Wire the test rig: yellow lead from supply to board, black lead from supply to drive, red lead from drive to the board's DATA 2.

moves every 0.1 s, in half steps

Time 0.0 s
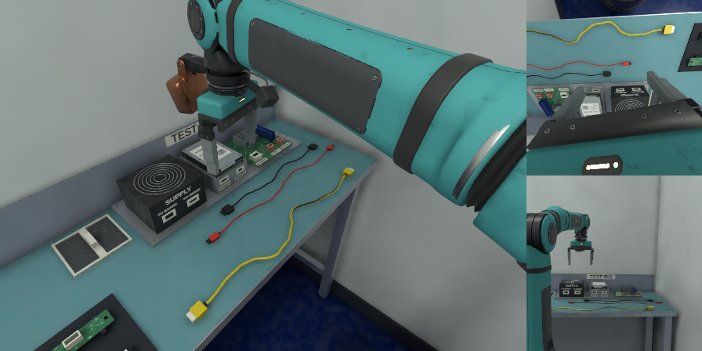C539 R486578365500600500449500414110

R501498498500500500460
R499508497500490500460
R495524496499476502460
R491538495499464502460
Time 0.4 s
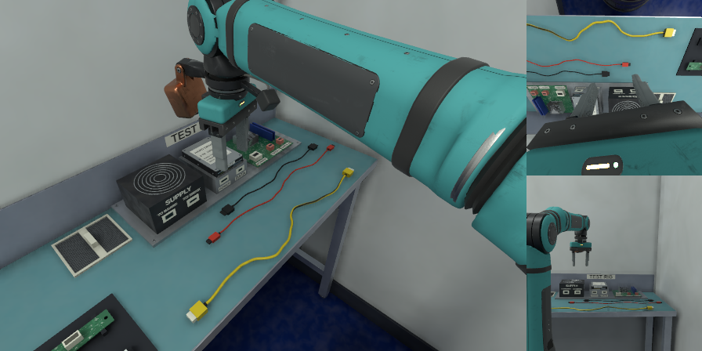C539 R486580365499600500456499410051

R489544496501458504468
R489544496501456504500
R489544496501456504500
R489544494499456502500
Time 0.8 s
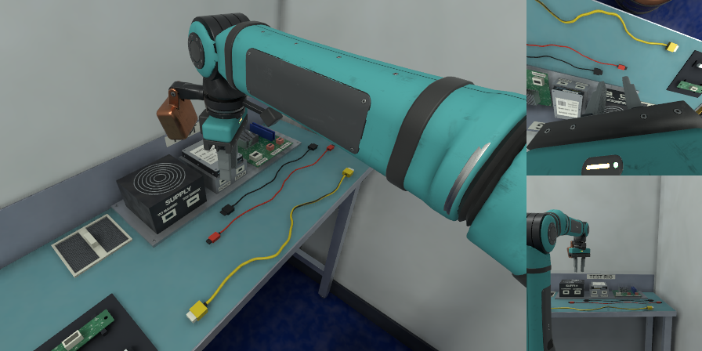C539 R484589365497600499482499402030

R489546496499456502500
R489546494499456502500
R489544496499456504500
R489544494499456504500
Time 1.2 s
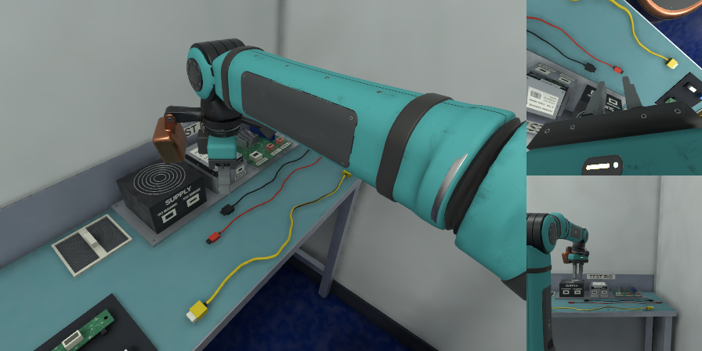C539 R481597364497600498509498400030

R489544496499456504500
R489546494501456504500
R489544496501456504500
R489544494501458504500
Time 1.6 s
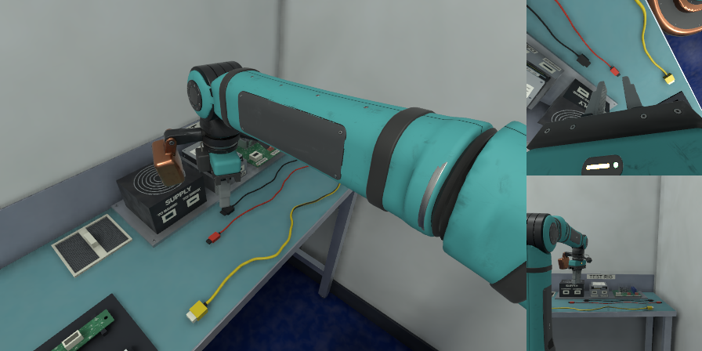C539 R479605364495600497536499407030

R489544496499458502500
R489544496499458502500
R489544496499456502500
R487544494499456504500
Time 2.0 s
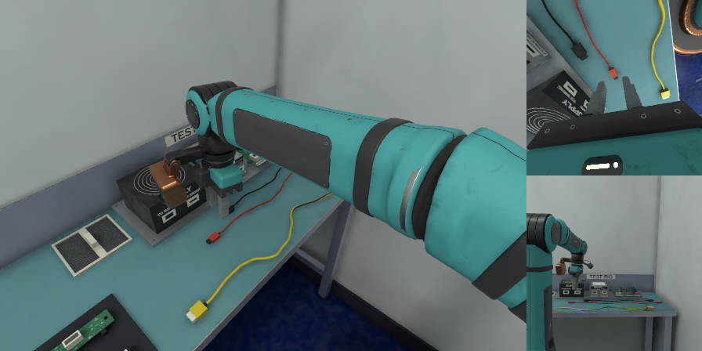C539 R477614363495600495559499419030

R487544494499456504500
R487546494499462504500
R487546495501468503500
R489536496501480503500
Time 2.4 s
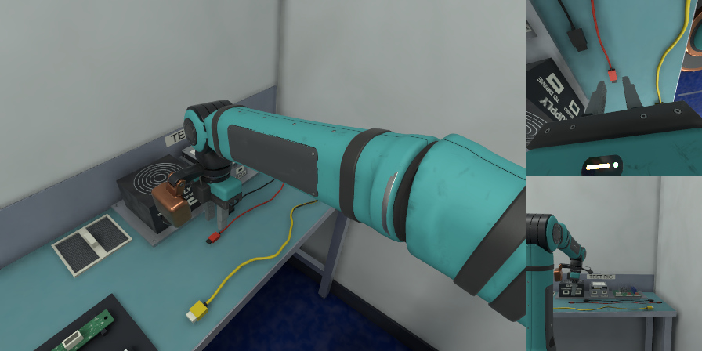C539 R474622363494600493576500435030

hold
R499502497500498500500
hold
hold
hold
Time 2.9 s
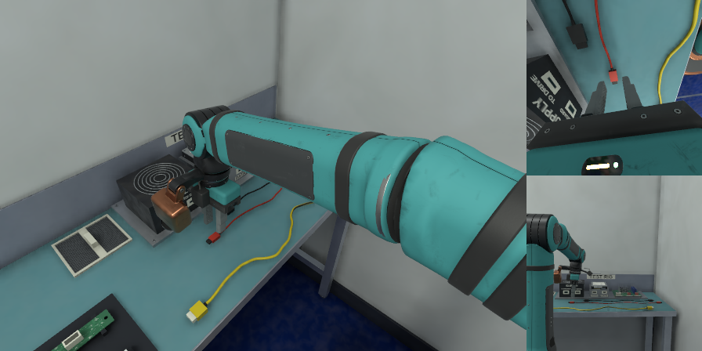C539 R474624362494600493578500437030

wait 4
R503496497
hold
hold
hold
R501500498
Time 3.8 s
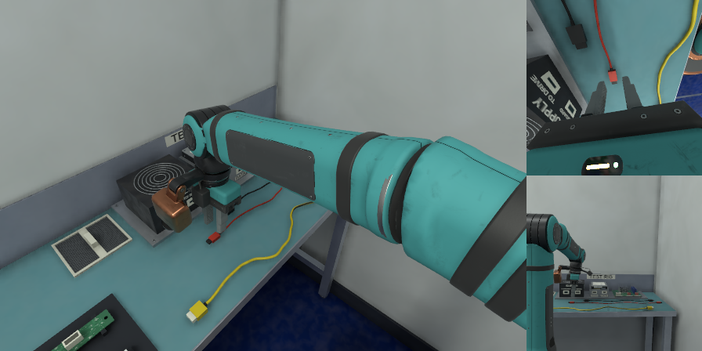C539 R474624362494600493578500437030

R500516500500504500500
R498536499500506500500
R500546500500508500500
R500544500500506500500
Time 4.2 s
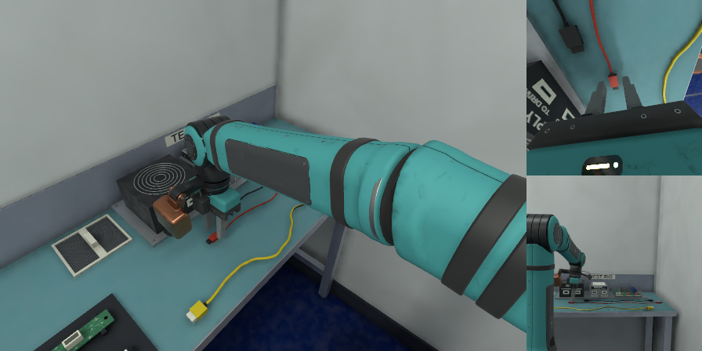C539 R474630363494600493575500434030

R500534500
R501526498
R501514498
hold
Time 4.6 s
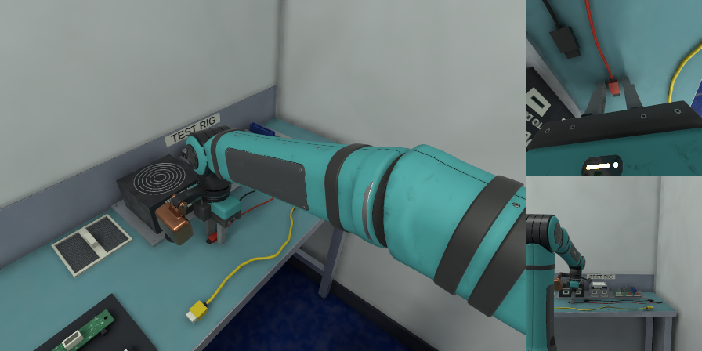C539 R474634363494600493575500434030

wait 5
R501502498500500500470
hold
hold
hold
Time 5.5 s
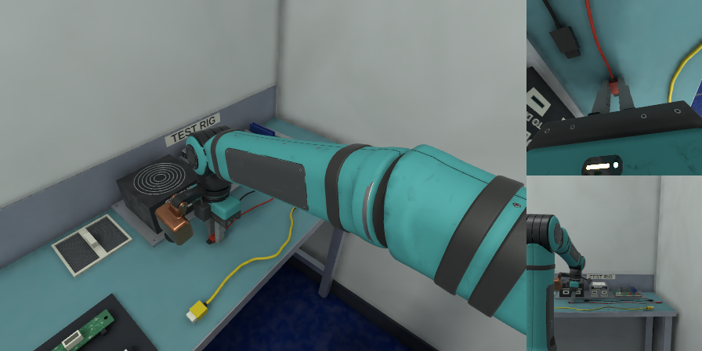C539 R474634363494600493575500434015

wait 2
R496480492
R487460483
R467452459
R448464436
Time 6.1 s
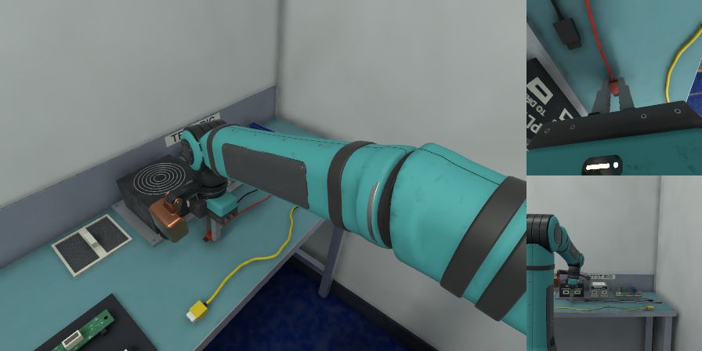C539 R471629360494600493575500434015

R431482417
R427494411
R434510420499498502500
R448522436
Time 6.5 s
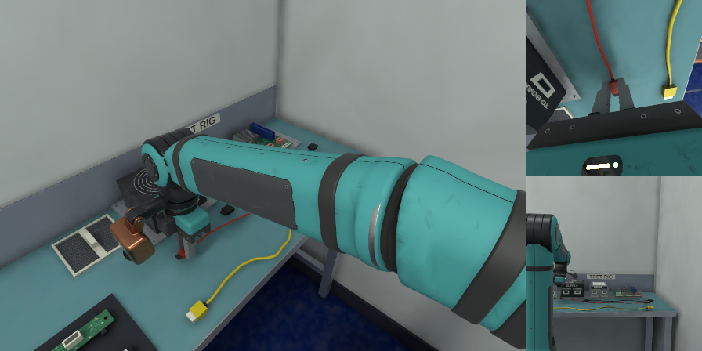C539 R459628346495600494575500434015

R467532459
R486532478
R496522492
hold
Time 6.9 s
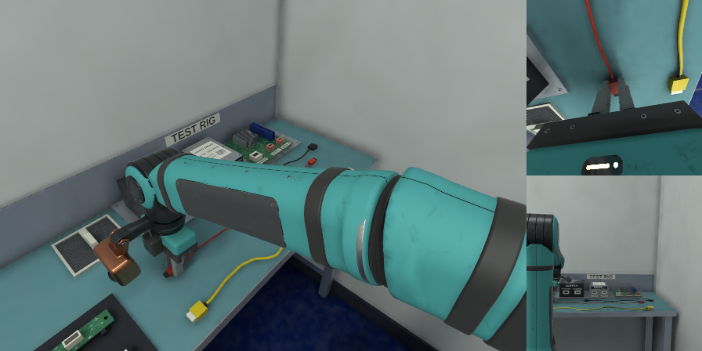C539 R455633341494600493575500434015

hold
hold
R503498499500500500523
hold
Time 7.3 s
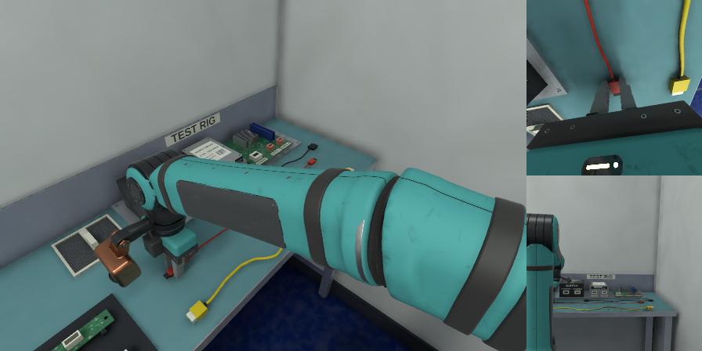C539 R455634341494600493575500434029

hold
hold
R501494498
R501474498
R503448497
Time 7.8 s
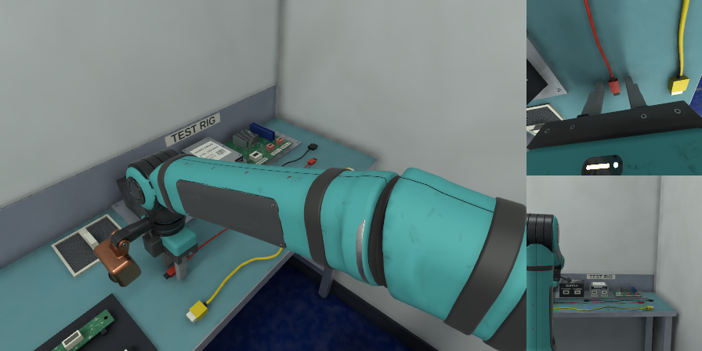C539 R455633341494600493575500434038

R511422487497500503500
R520412473494500506500
R542426447489500509500
R560452425487500513500
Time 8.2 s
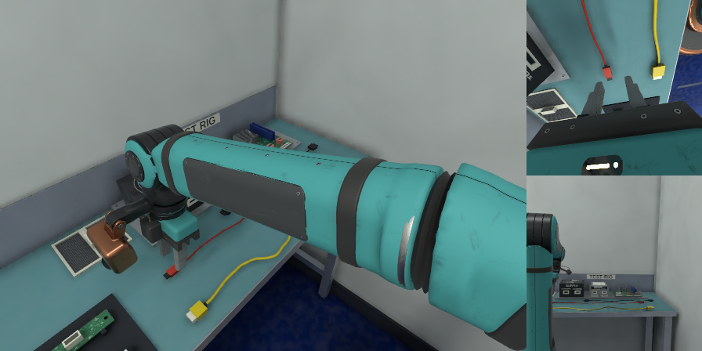C539 R458619337491599490575500434038

R570486414485502512500
R564510418487502513500
R549530437489500509500
R537536454492500506500
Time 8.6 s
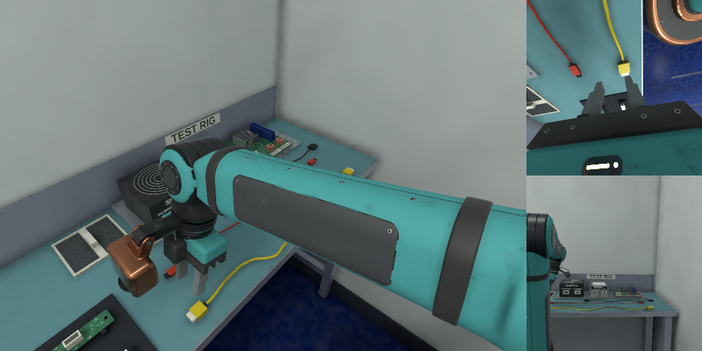C539 R469619322484597483575501434038

R522526474
R511512487
hold
hold
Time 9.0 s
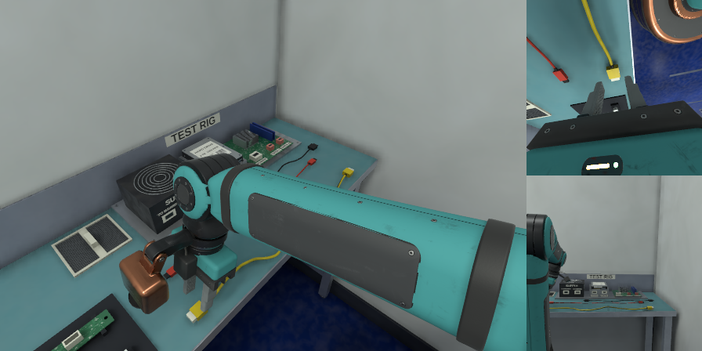C539 R471623319483597481575500434038

R502498501
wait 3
R503516499
R502536501
R502548501
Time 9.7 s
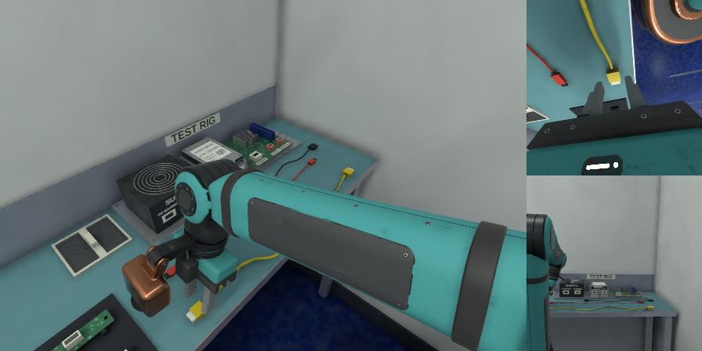C539 R472627319483597481575500434038

R502544501
R503534499
R503526499
hold
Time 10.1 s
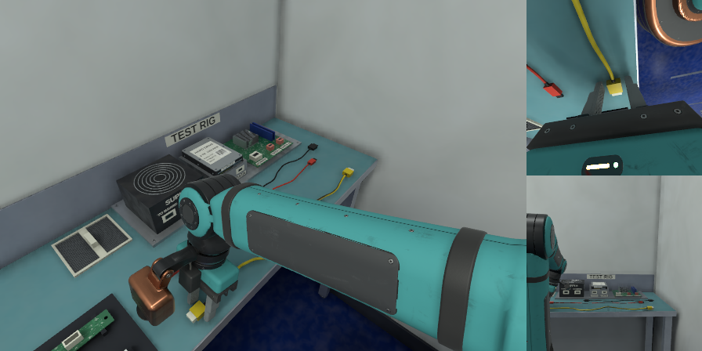C539 R472633319483597480575500434038

hold
R502500501
R502500501500502500500
hold
hold
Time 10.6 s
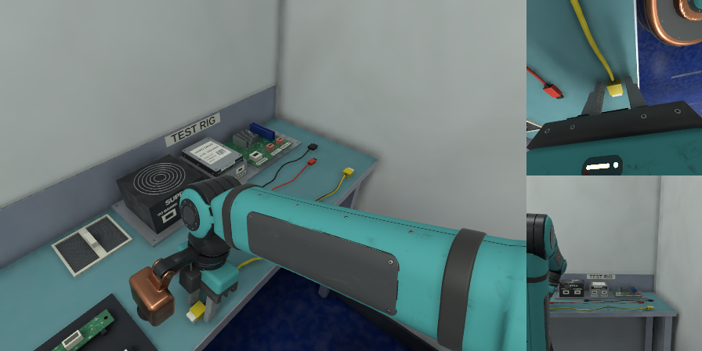C539 R472634319483597481574500433038

hold
R502500501500500500462
hold
hold
hold
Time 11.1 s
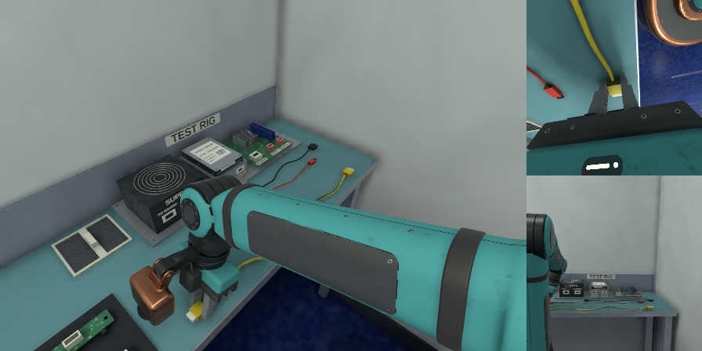C539 R472634320483597480574500433023

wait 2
R500480500500506500500
R499460504500514500500
R495448513500528500500
R493454521500538500500
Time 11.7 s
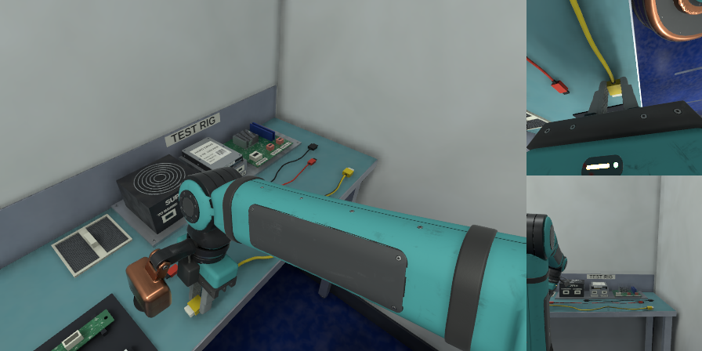C539 R471629321481597482569500428023

R490466530500546500500
R487474538502548501500
R488482542502548501500
R487488544502548501500
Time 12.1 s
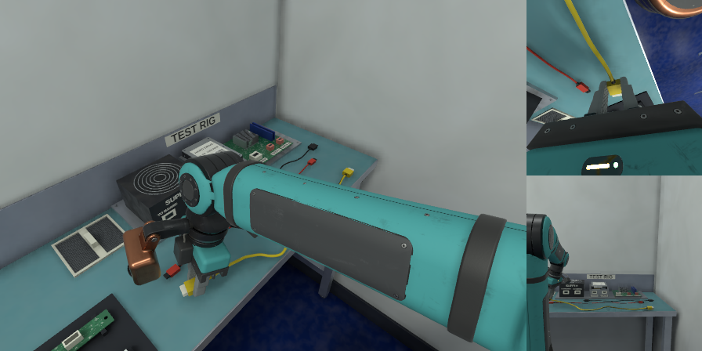C539 R469624327477597488546500411023

R487492544500548500500
R484494545500548500500
R484496545502546501500
R484498545502546501500
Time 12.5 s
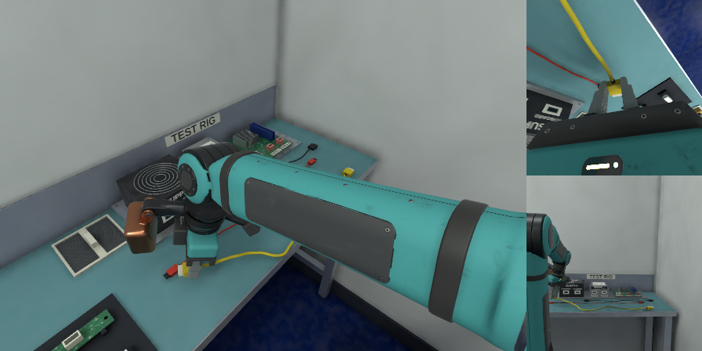C539 R466623335475597495518499402023

R487498544502546501500
R487498544502548501500
R487500544500548500500
R486500546500548500500
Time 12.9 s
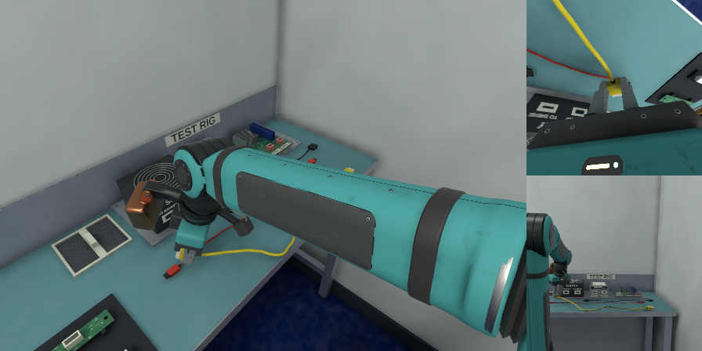C539 R464623343474597503489500401023

R486500546500548500500
R484498545502548501500
R483500543502546501500
R484500541502546501500
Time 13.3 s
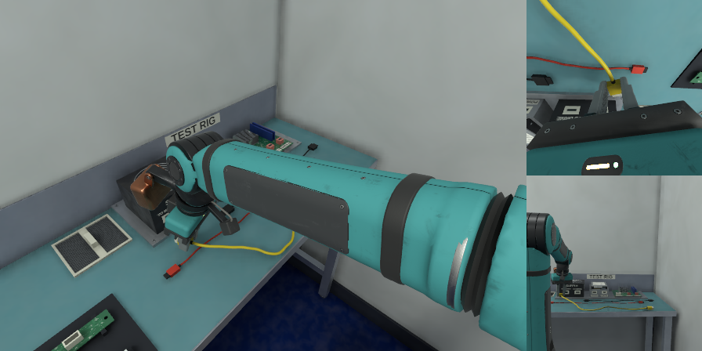C539 R461623351476597510460500408023

R482502540502546501500
R480502540500546500500
R471506541500534500500
R467508540500520500500
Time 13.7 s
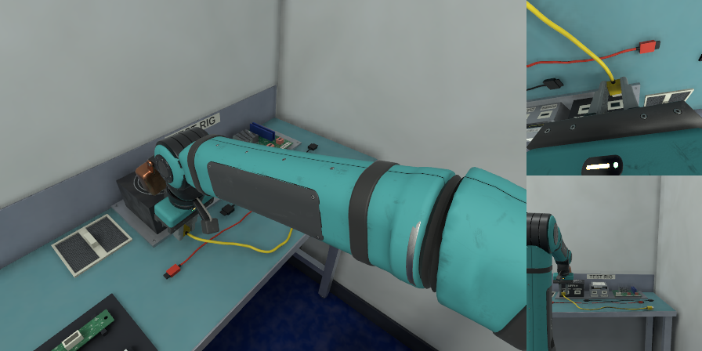C539 R457624359480597516437500422023

R473506529
hold
hold
hold
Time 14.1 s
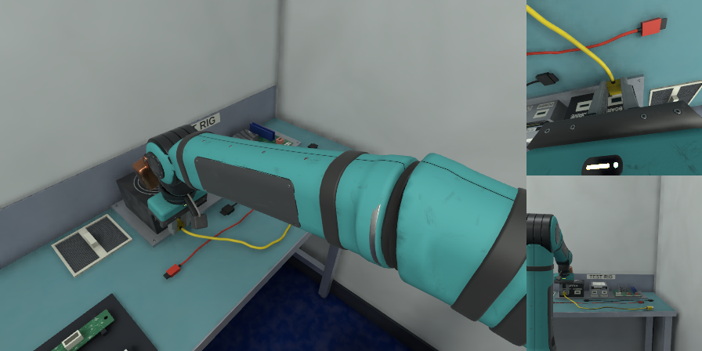C539 R453625363480597517435500424023

hold
hold
R501498498
R501498498500502500500
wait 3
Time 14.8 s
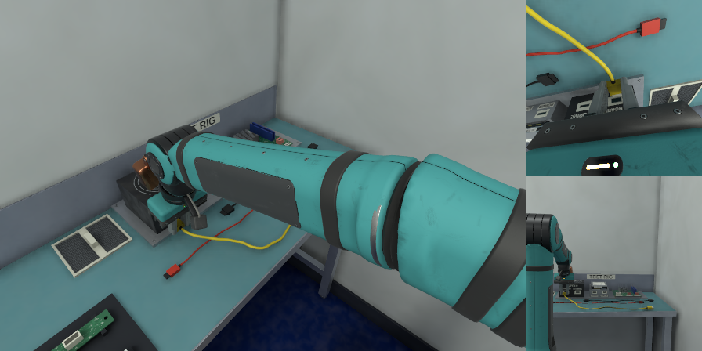C539 R453625363480597517434500425023

R500498500
R501498504
R499498508
R498496512
R496496511
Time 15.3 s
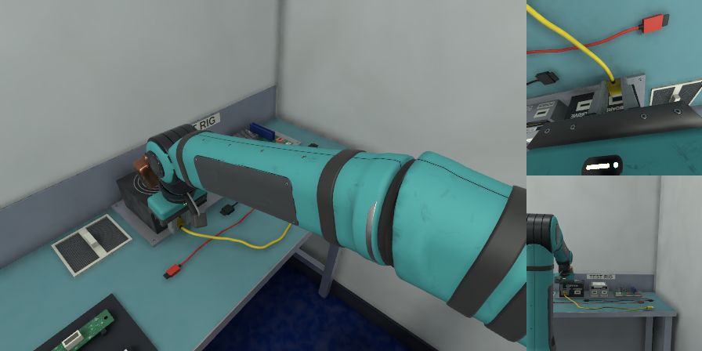C539 R453625364480597517434500425023

R494496511
R493498508
R491498508
R491500508
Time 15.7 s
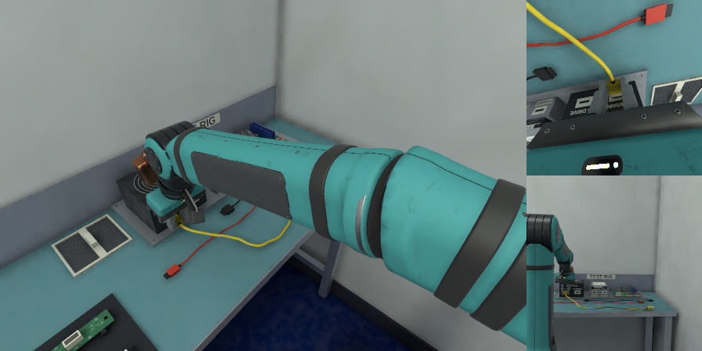C539 R452625366480597517434500425023

R491498508
R492498506
R491498508
R489498509502500501500
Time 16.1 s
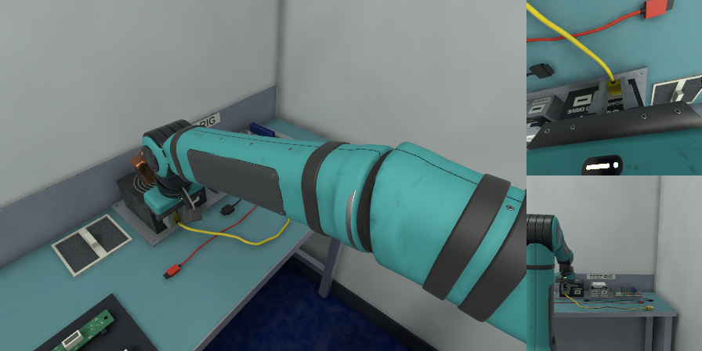C539 R450625367481597517434500425023

R488498511
R488498511
hold
hold
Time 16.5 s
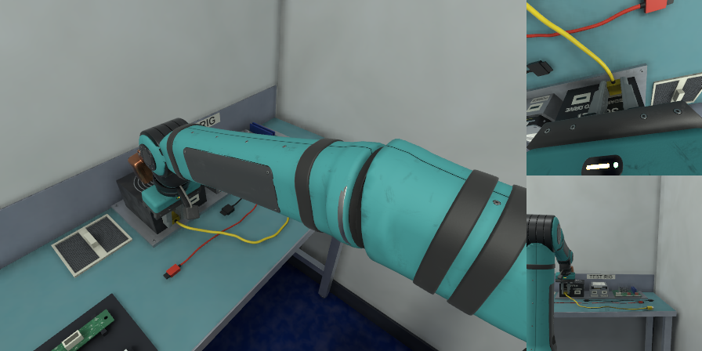C539 R450625368481597516434500425023

R497498503
R498498499
R501498498
R503498497
R504498495
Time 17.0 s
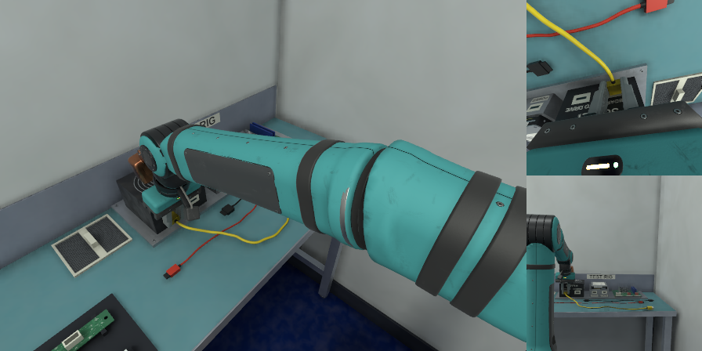C539 R449625368481597517434500425023

hold
hold
R503496499
hold
hold
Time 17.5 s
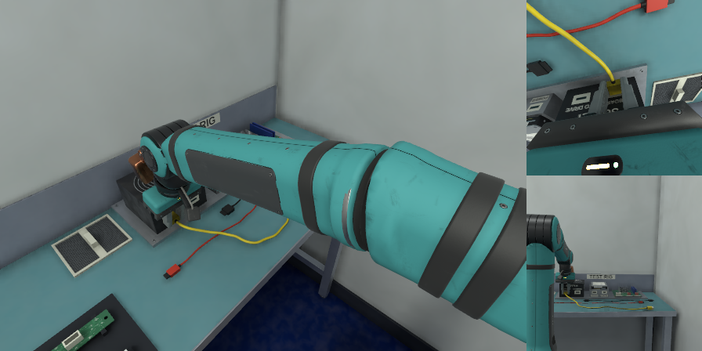C539 R450625368480596517434500425023

hold
R501498498
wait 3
R503498499500500500515
hold
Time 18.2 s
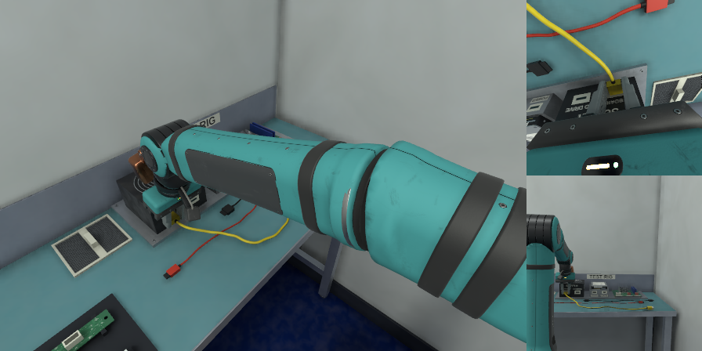C539 R450625368480596517434500425037

hold
hold
R503492497
R511470491
R526448486501498498500
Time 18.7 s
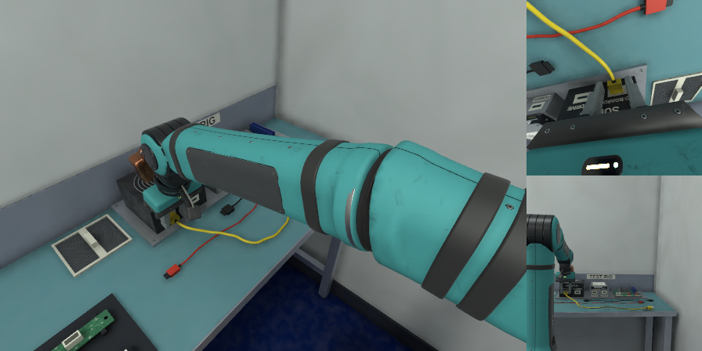C539 R451623367480597517434500425038

R550432490500488494500
R571436503500478487500
R588454522500468481500
R596474533501464479500
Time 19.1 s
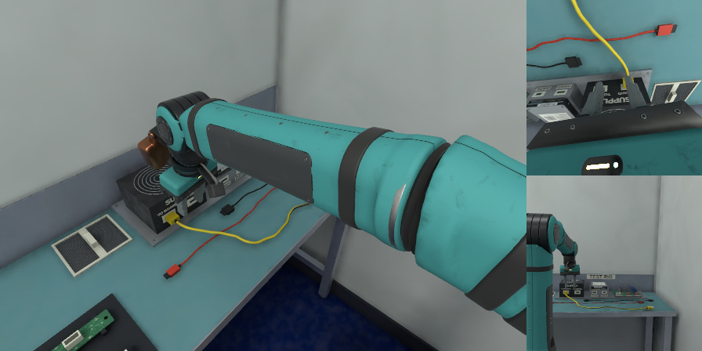C539 R463613368486598515445505416038

R600492541501462477500
R603500546501460477500
R602502548502460475500
R603504550502460475500
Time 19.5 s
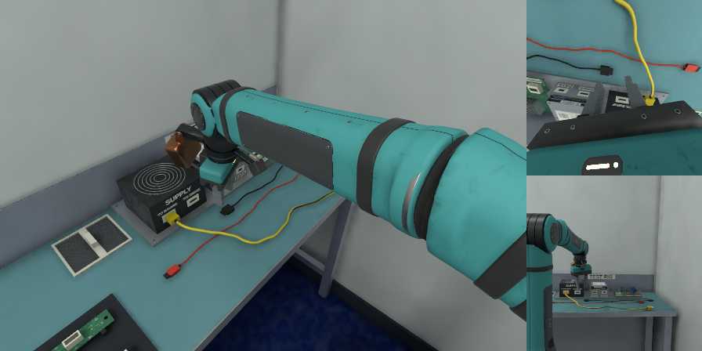C539 R481613377495599514468512406038

R602504548501462477500
R601504550501460477500
R602504548501460477500
R601504550502460475500
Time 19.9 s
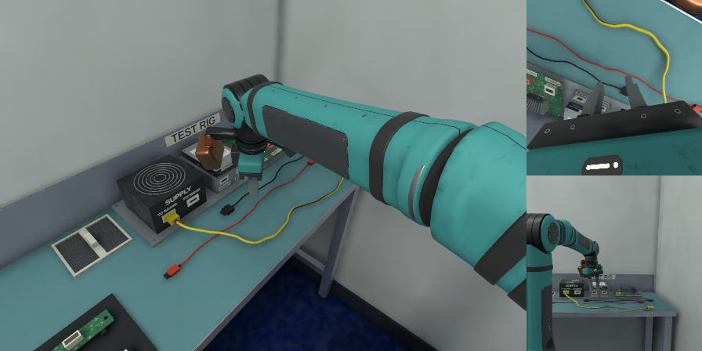C539 R499614385505599514494515401038

R603504550504462476500
R601504550504462476500
R603502550503460478500
R601502550501460477500
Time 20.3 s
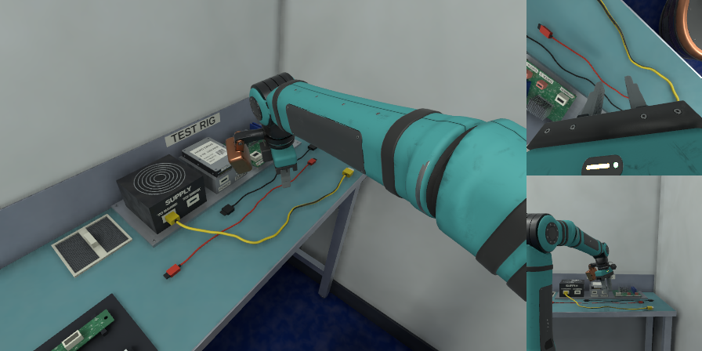C539 R517615394514597518520515403038

R601502552502460475500
R601502552502460475500
R601502552502460475500
R601502552503460478500
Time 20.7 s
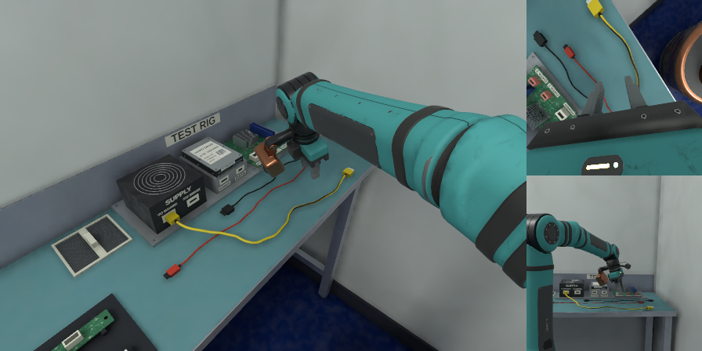C539 R535615404523595523545511411038

R599504551504462476500
R599508551504462476500
R597514550502462475500
R589522548501462479500
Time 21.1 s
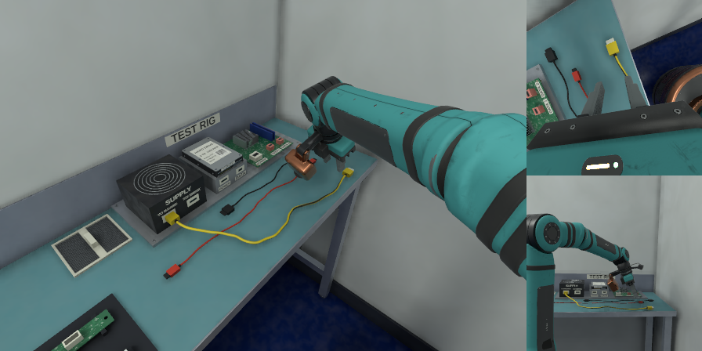C539 R552617413529591530566504425038

R575530541501470484500
R555532530502480488500
R533522515
hold
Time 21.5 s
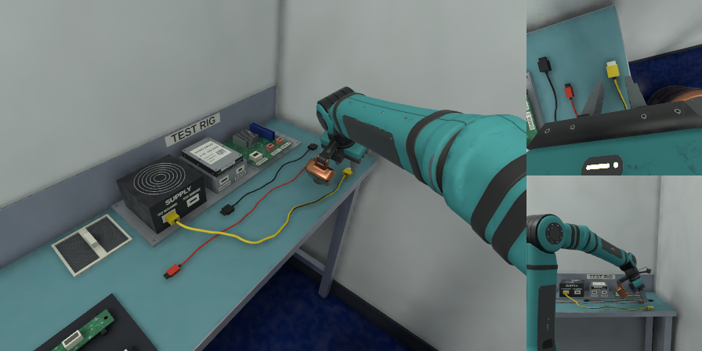C539 R561623418531589534574500433038

R503500499
hold
hold
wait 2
R506516506
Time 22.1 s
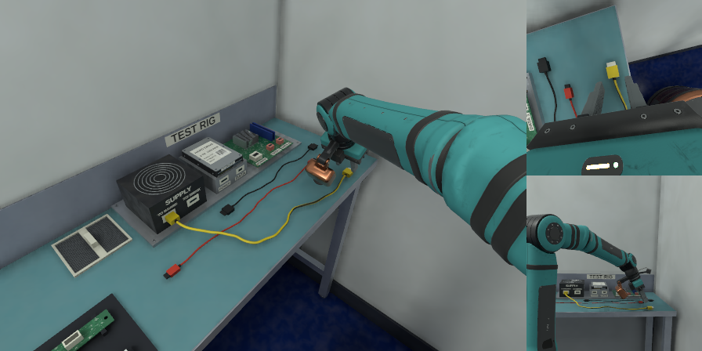C539 R561623418531588535574500433038

R514534515
R516546520
R514544520
R511534512
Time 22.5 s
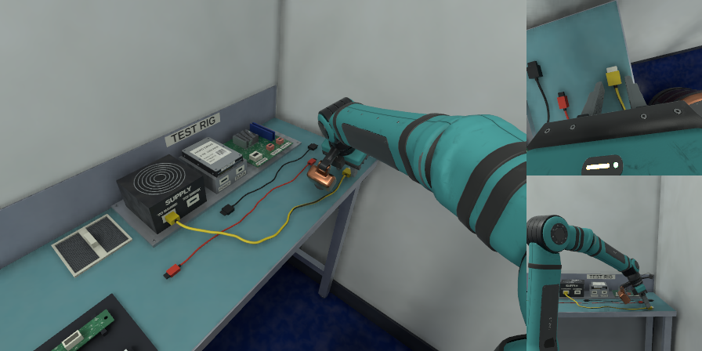C539 R563631422531588534574500433038

R510524508
R506514502
hold
R501500498
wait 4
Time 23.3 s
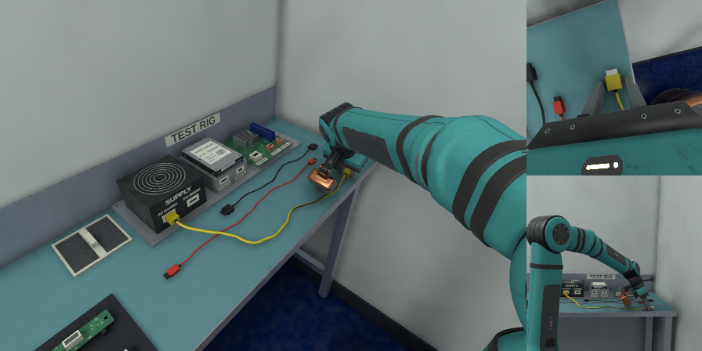C539 R564633422531588535574500433038

R501500498500500500462
hold
hold
hold
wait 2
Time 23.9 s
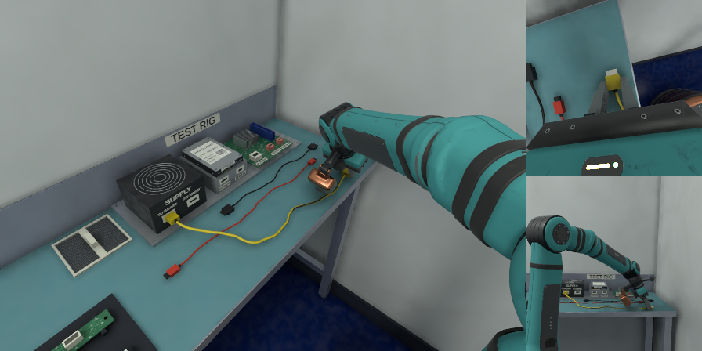C539 R564633423531588535574500433023

R501472498
R501446498501502503500
R494428498500510513500
R489434496500518525500
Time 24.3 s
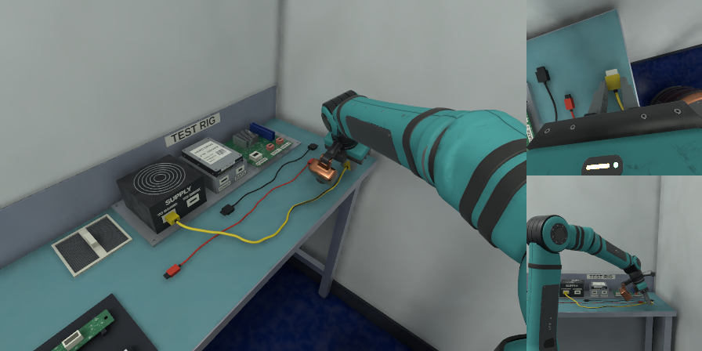C539 R564625422529590534572503431023

R477444499498526535500
R471450498497526539500
R462454500497528539500
R458462500497526539500
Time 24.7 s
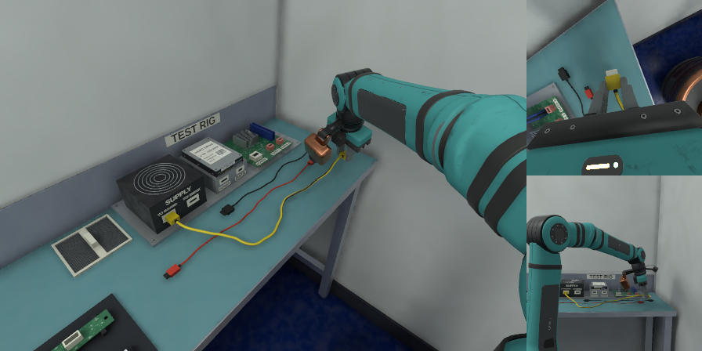C539 R558617423513595529557517419023

R451470502499528540500
R446476505499526540500
R442482503499526540500
R439486504497526539500
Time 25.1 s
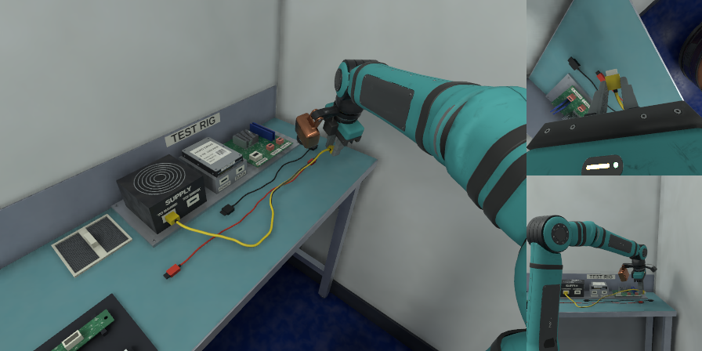C539 R549613424494596527537527411023

R439488504499526540500
R439490504499526540500
R439490504499526540500
R439490504497528539500
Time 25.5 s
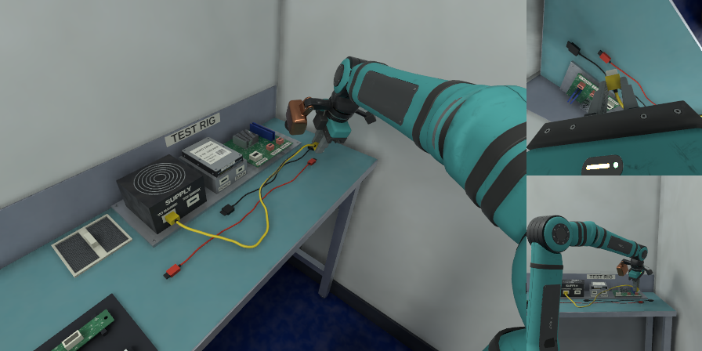C539 R538611425476593529515533407023

R439490504497528539500
R441490505499528540500
R441488505499526540500
R440488507499526540500
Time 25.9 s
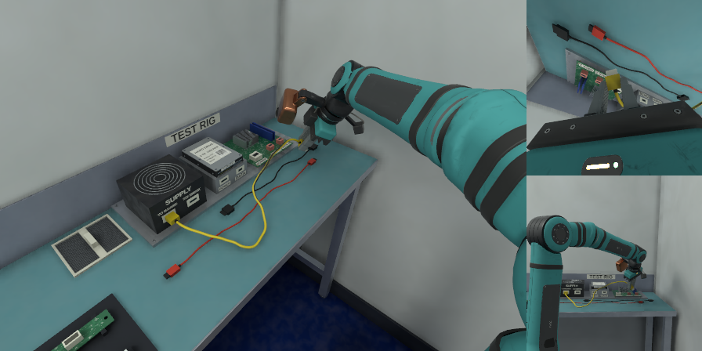C539 R527610427460586533491532406023

R440488507499526540500
R442488508499526540500
R445488506499526540500
R444488508499526540500
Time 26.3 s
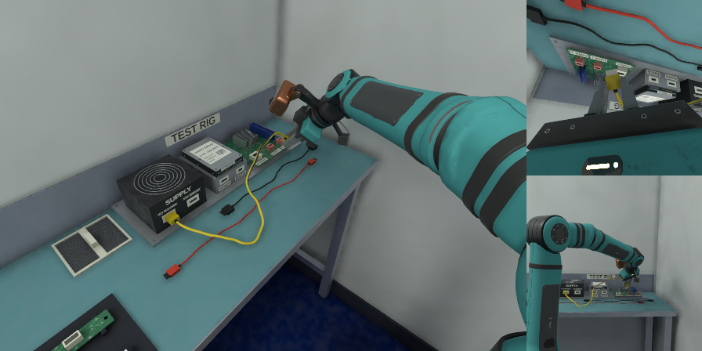C539 R516609428446575540469526409023

R444492508499528540500
R444492510499528540500
R445498513497528539500
R448500516497526539500
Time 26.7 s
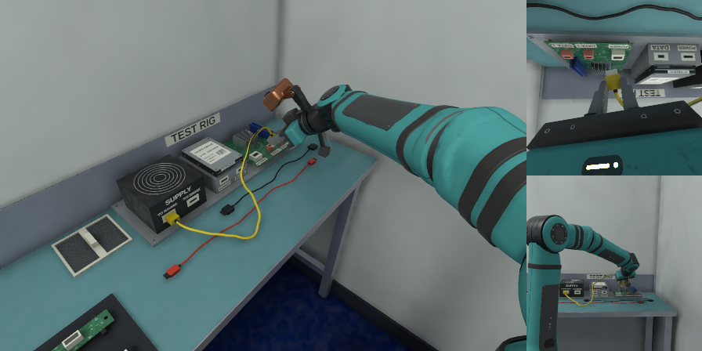C539 R506608431438561549448514416023

R451508519497526539500
R453512520500526538500
R458524524501520528500
R462530523500512517500
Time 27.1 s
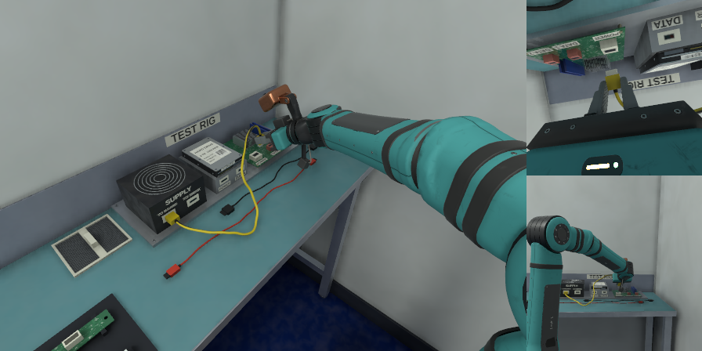C539 R498611435434548558435502424023

R475524517
hold
hold
R501496496
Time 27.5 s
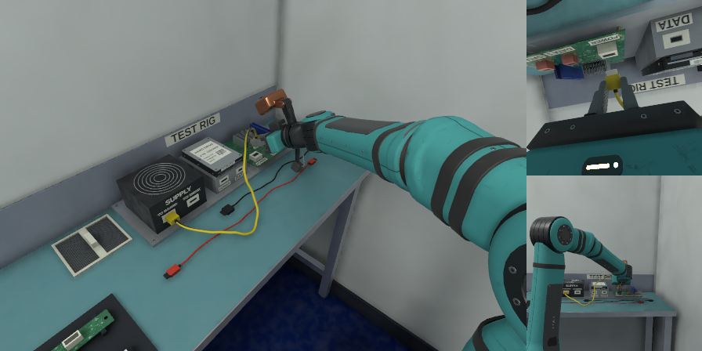C539 R496614437434547558434501425023

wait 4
R501502498
R499506497
R499510497
R499510497
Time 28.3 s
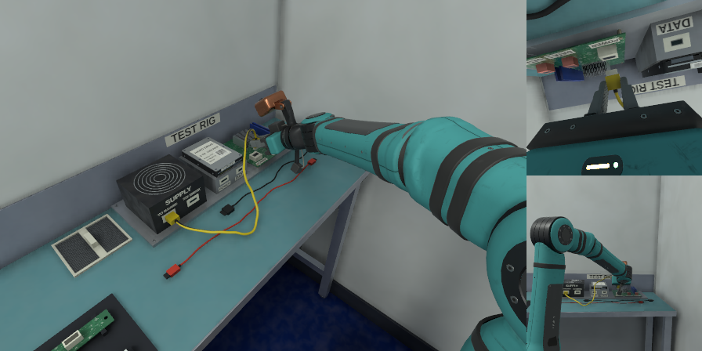C539 R496615437434547558434500425023

R501510498
R501510498
R501510498499500502500
R501510498
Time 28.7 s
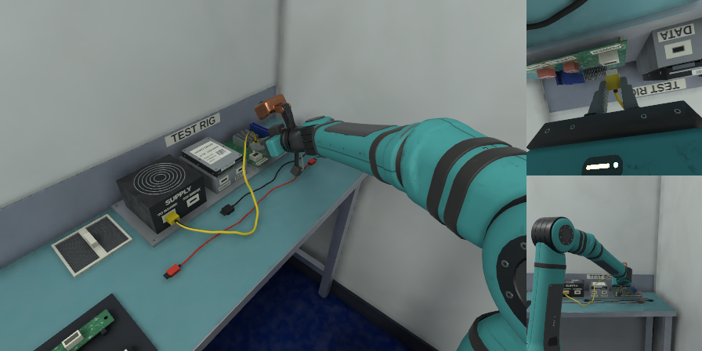C539 R496617437434547558434500425023

R501510498
R501510498
R499510497
R499510496
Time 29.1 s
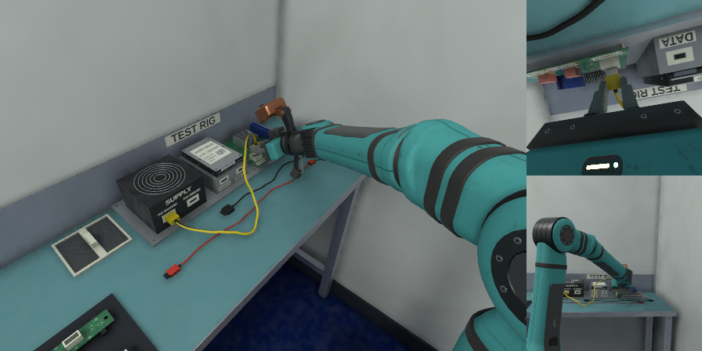C539 R496620437433547558434500425023

R501510496
R501510498502500501500
R501514498
R501518498
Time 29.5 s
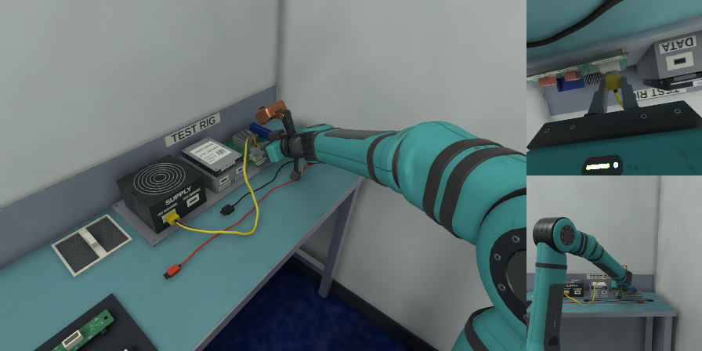C539 R495621437433545558434500424023

R501520498
R501524498
R501526498
R501530498
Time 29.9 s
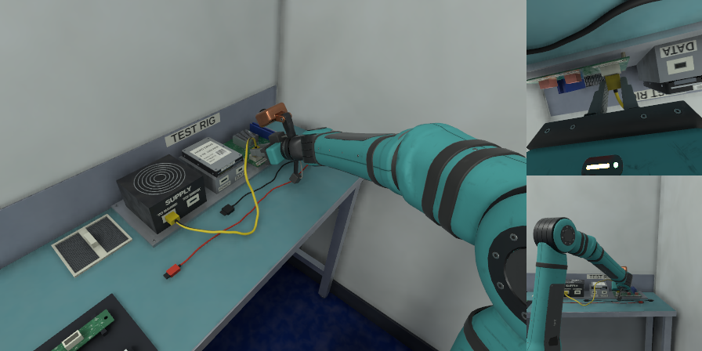C539 R496623437433544559434500425023

hold
hold
hold
R501516498
R501510498
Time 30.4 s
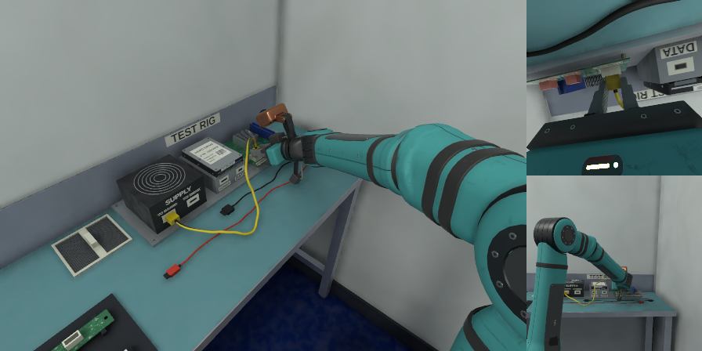C539 R496623437432544559434500425023

R501502498
R501496498
R501494498
hold
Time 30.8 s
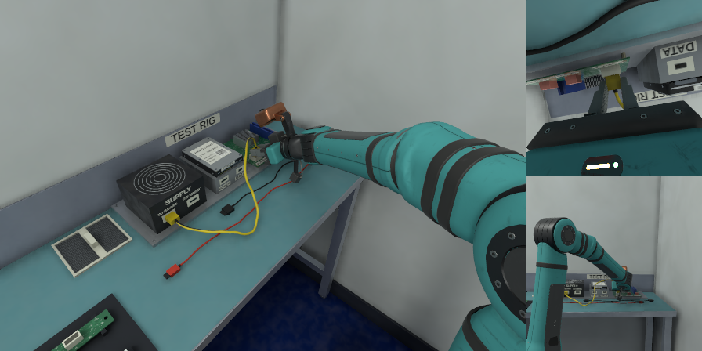C539 R495623437433546558434500424023

hold
R501494498500500500513
hold
hold
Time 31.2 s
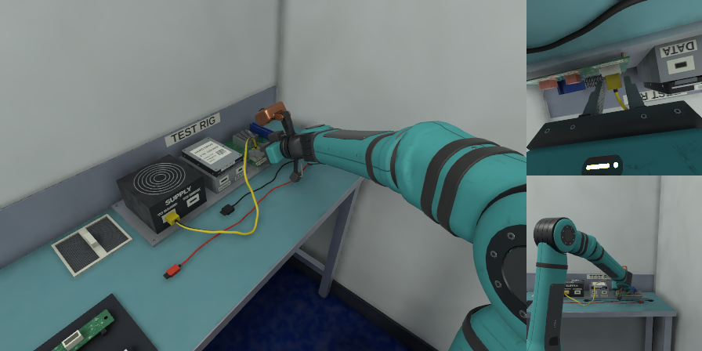C539 R495622437433547558435500424036

hold
R504494495
R517480482
R530464468501498498500
R536452451501490492500
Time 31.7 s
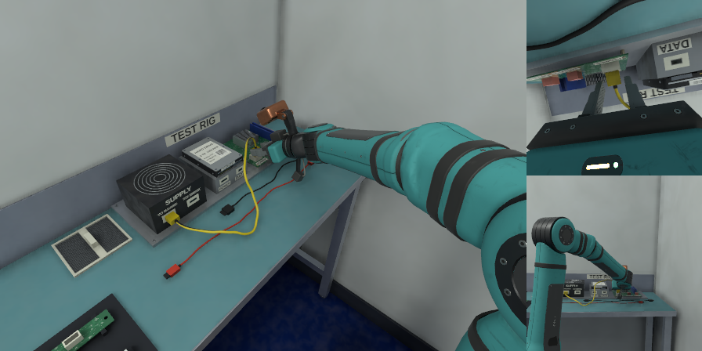C539 R498620435433547558435500424036

R533452441501478485500
R520458437501468479500
R512464434500464477500
R503466431500462475500
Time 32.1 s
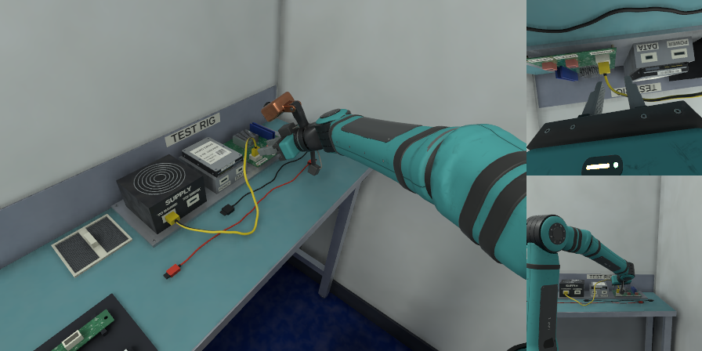C539 R502612425430554547448507415036

R498470427500460475500
R491472427500460475500
R487474428500460475500
R480480428498460474500
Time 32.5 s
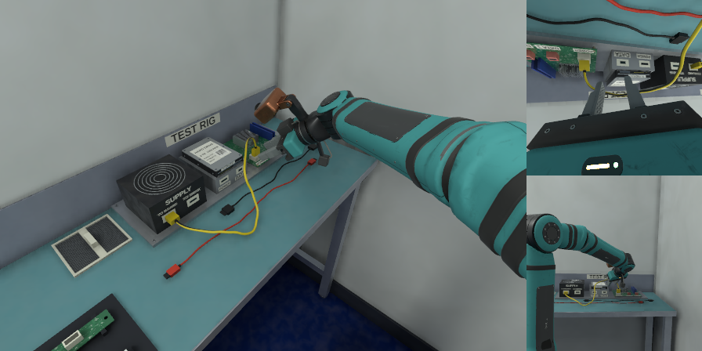C539 R501608412430565531471514405036

R475482430498460474500
R468488432500460475500
R463492436500460475500
R458496439500460475500
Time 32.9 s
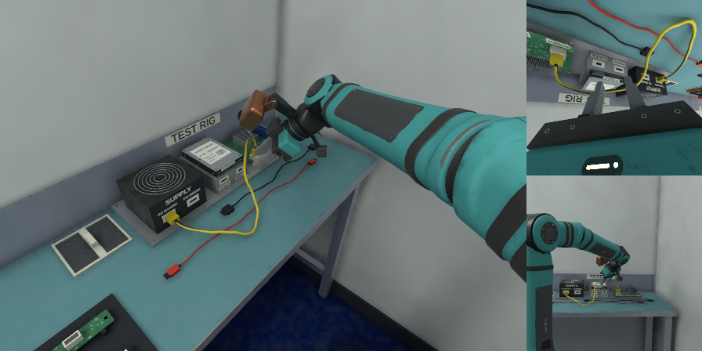C539 R496606401436576514497517401036

R454500444498460474500
R451502445500460475500
R451504447500460475500
R453510446500460475500
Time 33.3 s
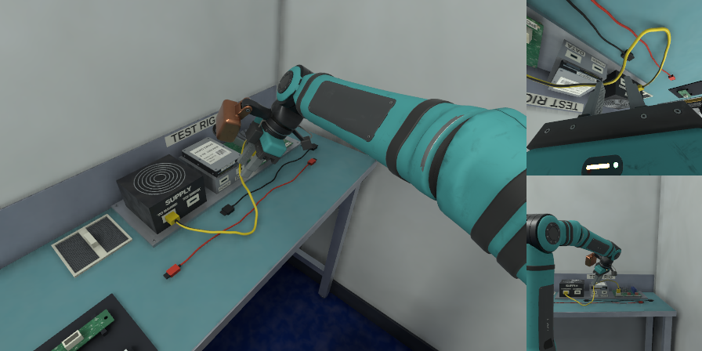C539 R487607391447585500524515404036

R456516451500460475500
R462530457500460475500
R469544468500460475500
R483556481498462474500
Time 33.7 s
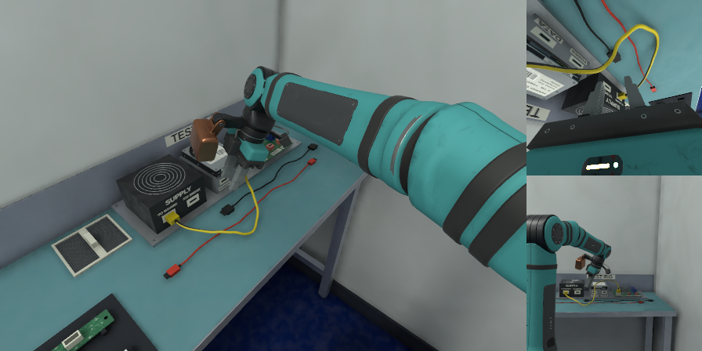C539 R480612384463592489548509413036

R494564494500464477500
R504566501499468478500
R507560504499474485500
R505538504499484489500
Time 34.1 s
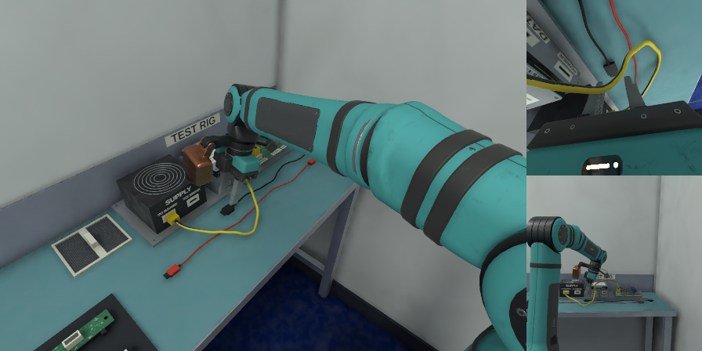C539 R479623384479596483566501425036

R504516501
hold
hold
hold
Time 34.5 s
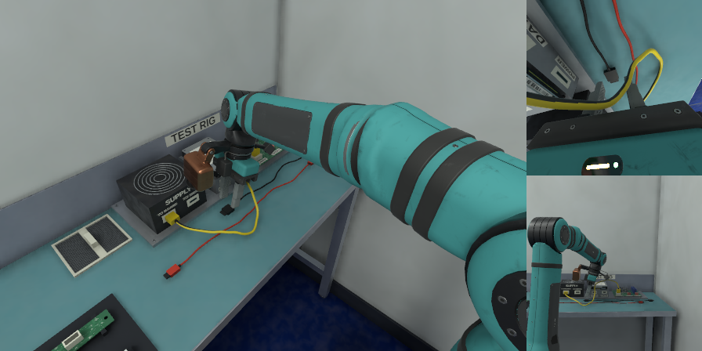C539 R480626384481597482568500427036

hold
hold
R500512500503500503504
R497526503504500506500
R499534504
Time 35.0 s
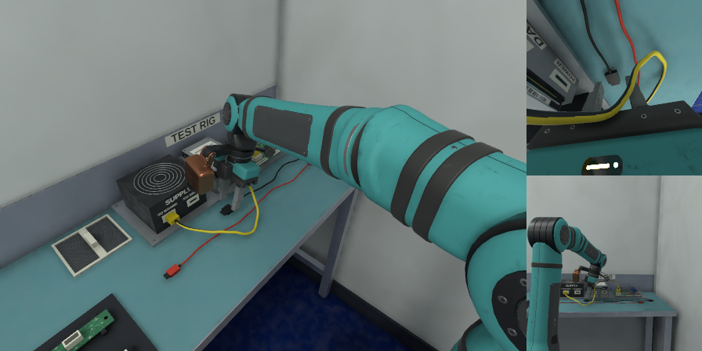C539 R479629385479596484568502427040

R499532502503502503500
R500524500
R501518498
hold
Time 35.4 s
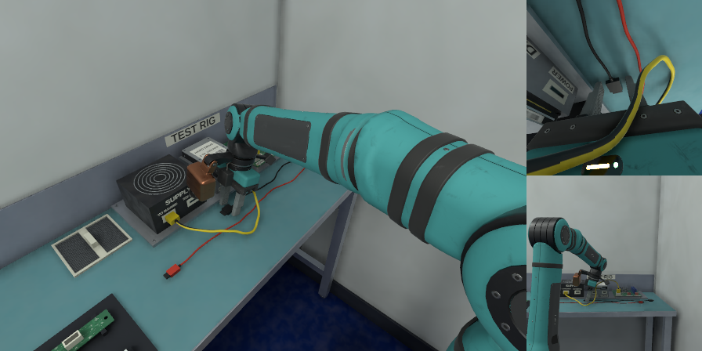C539 R479633385478596485567503426040

hold
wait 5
R501502498502498501460
hold
hold
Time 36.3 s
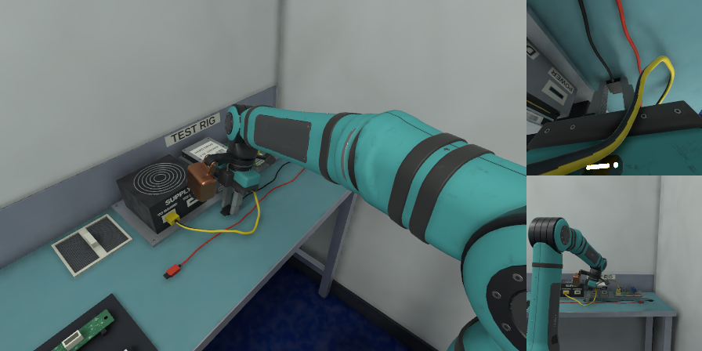C539 R480633385479596485568503427023

R500500500500500500500
hold
hold
R498484499502506501500
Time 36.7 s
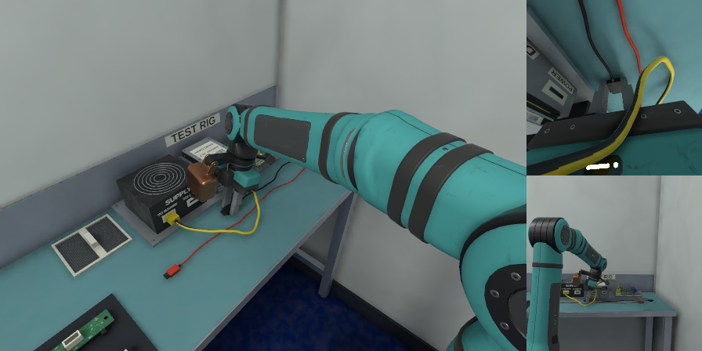C539 R480633385479596484568503427023

R498466499502514501500
R497458497502526501500
R498462493500536500500
R495472490500544500500
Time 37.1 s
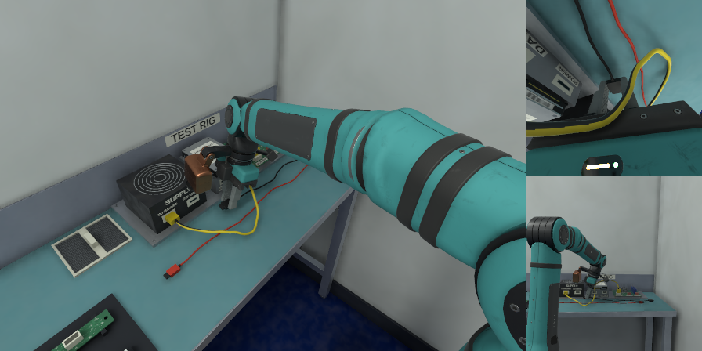C539 R479628385477597488558504418023

R493476489500546500500
R494478487500546500500
R493480485502546501500
R491484482502546501500
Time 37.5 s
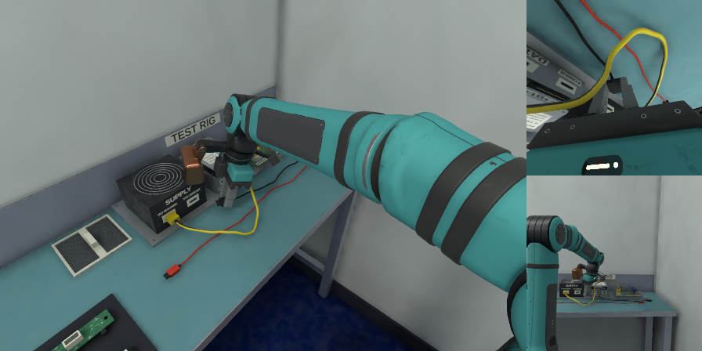C539 R478625383475597495532503405023

R490484480502546501500
R490488480499544502500
R490492480499544502500
R491494478500546500500
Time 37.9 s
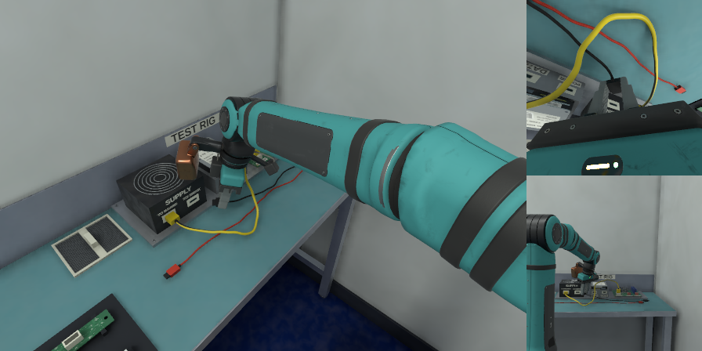C539 R476623380474596502505503400023

R491496478500546500500
R491496478500546500500
R490498480502544501500
R488498479502546501500
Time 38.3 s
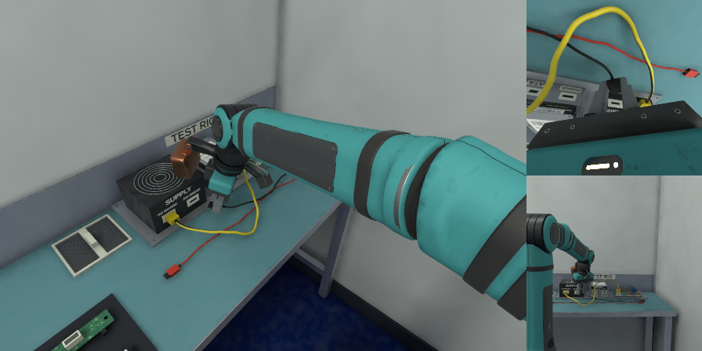C539 R474623377475596509476503403023

R488498481500546500500
R485498482500546500500
R484500486500544500500
R480500489500544500500
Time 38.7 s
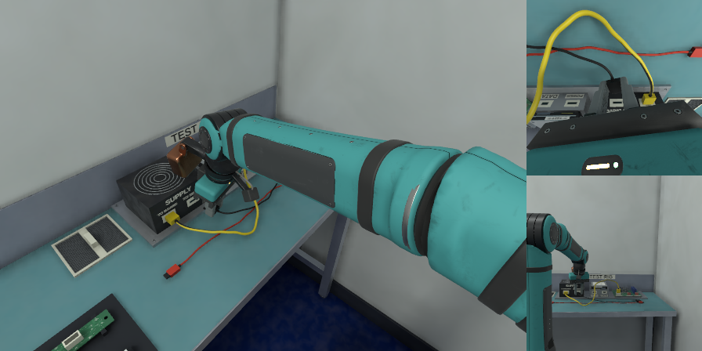C539 R471623374479596516450504413023

R479502495500544500500
R470504507500532500500
R465508515500520500500
R471506516
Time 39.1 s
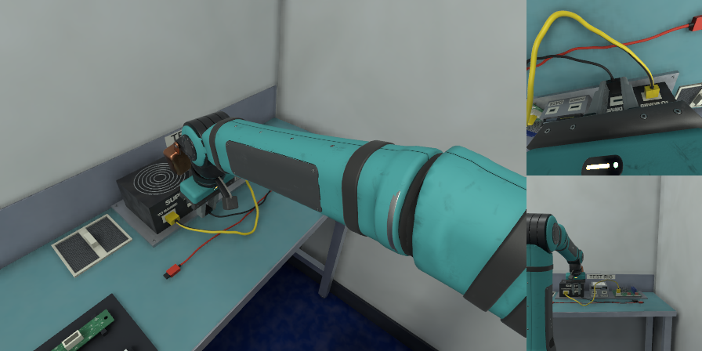C539 R467624375483597520433504426023

hold
hold
hold
hold
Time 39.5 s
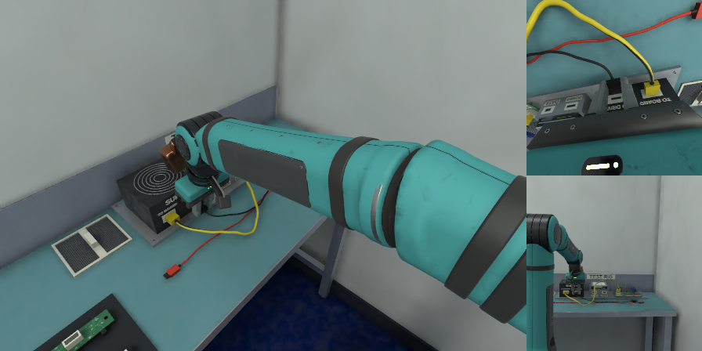C539 R465624376483597520432503427023

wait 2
R499498502
R498498506
R499498510
R499498510
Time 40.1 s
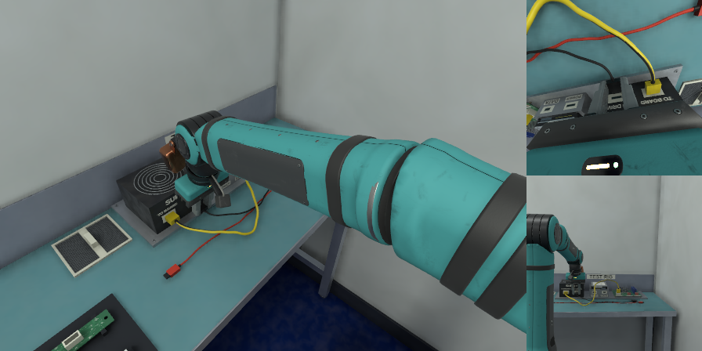C539 R464625377483597520432503427023

R497498509
R495498509
R492498510
R493498508
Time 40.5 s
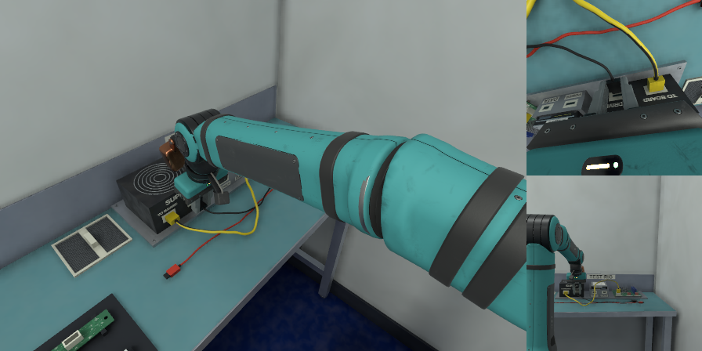C539 R463625379483597520432503427023

R491498508
R491498508
R491496508
R489498507
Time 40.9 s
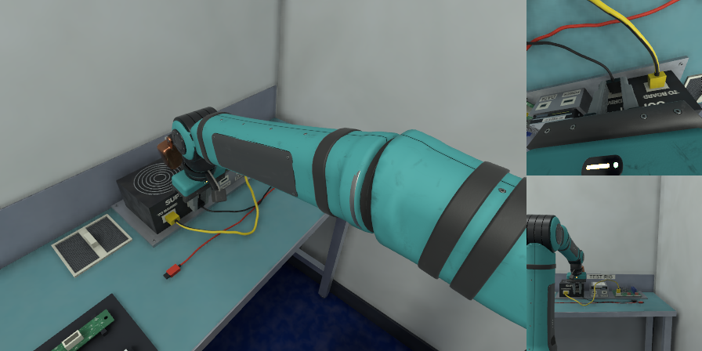C539 R462625380483597520432503427023

R489498509
R488498511
R489498509
hold
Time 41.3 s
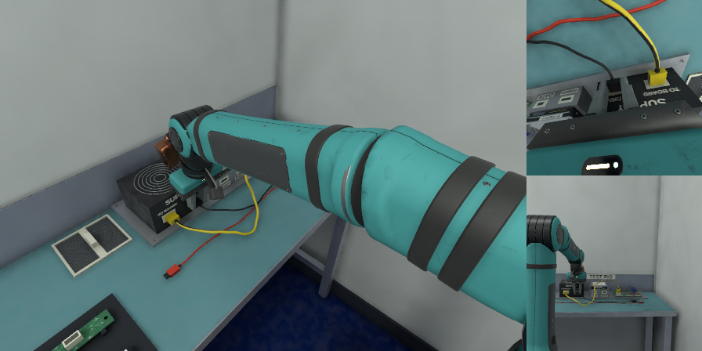C539 R461625381484597519432503426023

R494498506503502503500
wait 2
R497498503
R497498501
R501498498
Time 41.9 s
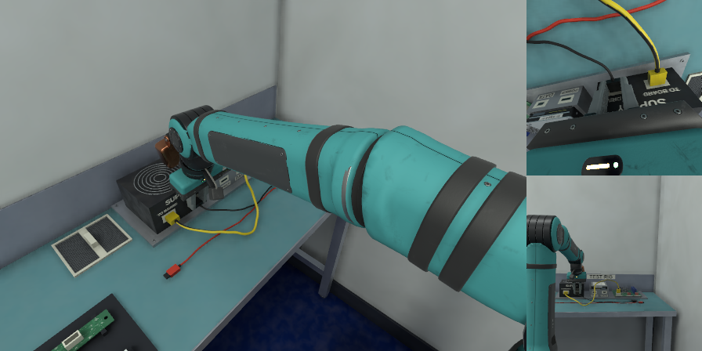C539 R461625381484597519432503427023

R503498497
hold
R503498497
hold
hold
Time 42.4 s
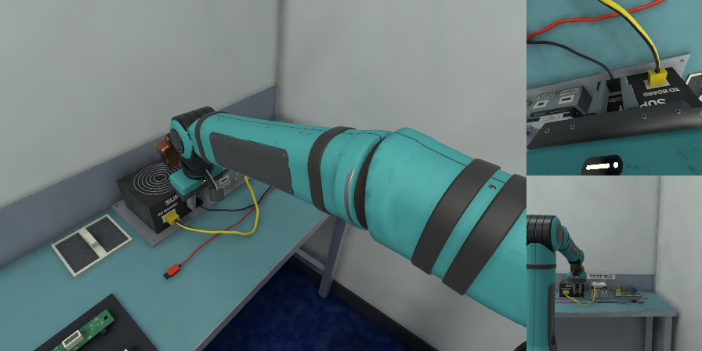C539 R461625381483596520432503427023

R503498497500500500515
hold
hold
hold
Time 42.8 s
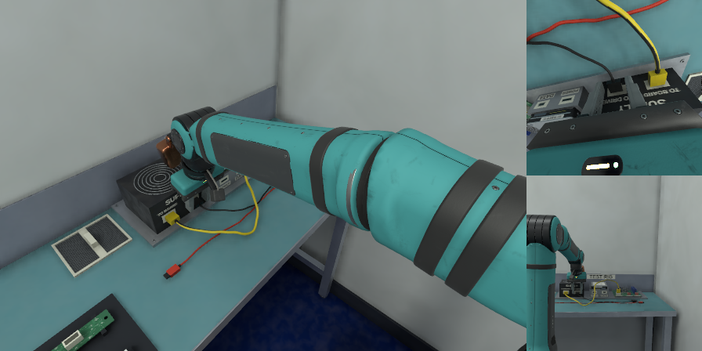C539 R461625381483596520432503427038

R504486495
R512462489
R530440481500506500500
R553426474500518500500
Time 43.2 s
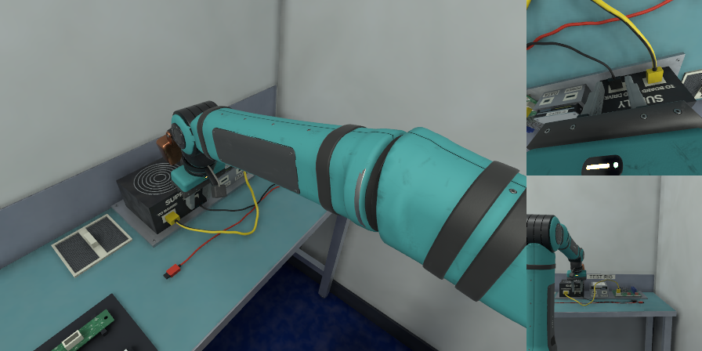C539 R463620380483596520432503427038

R580434470500530500500
R601454471500538500500
R617476473500542500500
R623488475499544502500
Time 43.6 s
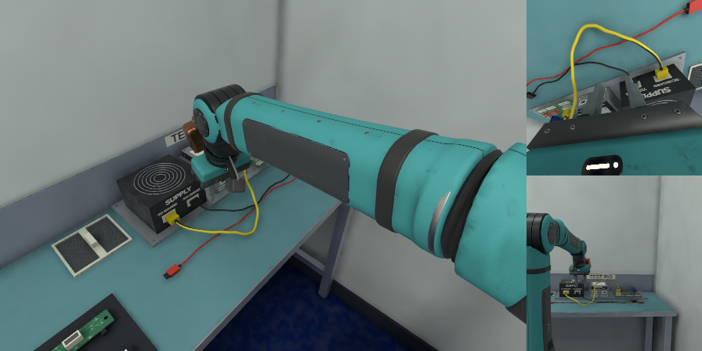C539 R479611375487596523418503443038

R625494482500544500500
R626498490500544500500
R614500518500544500500
R598504553500546500500
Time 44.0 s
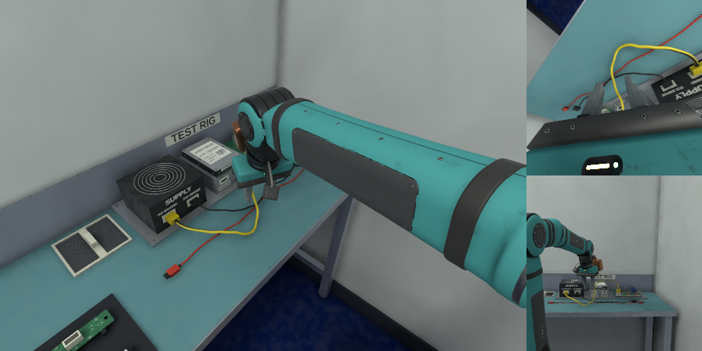C539 R500611373493596526406501467038

R576504587500546500500
R558508609501546498500
R549506616501544498500
R544506619500544500500
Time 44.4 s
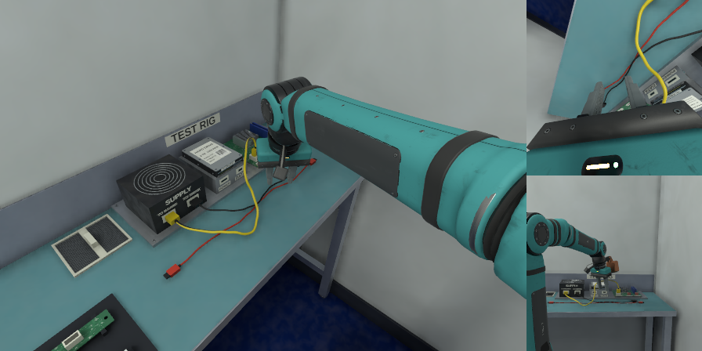C539 R512612390500596526400501494038

R542506618500544500500
R542508618500544500500
R542508618502544501500
R542510618502544501500
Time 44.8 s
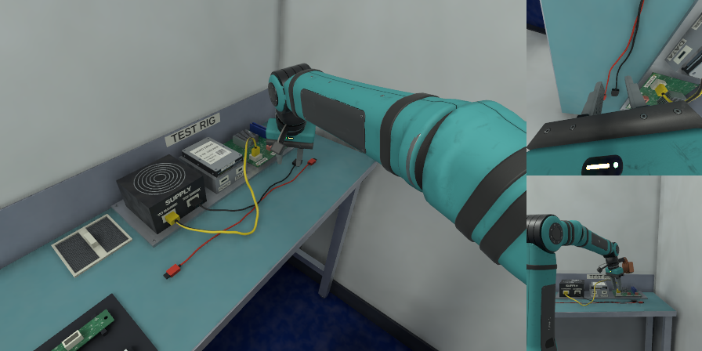C539 R519613411506597525402501521038

R540518611502544501500
R535530601501542498500
R531542583501536498500
R523546563501526498500
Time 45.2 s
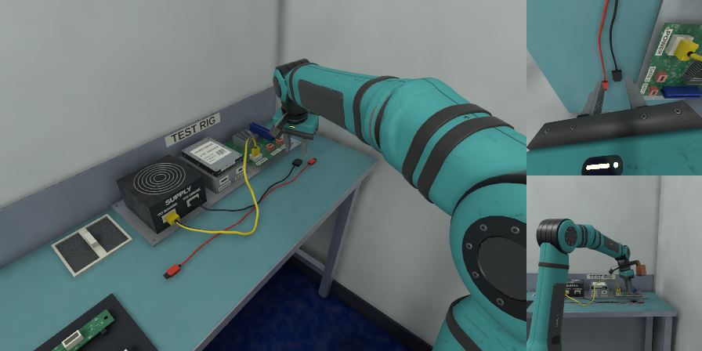C539 R526618430512597522411501546038

R516538539502516501500
hold
hold
hold
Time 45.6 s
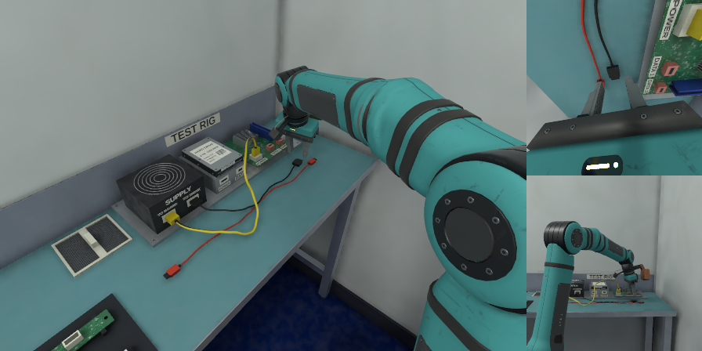C539 R528623435514597522415500552038

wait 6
R499496497
hold
hold
R499516497500502500496
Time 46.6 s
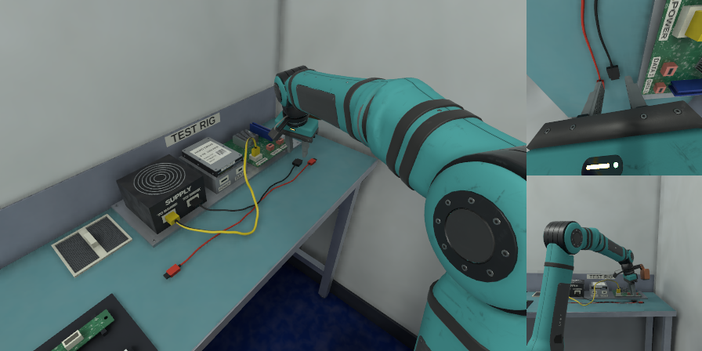C539 R528623435514597522414500552038

R499536497
R498548499
R498544499500502500500
R499532497
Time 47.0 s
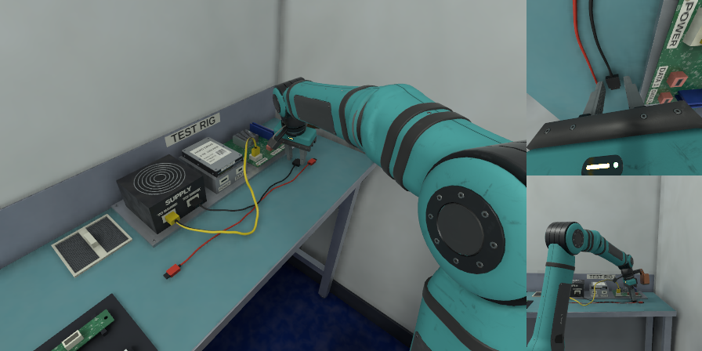C539 R527631435514597522415500553034

R499524496
R499514496
hold
R501502498
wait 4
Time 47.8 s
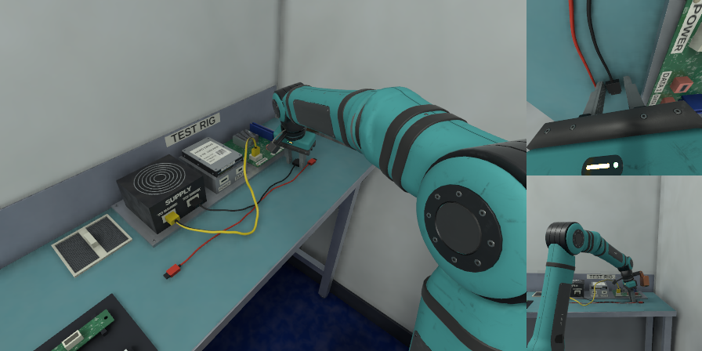C539 R527634435514597522415500553034

R501502498500500500466
hold
hold
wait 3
R498478495500494500500
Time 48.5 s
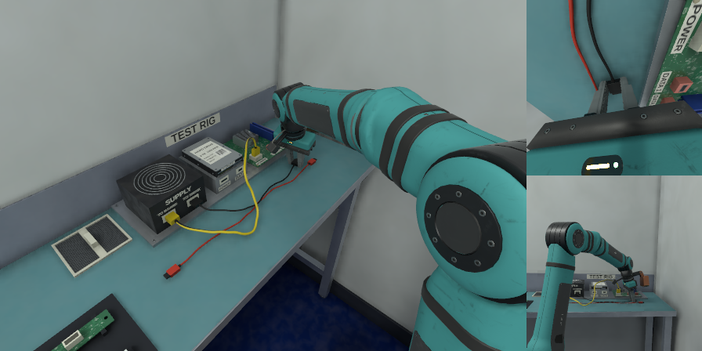C539 R527634435514597522415500553023

R495454490500484500500
R486440474500472500500
R479444457500462500500
R468462445500454500500
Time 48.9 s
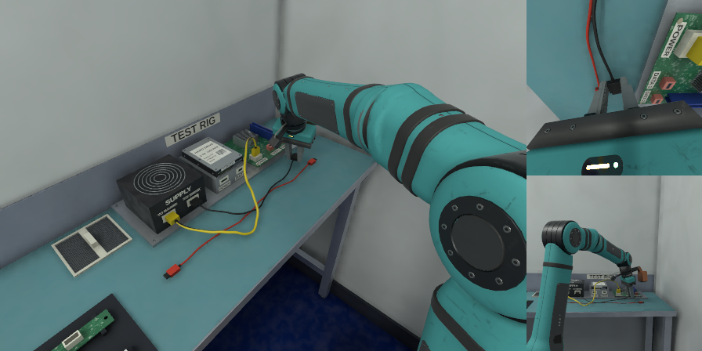C539 R525626432511597524409500541023

R465476437500452500500
R463488435500452500500
R462494432499452502500
R462498432499452502500
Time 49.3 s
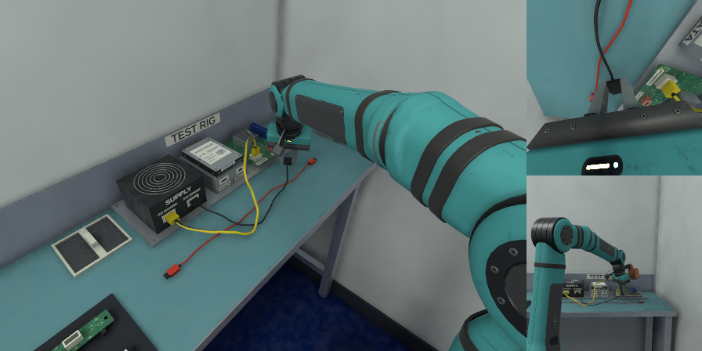C539 R518623421504597526401501512023

R464498433499452502500
R462498432500454500500
R462498432500454500500
R460498431500452500500
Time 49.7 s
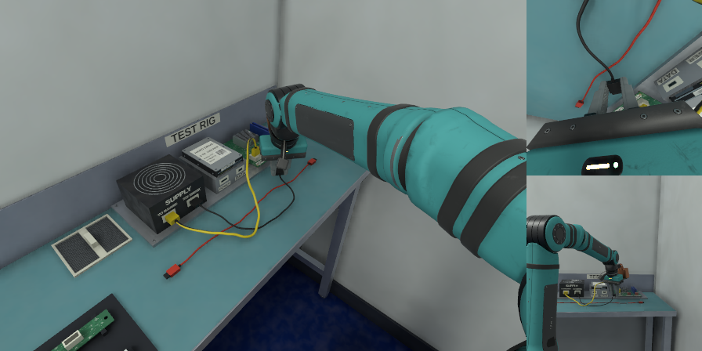C539 R511623409496597526401501483023

R460498433499452502500
R454500438499452502500
R447500444499454502500
R437500455499452502500
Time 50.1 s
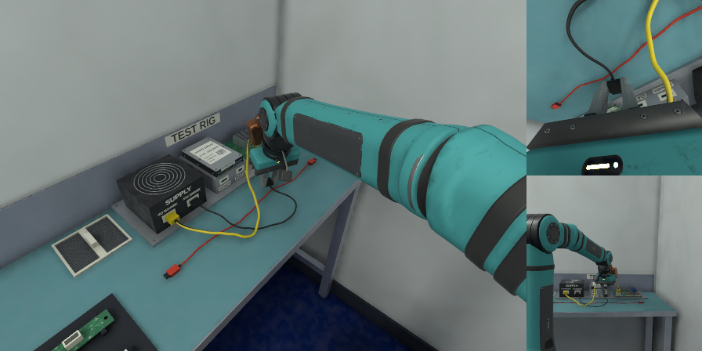C539 R503624398489597523411501455023

R431500466499452502500
R427500479499452502500
R427500492500456500500
R427500502500466500500
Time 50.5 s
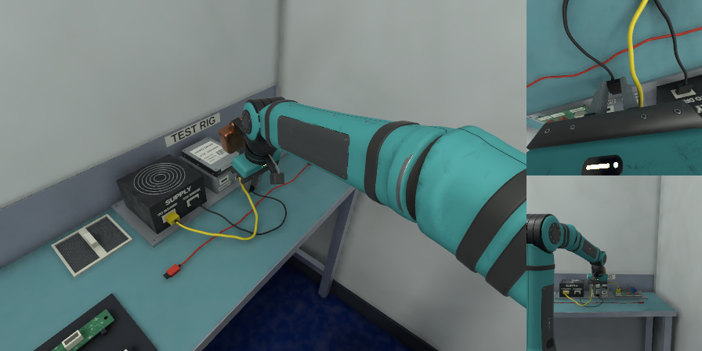C539 R491624394482597519428500431023

R435500510500480500500
R455498508499492502500
hold
hold
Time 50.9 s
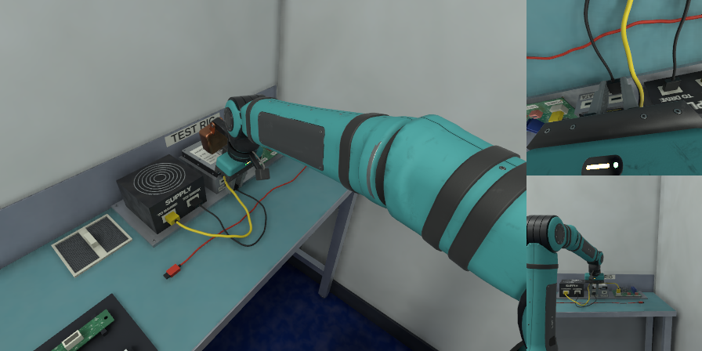C539 R482625396481597517434500425023

hold
hold
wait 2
R500498500
R499498504
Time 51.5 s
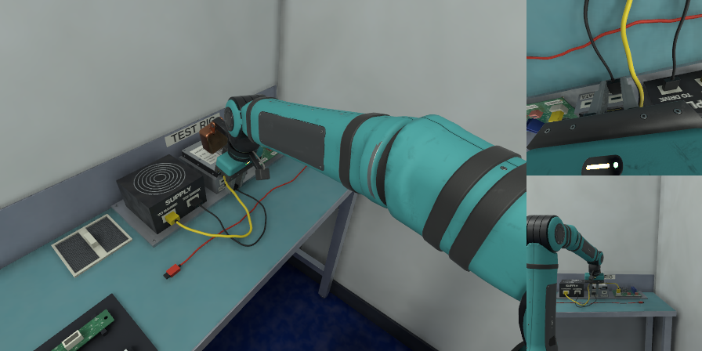C539 R482625396480597517434500425023

R497498508
R497498509
R497498509
R495498509
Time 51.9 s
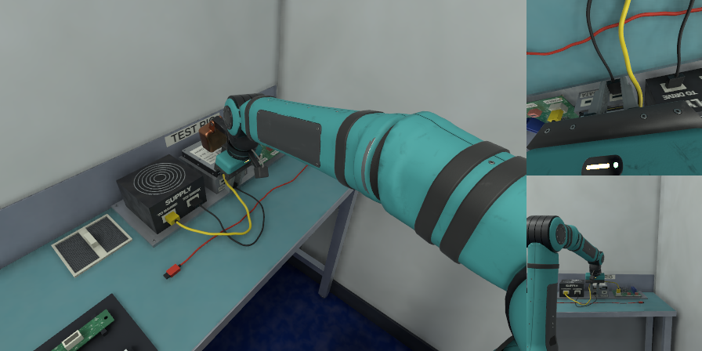C539 R481625398480597517434500425023

R493498508
R492498506
R492498506
R490496505
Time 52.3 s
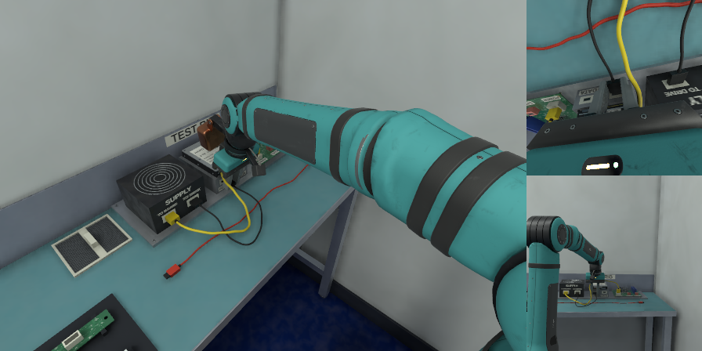C539 R480625399480597517434500425023

R489498507
R489498509
R489498509
R486498510
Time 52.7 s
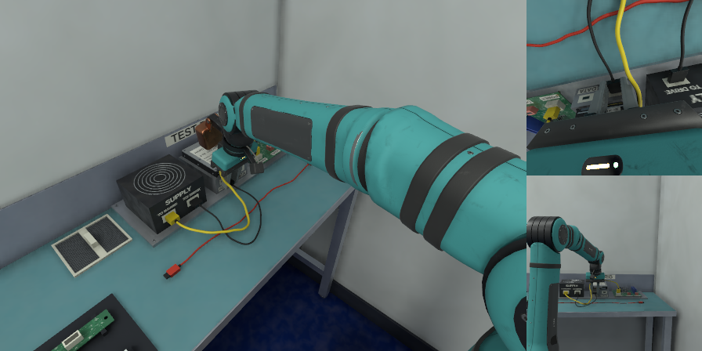C539 R479625400482597516434500425023

R486498510
R486498510
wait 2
R495498502
R497498501
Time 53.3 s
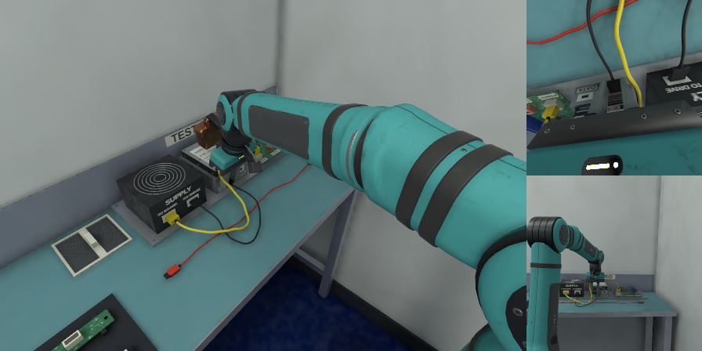C539 R478625401482597516434500425023

R501498498
R501498496
R502498494
hold
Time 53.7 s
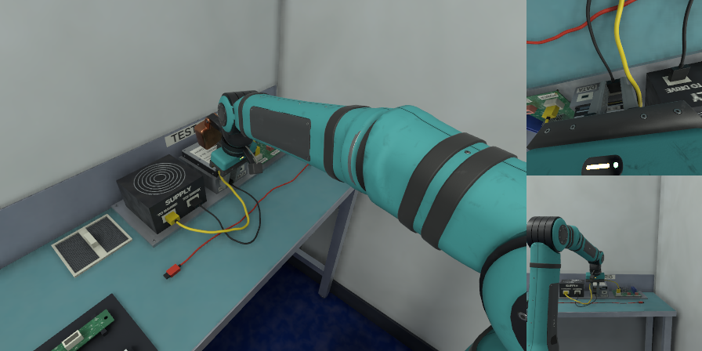C539 R478625401481597517434500425023

hold
R501498496500500500510
R501498496500500500507
hold
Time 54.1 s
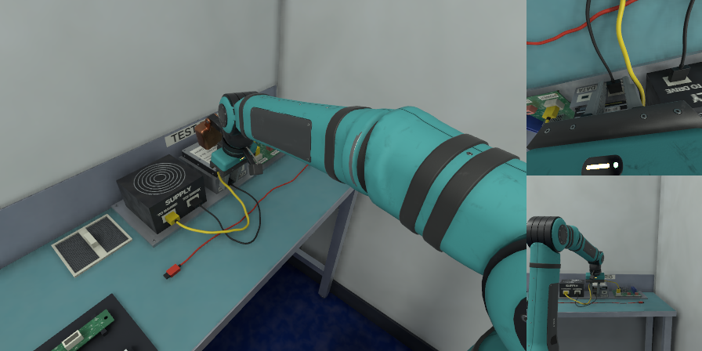C539 R478625401480596517434500425030

hold
R511490491
R532478481
R560468480500492500500
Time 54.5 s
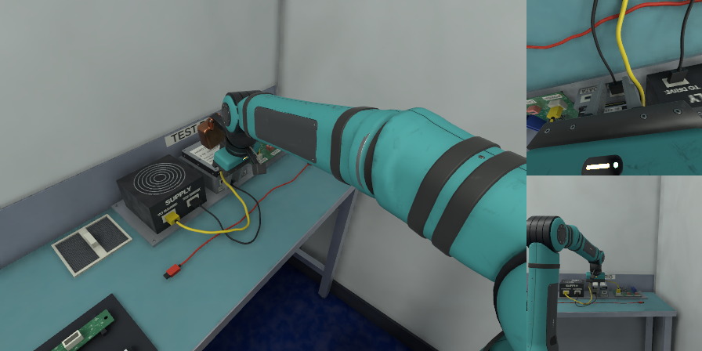C539 R481623399480596517434500425030

R582468488500480500500
R599474502500468500500
R604482512500460500500
R599482502501456498500
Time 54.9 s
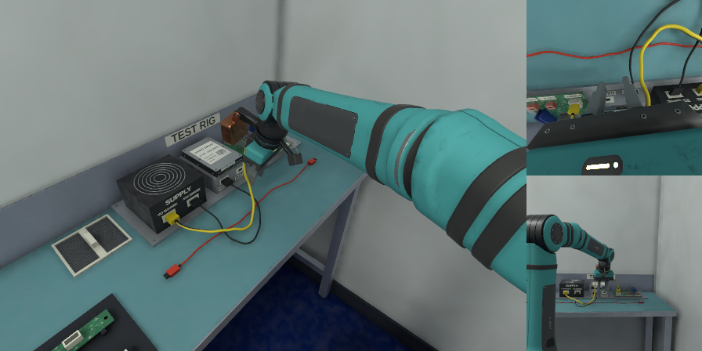C539 R498619400477596513450500413030

R587478475501456498500
R559474440501456498500
R525472409500456500500
R496472395500454500500
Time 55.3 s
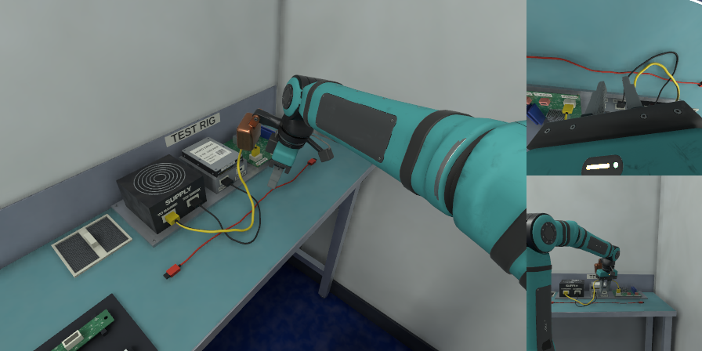C539 R507615389474596507475500403030

R481474390498454499500
R472476391498454499500
R458482395498454499500
R442488404500454500500
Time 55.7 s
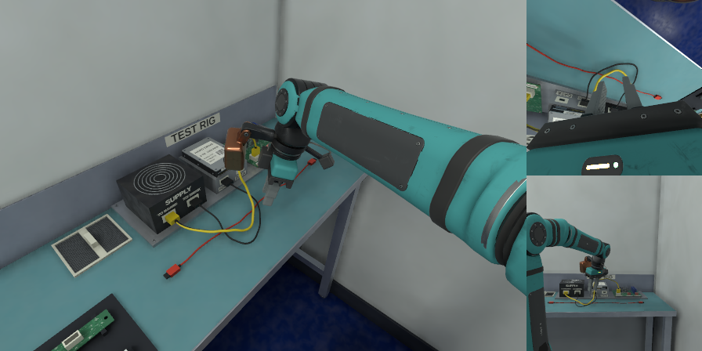C539 R502611371474597499504500400030

R425494417500454500500
R414500430500456500500
R405504438498456499500
R402506441497456501500
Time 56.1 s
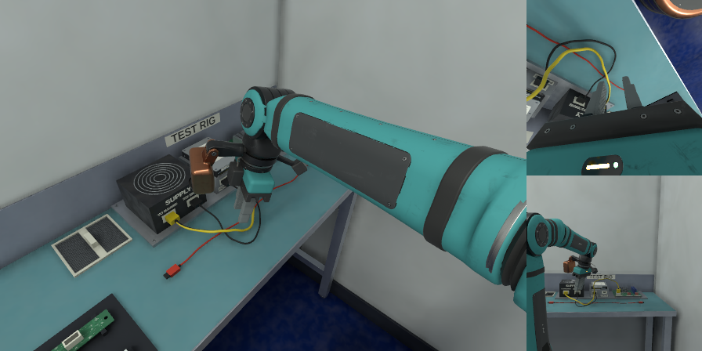C539 R487612358476597493531500405030

R401508443497454501500
R402508445499454502500
R402510445499454502500
R404518446499456502500
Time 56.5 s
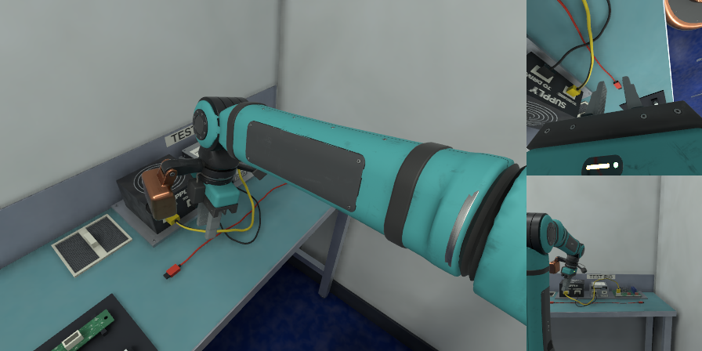C539 R470613349479597486556500417030

R410532448499456502500
R422544456500462500500
R440548465500470500500
R460540476500482500500
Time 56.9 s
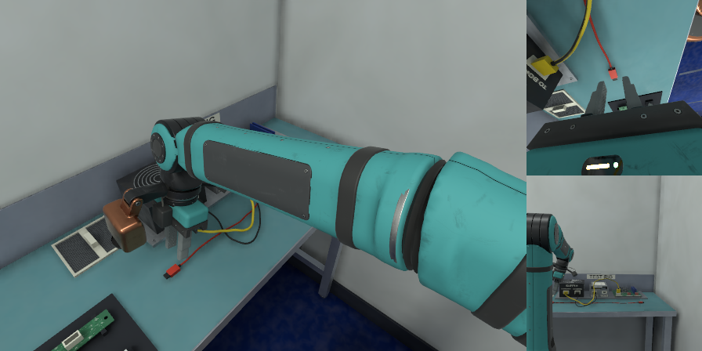C539 R457621342483597482573500432030

hold
R493506496499498502500
hold
hold
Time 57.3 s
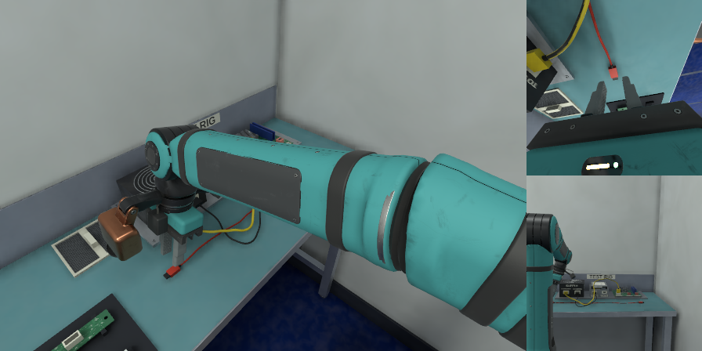C539 R455623341483597481575500434030

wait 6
R502498501
hold
hold
hold
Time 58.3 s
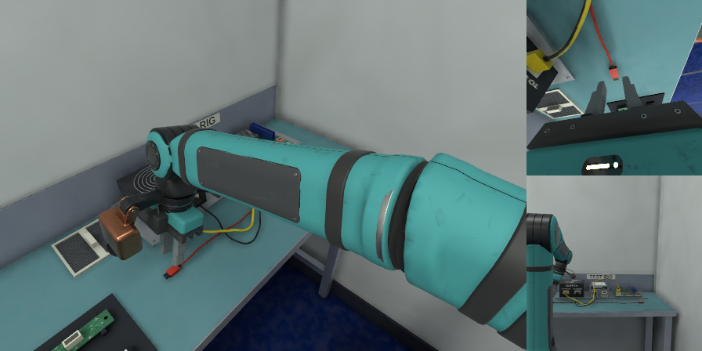C539 R455623341483597481575500434030

R501518498
R501536498500498500500
R501548498
R501544498
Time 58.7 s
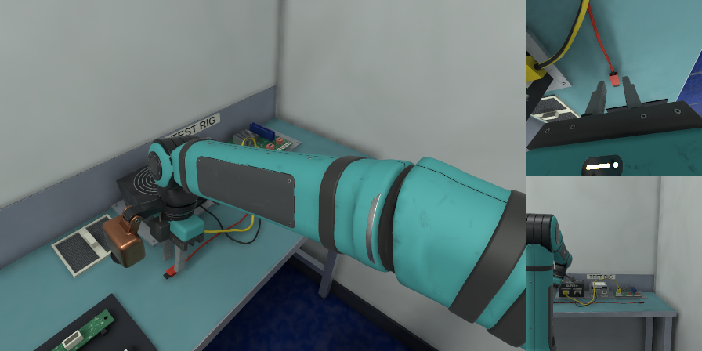C539 R455629341483597481575500434030

R501534498
R501526498
hold
hold
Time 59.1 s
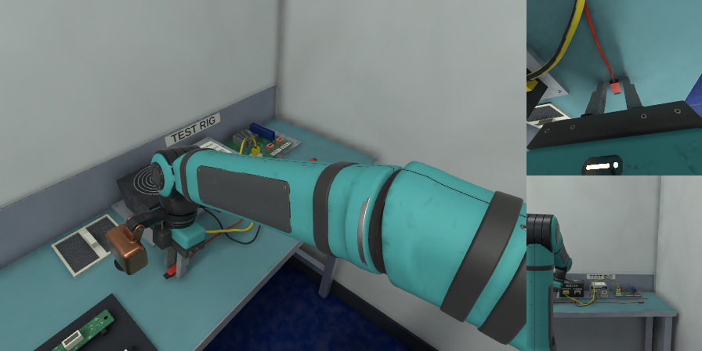C539 R455634341483597481575500434030

R503502499
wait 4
R503502499500500500470
hold
hold
hold
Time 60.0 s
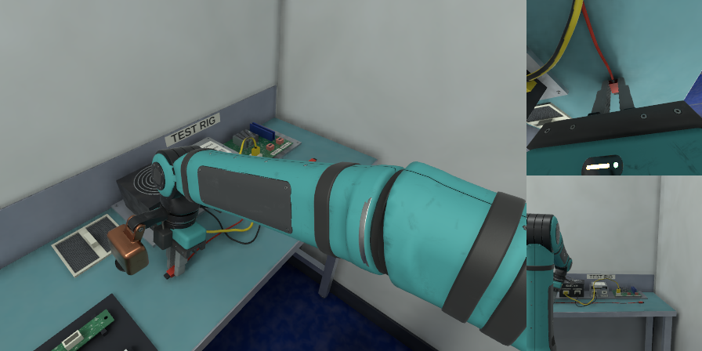C539 R455634341483597480575500434015

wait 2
R510482495500504500500
R525464489500510500500
R557454475500522500500
R584460465500534500500
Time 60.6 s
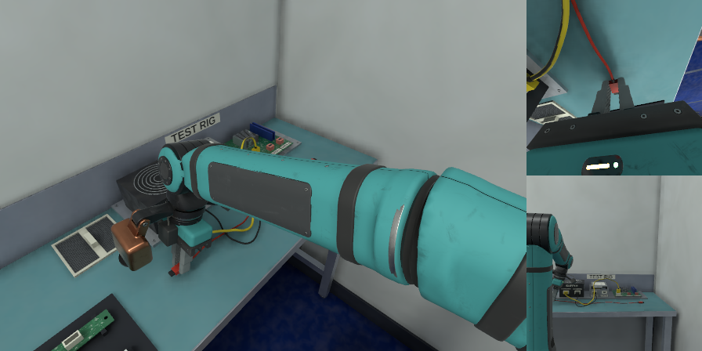C539 R461629339481597482570500428015

R603476459500542500500
R612488462500544500500
R617494481500544500500
R618496502500544500500
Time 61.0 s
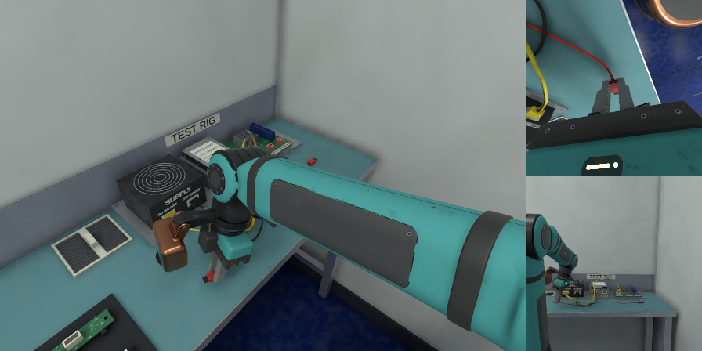C539 R480626333476596487548500412015

R612496532501546498500
R606498555501546498500
R596498577501546498500
R590498590501544498500
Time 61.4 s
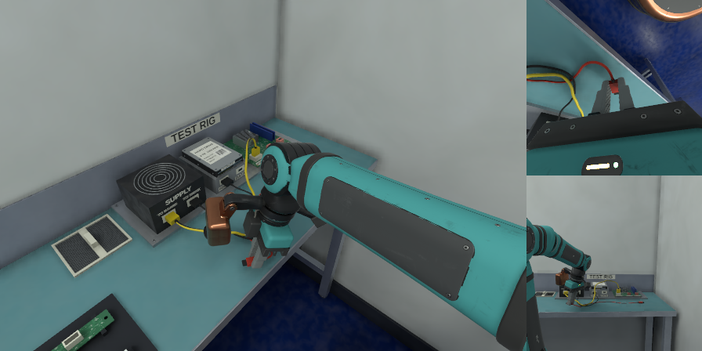C539 R498626343474596493521499402015

R583498596503546497500
R577498601503546497500
R567496608503546499500
R554496614501544498500
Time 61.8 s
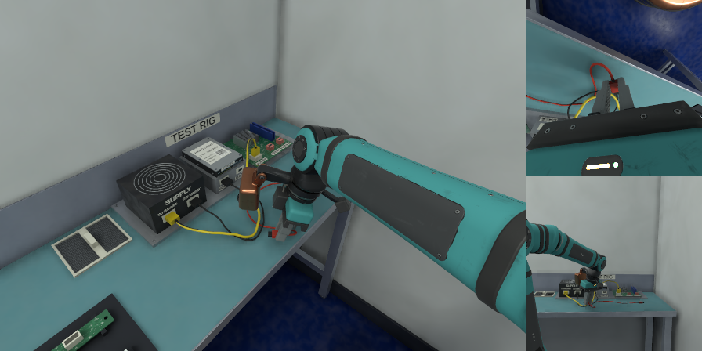C539 R511626360473596501494500400015

R534494622501544498500
R517494624501544498500
R493492625503546499500
R473492622503546499500
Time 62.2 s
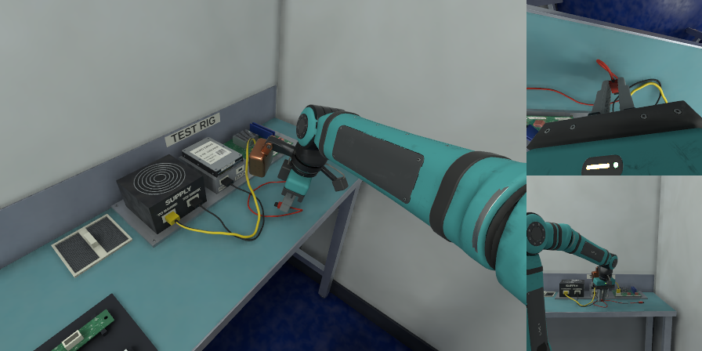C539 R514625382476597508466499406015

R452492615503546499500
R438494608502544501500
R425496590502542501500
R418498573502540501500
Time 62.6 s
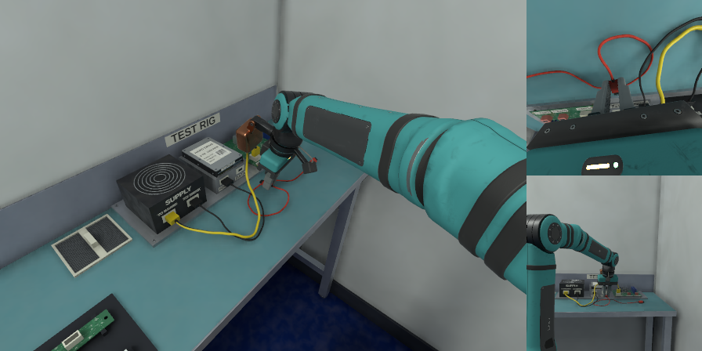C539 R503624400479597514442500418015

R420500553502528501500
R431500534502516501500
R458498517
R479498505
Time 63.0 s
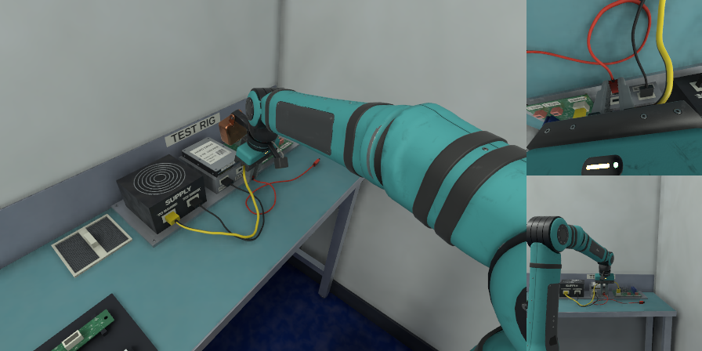C539 R492625407481597517434501425015

hold
hold
hold
hold
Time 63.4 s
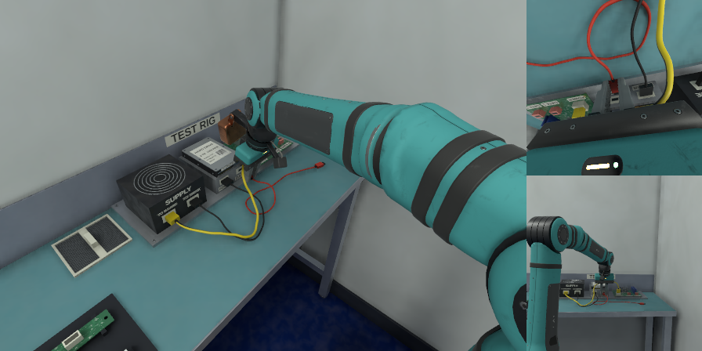C539 R492625407481597517434500425015

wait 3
R501496496
hold
hold
R500496500
R501496504
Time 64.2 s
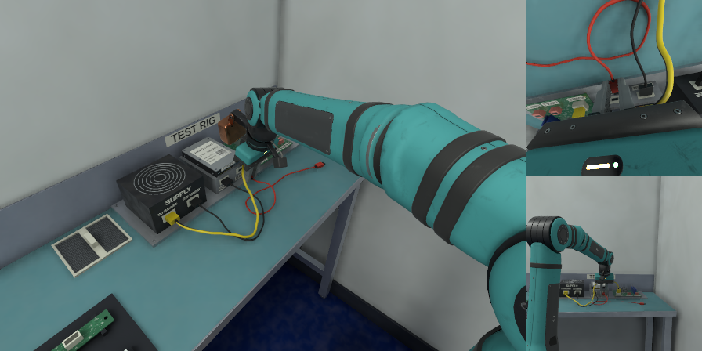C539 R492625407481597517434500425015

R499498508
R501498511
R499498510
R497496509
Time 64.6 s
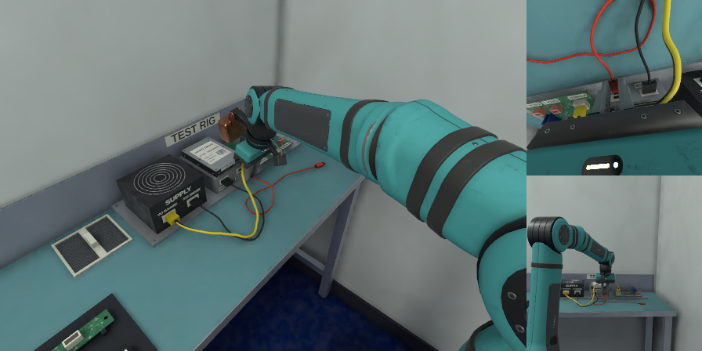C539 R492625409481597517434500425015

R493498508
R491498508
R491498508
R491496508
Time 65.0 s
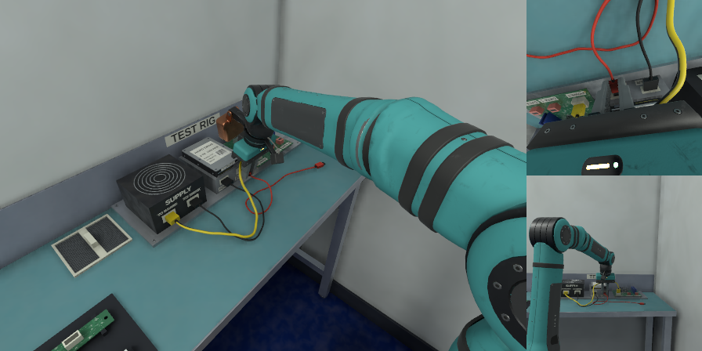C539 R490625411481597517434500425015

R491496508
R489498507
R489498509
R486498510
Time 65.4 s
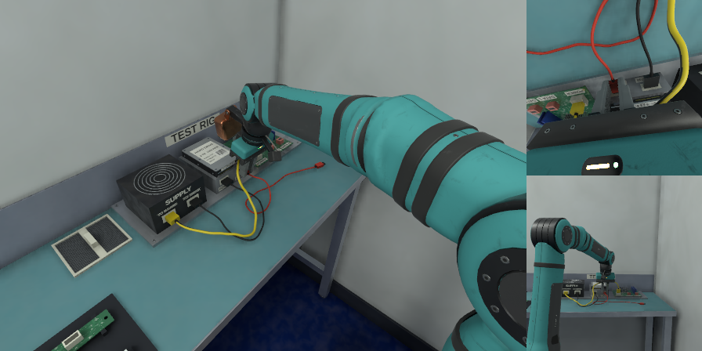C539 R489625412482597516434500425015

hold
R492498506
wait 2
R496498501
R498498499
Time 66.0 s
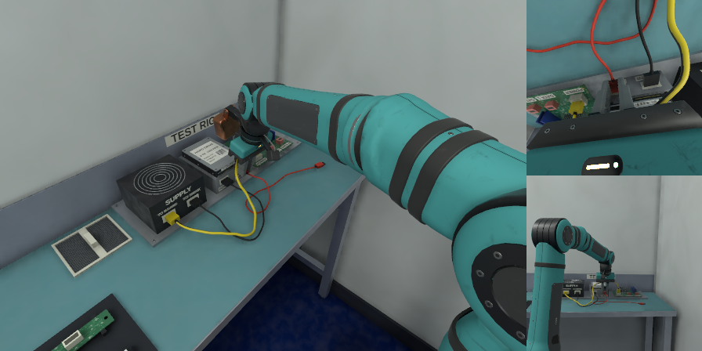C539 R488625412482597516434500425015

R501498496
R504498495
hold
hold
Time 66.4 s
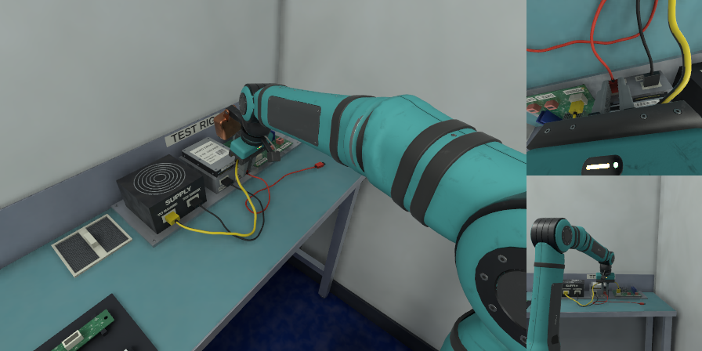C539 R488625413481597518434500425015

hold
R502498494500500500515
hold
hold
hold
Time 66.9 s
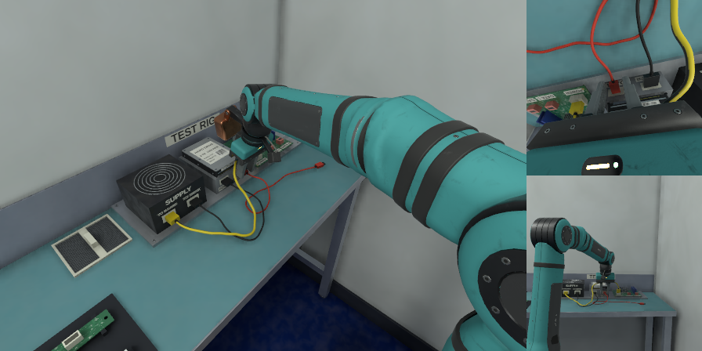C539 R489625412481596518434500425030

R511490491
R528478480
R548470470499494496500
R559470470499486491500
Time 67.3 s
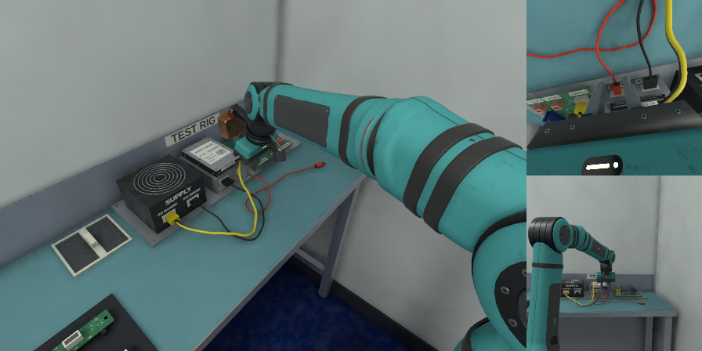C539 R493622410481597517435501424030

R561478477498476482500
R559484482497468478500
R557488488498464476500
R558490492498464476500
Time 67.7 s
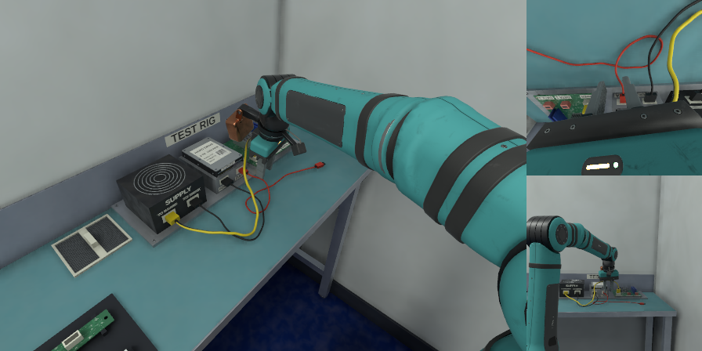C539 R503619406490599513449506414030

R558490499498464474500
R557490507496464473500
R554492514496464473500
R554494521496464473500
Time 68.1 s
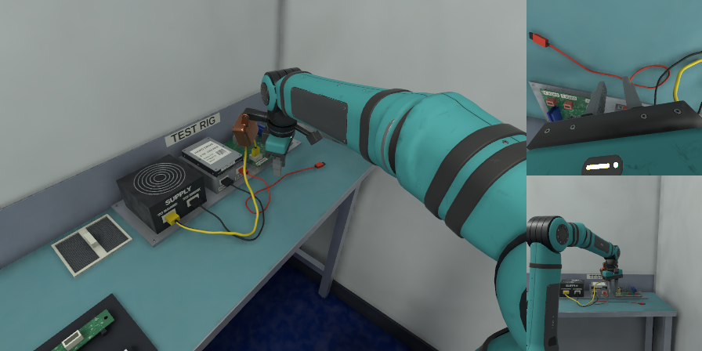C539 R513618407502599510471511405030

R551492524498464474500
R550492528498464474500
R546492533498464474500
R545494536498464474500
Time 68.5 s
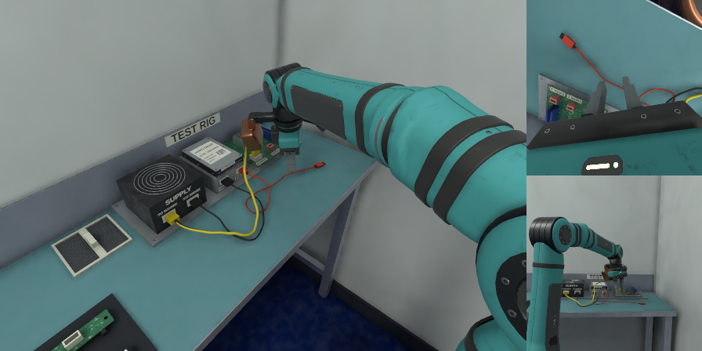C539 R522617412515598511495512401030

R542494538498464474500
R541496535498464476500
R540500537496464475500
R540504537496464473500
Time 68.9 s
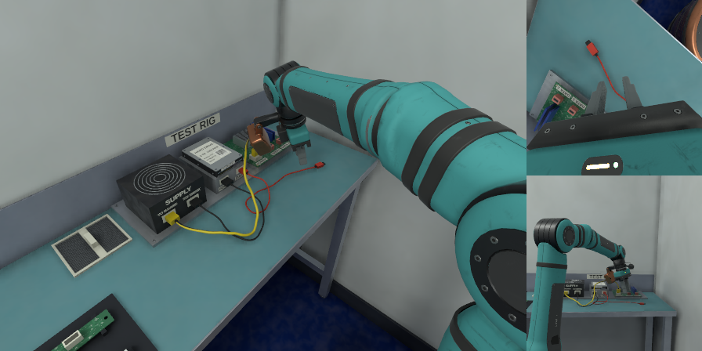C539 R529617419527595514519509402030

R539506539498464474500
R538508536498464474500
R537516534499466478500
R535524533498472480500
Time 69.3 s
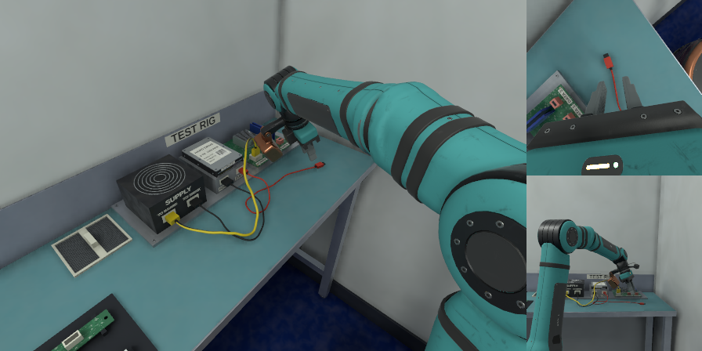C539 R536619426538591520541503409030

R528522524500482487500
R515512512
R504502501
hold
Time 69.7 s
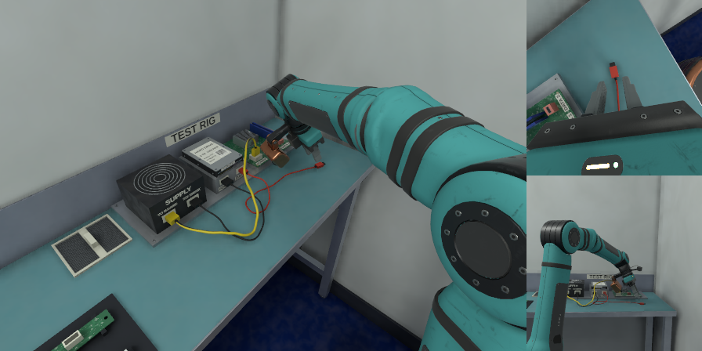C539 R539623430541588522548500412030

hold
hold
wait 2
R512516502500498500500
R521534507500496500500
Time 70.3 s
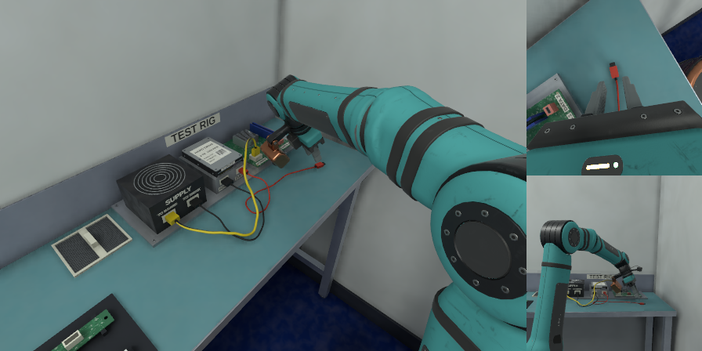C539 R540624430541588523549500413030

R526546511500496500500
R522544510500496500500
R517534506
R511526504
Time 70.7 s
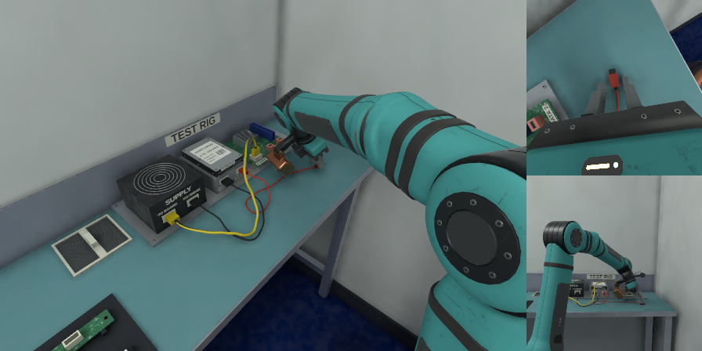C539 R544632432541588523551500414030

R506512500
R503504499
hold
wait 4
R503500499500500500470
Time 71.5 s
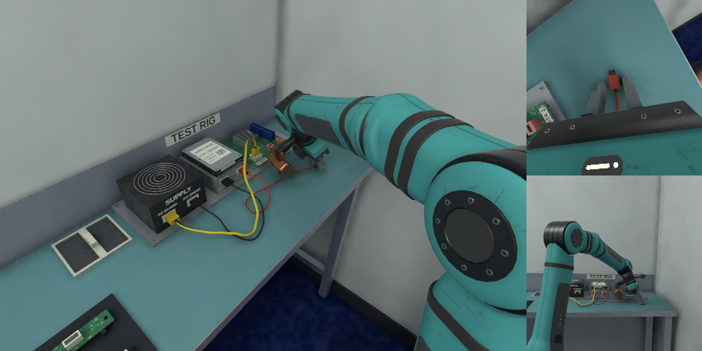C539 R544633432540588524551500414030

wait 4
R501500496
hold
hold
R501472496
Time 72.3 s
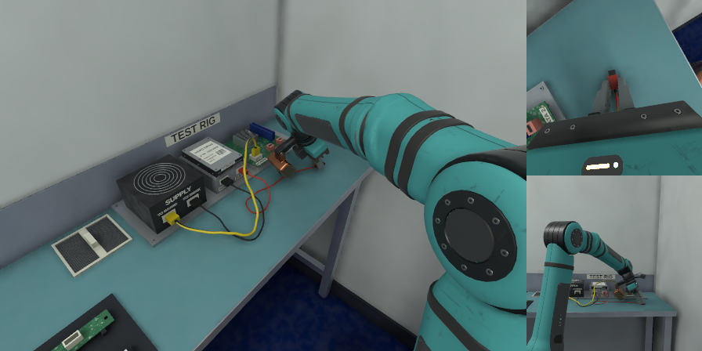C539 R544633433540588524551500414015

R501446498499502502500
R498436499502508513500
R494448500504516527500
R491462501505522535500
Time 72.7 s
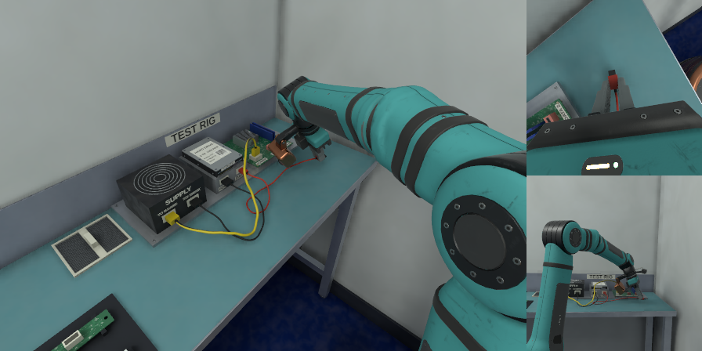C539 R544625433535591523547504412015

R489466502503524539500
R486468504503522541500
R485468507505522542500
R484468509505524542500
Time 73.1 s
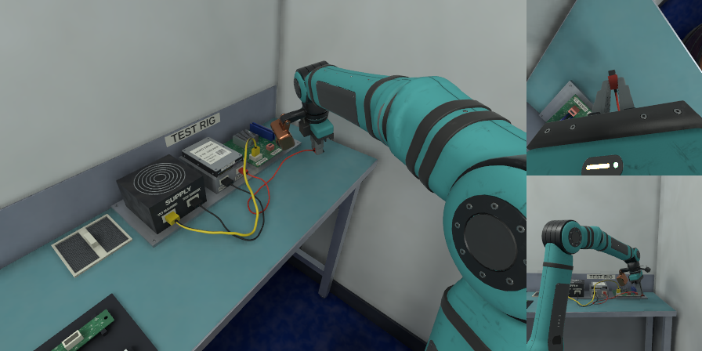C539 R541619434515597521531515406015

R482468511505524542500
R480470514505524542500
R478474516505524540500
R476476519505524540500
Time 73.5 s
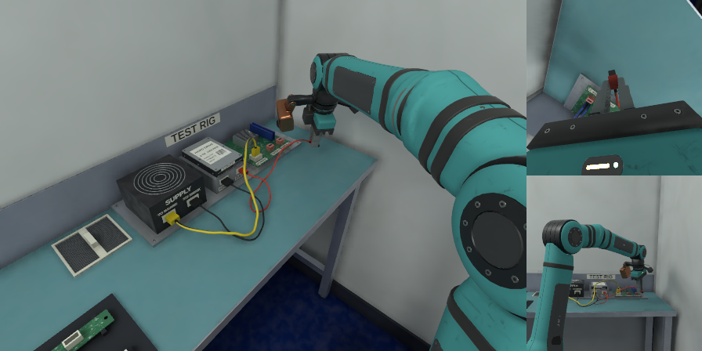C539 R538615437494597523512524404015

R474478521505524542500
R475480523505524542500
R475482523505522542500
R474484525505522542500
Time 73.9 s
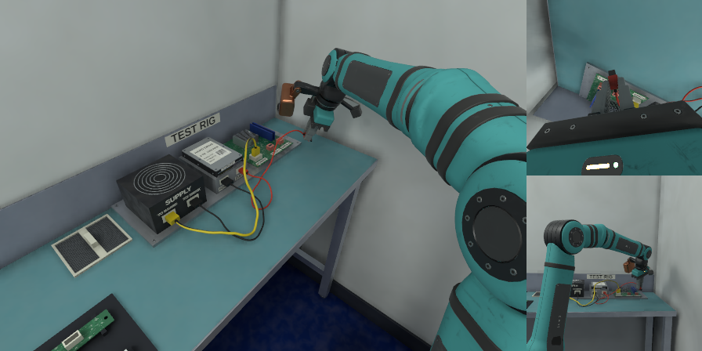C539 R533612441474592528491526404015

R474486525505524542500
R474488525503524541500
R474490525503524539500
R474490527505524540500
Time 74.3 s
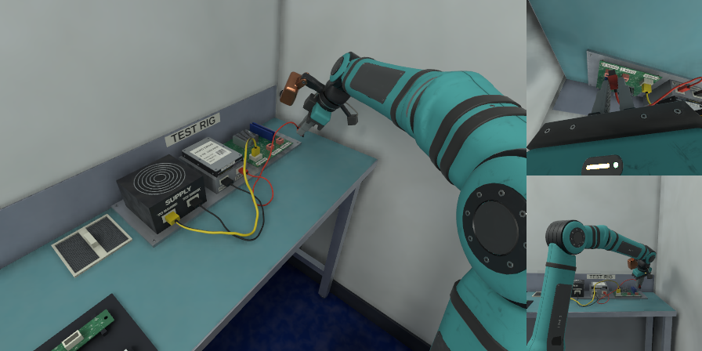C539 R529610446456583535471523407015

R474492527505524542500
R474494525505524542500
R476496526505524542500
R476498526505524540500
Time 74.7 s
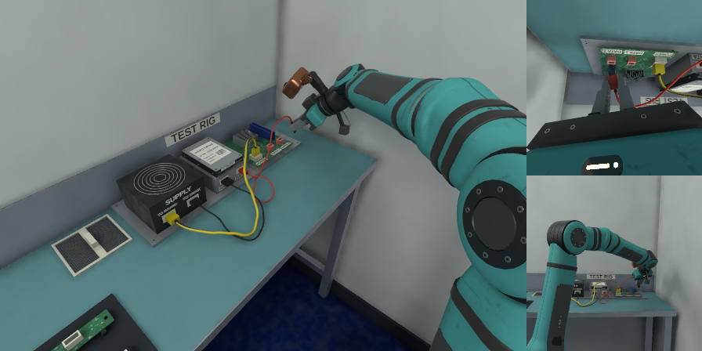C539 R524609451443569544453516413015

R476500526505524540500
R477502524505524540500
R478508522505522540500
R475518523504516531500
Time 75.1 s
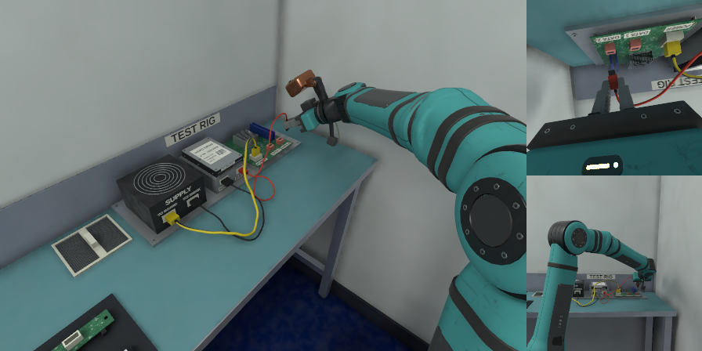C539 R520610456435553555438505422015

R473526524502510518500
R479520518
R487508506
hold
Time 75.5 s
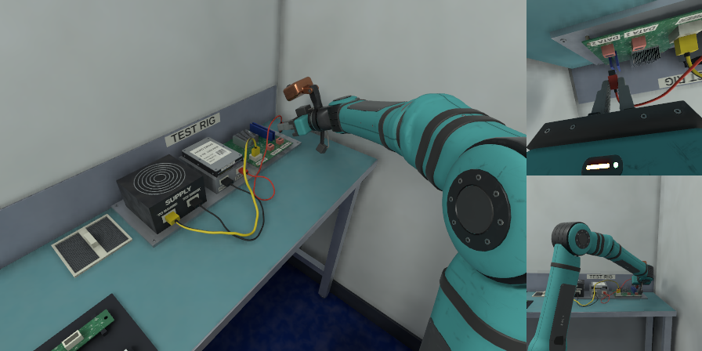C539 R516614460434547558434500425015

hold
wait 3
R501498498
R501502498
R501508498501500503500
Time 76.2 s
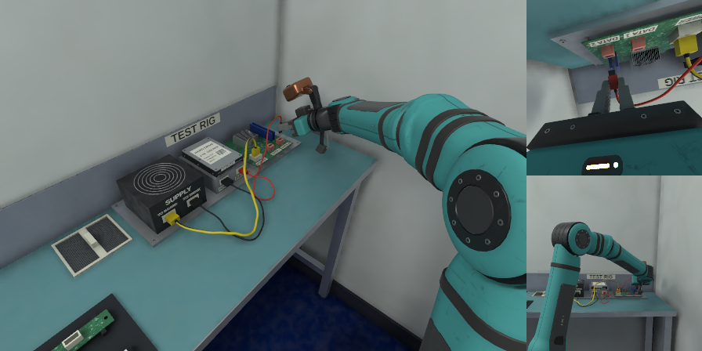C539 R516614459434547558434500425015

R501510498
R501510498
R501510498
R501510496
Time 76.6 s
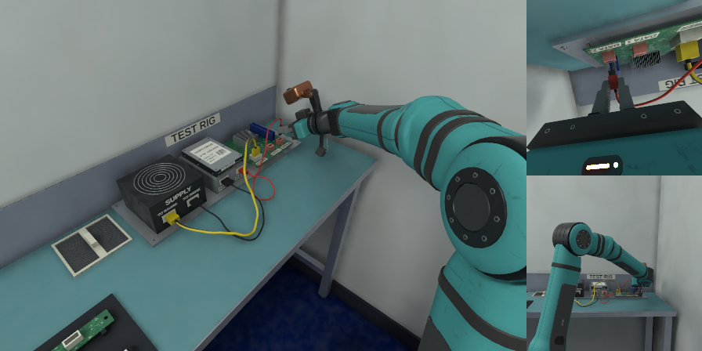C539 R516617460433546558434500425015

R501510496
R501510496
R499510497
R499510497
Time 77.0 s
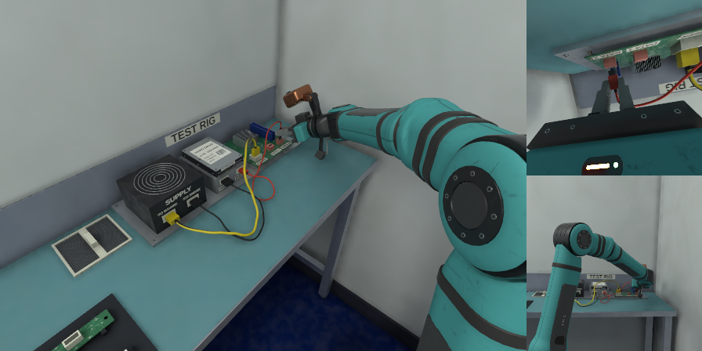C539 R516619460433546558434500425015

R501508498
R501508498
R501508498
R501512498
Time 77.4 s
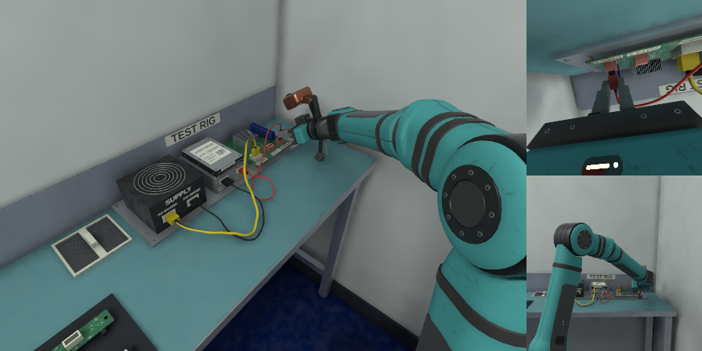C539 R516621459433546559434500425015

R501514498
R501516498
R501520498
R501522498
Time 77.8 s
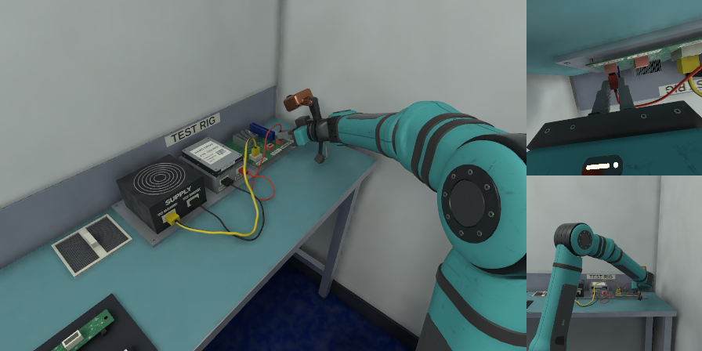C539 R516622459433544559434500425015

R501526498
R501522498
hold
hold
R500514500
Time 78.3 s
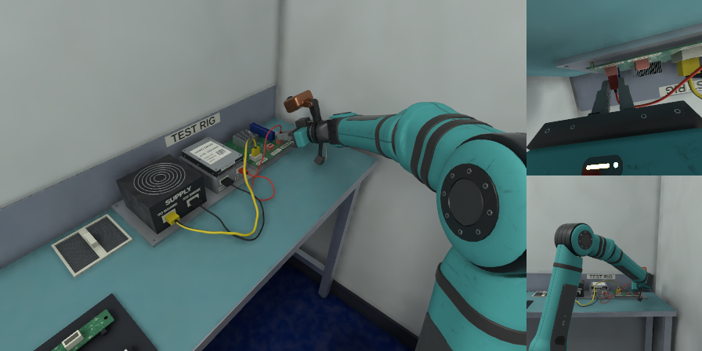C539 R516623459432544559434500425015

R500508500
R501500498
R501494498
hold
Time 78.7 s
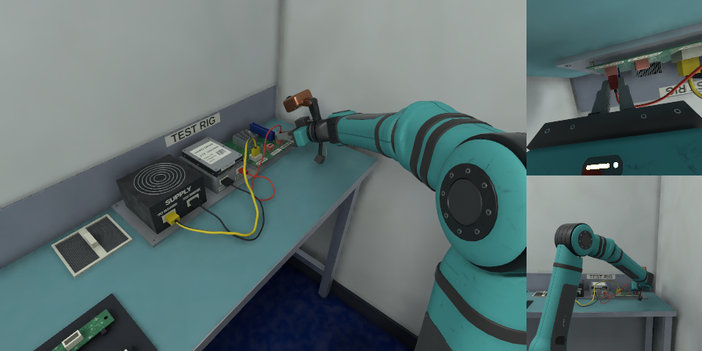C539 R516623459433546558434500424015

R501492498
hold
hold
R501496496500500500500
hold
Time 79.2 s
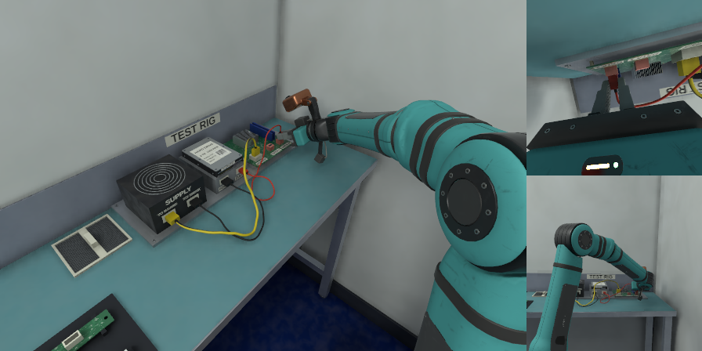C539 R516623459433547558434500425015

hold
hold
R501496498
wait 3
R501496498500500500519
hold
hold
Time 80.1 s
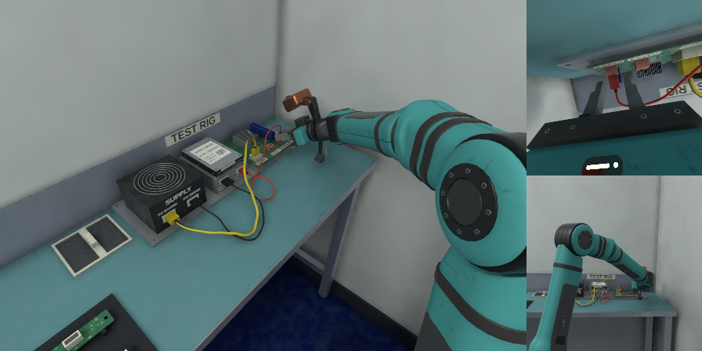C539 R516622460433547558434500424034

hold
hold
R508488490502500501500
R522472478
R538452464
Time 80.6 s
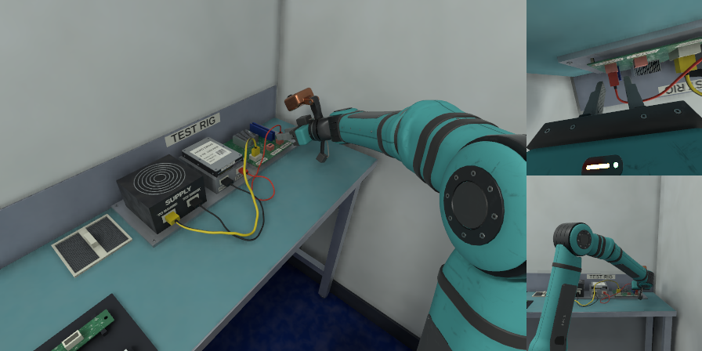C539 R518620458433546558434500424034

R549440451
R554432442
R556426435
R558422431
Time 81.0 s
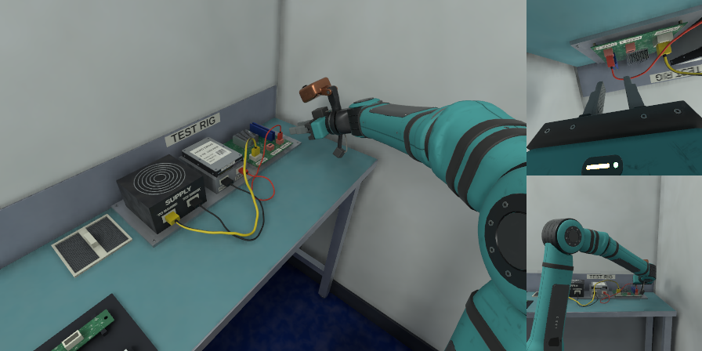C539 R527608448433546558434500425034

R556422428
R553424432
R548428434
R540438444
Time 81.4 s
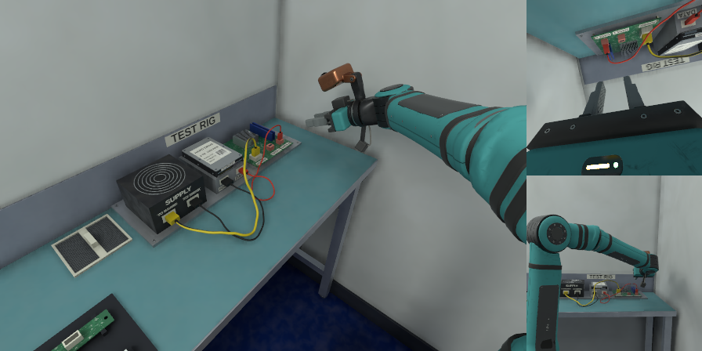C539 R536596436433546558434500425034

R533450452
R522466467
R513480481
hold
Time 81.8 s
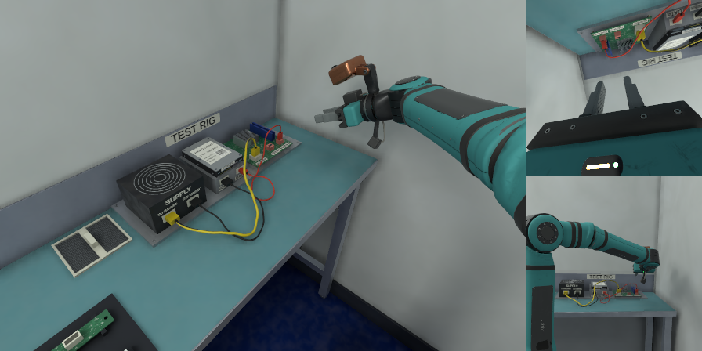C539 R540590431433546558434500424034

hold
hold
hold
hold
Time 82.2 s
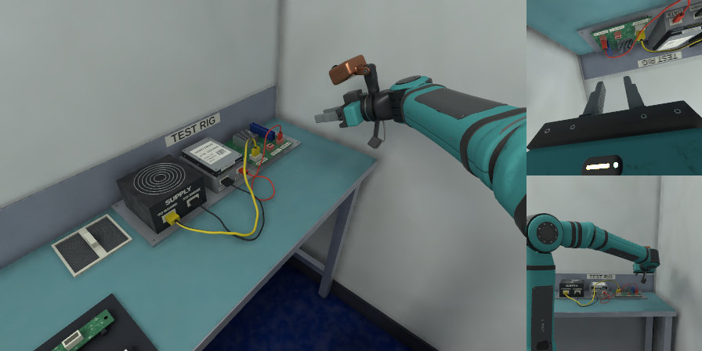C539 R540590431433546558434500424034

hold
hold
hold
hold
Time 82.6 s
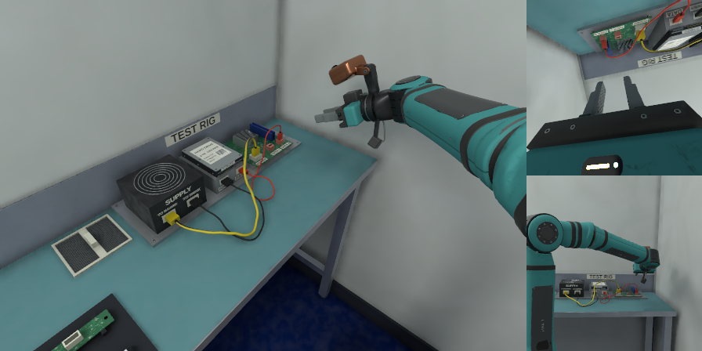C539 R540590431433546558434500424034

done
